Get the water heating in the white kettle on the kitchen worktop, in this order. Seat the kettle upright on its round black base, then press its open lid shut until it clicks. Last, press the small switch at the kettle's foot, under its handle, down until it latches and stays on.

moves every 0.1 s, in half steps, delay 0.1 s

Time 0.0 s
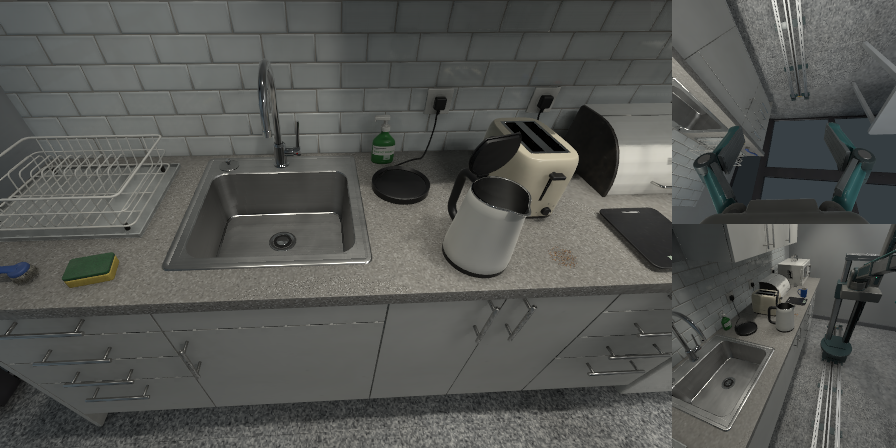C543 R544559223463592515487511401096e588515220

hold
B502500499
B506500496
B513500492
B520500488
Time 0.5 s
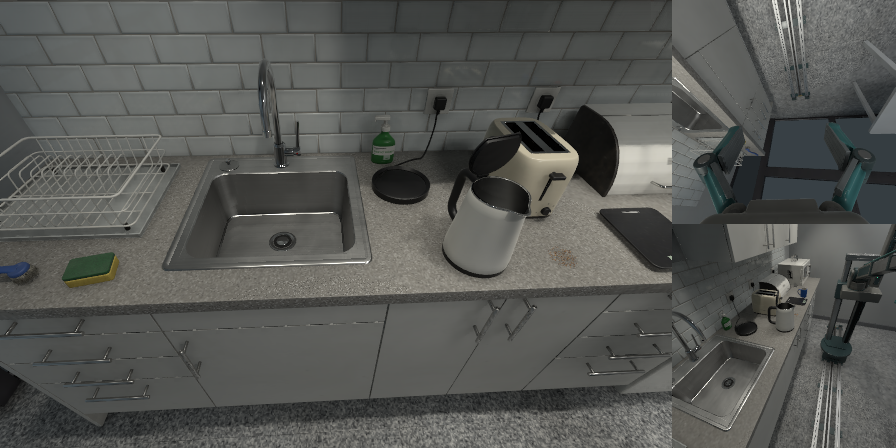C543 R543559225463592515487511401096e587515221

B526500484
B532500480
B538501476
B544502472
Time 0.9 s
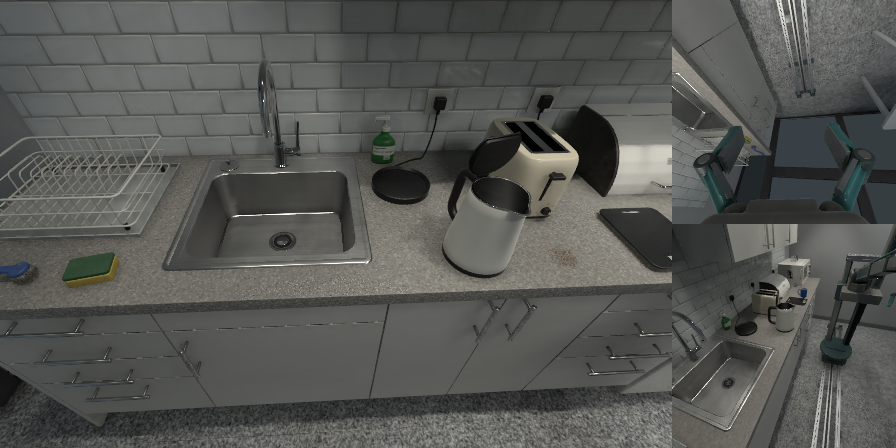C543 R530559235464592517482511402096e575515228

B550503469
B555505467
B560507464
B563508462
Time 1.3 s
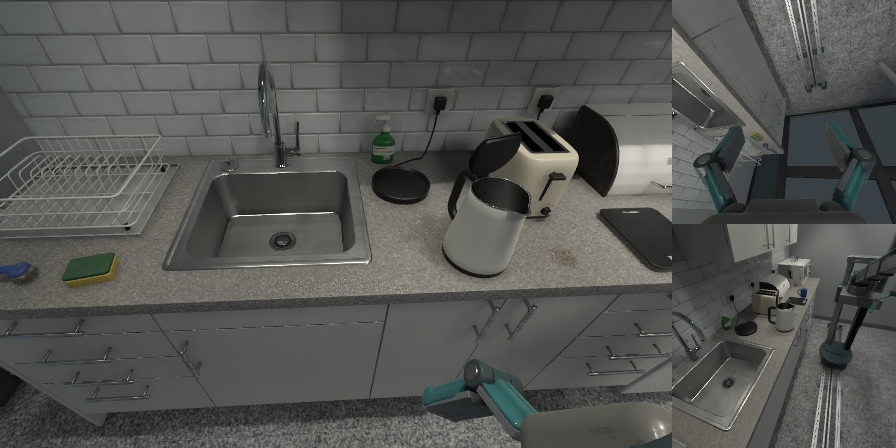C543 R504559257466592520472511405096e547515247

B567510459
B569513458
B571516456
B572518456
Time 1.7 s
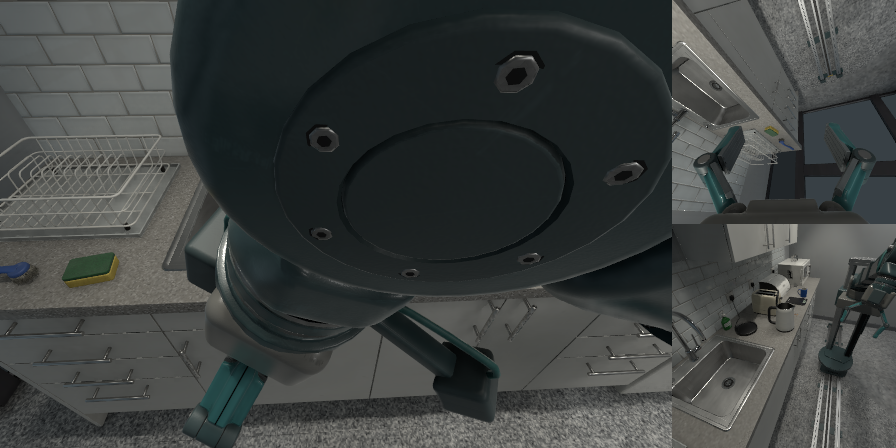C543 R477559283469592524460511409096e518515268

B573521455
B573524455
B572526454
B570527455
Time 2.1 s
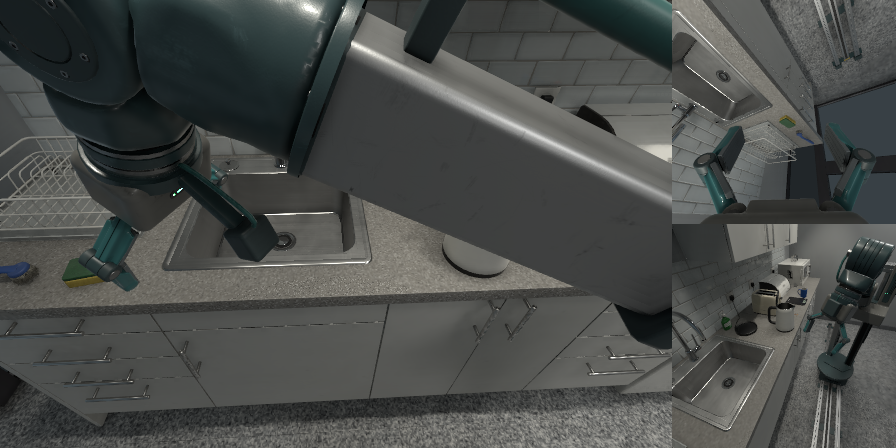C543 R454559307472592528450511414096e496515284

B567529456
B563530458
B559530460
B555530462
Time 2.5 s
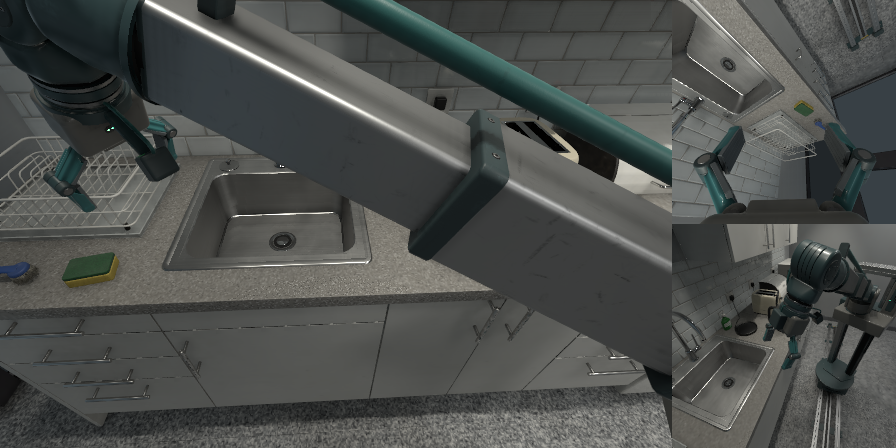C543 R430559335476592531439511422096e466515310

B551530464
B546529467
B541528470
B536525473
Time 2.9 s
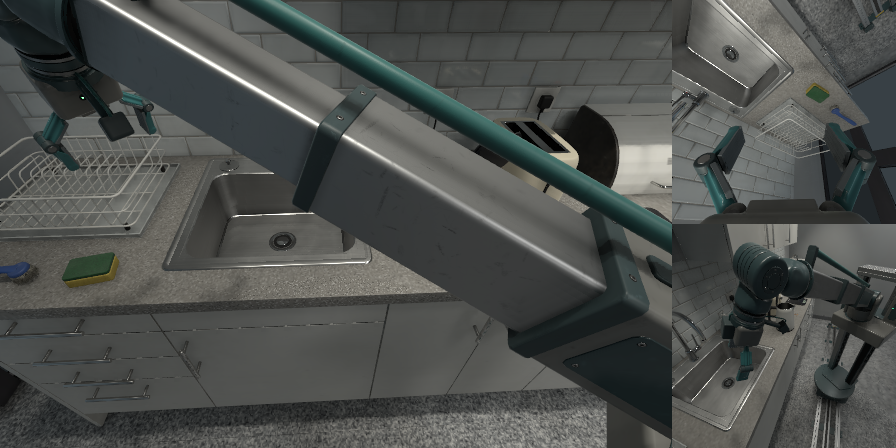C543 R416559354479592533431511428096e450515325

B531522476
B525519480
B519516484
B514512488
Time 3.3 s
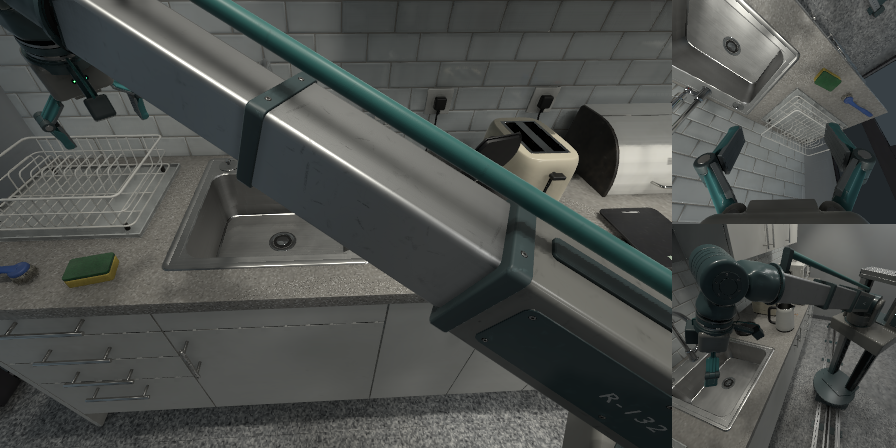C543 R409559365482592535427511432096e441515335

B510508492
hold
hold
hold
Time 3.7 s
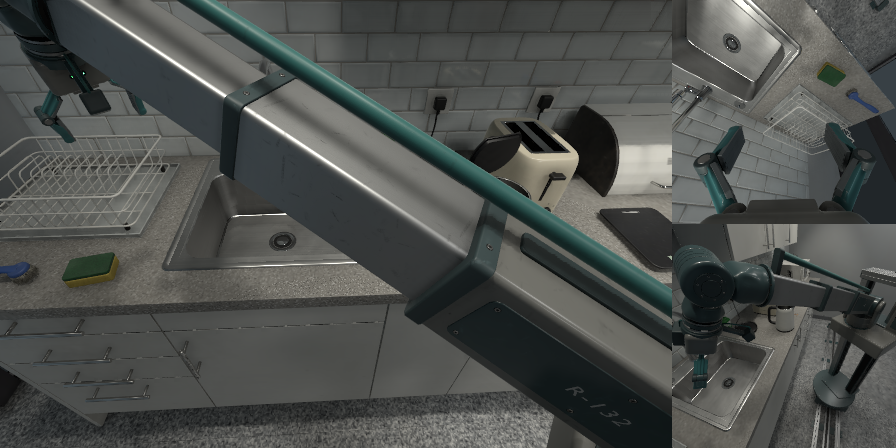C543 R408559367482592535426511433096e439515337

hold
hold
hold
hold
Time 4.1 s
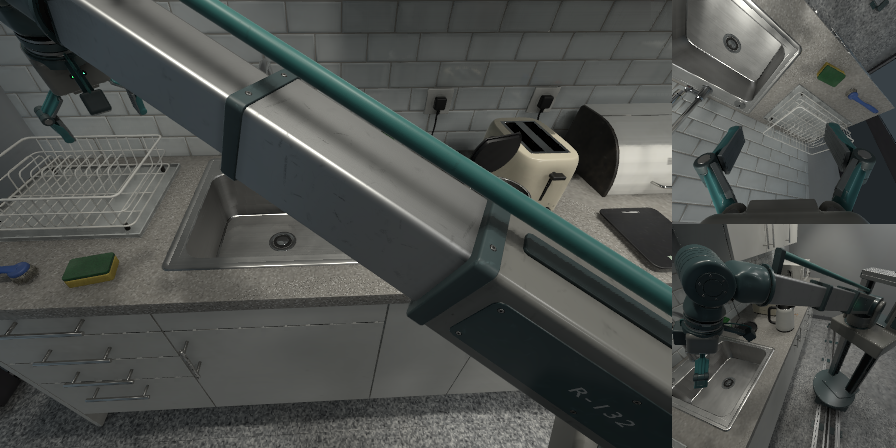C543 R408559367482592535426511433096e439515337

hold
hold
R521506506495520508493
R545512512489540517484
R578522519484568527500
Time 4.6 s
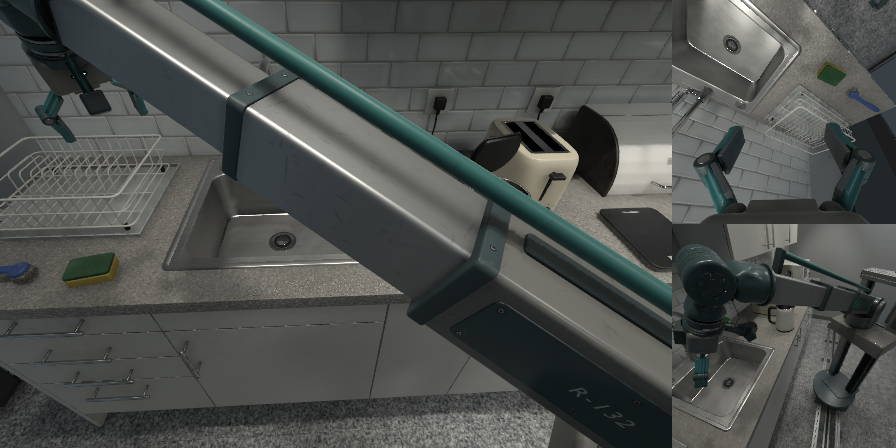C543 R410560368482592535421507439094e441516337

R600528523479588534479
R613534526477602534500
R619534530475610534495
R621536529477614530500
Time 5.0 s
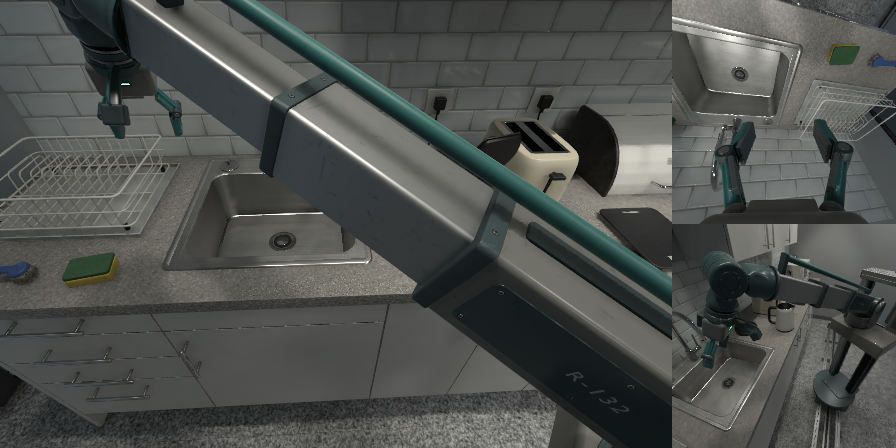C543 R424564372482593533403489477072e452519340

R623536531478616528495
R625536531480616526500
R623536531482616524497
R625536529484618522500
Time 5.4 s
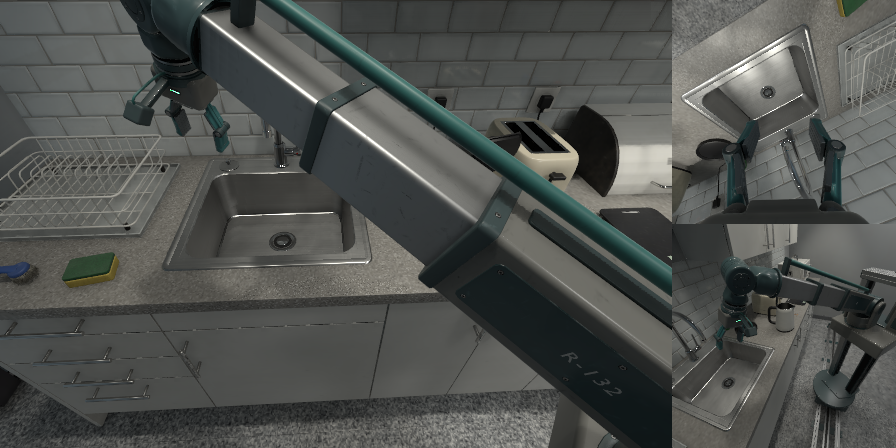C543 R445570377488594531415474546060e471525346

R625536529488618519497
R623536529489618517500
R625536531493618517500
R623536531497620514500
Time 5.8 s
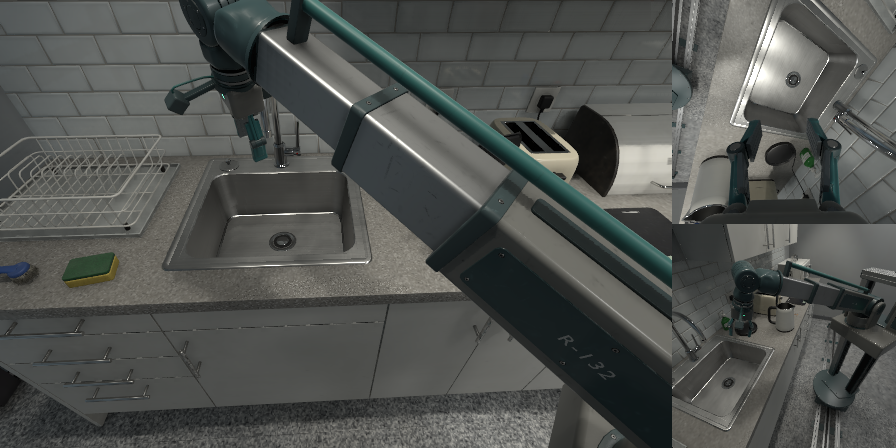C543 R462575382496595530455472585057e481528349

R625534529499620514495
R625534529503620512500
R625534529507620511500
R625534531511620509500
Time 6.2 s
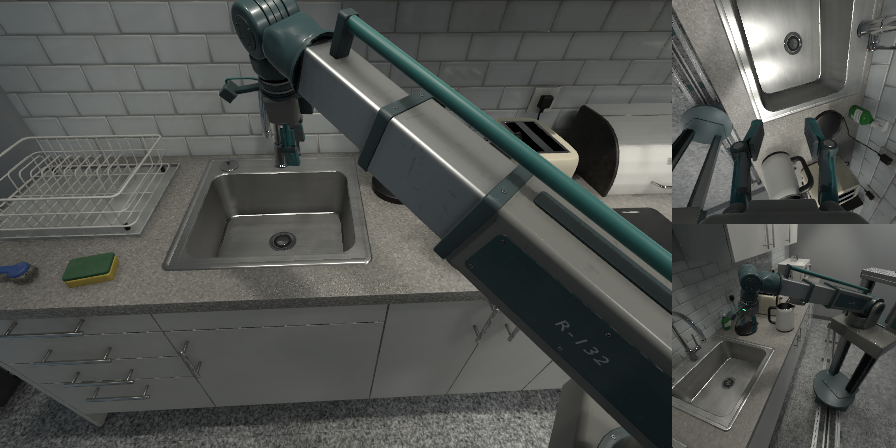C543 R481580387507596528517471594052e492533353

R623534531515620509500
R623536531519618508500
R623536529525618506497
R625534529529618505500
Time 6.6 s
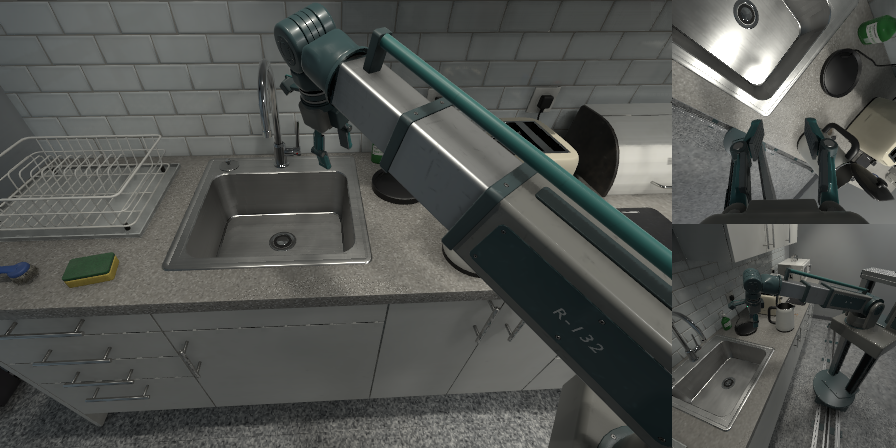C543 R503586393522594526576467557052e506540359

R625534529531616505496
R625534529535614505500
R625534531538614503500
R625534529544612502500
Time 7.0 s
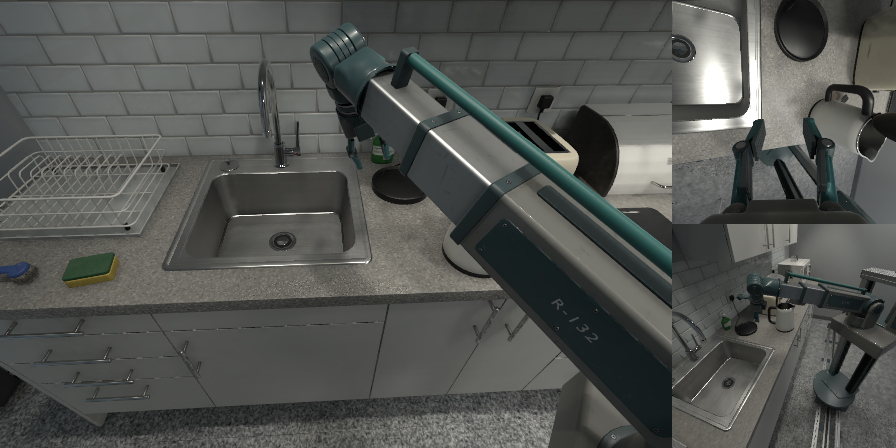C543 R522592398535590525594465496048e516546364

R623534529548612500500
R623534529552608499500
R623532529556606499500
R621532529558602499500
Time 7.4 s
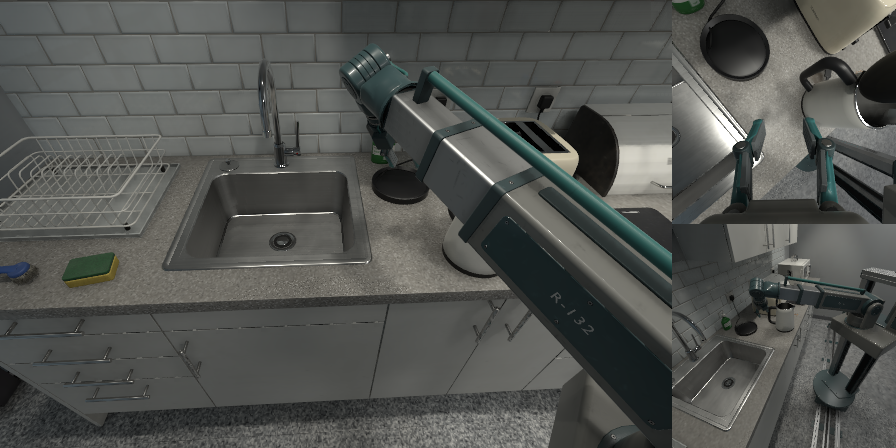C543 R542597403549584523573475437048e526554368

R613530528558594499500
R592524522550576498500
R568518516538556499500
R541510508524532498500
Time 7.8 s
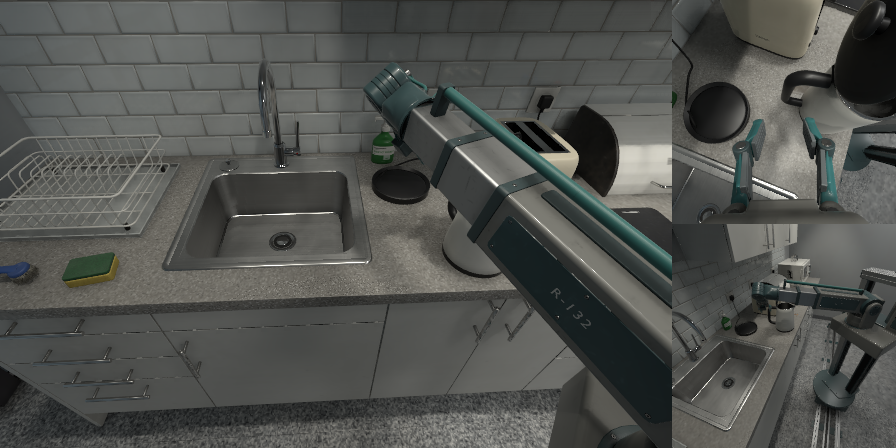C543 R557601407559578521537497407048e534561372

R520506504512516499500
hold
hold
hold
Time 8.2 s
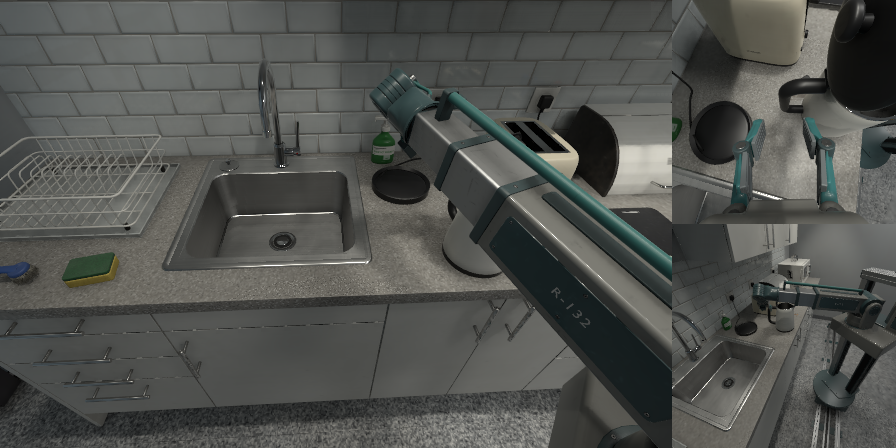C543 R560602407561577521530502405048e535562373

hold
R510512503
R525528506
R541548510
R551562514
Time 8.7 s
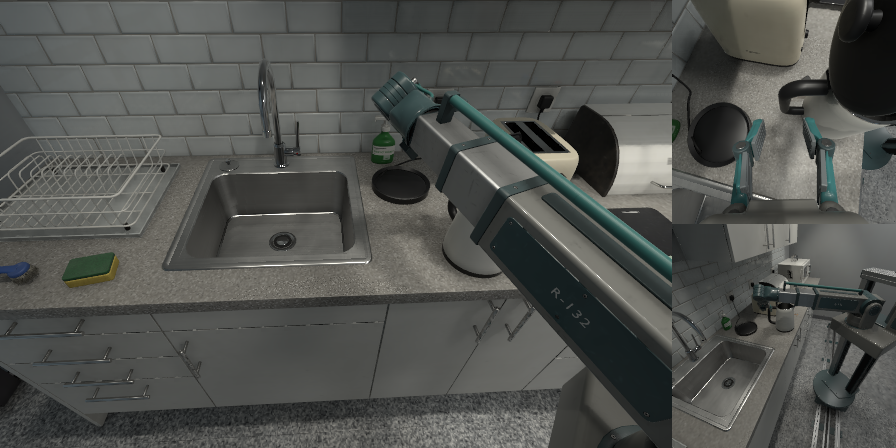C543 R562604408561577521531502405048e536563373

R556566515
R556566515
R554560515
R552554515
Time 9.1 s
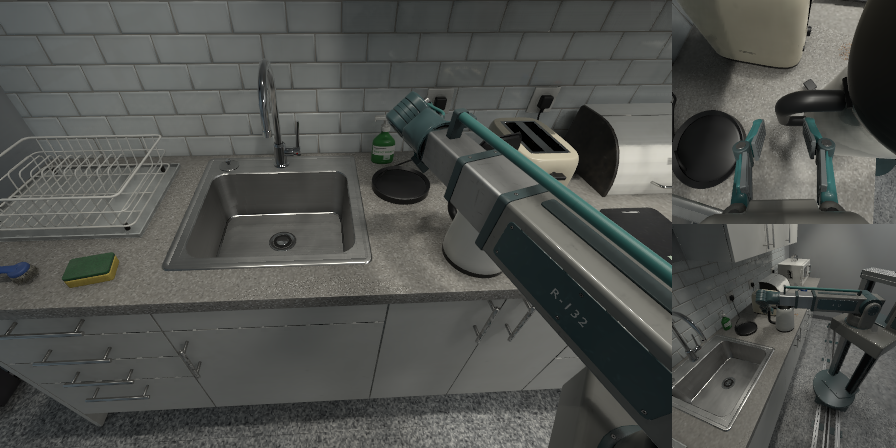C543 R570614410561577521530502405048e543571375

R548540516
R543524514
R531512511
hold
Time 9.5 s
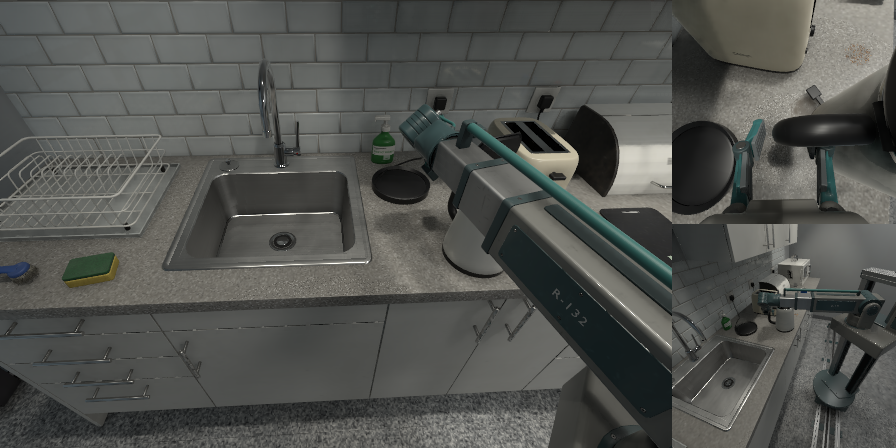C543 R578621413561577521531502405048e550577377

hold
R502500500500500500460
R500500500500500500460
R500500500500500500460
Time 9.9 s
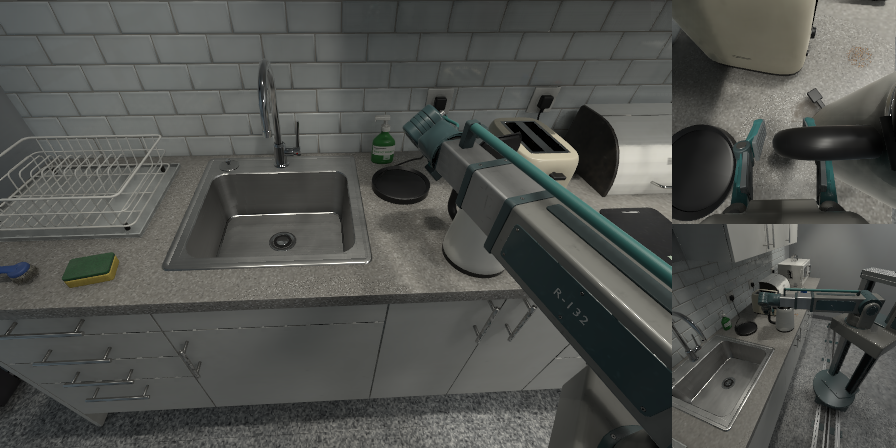C543 R579621413561577521531502405039e552578378

R500500500500500500461
hold
hold
hold
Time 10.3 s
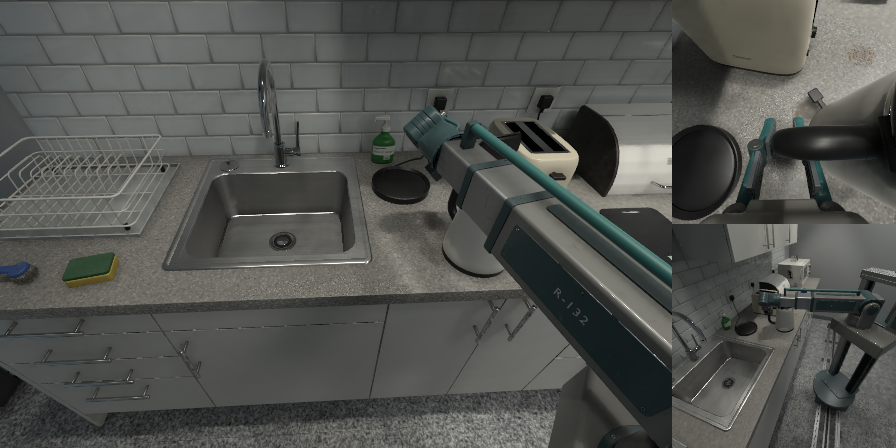C543 R579621413560577522531504405022e552578377

R500492500
R500484500
R500468500
R500450498
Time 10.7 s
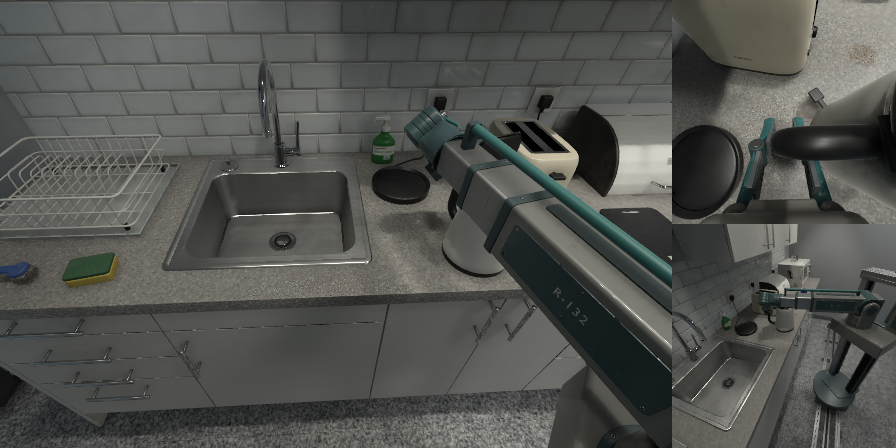C543 R579620414560577524530506405022e552577376

R499438494
R497428494488500495500
R496438498
R498452498
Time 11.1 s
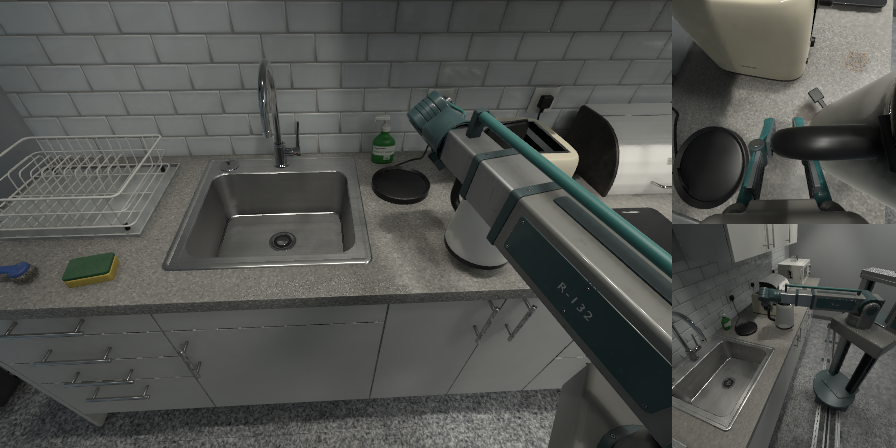C543 R579611413560577523530505405022e552569376

hold
hold
hold
R498492498490500497500
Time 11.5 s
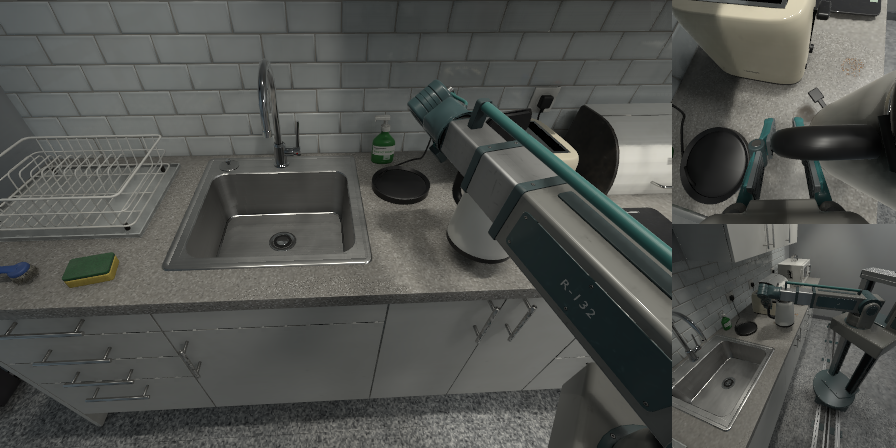C543 R579608413560576523531505405022e552567376

R498492498488500497500
R498494498486500497500
hold
hold
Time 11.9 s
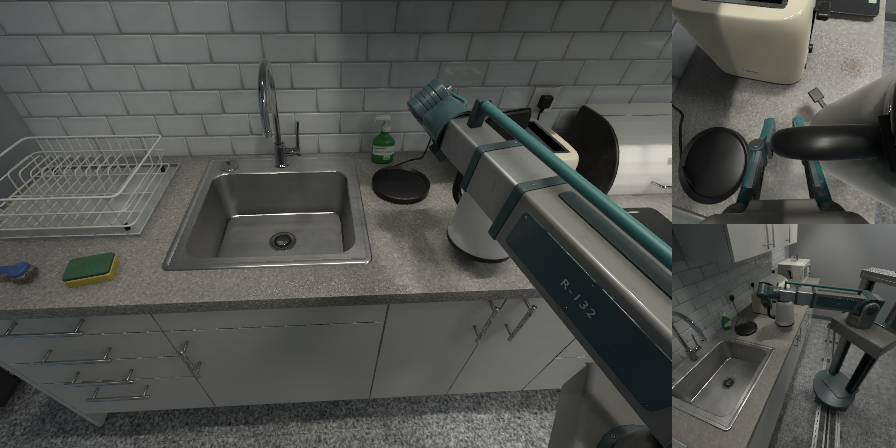C543 R579608414560577522530503405022e552567377

R500494498490500497500
R496492498
R484492503490490495500
R465490511490478497500
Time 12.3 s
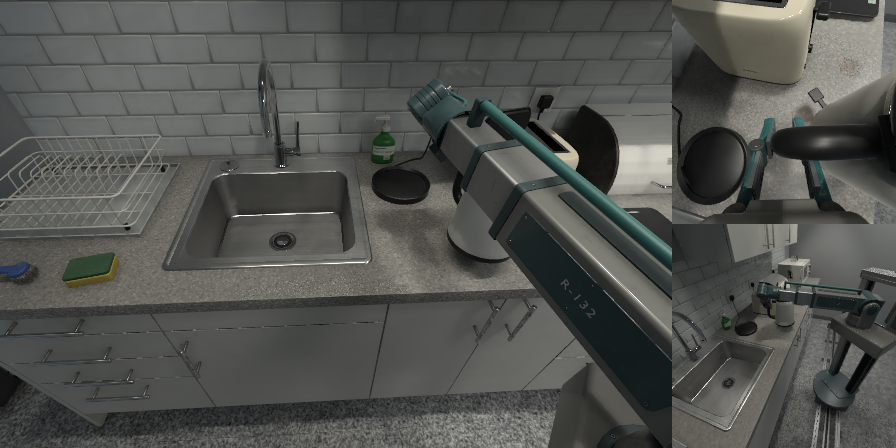C543 R578608414560577522531503405022e551567377

R442490521490460497500
R422488527490446497500
R410488528492436497500
R406488526492432497500
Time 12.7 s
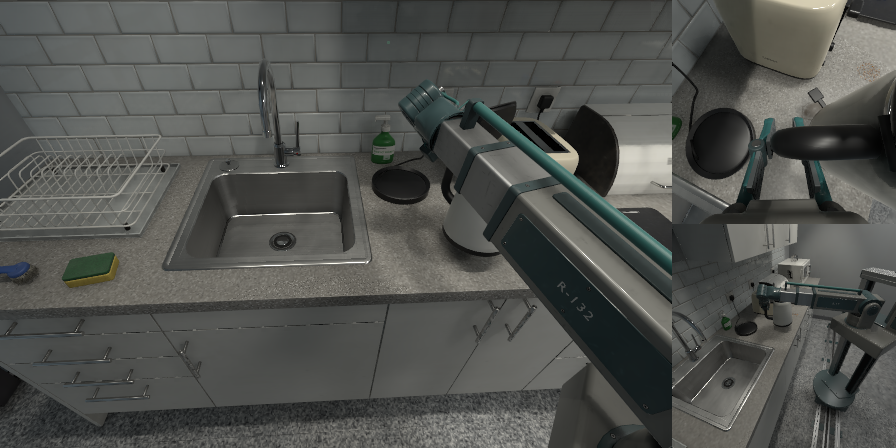C543 R570608417555577533550502413022e548567375

R407488520494430497500
R411488516494428497500
R417490509495426494500
R420490505495426494500
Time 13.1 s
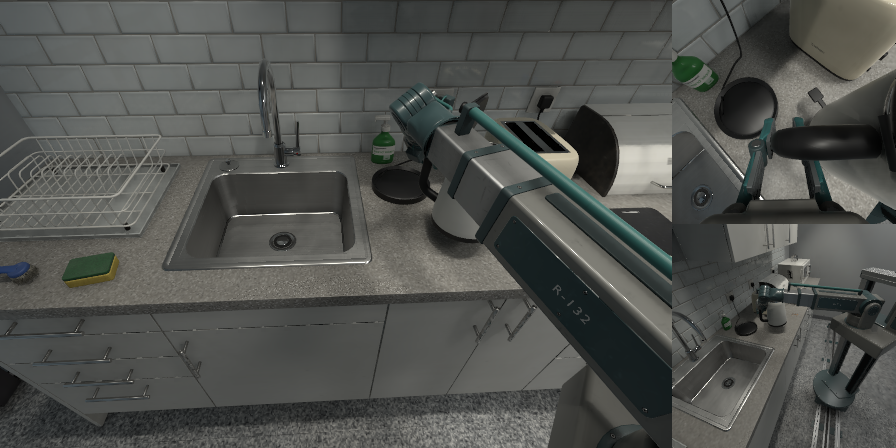C543 R554607421535577553581503442022e544566367

R428490500495426492500
R433490496495426492500
R443492493497426492500
R449492490499428492500
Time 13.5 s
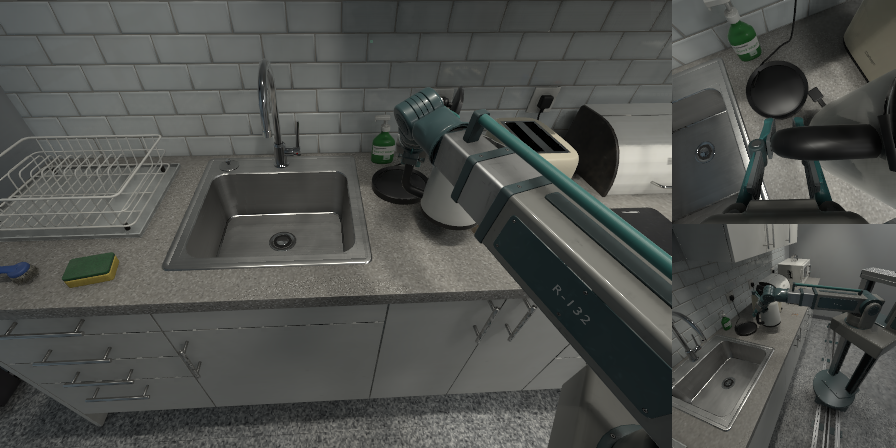C543 R543607421511578562598503479022e546566362

R457492490501428492500
R463494489501428492500
R473494488501426492500
R481496490503426492500
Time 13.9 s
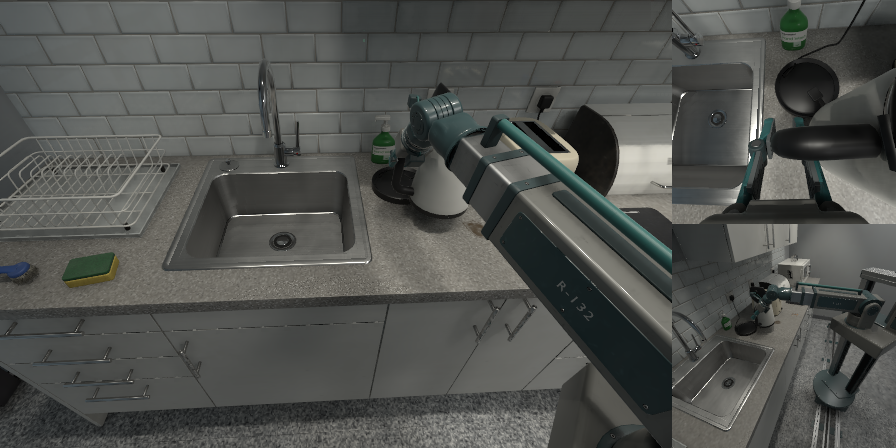C543 R537608419485577562598504518022e553566360

R489496491503426492500
R495496492505428490500
R504496496505428490500
R510498501507428491500
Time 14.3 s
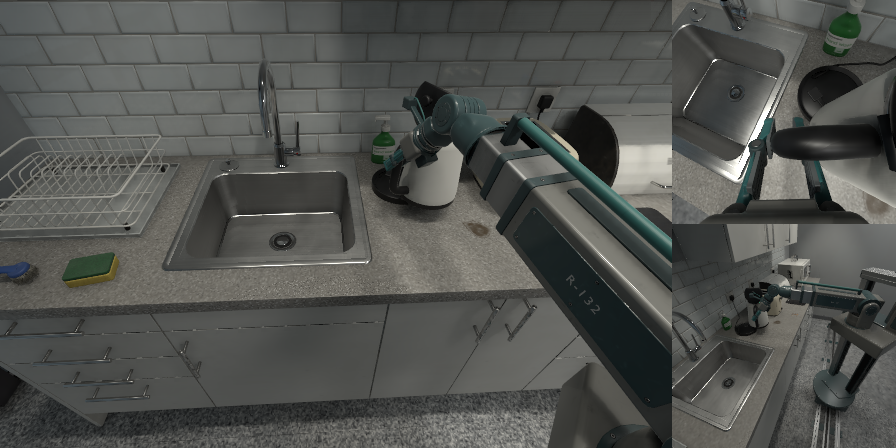C543 R535608418465577553586505550022e560567363

R516500505507428493500
R521500508507428493500
R527500512509430493500
R529500515509436493500
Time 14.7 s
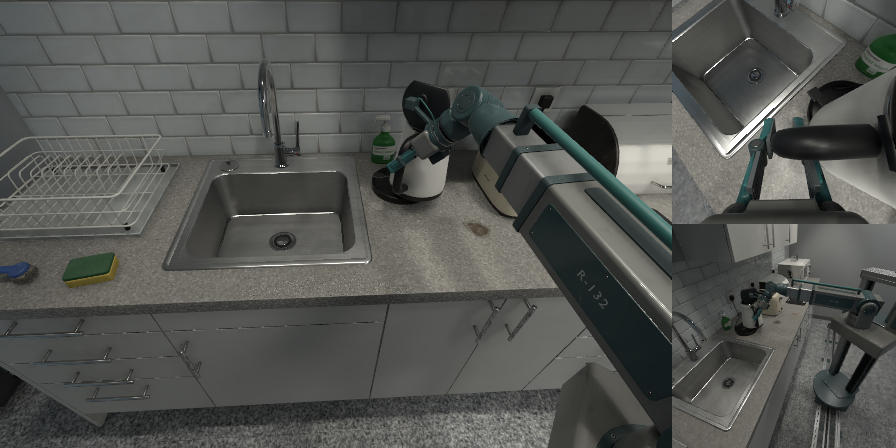C543 R538610419445577533556505582022e572568376

R527500516510448495500
R521498512510462495500
hold
hold
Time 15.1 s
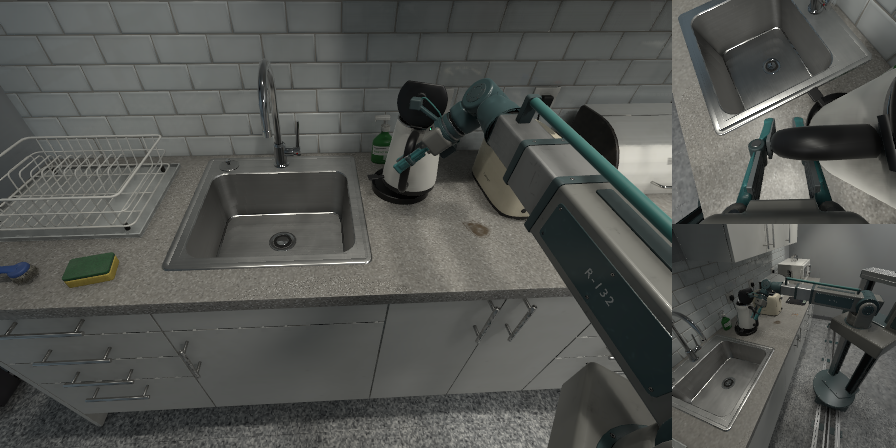C543 R541611422439577518535505594022e578569386

hold
R504490498516500497500
R502490498520500496500
R502492500522500496500
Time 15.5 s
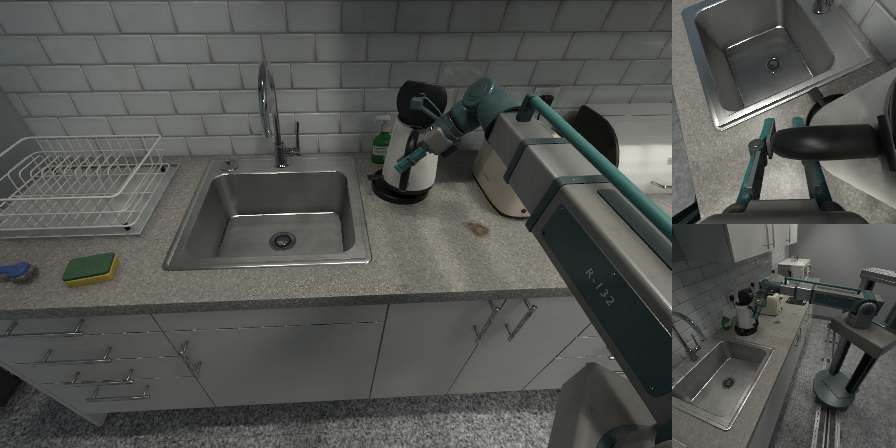C543 R541611422439576520534503594022e578569386

hold
R502492498516500497500
hold
hold
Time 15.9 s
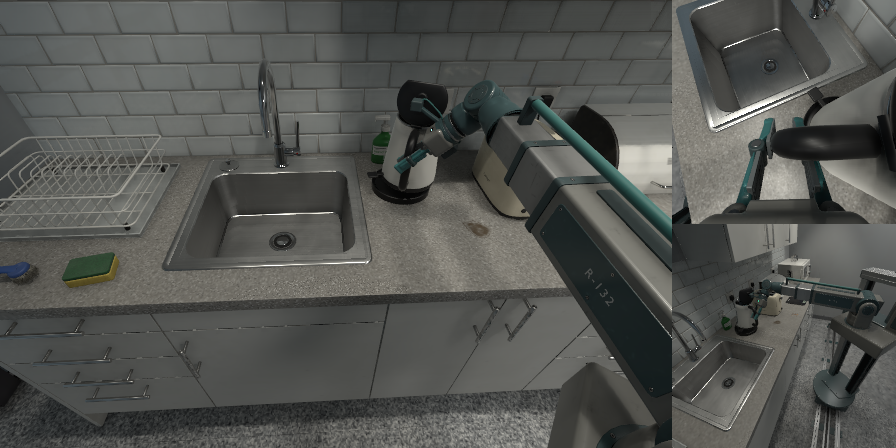C543 R541611422439576523534499594022e578569384

R504492498512500495500
hold
hold
R501502506506500495500
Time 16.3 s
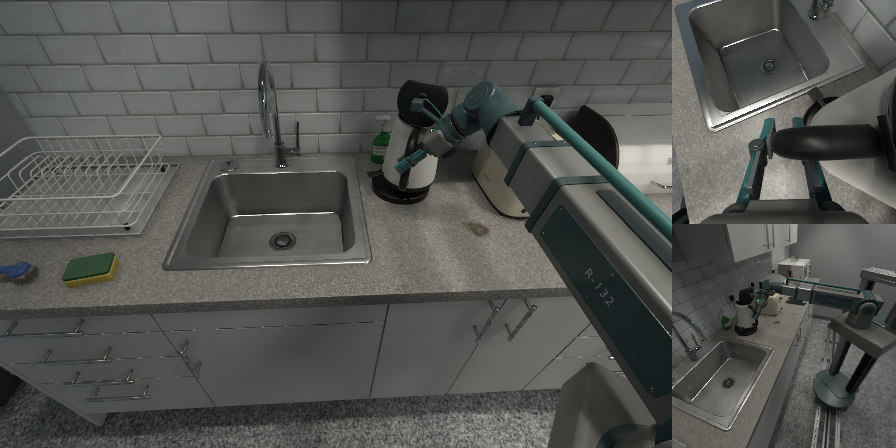C543 R541611422439576524534498594022e578569383

R497512512502500496500
R490516519500500496500
R484514522
R481512518
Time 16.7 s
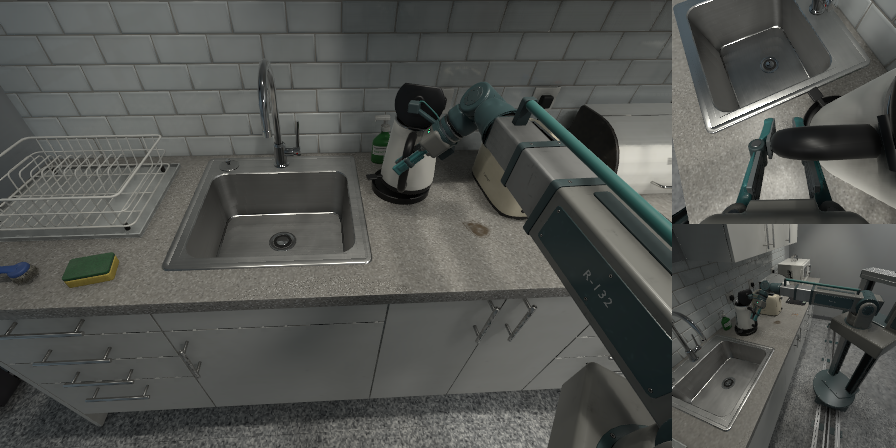C543 R540614424439577520534502594022e576571388

R483512512
R491514507
R492524503496498500526
R496522502494498501500
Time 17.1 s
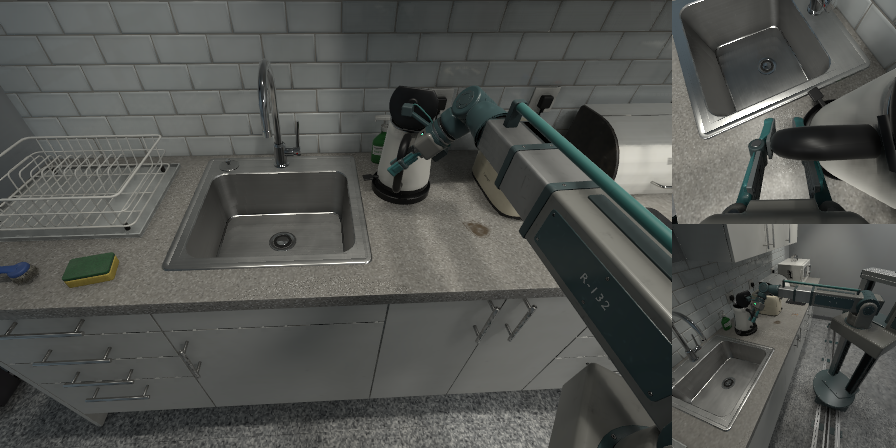C543 R538616426440577522534500594021e574573388

hold
hold
hold
hold
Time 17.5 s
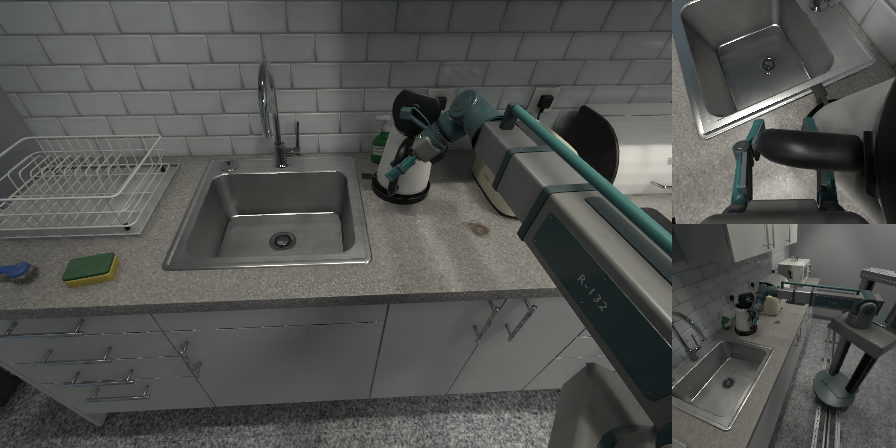C543 R537618426439577520534502594048e574575390

R504500500
R518494494
R535482489
R551462481
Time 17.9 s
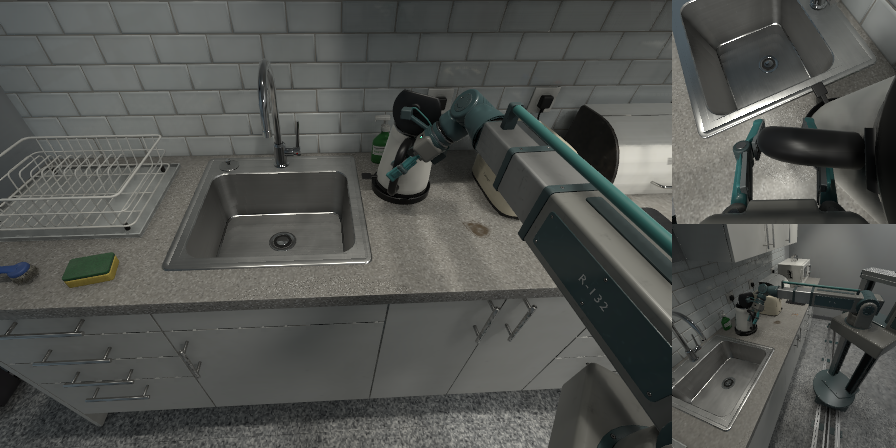C543 R539617426439577520533502594048e576574390

R561440481498502500495
R561422483496506496500
R555412485493514493480
R540410494489526485500
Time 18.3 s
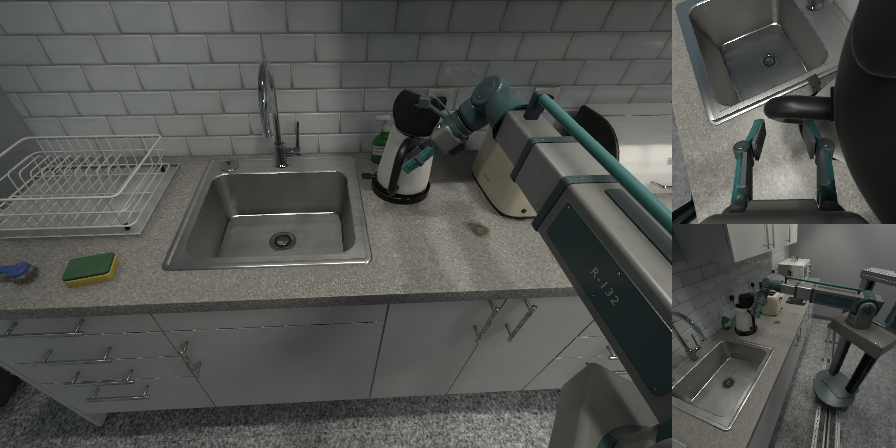C543 R548607423441578520536503593041e583565387

R524410504484540479471
R511412511484552473500
R503416516484558473490
R501426516488554475500
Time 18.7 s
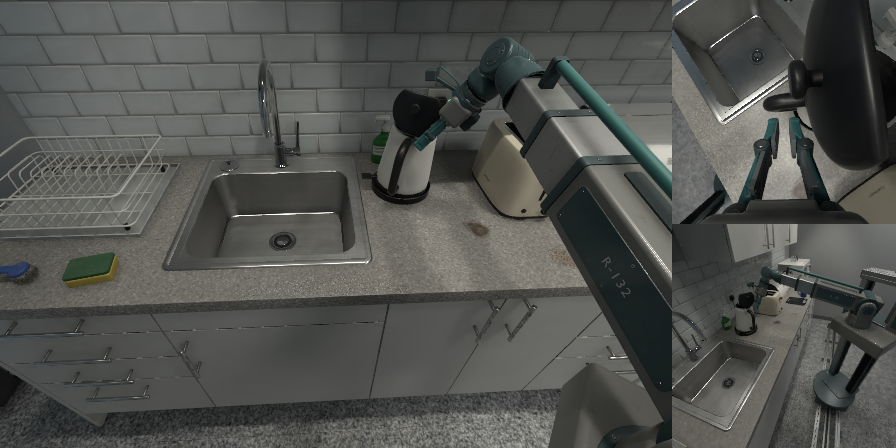C543 R551595424454585524554505584011e580553386

R501436514492548479493
R501454510497536484500
R501468506499524490500
R498484504499514494500
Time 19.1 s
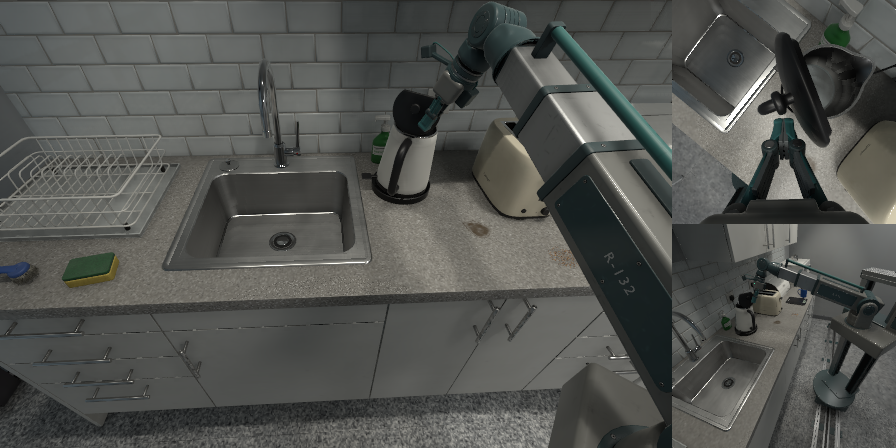C543 R552585426472591531574501567000e571540385

R498492502
hold
hold
hold
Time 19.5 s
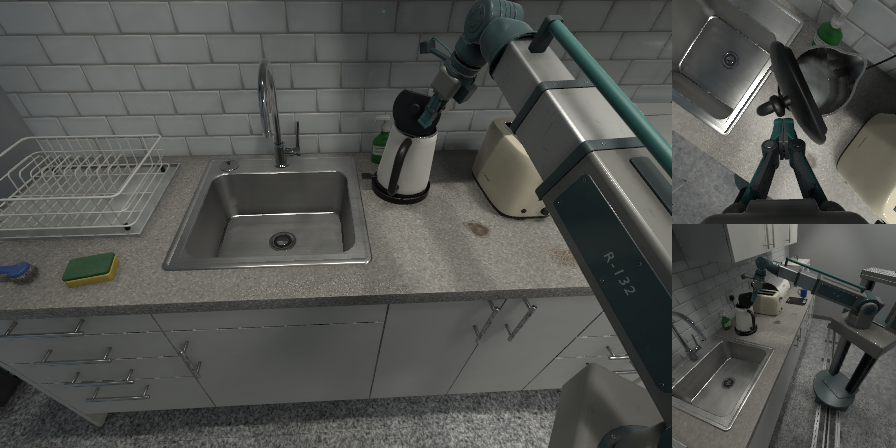C543 R551584426474591531576500565000e570539385

R504512482503492506514
R509524463507482511525
R511540443512472517500
R510554435516466521537
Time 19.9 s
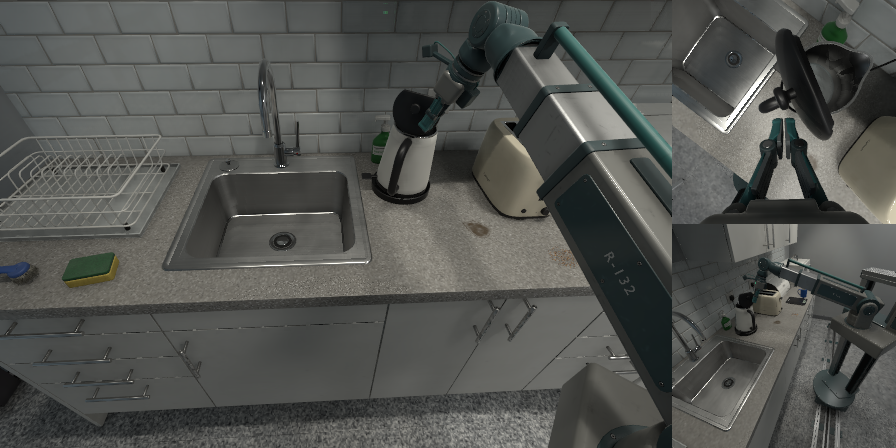C543 R552586423470590531573501568006e571541383

R499570448522460524500
R487584471527456528521
R474590496529458528500
R465592515526464524500
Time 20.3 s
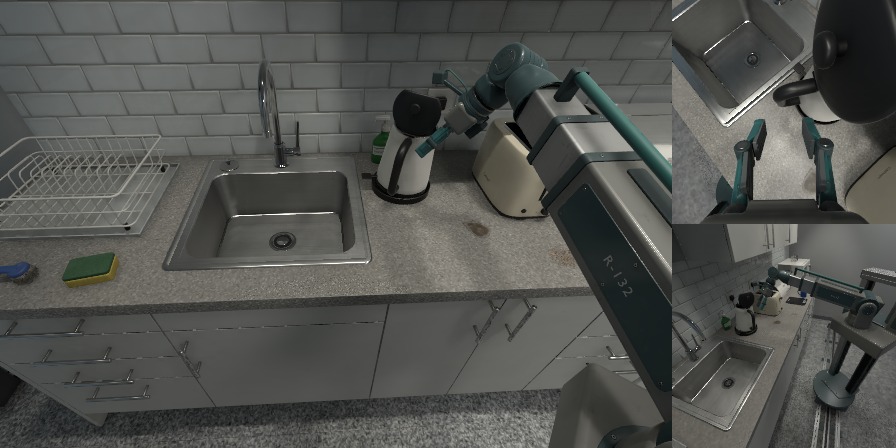C543 R552597416451581532557501582046e580553373

R456584526522474518500
R452578530513484511500
R449568531
R446562529502496502500
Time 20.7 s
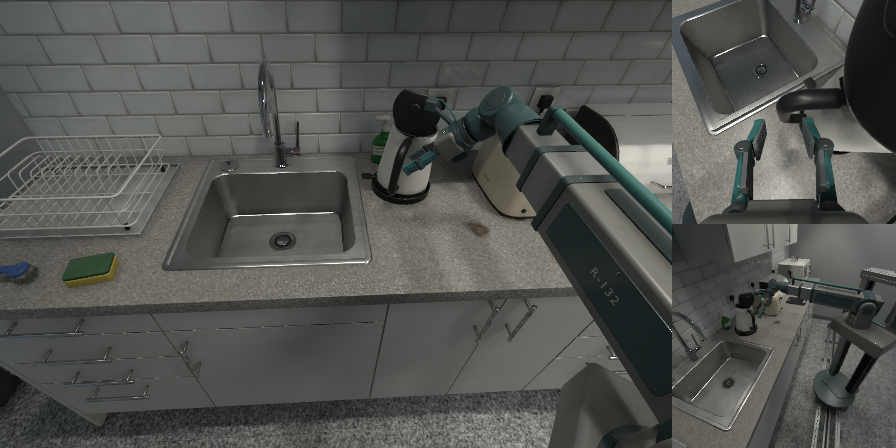C543 R544611420439572533544497590046e581572376

R448546529
R452528526502500500460
R468514519500500500460
R481506510500500500460
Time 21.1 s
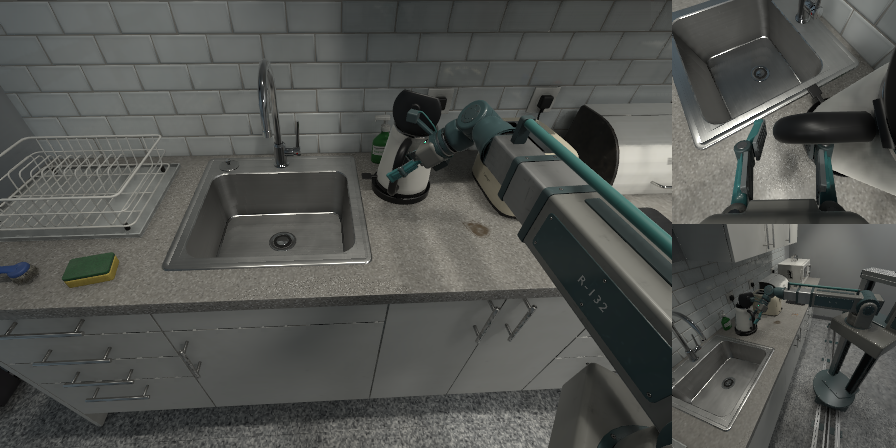C543 R536617424438572533543496590046e574577380

hold
R498500500500500500461
hold
hold
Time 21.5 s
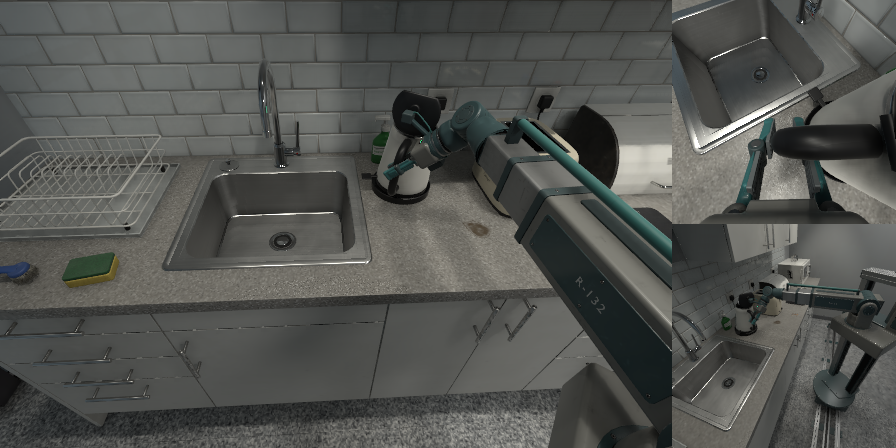C543 R536618424438572532543497590022e574577381

hold
hold
R500492500
R500484500
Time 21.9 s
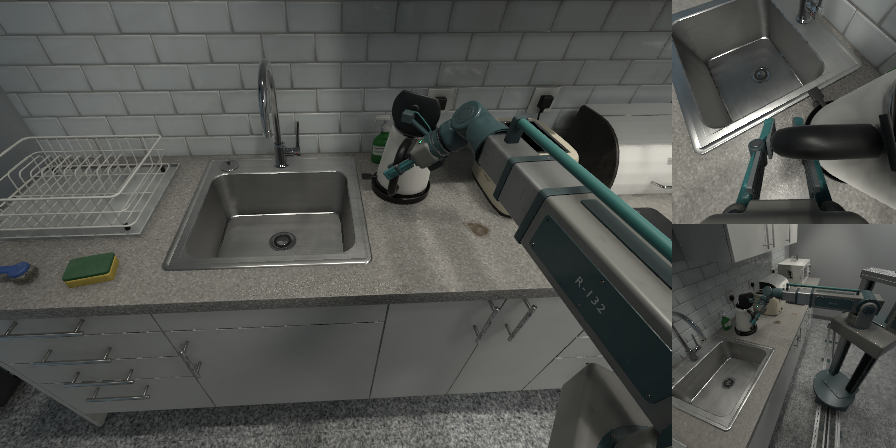C543 R536618424438572532543497590022e574577381

R500468500
R502450500
R502438500
R504434502
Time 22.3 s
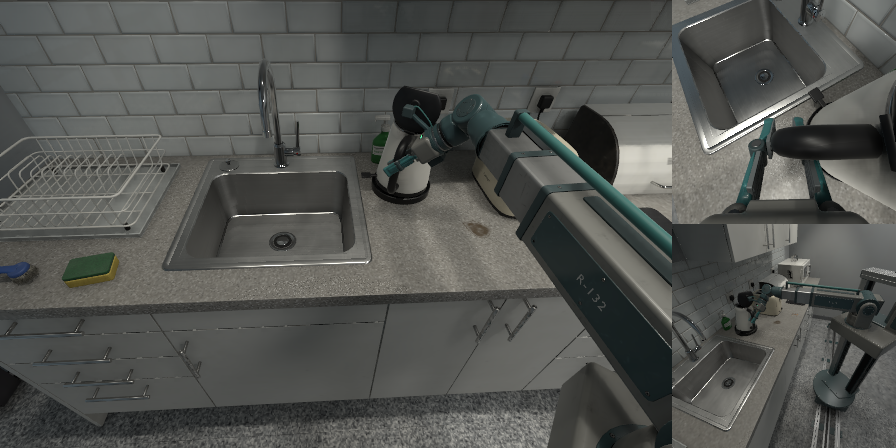C543 R535613425437572529543501590022e574573383

R504436498
R504450496
hold
hold
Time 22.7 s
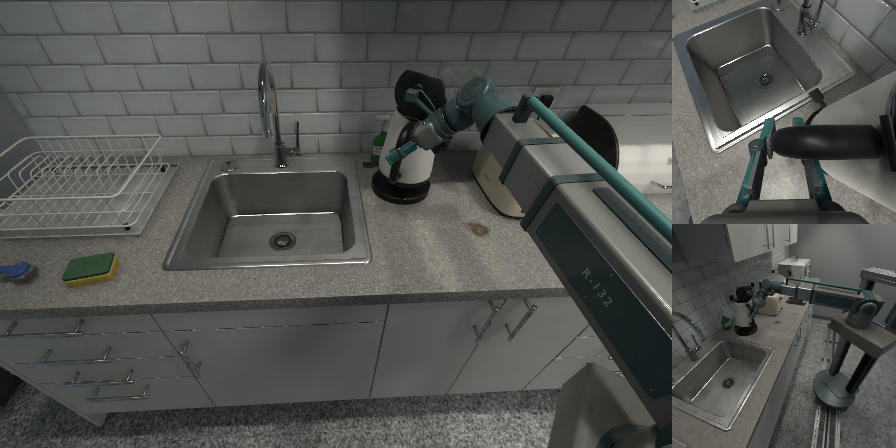C543 R536605424437572530543500590022e574567383

hold
hold
R502492498512500495500
R504492496513500493500
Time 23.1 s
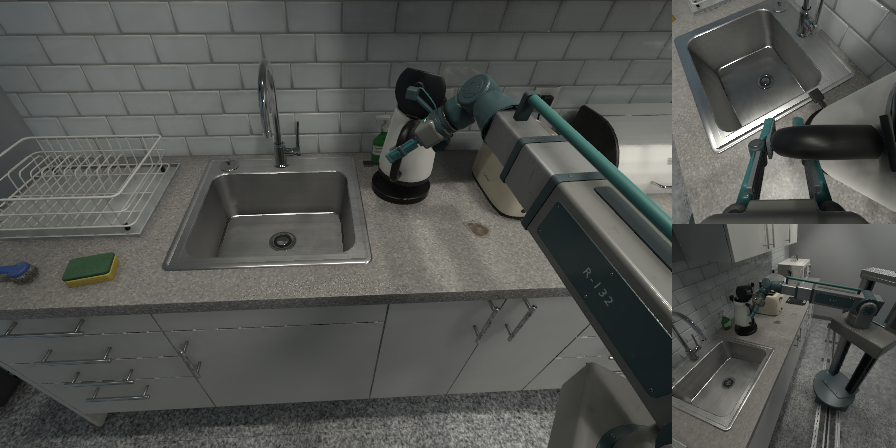C543 R536605424437572530543501590022e574566383

R513492489515498493500
R528494477513496493500
R551494459511492493500
R569496442509490491500
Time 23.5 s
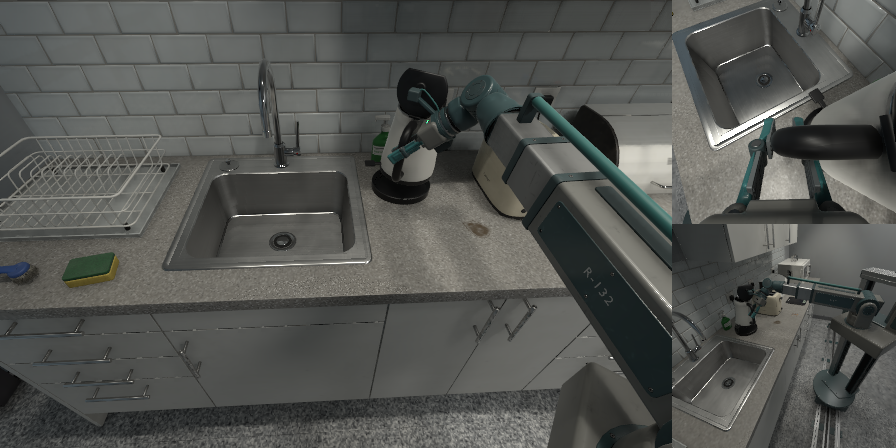C543 R538605423437572531542498591022e575567381

R586498426507486491500
R597500419507484491500
R603500415505482492500
R605500412505482492500
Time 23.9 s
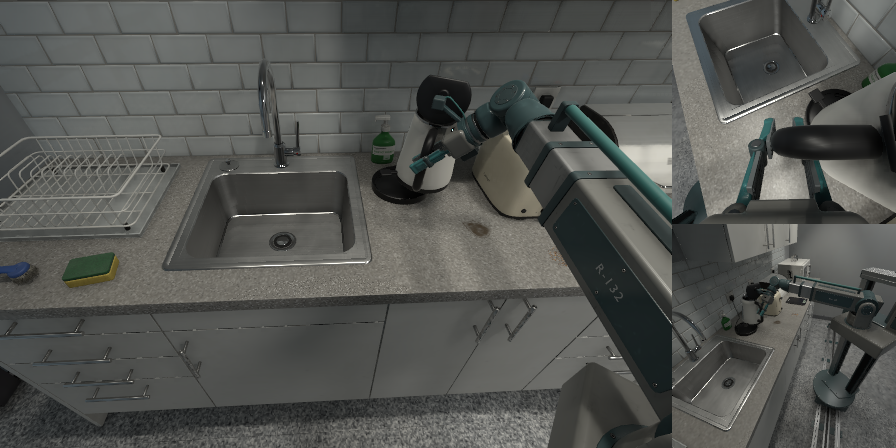C543 R553606411437573525534498594022e589567372

R605498412505482492500
R605500412505482492500
R597510421507484491500
R584524432507486491500
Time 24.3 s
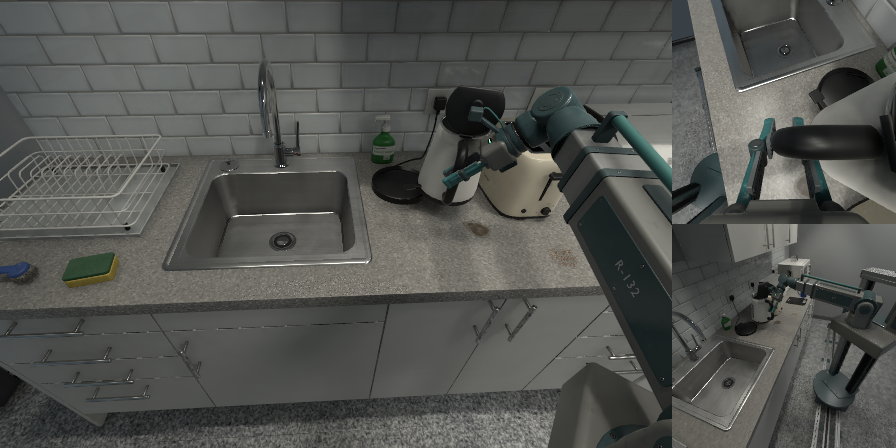C543 R569607398436575517525499597022e602567363

R558542453507490493500
R534554471
R515554487
R508548495
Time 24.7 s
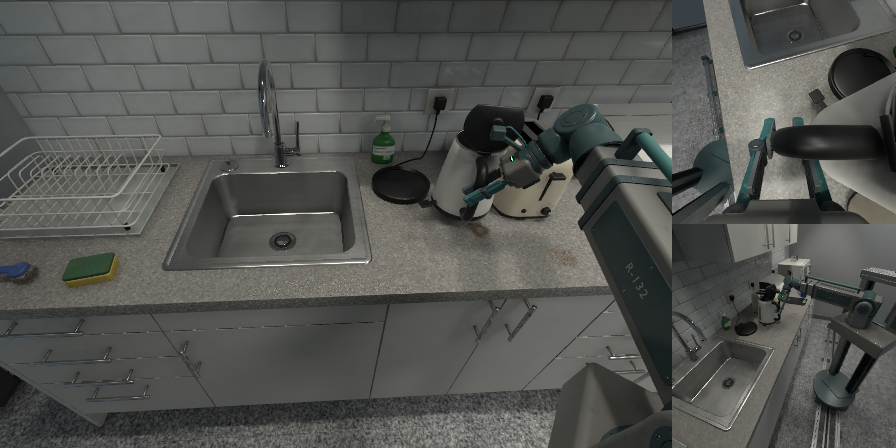C543 R576615392437576514521499598022e607573360

R504536498
R502534498502500500526
hold
hold
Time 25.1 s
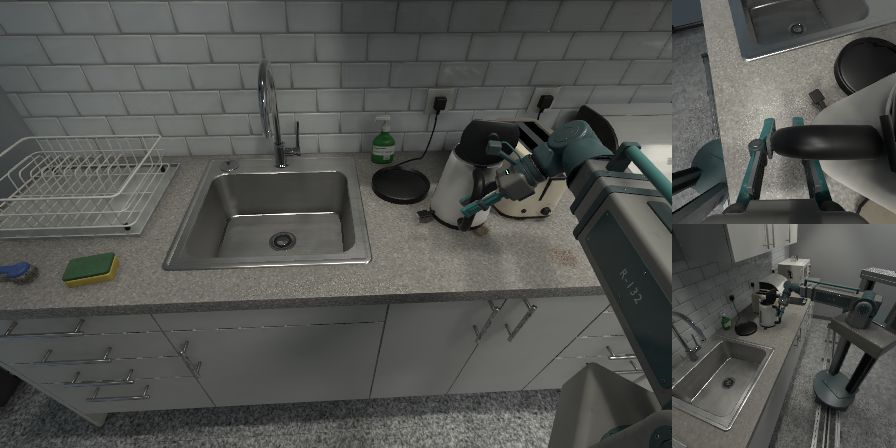C543 R576622392436576512520501598023e608579361

R502504498
hold
hold
R504500498
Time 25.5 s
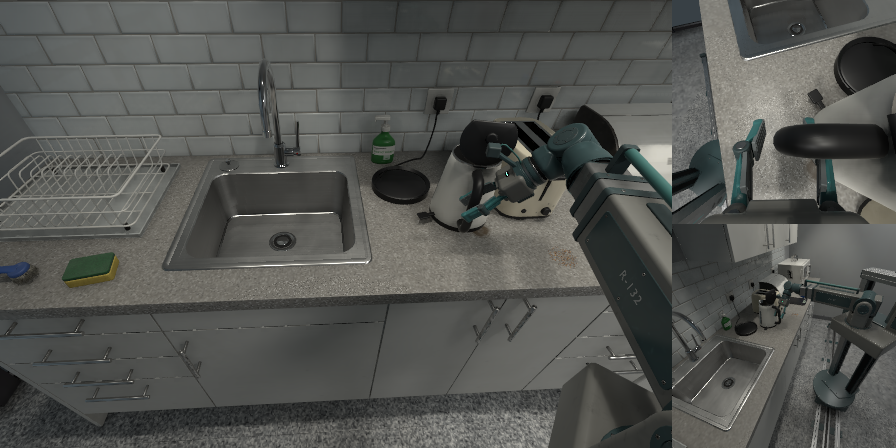C543 R576622392436576514521499598048e608579359

R522490496496500500500
R543478492490500501500
R563452490
R573428487
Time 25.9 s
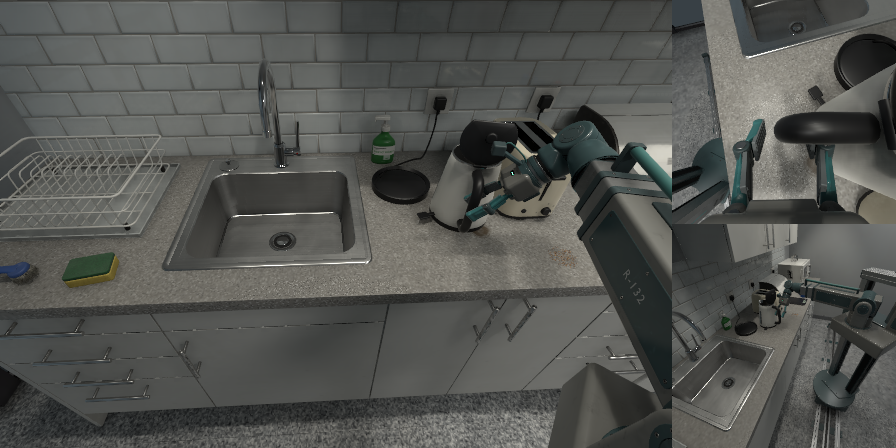C543 R581619391436576512521502598048e612576360

R563406484492508495500
R547394482485520487500
R512390481476538478500
R480392482471552468503
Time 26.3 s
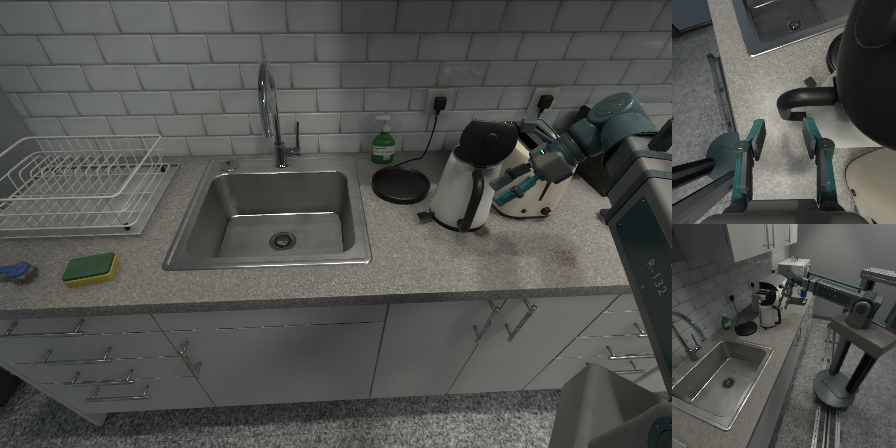C543 R590604389441580512529507595048e616562358

R453402488469564465500
R435414496471572464500
R420432509475578468500
R407450520480582474500
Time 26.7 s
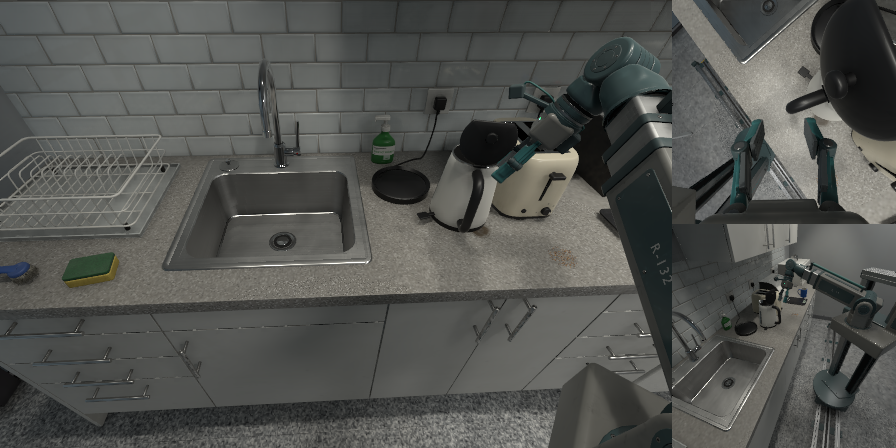C543 R582590387463592515562512577051e600546355

R393474538484584479500
R380494551488586483504
R373510563493586487500
R370520572495586490500
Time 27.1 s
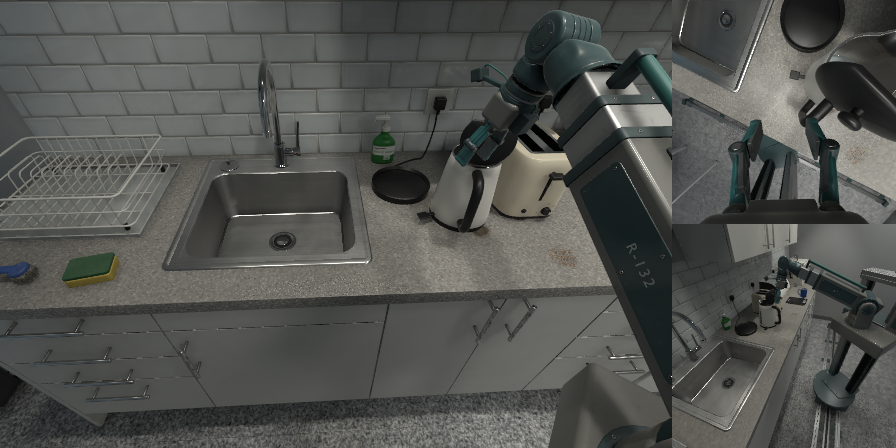C543 R564587394482596520591508541055e577541359

R375532585499588492500
R384544599501586492500
R400556613503582494500
R417568624505576493503
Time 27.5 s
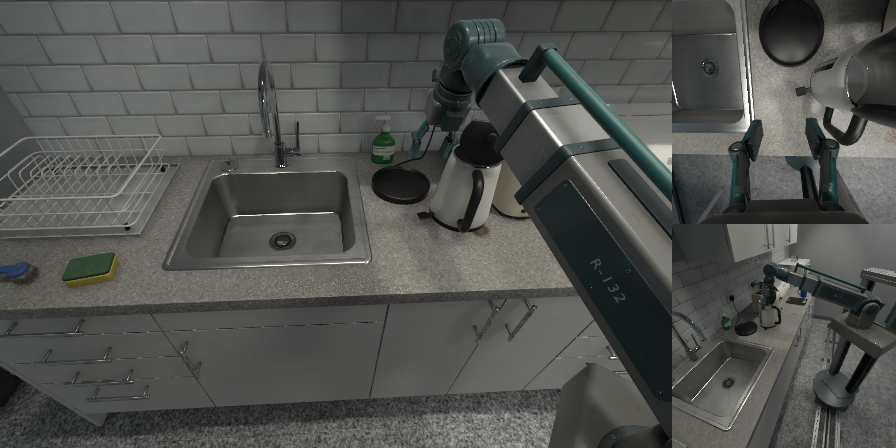C543 R546593408498597525600503496055e554545371

R435578632506568495500
R454584635506560495500
R470588635504554496500
R480590636504548496500
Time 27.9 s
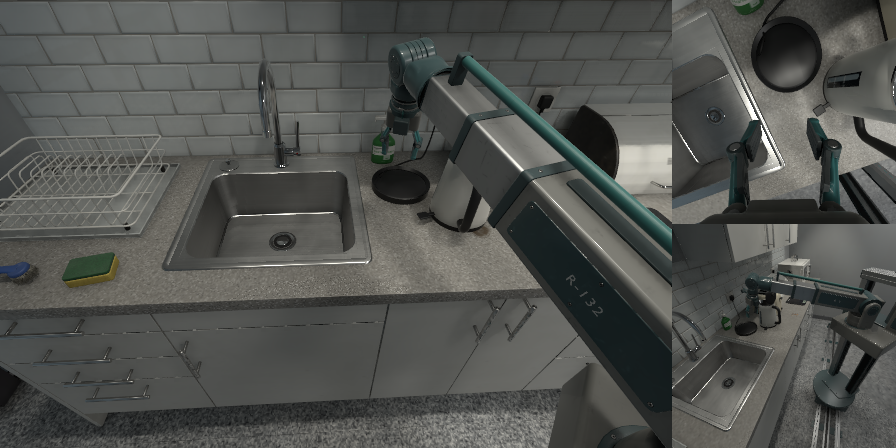C543 R537606429510596526593501462058e540555391

R486590636504546496500
R488592636506544495500
R490590633506542495500
R489586627506540495500
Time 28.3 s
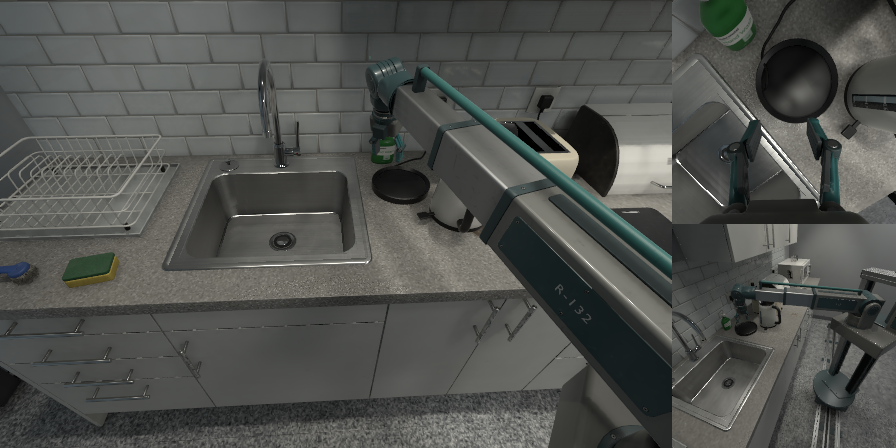C543 R534618447517595524582500443058e534564407

R491572607506532495500
R493558585506526495500
R495538557504518498500
R497524534
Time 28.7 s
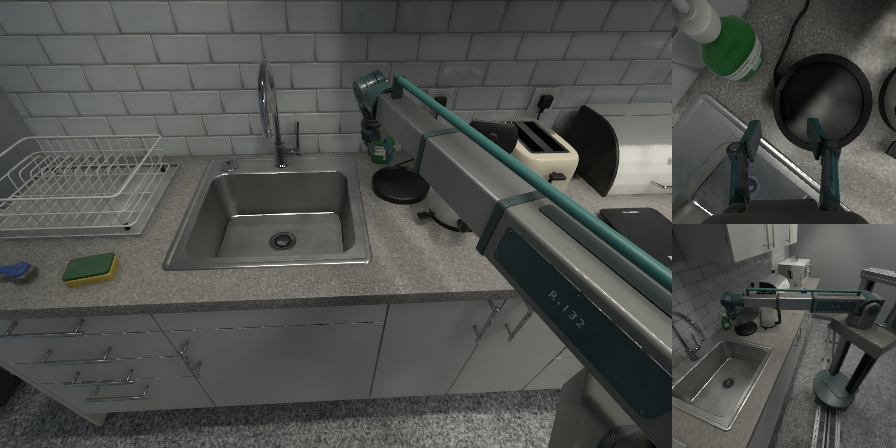C543 R533630465524594523570500429058e527577428

R498512518502506500500
hold
hold
hold
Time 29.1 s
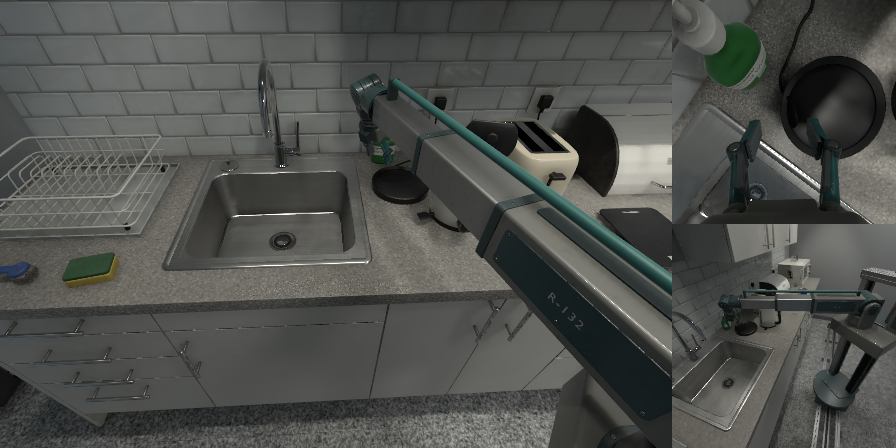C543 R532632467525594523568500427058e527578430

R504508504495500507500
R509518507489500513500
R515532513482502520500
R519542514478502524500
R517548513480502522500
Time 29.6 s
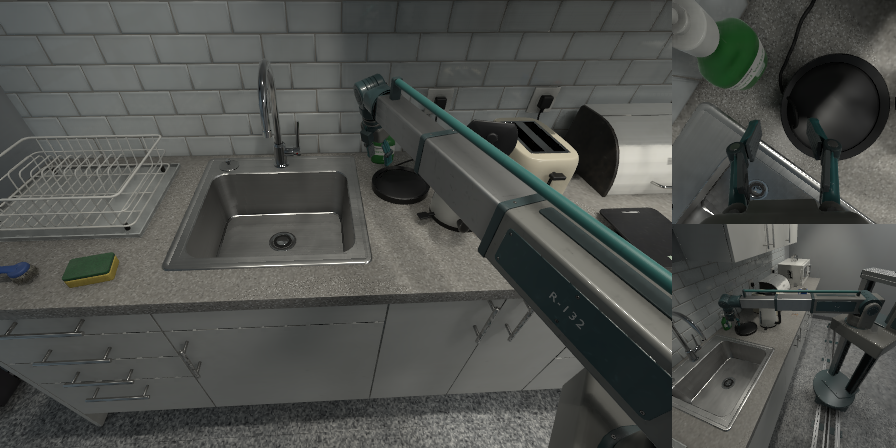C543 R534635468519597518568500427058e532580435

R511548509485502517500
R507546505
R502540502
R500528500
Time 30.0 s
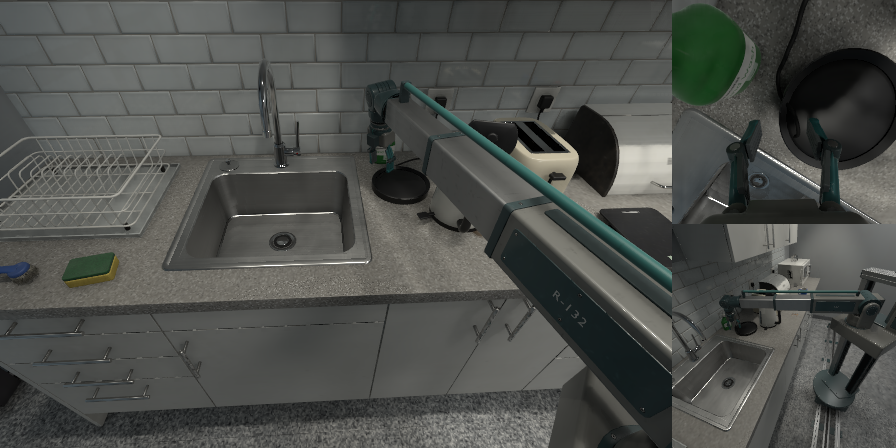C543 R536642469510599510567500426058e536586440

R500516500
hold
R500500500500500500485
R500500500
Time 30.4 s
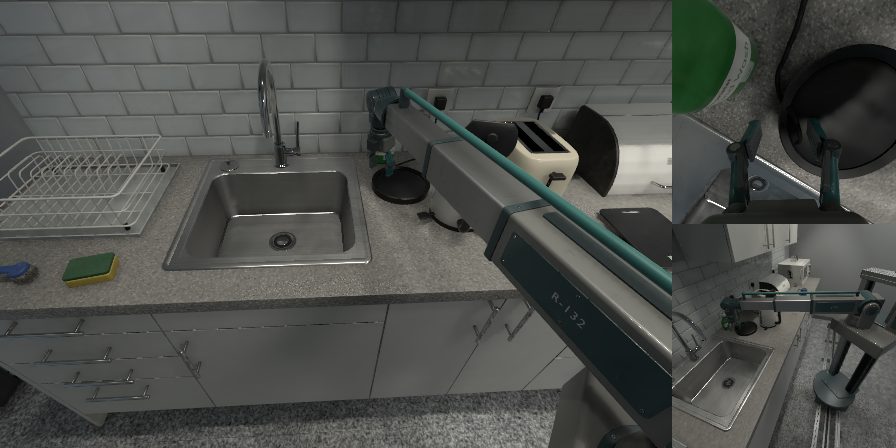C543 R536645469510599510567500426058e537587440

hold
hold
hold
hold
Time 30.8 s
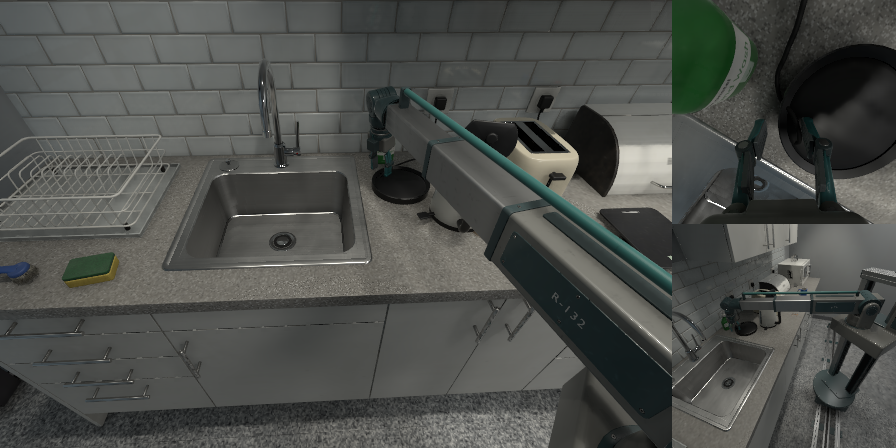C543 R536645469510599509567500426043e537587440

R500500502500500500486
hold
hold
hold
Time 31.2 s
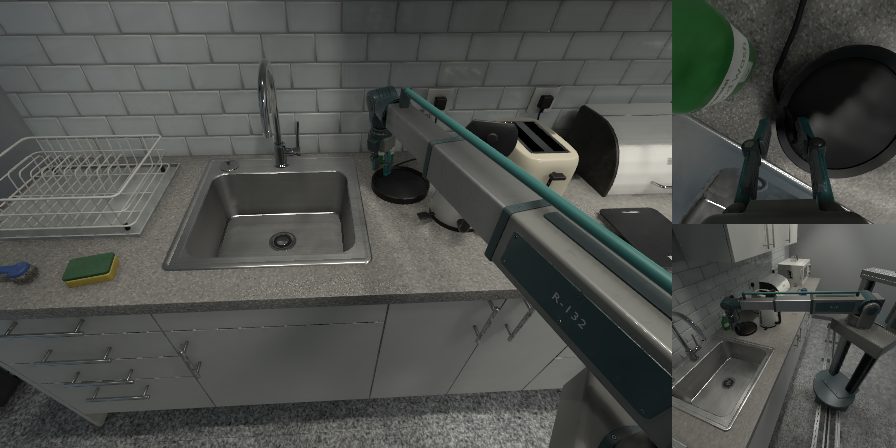C543 R536644469510599509567500426029e537587440

R498502502500500500485
hold
hold
hold
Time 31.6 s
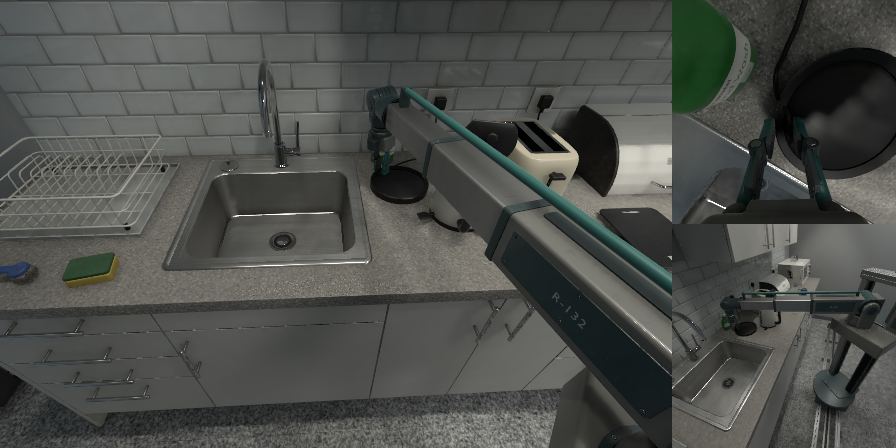C543 R536644469510599509567500426019e537587440

hold
hold
hold
hold
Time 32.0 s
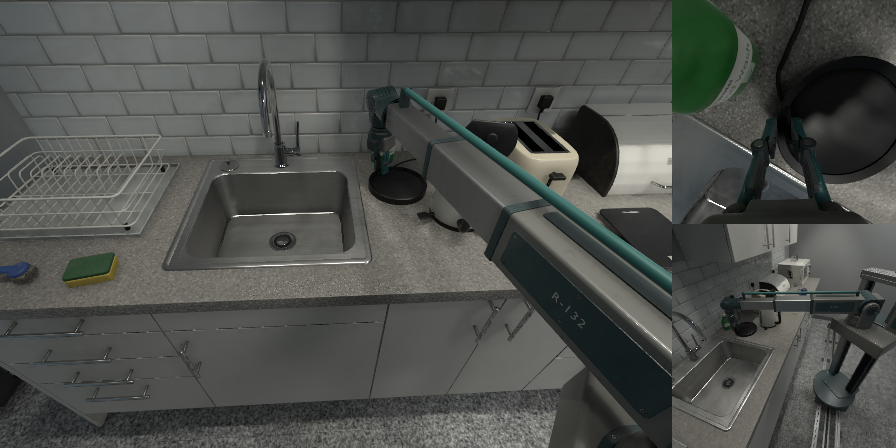C543 R536644470510599510567501426017e537587440

R500502498498500500509
hold
hold
R500502500
hold
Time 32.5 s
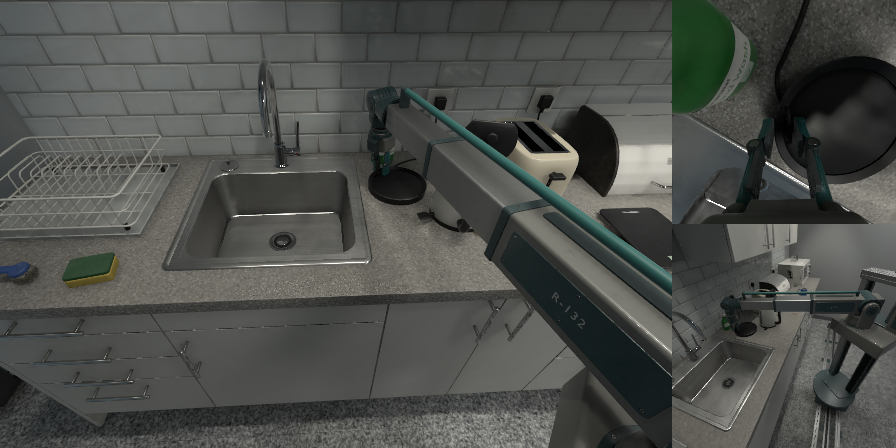C543 R536645469510599509567500426026e537587440

hold
R498500500
R494500499496500502500
R490500497495498507500
R486500495491498511500
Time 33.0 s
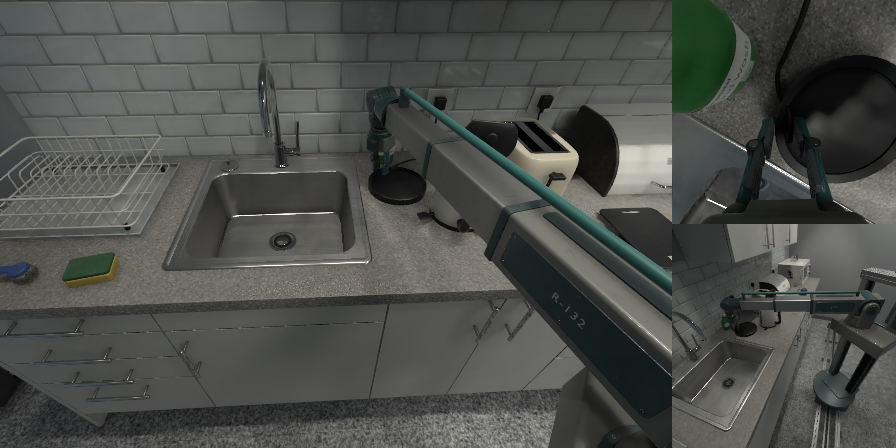C543 R535645469509599508567500426026e536587441

R486498495491496511500
R488498497493498509500
hold
R496500498
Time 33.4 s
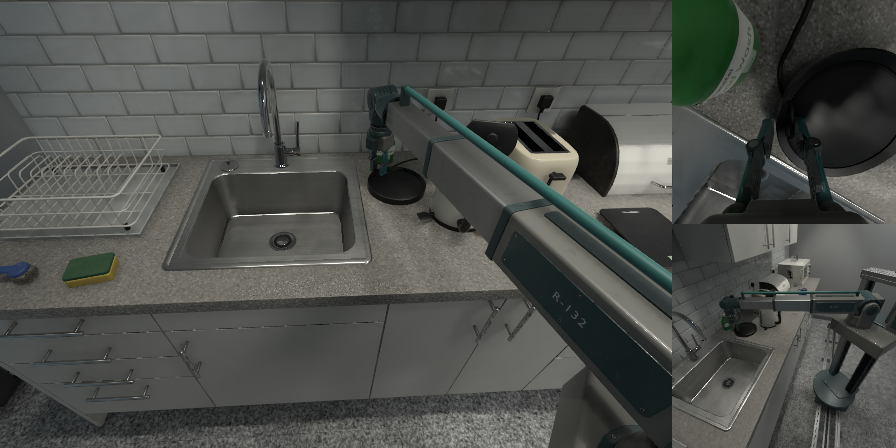C543 R533645469504600504568500427026e537587442

R498500498500500502488
hold
R500500500500500500500
hold
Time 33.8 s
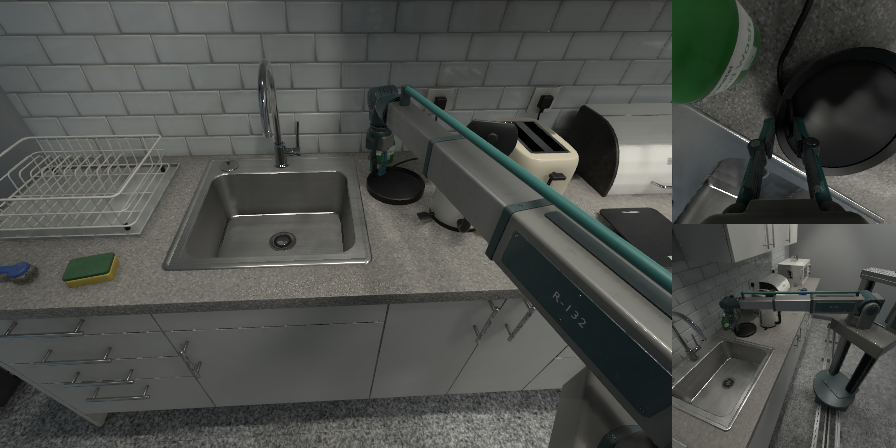C543 R533645468504600504568501427022e537587442

hold
hold
hold
hold
R500500500500500500505
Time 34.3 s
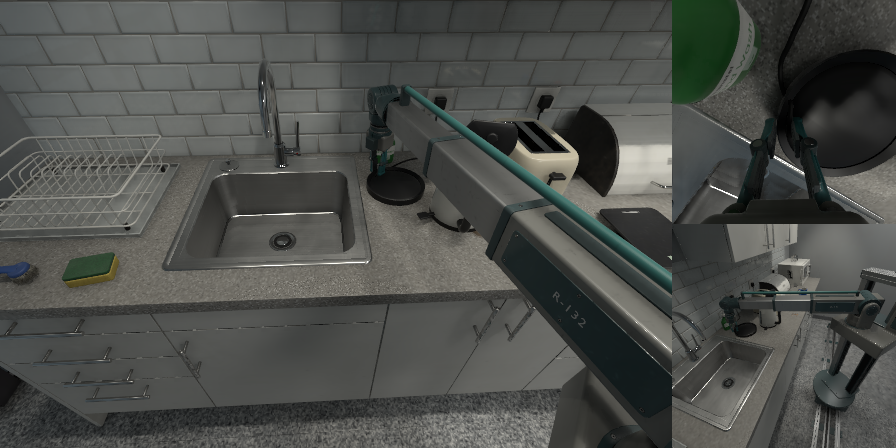C543 R533645468504600504568500427018e537587442

hold
R500500498500500500490
R500500500500500500483
hold
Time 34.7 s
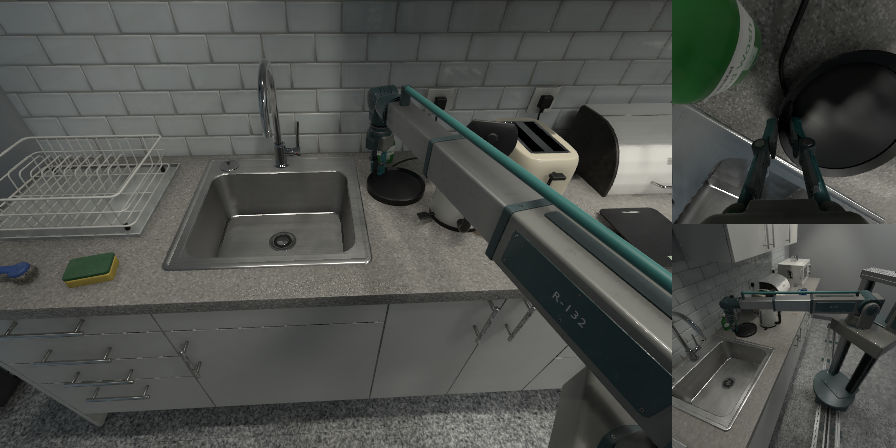C543 R533645469503600504568501427015e537587442

hold
R500498498498500498500
hold
R500498498
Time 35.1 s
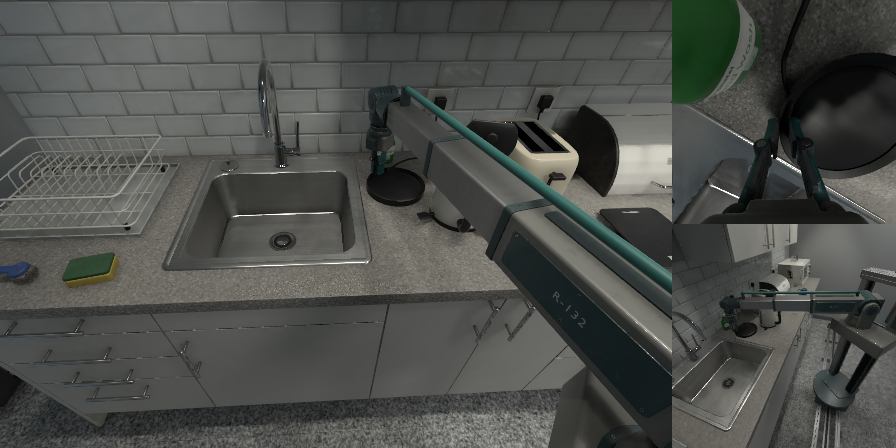C543 R533645469503600504569501427012e537587442

hold
hold
hold
hold
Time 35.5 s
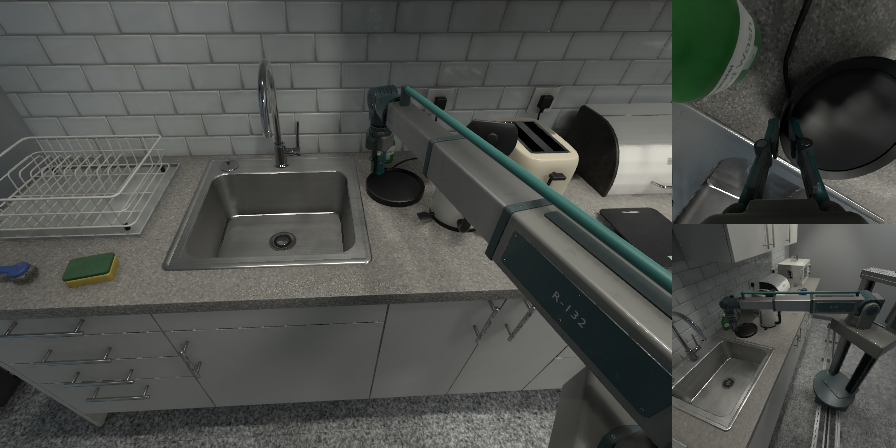C543 R533645468504600504569501427012e537587442

hold
hold
hold
hold
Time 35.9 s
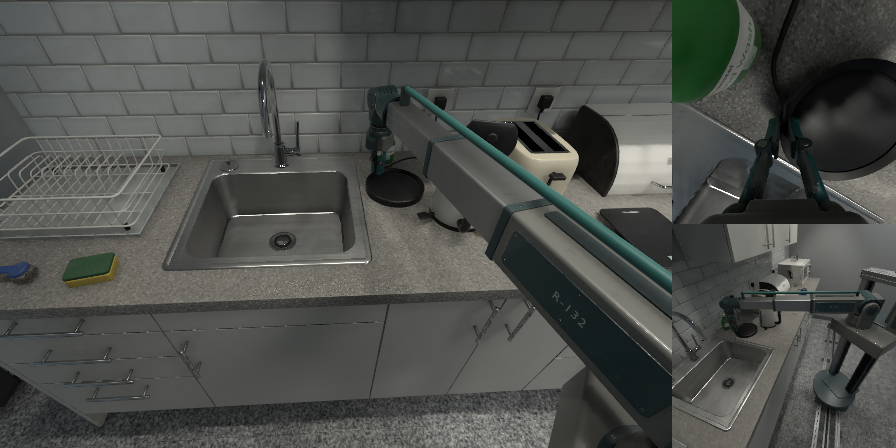C543 R533645468504600504569500427010e537587442

hold
hold
hold
hold
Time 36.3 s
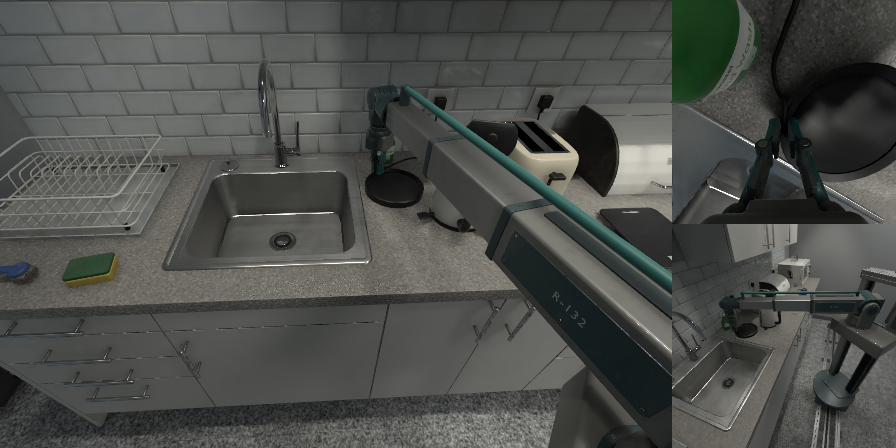C543 R533645468504600504569500427010e537587442

hold
hold
hold
hold
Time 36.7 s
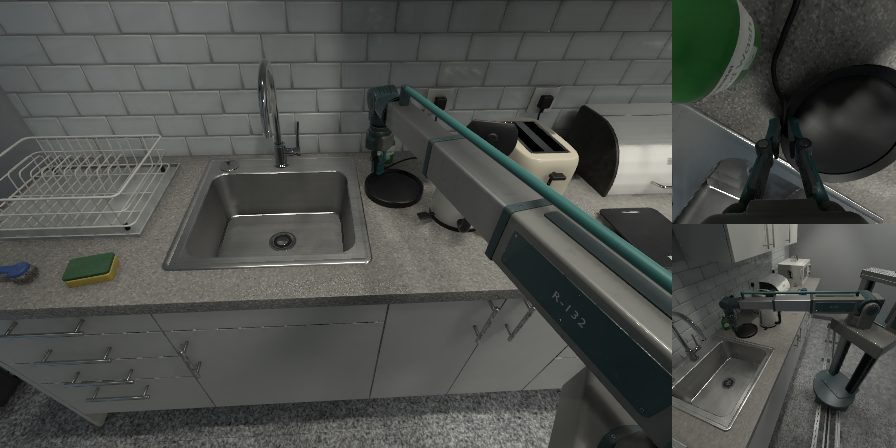C543 R533645468504600504569500427009e537587442

hold
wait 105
R502500502500494500500
R502500502500488500500
R504500504500478500500
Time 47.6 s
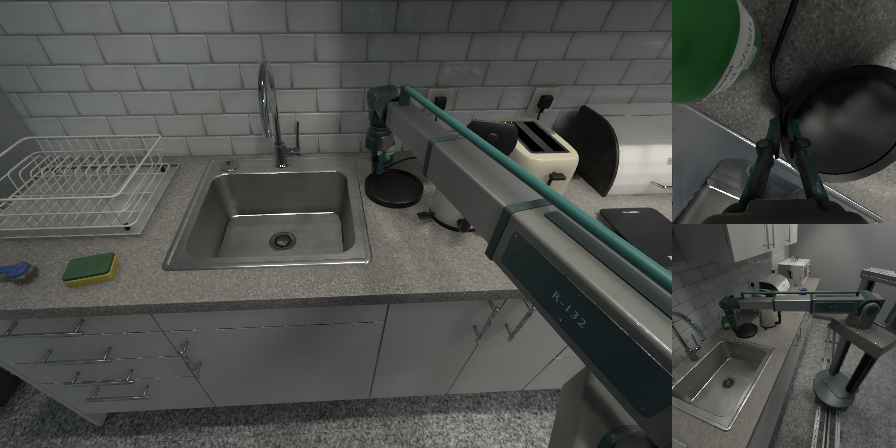C543 R533645468504600504569500428008e537587443

R506498503500470500500
R508498503500466500500
R508500503500468502500
R506500501500474502500
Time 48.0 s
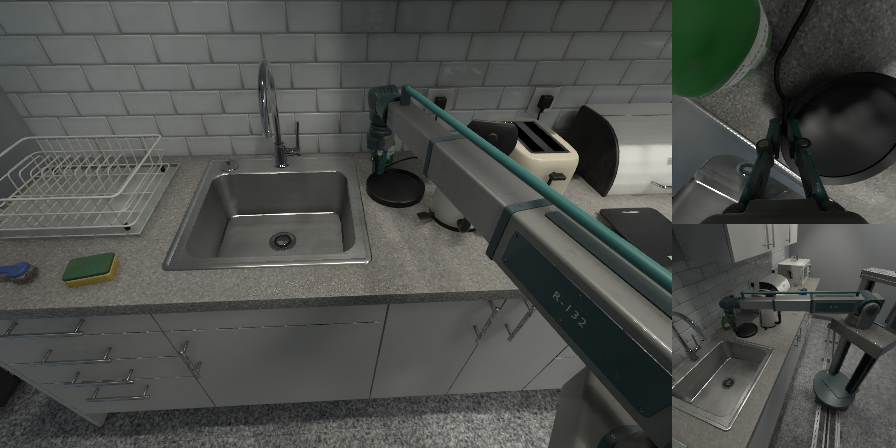C543 R534645469504600504579500439008e538587443

R502500502500482502514
R500498500500490500508
hold
R500500500
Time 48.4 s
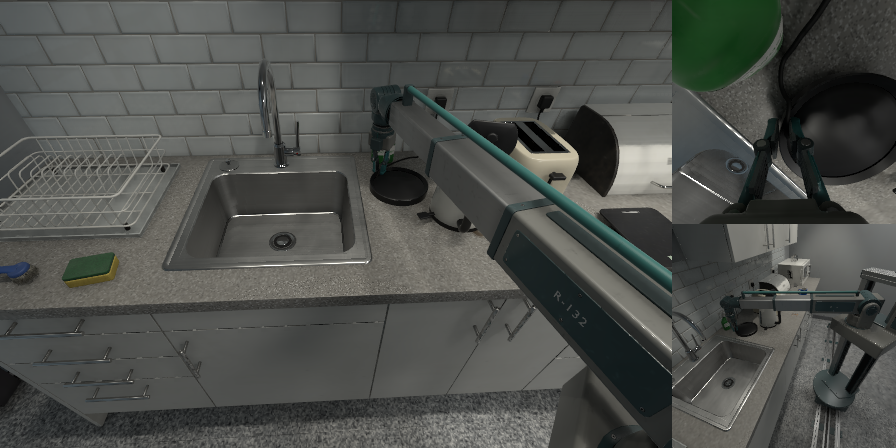C543 R534645469503600504585500447017e539587443

R500500500
R500496500
R498490500500500500483
hold
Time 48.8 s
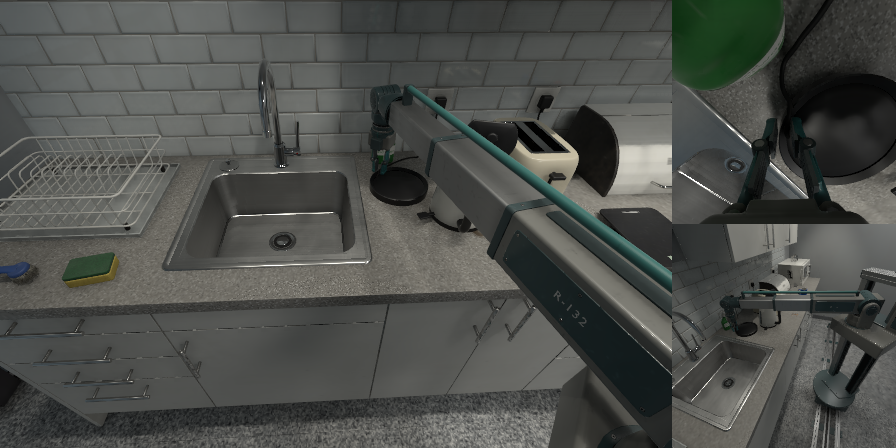C543 R534644469503600504585500447012e539586443

hold
R500496500
hold
hold
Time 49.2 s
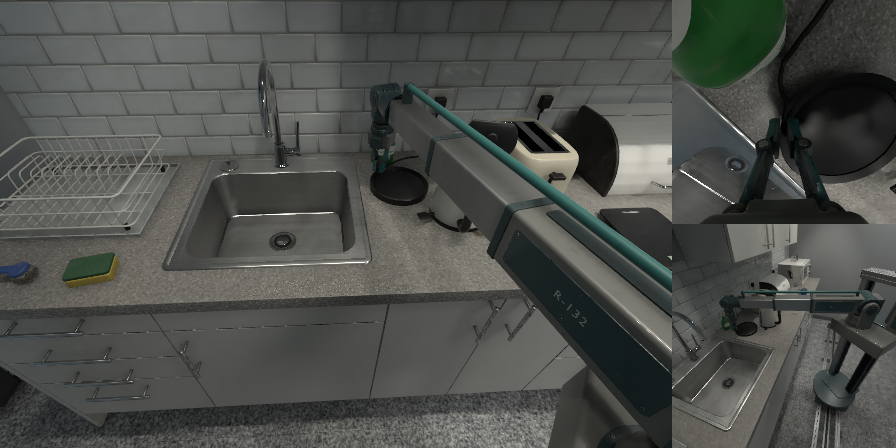C543 R534643469503600504585500447009e539586443

hold
hold
hold
hold
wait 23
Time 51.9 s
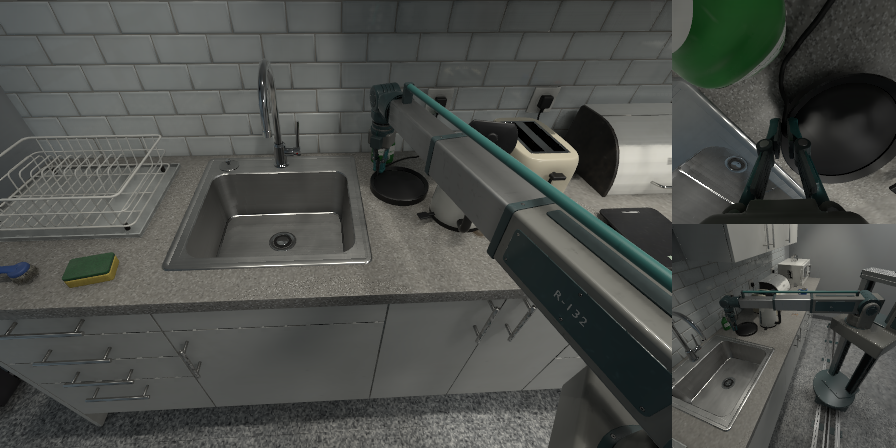C543 R534643469503600504585500447008e539586443

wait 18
R500496500
R500492500
R500490500
R500488500
hold
hold
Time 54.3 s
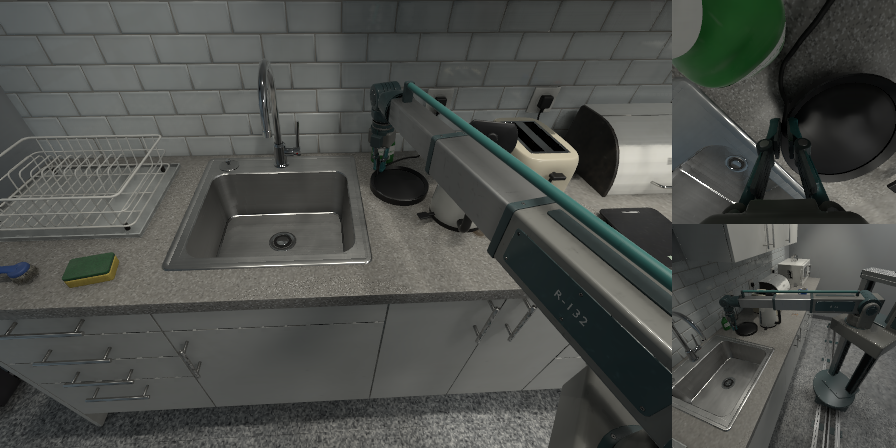C543 R534642469503600504585500447008e539584443

hold
hold
hold
hold
hold
hold
hold
hold
hold
hold
hold
hold
hold
hold
hold
hold
hold
hold
hold
hold
hold
hold
hold
hold
R500498500
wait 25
R500504500
R500508500
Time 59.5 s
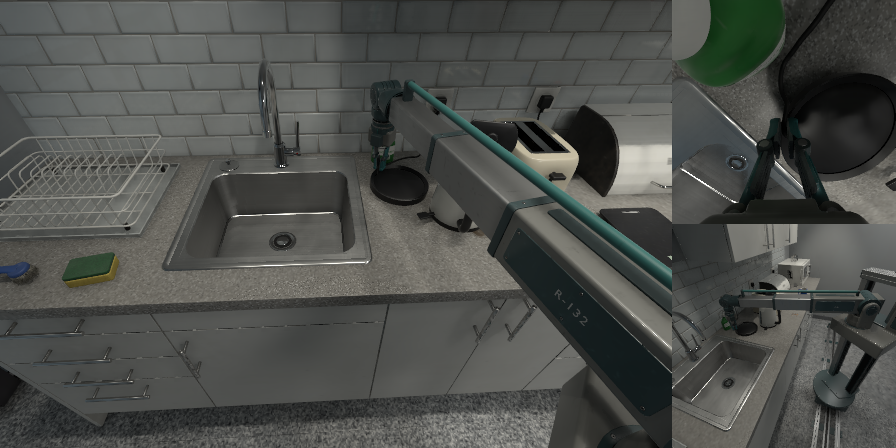C543 R534642469503600504585500447007e539584443

R500514500
R500514500
R500512498
R500508498500500500524
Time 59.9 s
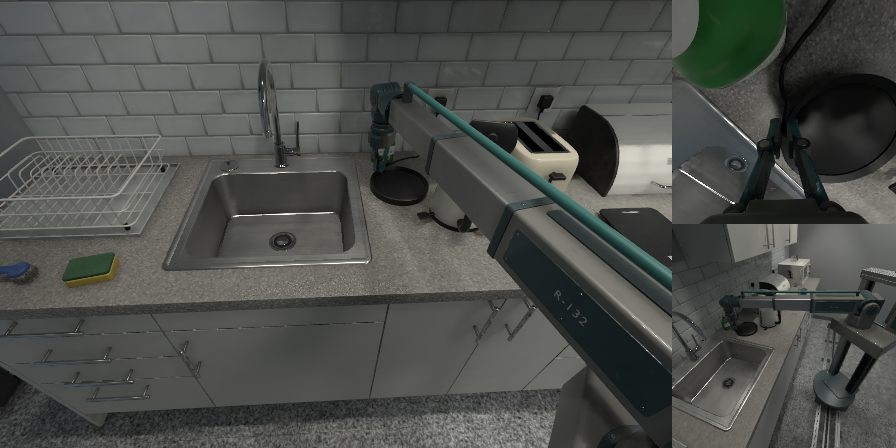C543 R534643469503600504585500447007e539586443

hold
hold
hold
hold
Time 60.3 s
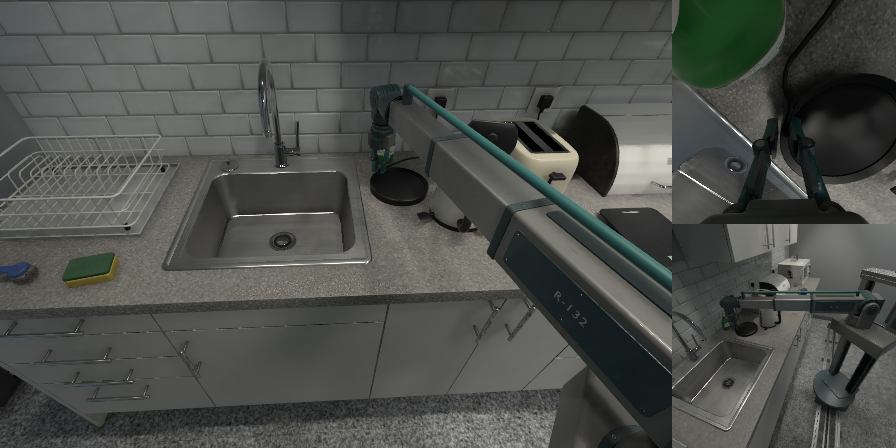C543 R534644469503600504585500447026e539587443

hold
hold
R500496500
R500494500
R500492500
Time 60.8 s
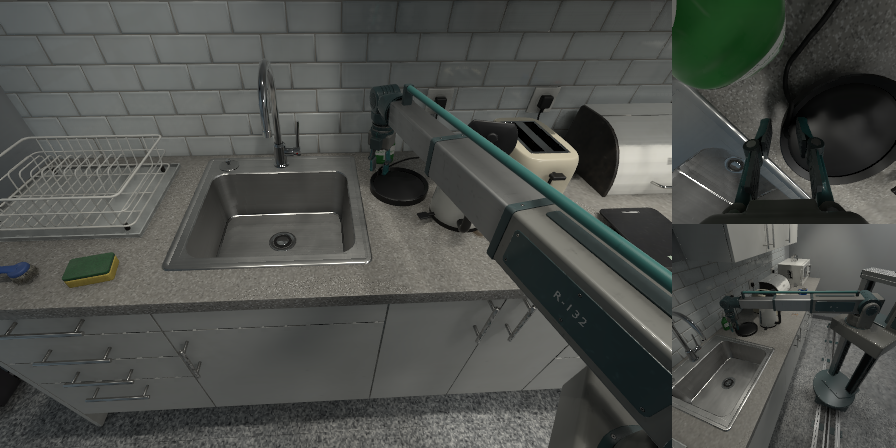C543 R534644469503600504585500447031e539586443

R500494500
hold
hold
hold
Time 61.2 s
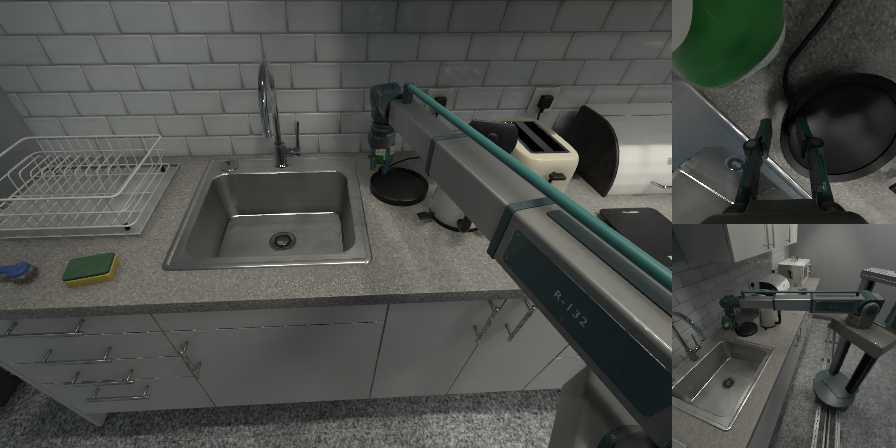C543 R534643469503600504585500447031e539586443

R499500494
R499500490500500500469
R499500488
hold
hold
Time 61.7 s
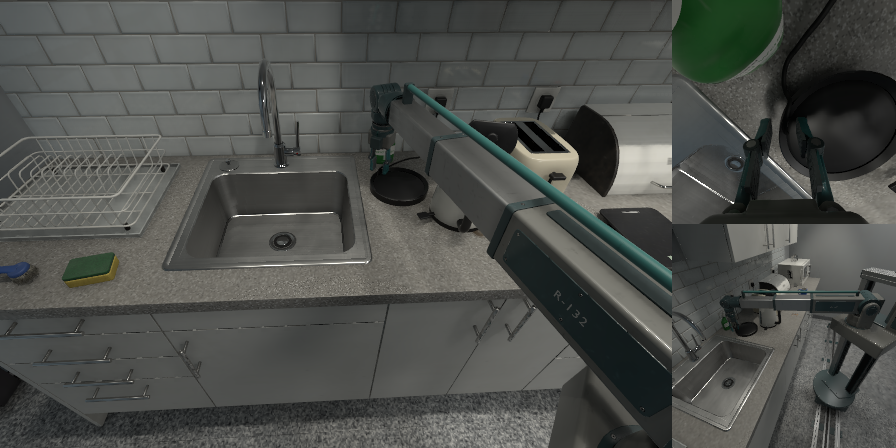C543 R534643468503600504585500447030e539585442

hold
hold
hold
hold
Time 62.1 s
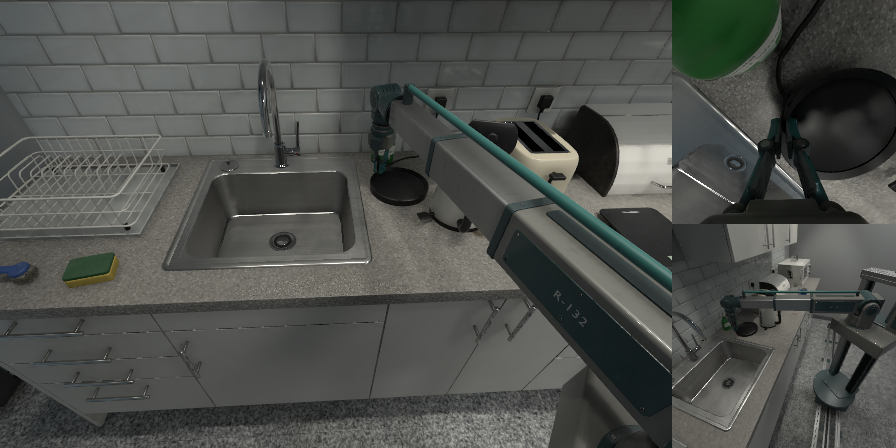C543 R534643468503600504585500447005e539586441

hold
R496496500500496500500
R494494501500490502500
R490490501500484502500
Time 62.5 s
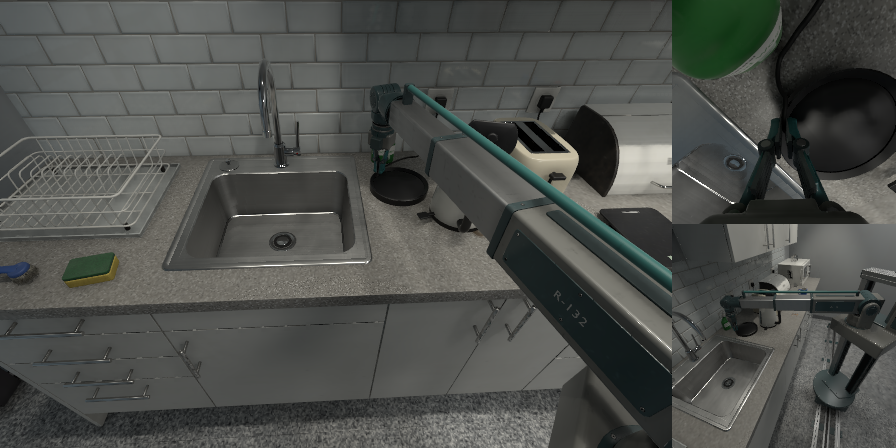C543 R534643468503600504586500449005e538585441

R486486501500476500500
R482488504500468500500
R481492508500462500500
R479498510500458500500
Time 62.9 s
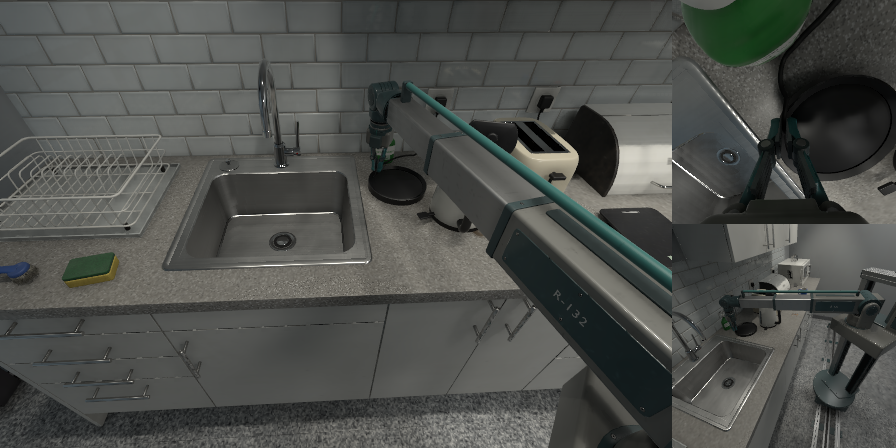C543 R532642468502600505591500460005e537584441

R479500512500456500500
R477504510500456500500
R479508510500456500500
R481512508500458502500
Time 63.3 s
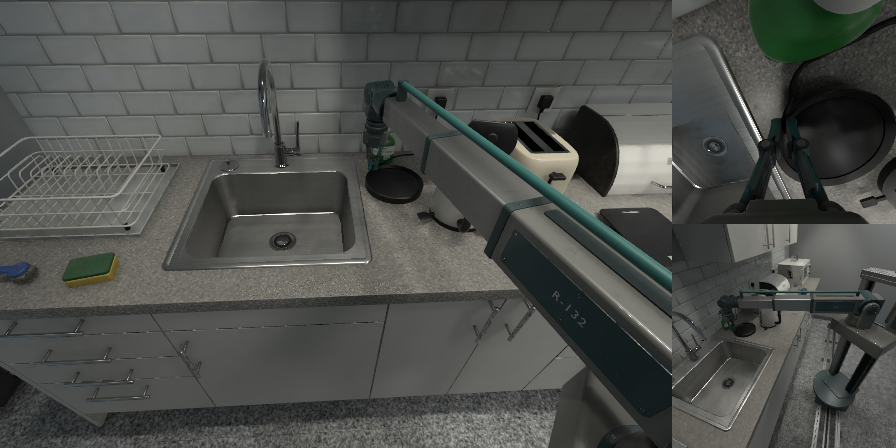C543 R528642470501600505599500485005e534584443

R482516506500462502500
R486514503500470500500
R490512503500478500500
R492512503500486500500
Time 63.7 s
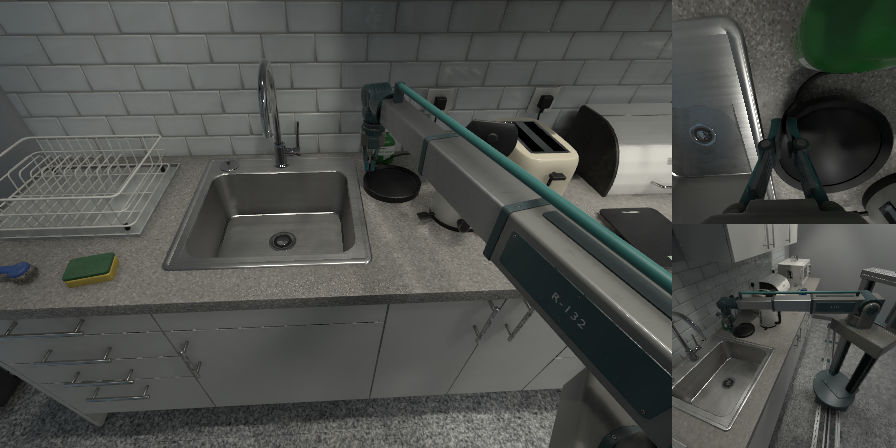C543 R526643470500600505600500502005e533586444

hold
hold
hold
hold
R498506500
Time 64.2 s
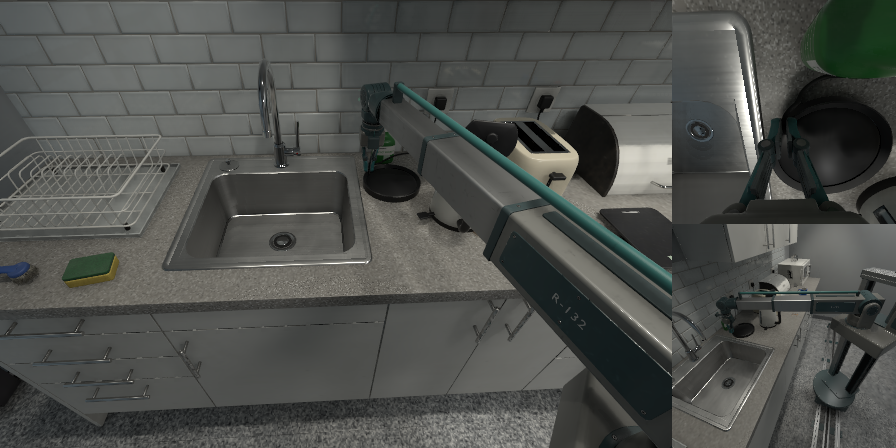C543 R526643470499600505600500506005e533586444

R500502500
R500498500
R500498500500500500519
hold
R500494500500500500533
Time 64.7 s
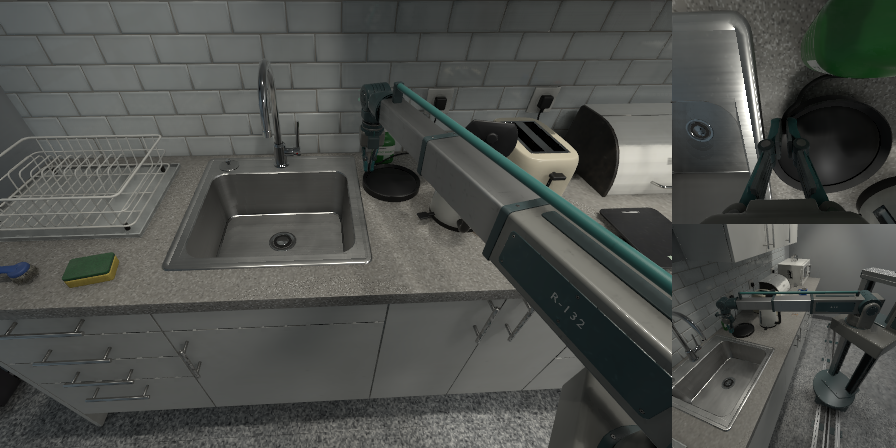C543 R526643470500600505600500506007e533586444

R500486500
R500476500500500500534
R500458500
R502444500
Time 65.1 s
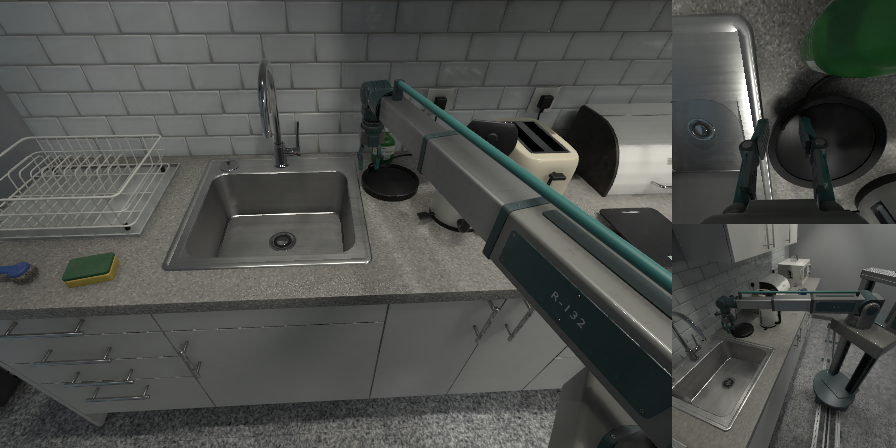C543 R525640470500600505600500506048e533583444

R502444500
R500454500
R500472500
hold
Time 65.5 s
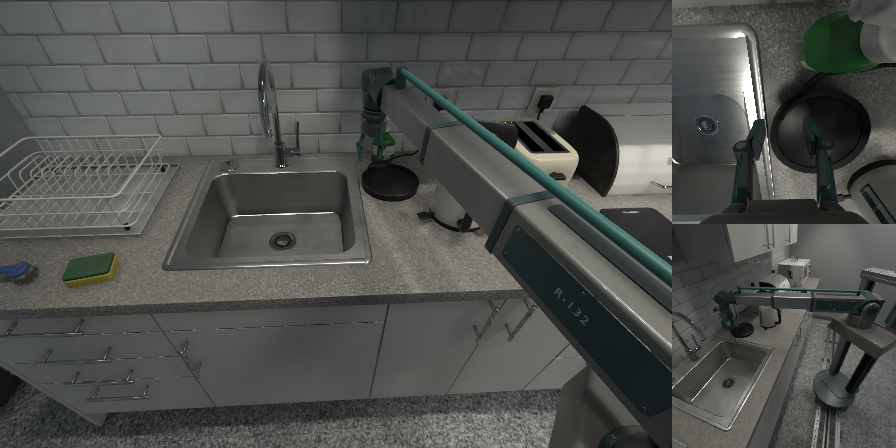C543 R526633470500600505600500506048e533576444

hold
hold
hold
R503492488502498500500
R505482471504496500500
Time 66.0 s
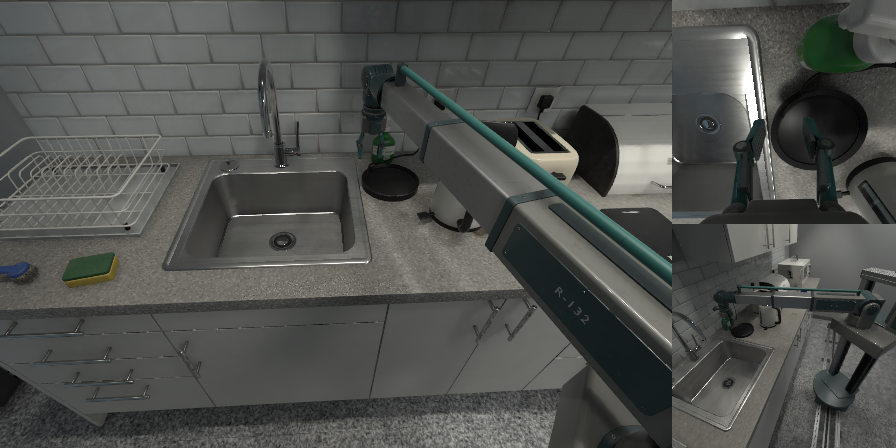C543 R526632470500600505600500506048e533575443

R511466445506492501500
R517450420508488501500
R523434396510484501500
R525422379512482501500
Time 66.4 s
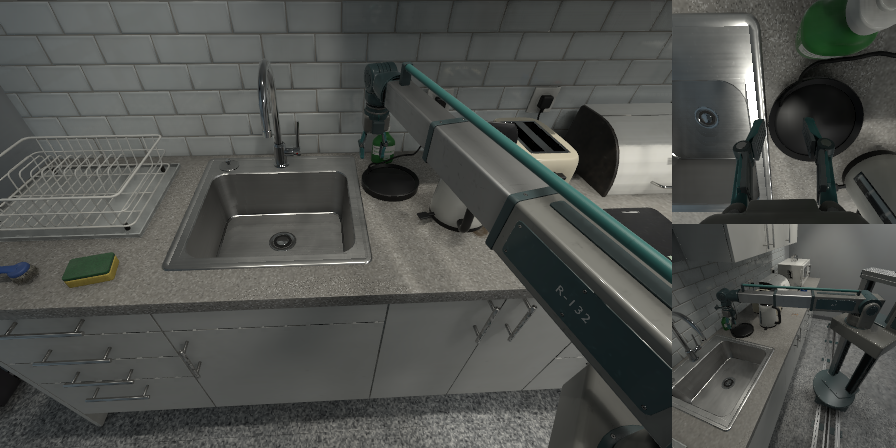C543 R528626462499600508600500510048e536570431

R528414367514480501500
R530412363514480501500
R532412363516478501500
R536412362514478501500
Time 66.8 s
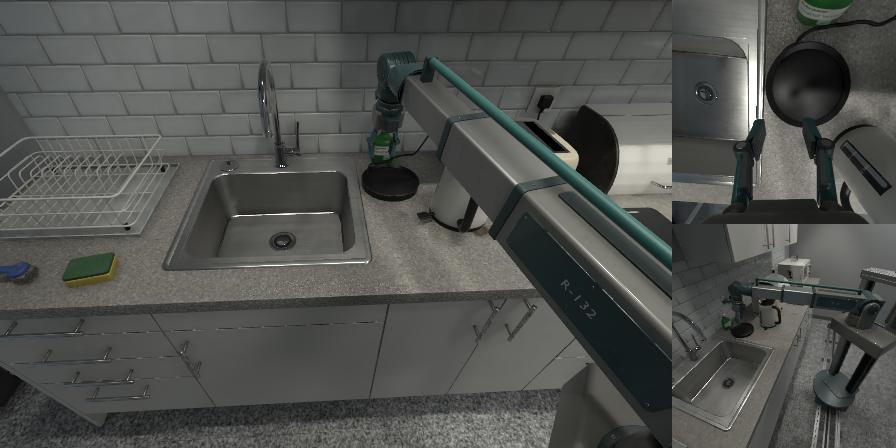C543 R532613442497599516598500520048e542559406

R544416362514474501500
R552420363512472503500
R566428366510466503500
R577434371508462505500
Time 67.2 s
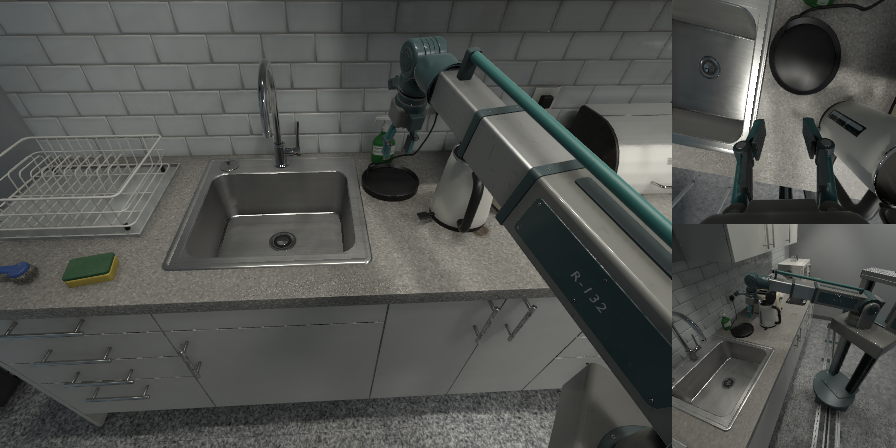C543 R539600421493597523594499534048e552549382

R591444375507458507500
R604454380507454509500
R614462387505450510500
R623472395505448512500
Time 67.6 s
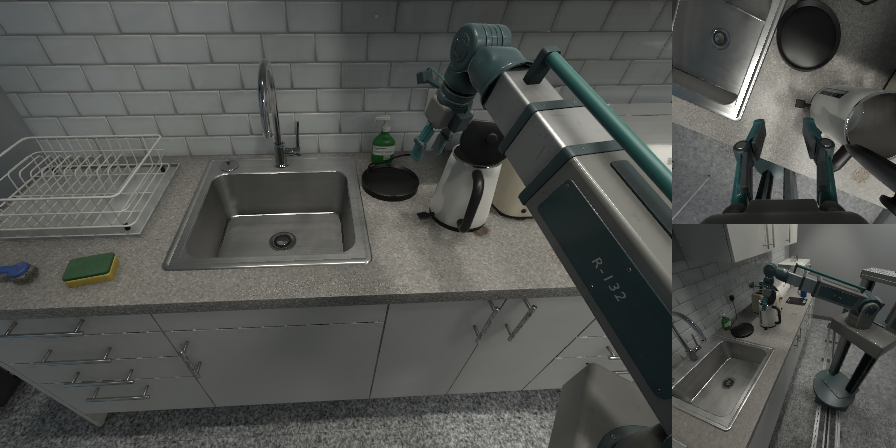C543 R554591402484596524584501554048e570544362

R628486406507442515500
R630502422510438521500
R624530447514434527500
R614554474519434532500
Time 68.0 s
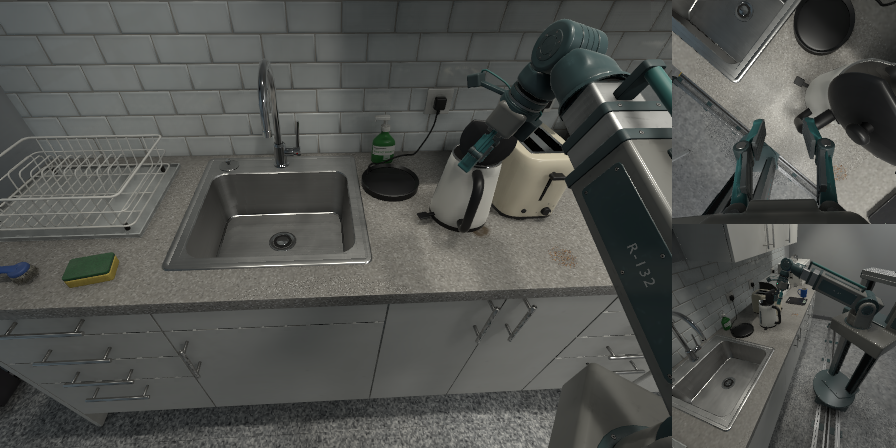C543 R571589389471593521567504574048e588544353

R596572497521438536500
R581578513521446536500
R562568519519458530500
R544552516516470523500
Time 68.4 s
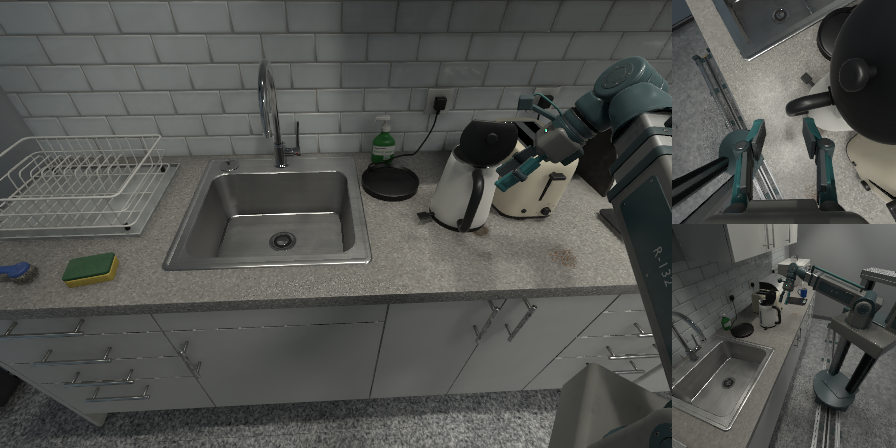C543 R589599387445582515534505594048e616560355

R525532510511482513500
hold
hold
hold
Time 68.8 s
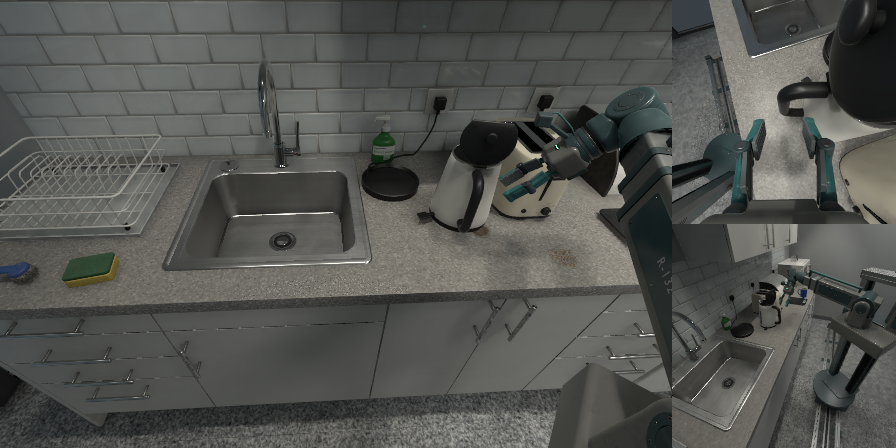C543 R593605389437576514524502597048e621565357

hold
R486518503
R470536507
R453556510
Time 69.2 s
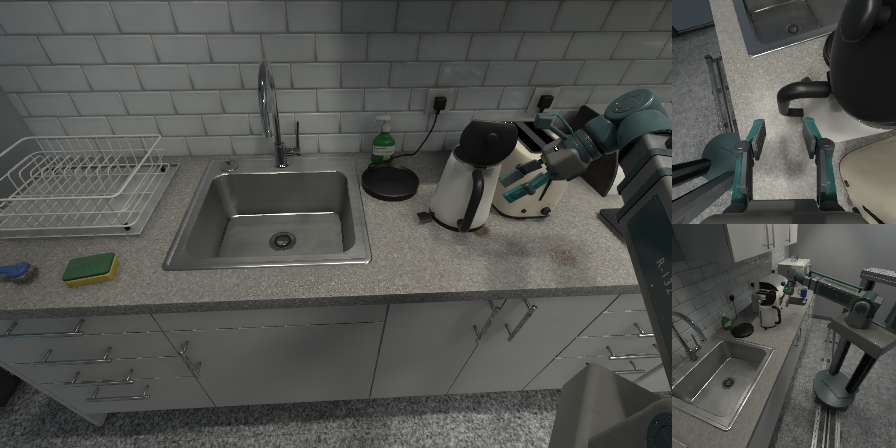C543 R592606389437576514523502597048e621565357

R445568513
R443570513
R441566513
R443548513
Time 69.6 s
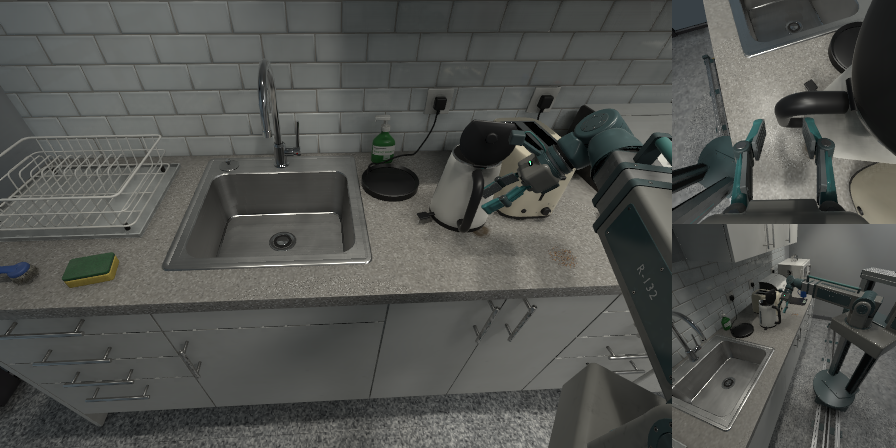C543 R583617391437576514523502597048e613575359

R449530513
R464514507
R480506504
hold
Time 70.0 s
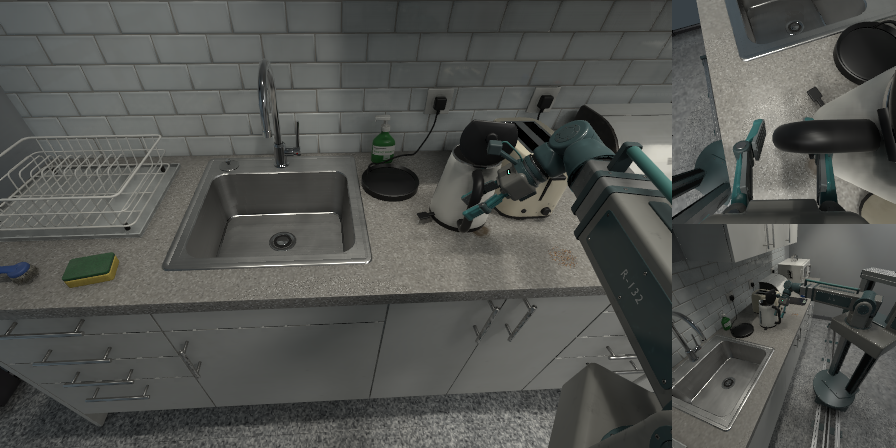C543 R576621392437577514524502597048e607578360

R496500500500500500460
R498500500500500500460
R500500500500500500460
R500500500500500500460
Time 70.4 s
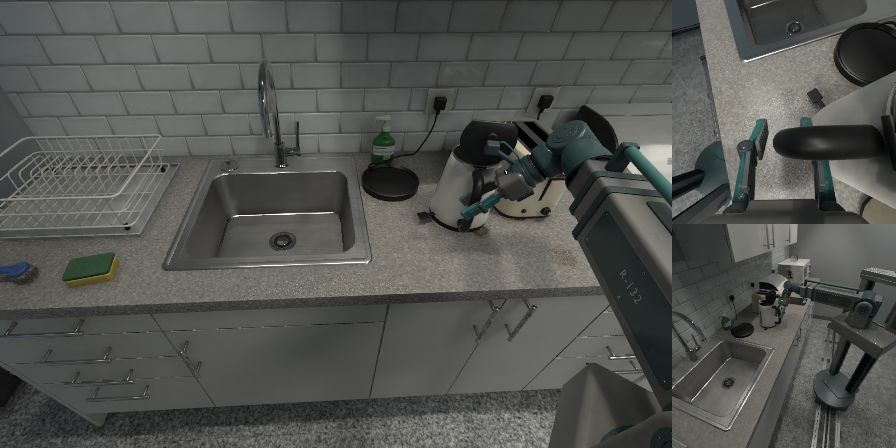C543 R576621392437577514524502597030e607578360

R500500500500500500470
R500498500500500500500
hold
hold
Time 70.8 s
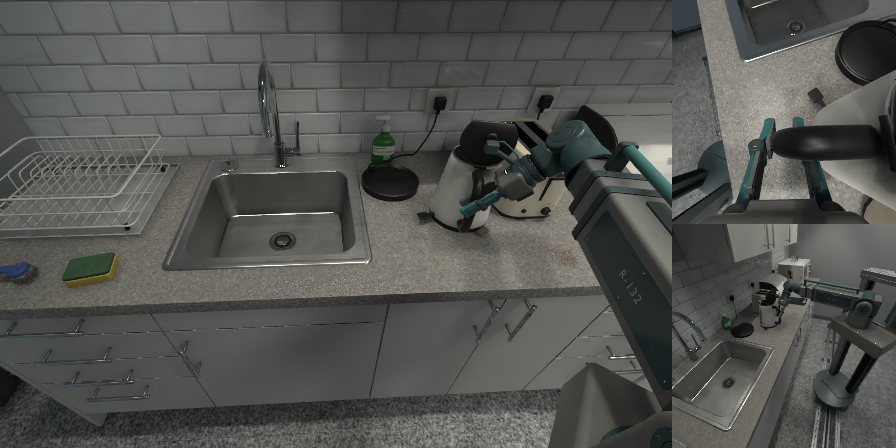C543 R576621392437577512524504597022e607578361

hold
R500492500
R500484500
R500468500
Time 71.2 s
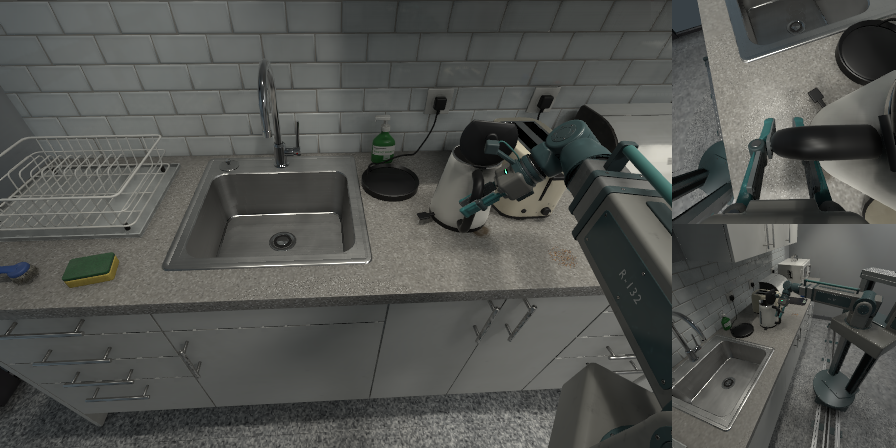C543 R576621392437577512524504597022e607578361

R500452500
R502438500
R504428500
R504436498
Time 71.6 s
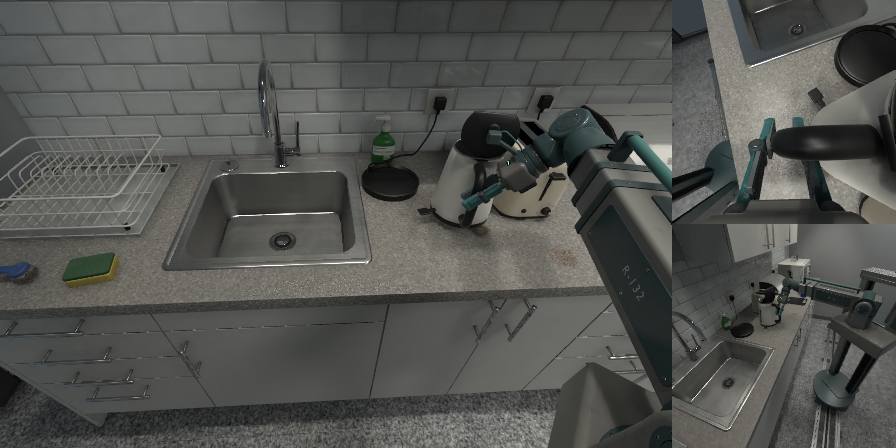C543 R576614392437577510524506597022e607572362

R504452498
hold
R502484500
hold
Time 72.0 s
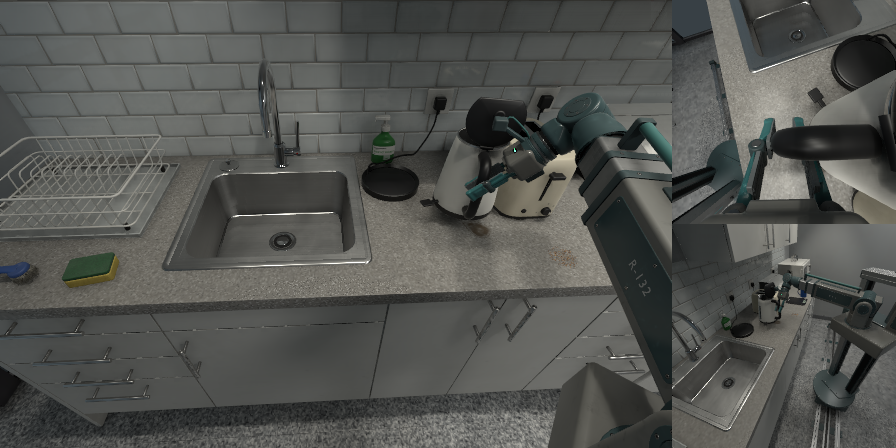C543 R576609392436576510524506597022e608568362

hold
R502492500512500497500
R502492498514500497500
R502492498516500495500
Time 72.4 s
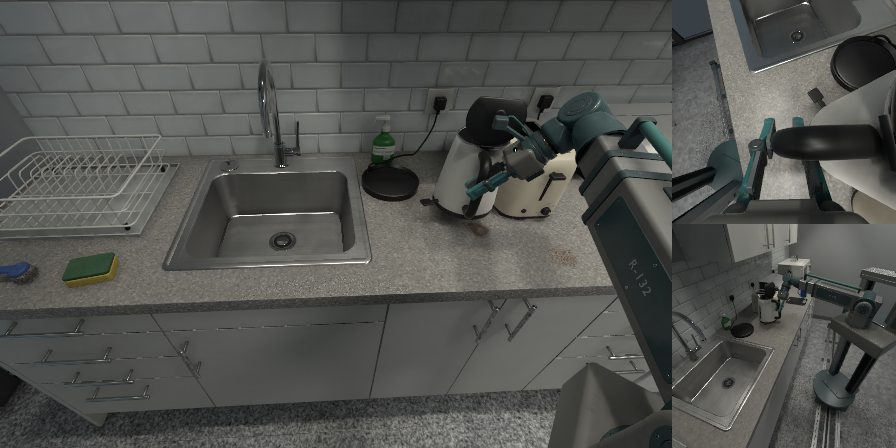C543 R576609392436576511524506597022e608568362

hold
R502494498514500497500
R502494500512500497500
hold
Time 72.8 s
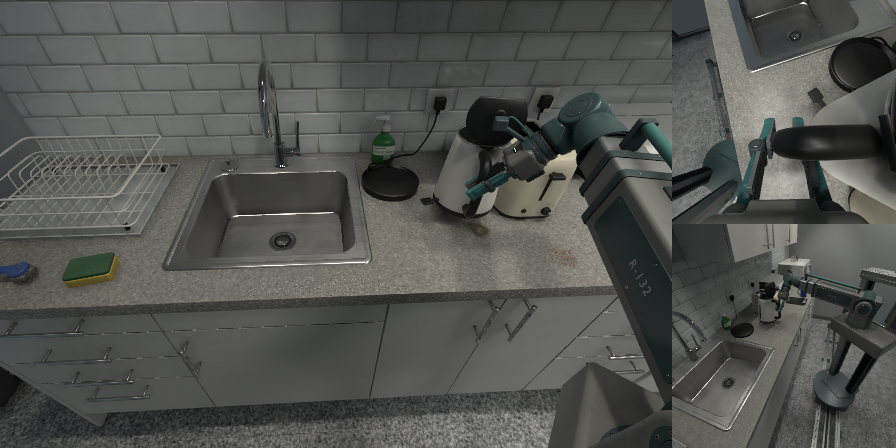C543 R576609392437577513524503597022e607568360

hold
R491492509
R476492520512500497500
R453492540
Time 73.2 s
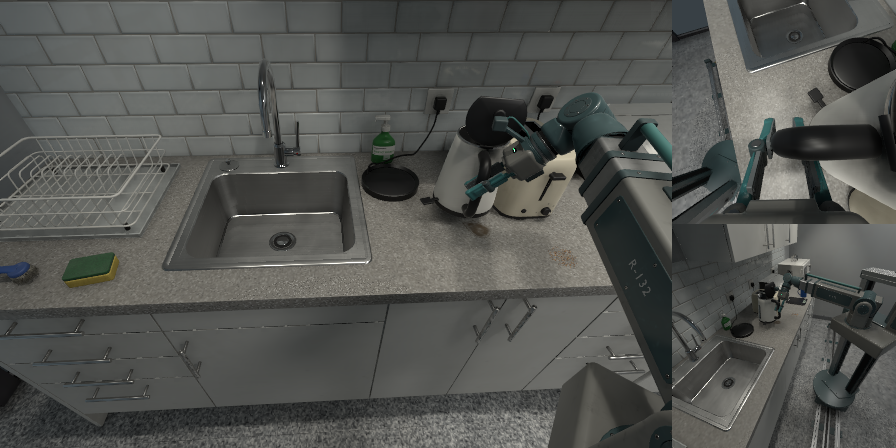C543 R575609393437577513524503597022e607568361

R437490556512498497500
R418490572
R407490581
R399492587510498499500
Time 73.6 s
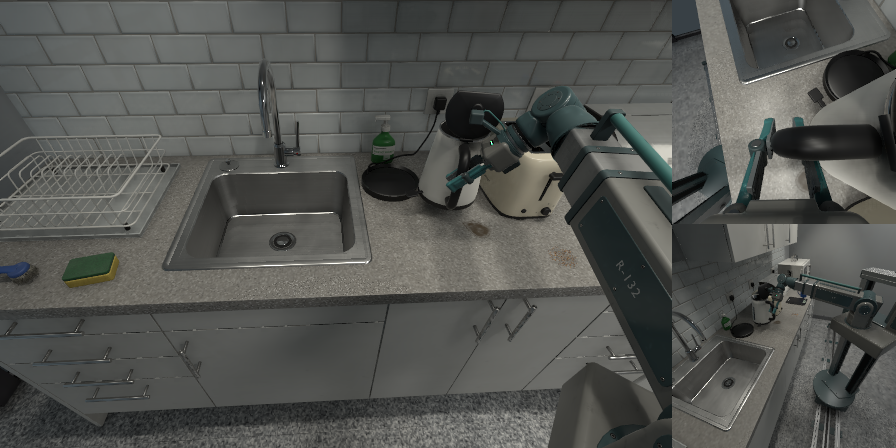C543 R565609402437577513523502597022e600567368

R396492590
R397496587510498499500
R401500585
R409506578512498497500
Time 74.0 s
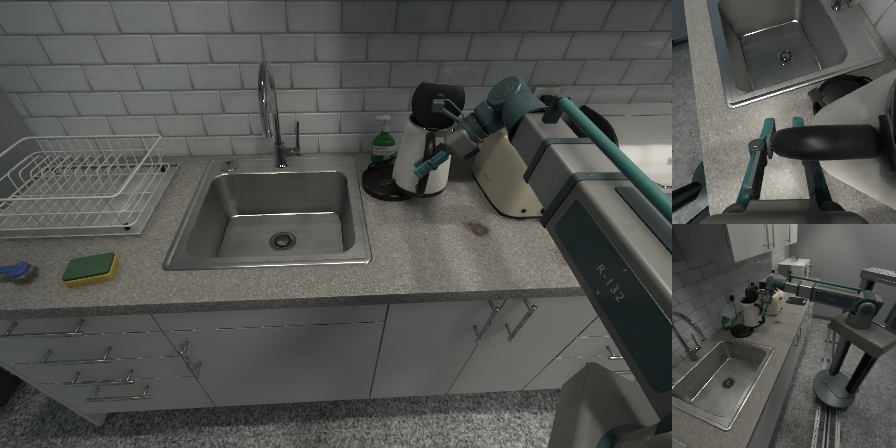C543 R547609417437577512522503598022e583567385

R420508569
R439506556
R455502540
R476498522
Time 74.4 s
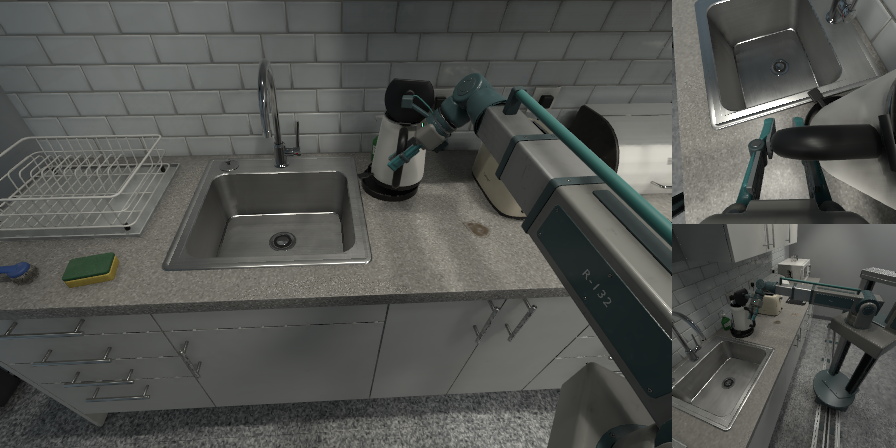C543 R535611427437577512521502598022e573569395

hold
R498494502
hold
hold
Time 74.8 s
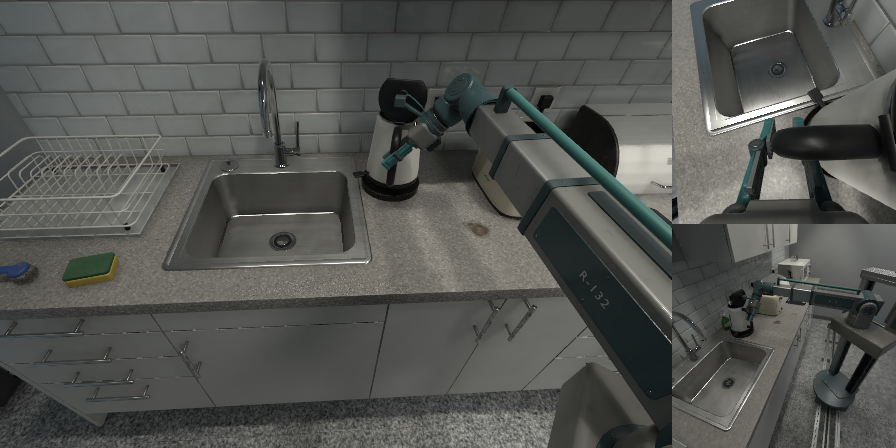C543 R533612428437577512521502598022e572570396

R504502500
R506514499508500499500
R506522499
R504522498
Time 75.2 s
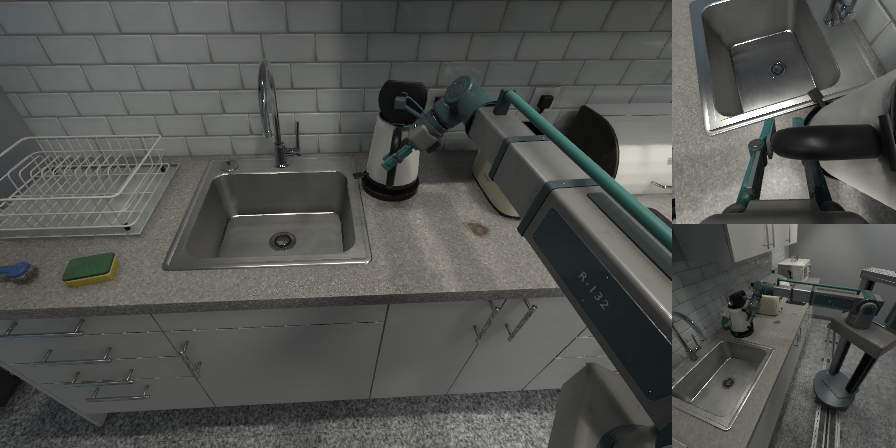C543 R533614428436576511521503598022e572572397

R504520498
R500522498500500500526
R502516498
hold
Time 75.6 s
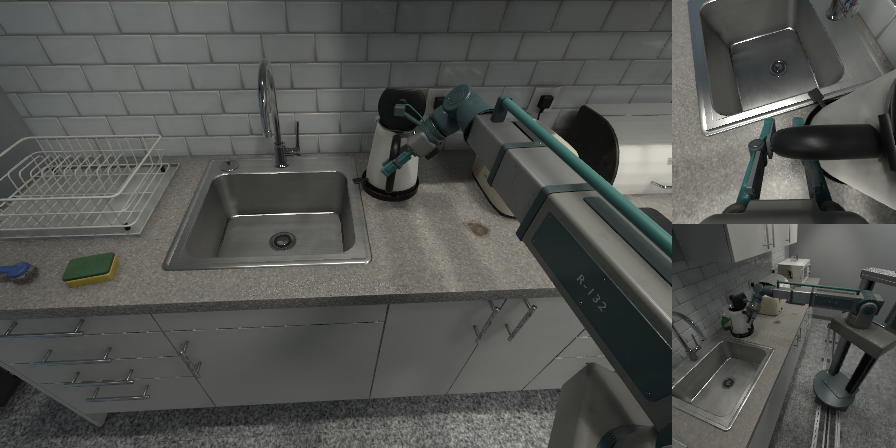C543 R533617428436576511521504598022e573575397

hold
R500506498
hold
R502500500
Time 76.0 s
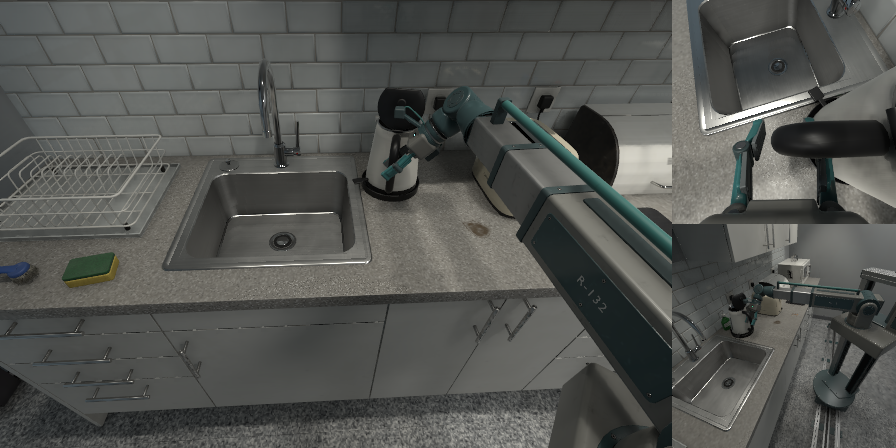C543 R534619428436576511521503598048e573576397

R518494496
R537482493
R555460489
R563440488500500498495
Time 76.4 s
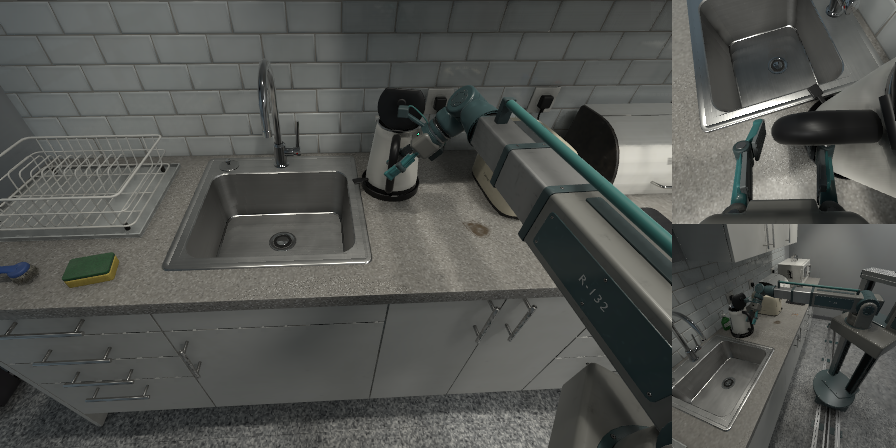C543 R538616427436576511521503598048e576574396

R561422491497506494500
R556412493495514490480
R540408500490528483500
R525408506488540477465
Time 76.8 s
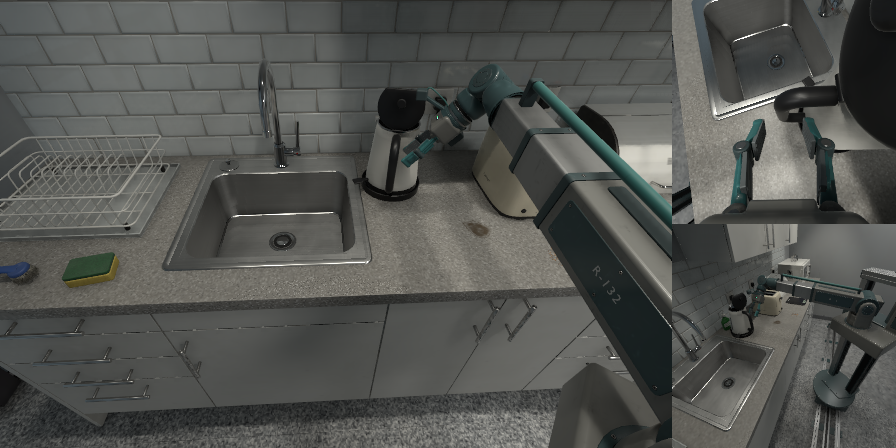C543 R547604426440579513527504596048e582562394

R509412513487552471500
R501416516487556471462
R497426516492554473500
R497436514494548476479
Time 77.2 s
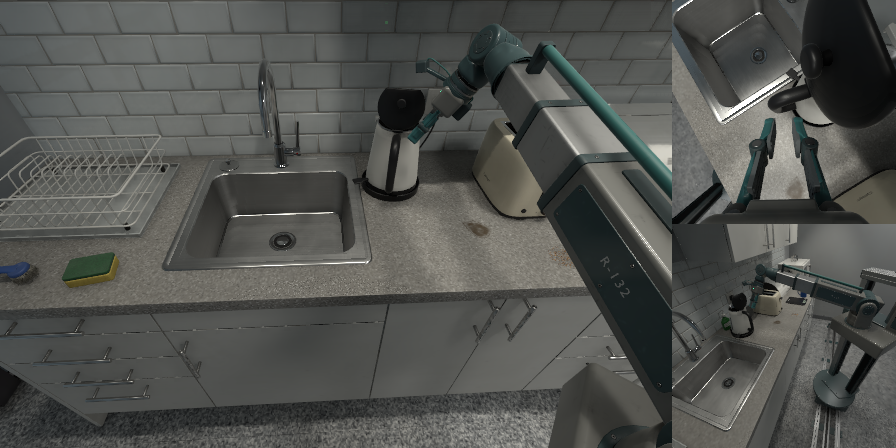C543 R548591428458588522553504585007e574546392

R497454510497536484500
R499470506499526490500
R498484504499514494500
R500492502
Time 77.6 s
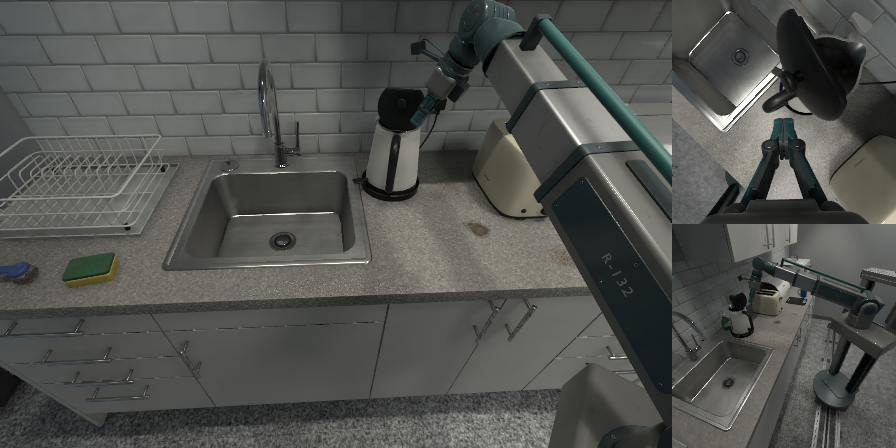C543 R548584430469591527567500574000e569540390

hold
hold
hold
R504498520
R508496541
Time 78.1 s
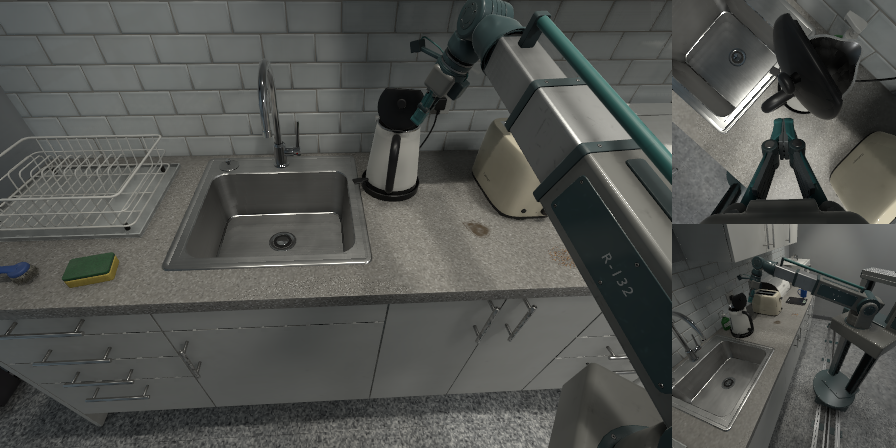C543 R548584430470591527567500574000e568539391

R514494569
R516494587
R518498595
R500500504
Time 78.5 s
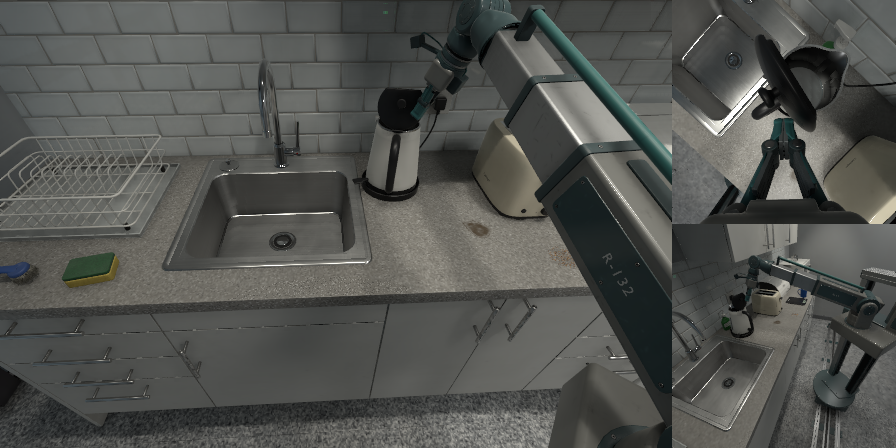C543 R549584436470592527567500574000e569538397

hold
hold
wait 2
R500500498507500505500
R499502494513502513500
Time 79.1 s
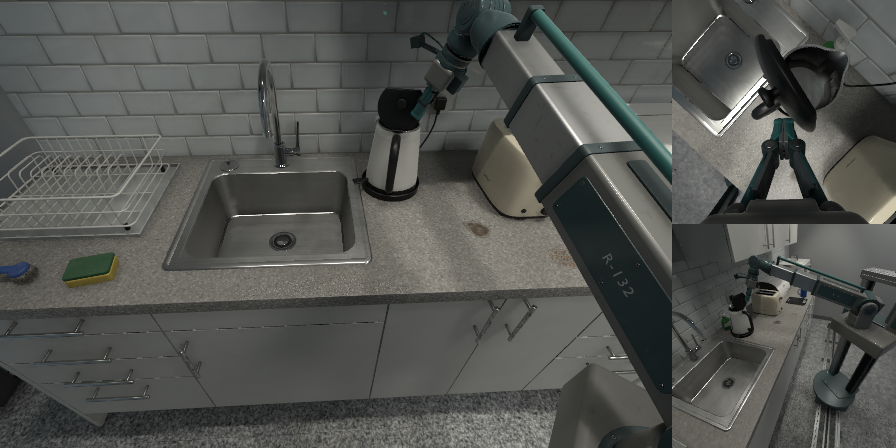C543 R549584436470591527567500574000e569538397

R499504484522502522500
R498504476531504531500
R498504474537504537500
R500504478540504541500
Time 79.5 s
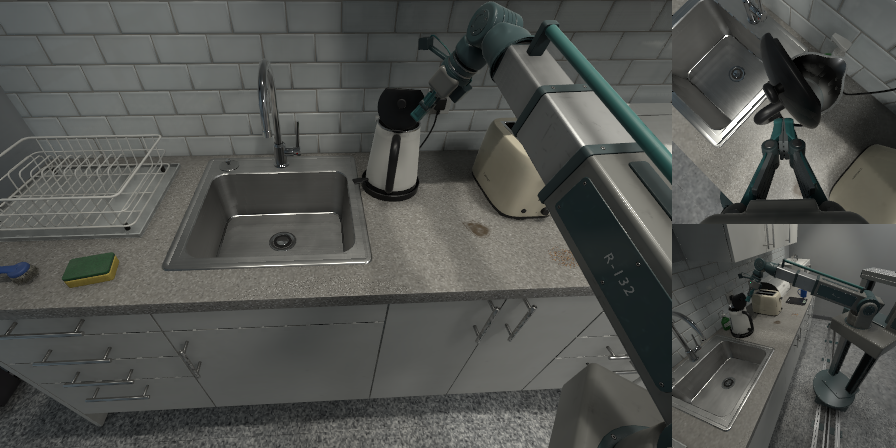C543 R548584434458581540568499573000e575544387

R504500496535504537500
R508498519529502532500
R513496551520502520500
R515496575
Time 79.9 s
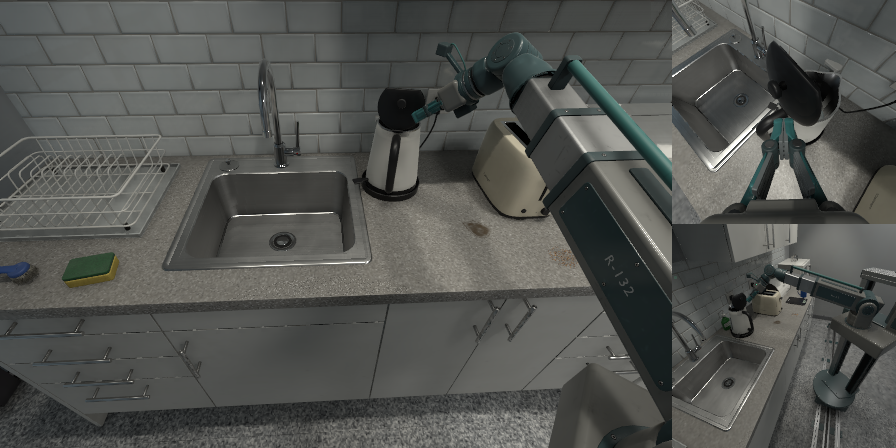C543 R549584435445565553569500572000e582553381

R518498589
R518502593
R518520587
R515536577
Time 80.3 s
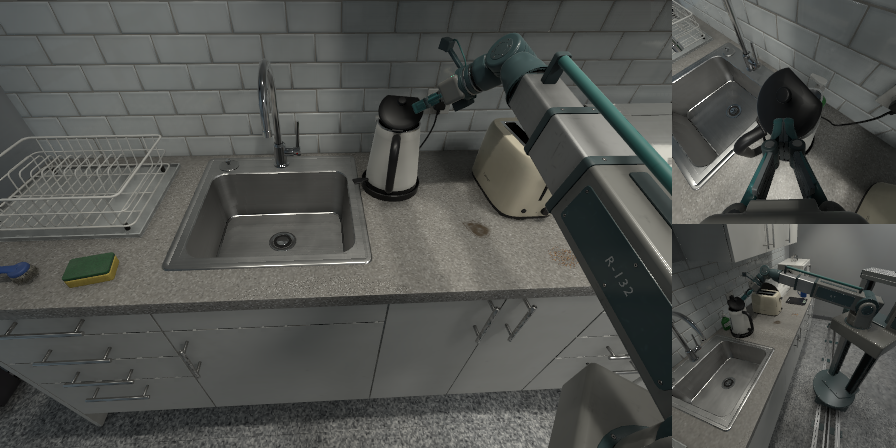C543 R552585449444563554570500572000e584553393

R511548555
R507550536
R505544516
R503536506
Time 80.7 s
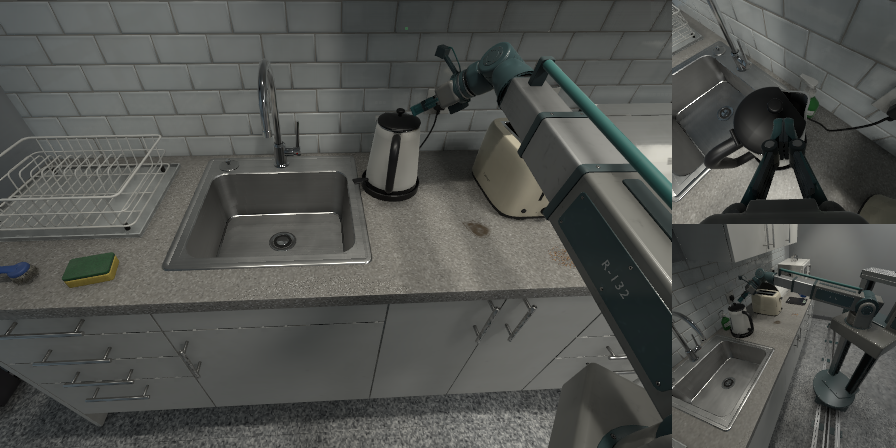C543 R553592456444563554570500572000e585560400

R502524502
R500510498498502500500
R497494486490508505500
R489476471483520512500
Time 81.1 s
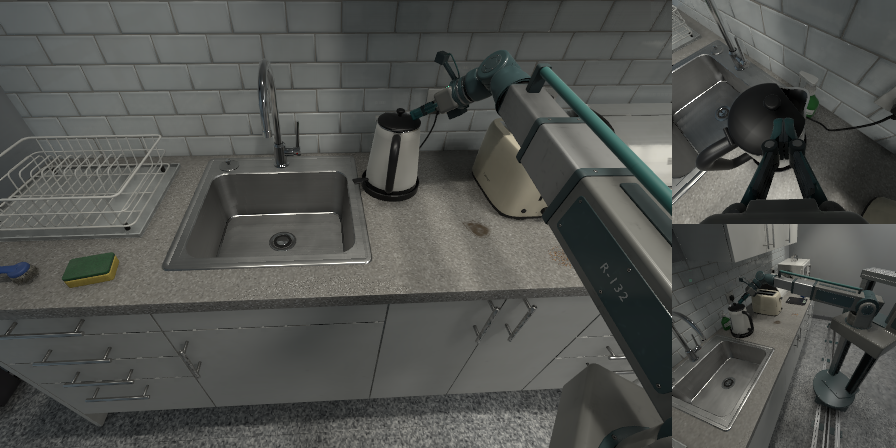C543 R553593456444562555570500571000e585561400

R473464450473538512500
R456458436468556507500
R440470435468568497500
R432486438473576488500
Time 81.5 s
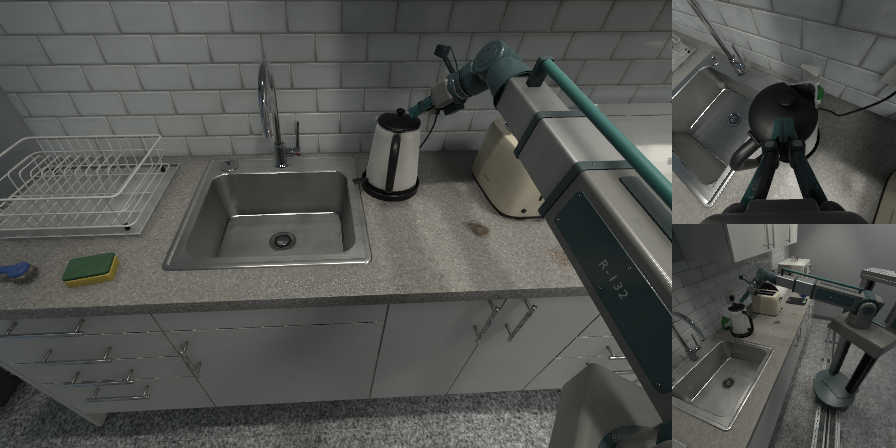C543 R548588447455569557585513551000e576554391

R429498444480582484500
R425502448486584483500
R424506457489586485500
R423510467489586487500
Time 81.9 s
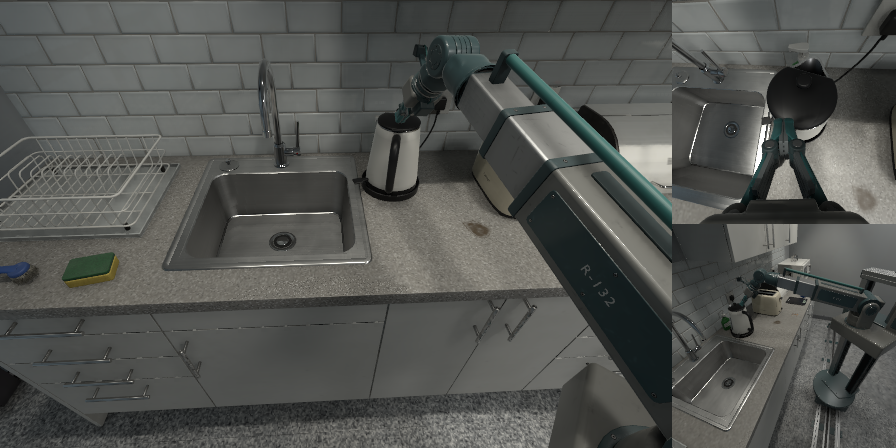C543 R537589439488578562599508509000e550550380

R422514483485588489500
R422518499483588491500
R421524517479586494500
R420528531475584494500
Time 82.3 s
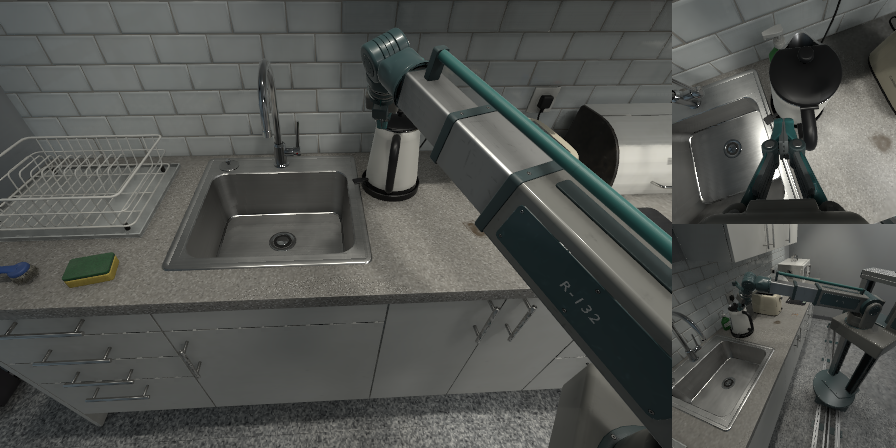C543 R524591437519583553593502463000e524549385

R425538541474584496500
R430550546474584496500
R446578547480582500500
R462604544486578503500
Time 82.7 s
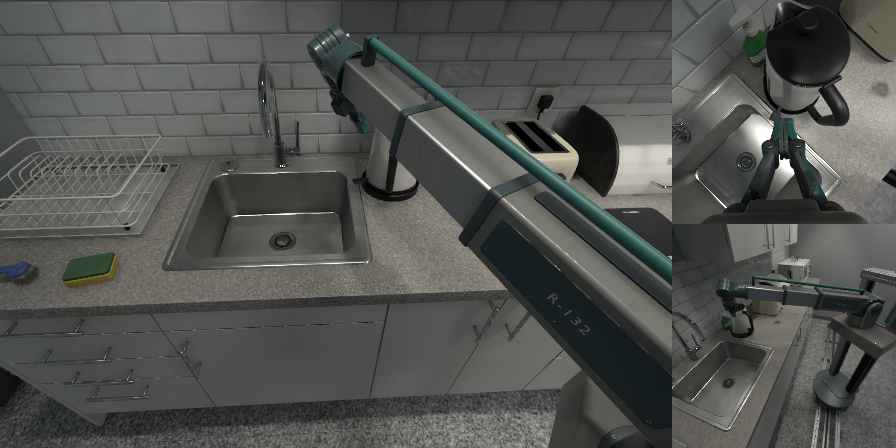C543 R513598444539588528568493427000e503552406

R489632533495566510500
R510644525501554516500
R524640516506542518500
R525626510508532517500
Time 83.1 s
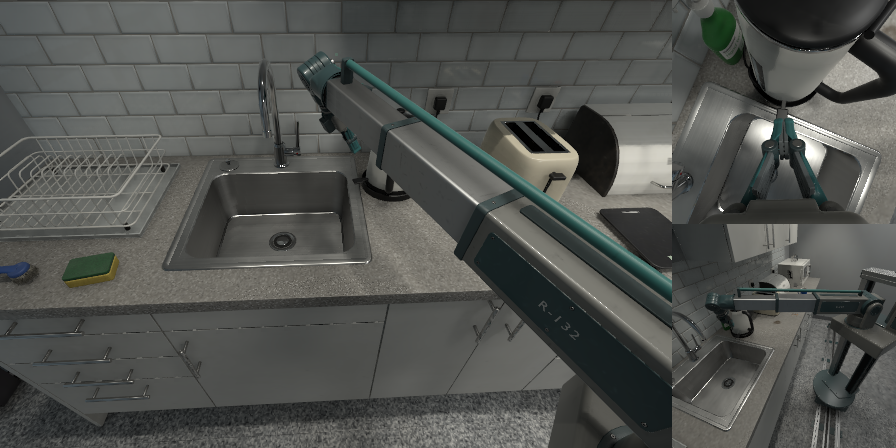C543 R513619448541590513541495409000e501569419

R521596506505524514500
R516566505505516510500
R508536501
hold
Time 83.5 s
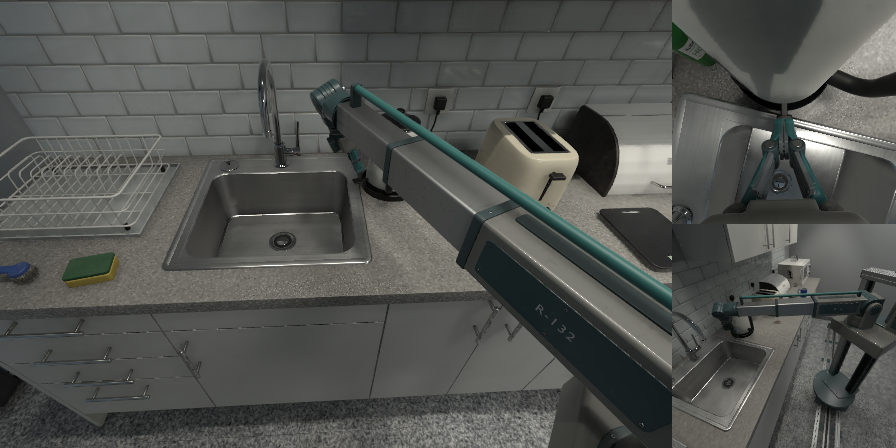C543 R516632449537592511531500405000e506579420

hold
R500502500500500502500
hold
hold
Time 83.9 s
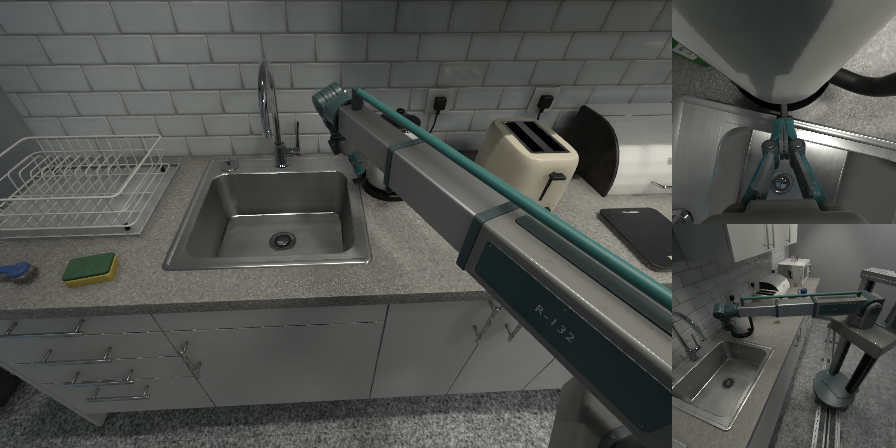C543 R516633449536593512531500405000e506580420

R500516498
R500532498
R500542498
R500540498
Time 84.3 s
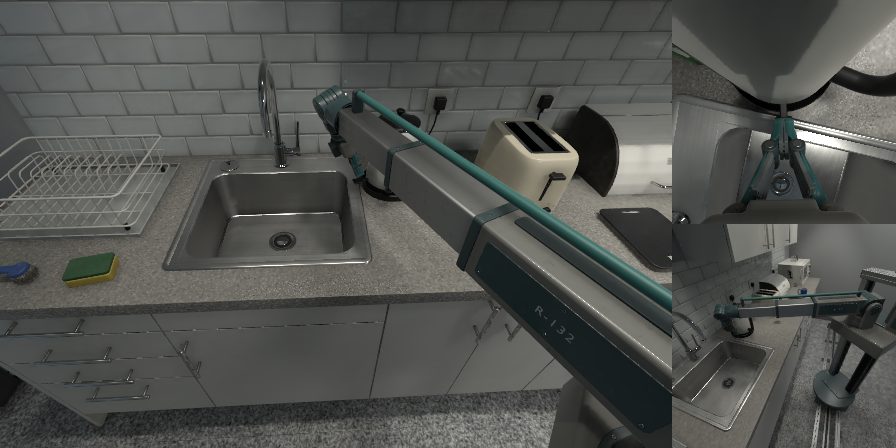C543 R516636449536593512531500405000e507583420

R500534498
R500530498
hold
R498508500
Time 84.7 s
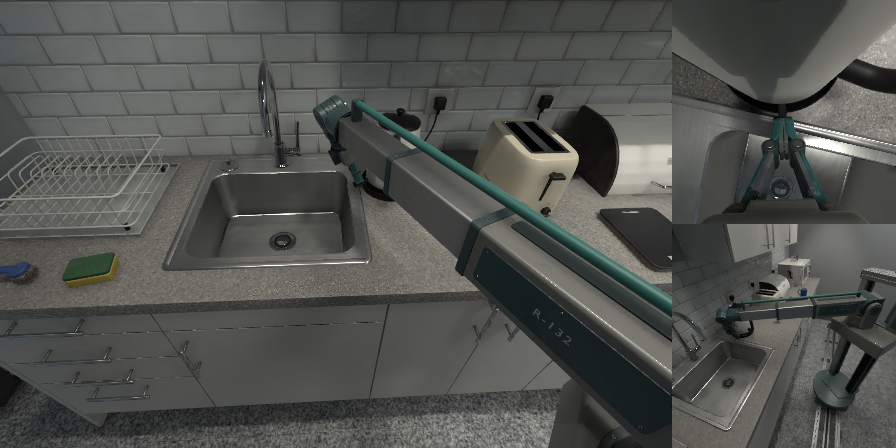C543 R516641449536593512531500405000e507587420

R496482500
R494458497500500500512
R488424479
R482400453500500500540
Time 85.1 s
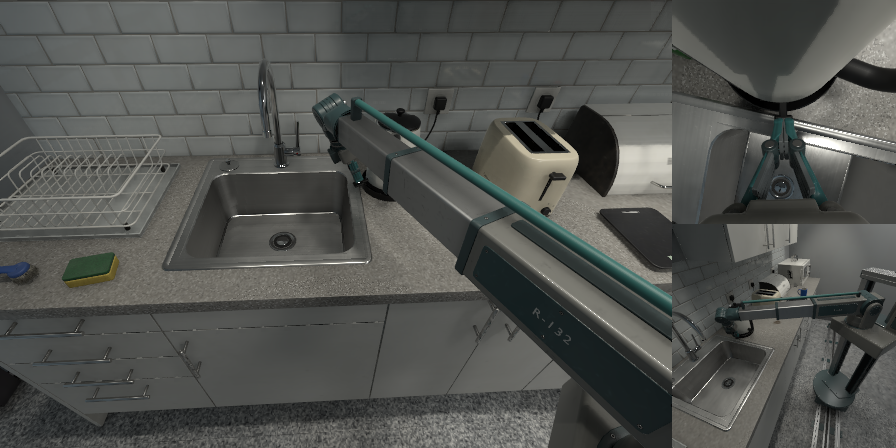C543 R515636448536593512531500405000e506583419

R475390426500500500540
R469390404500500500540
R468394390500500500540
R468400388500500500540
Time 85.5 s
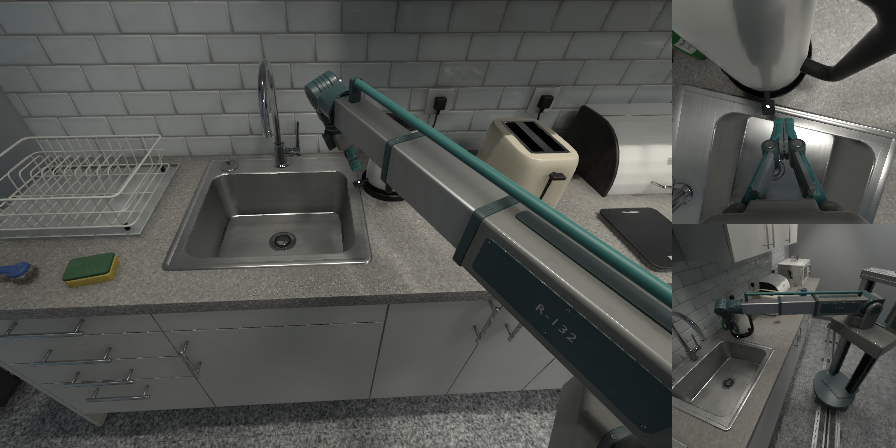C543 R511621438535593512531501405000e504572411

R471414400498500500540
R477428420498500500540
R485452443498500500540
R491468465500500500540
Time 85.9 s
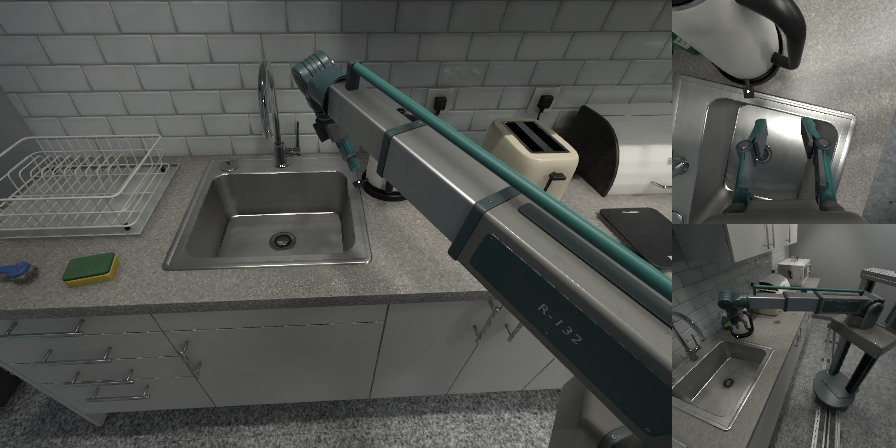C543 R507608422535593512531500405050e501559396

R494484480500500498538
hold
hold
hold
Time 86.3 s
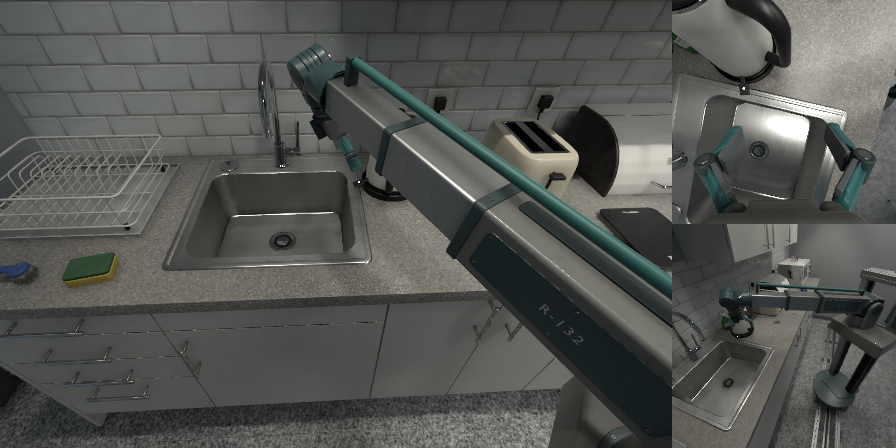C543 R506605419536593512531500405095e500556391

hold
hold
hold
hold
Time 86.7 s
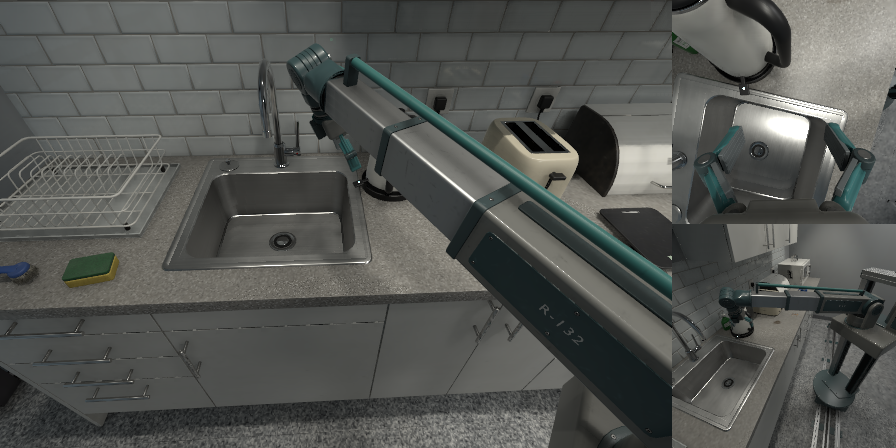C543 R506605419536593512531500405095e500556392

hold
hold
hold
hold
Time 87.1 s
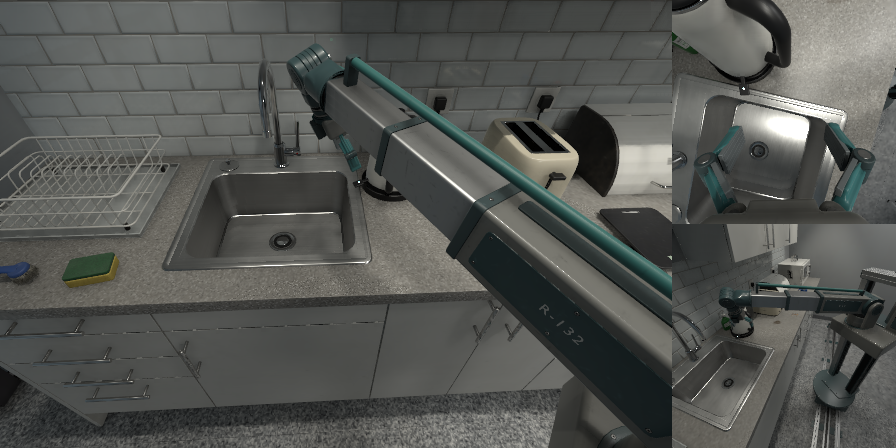C543 R506605419536593512531500405095e500556392

done
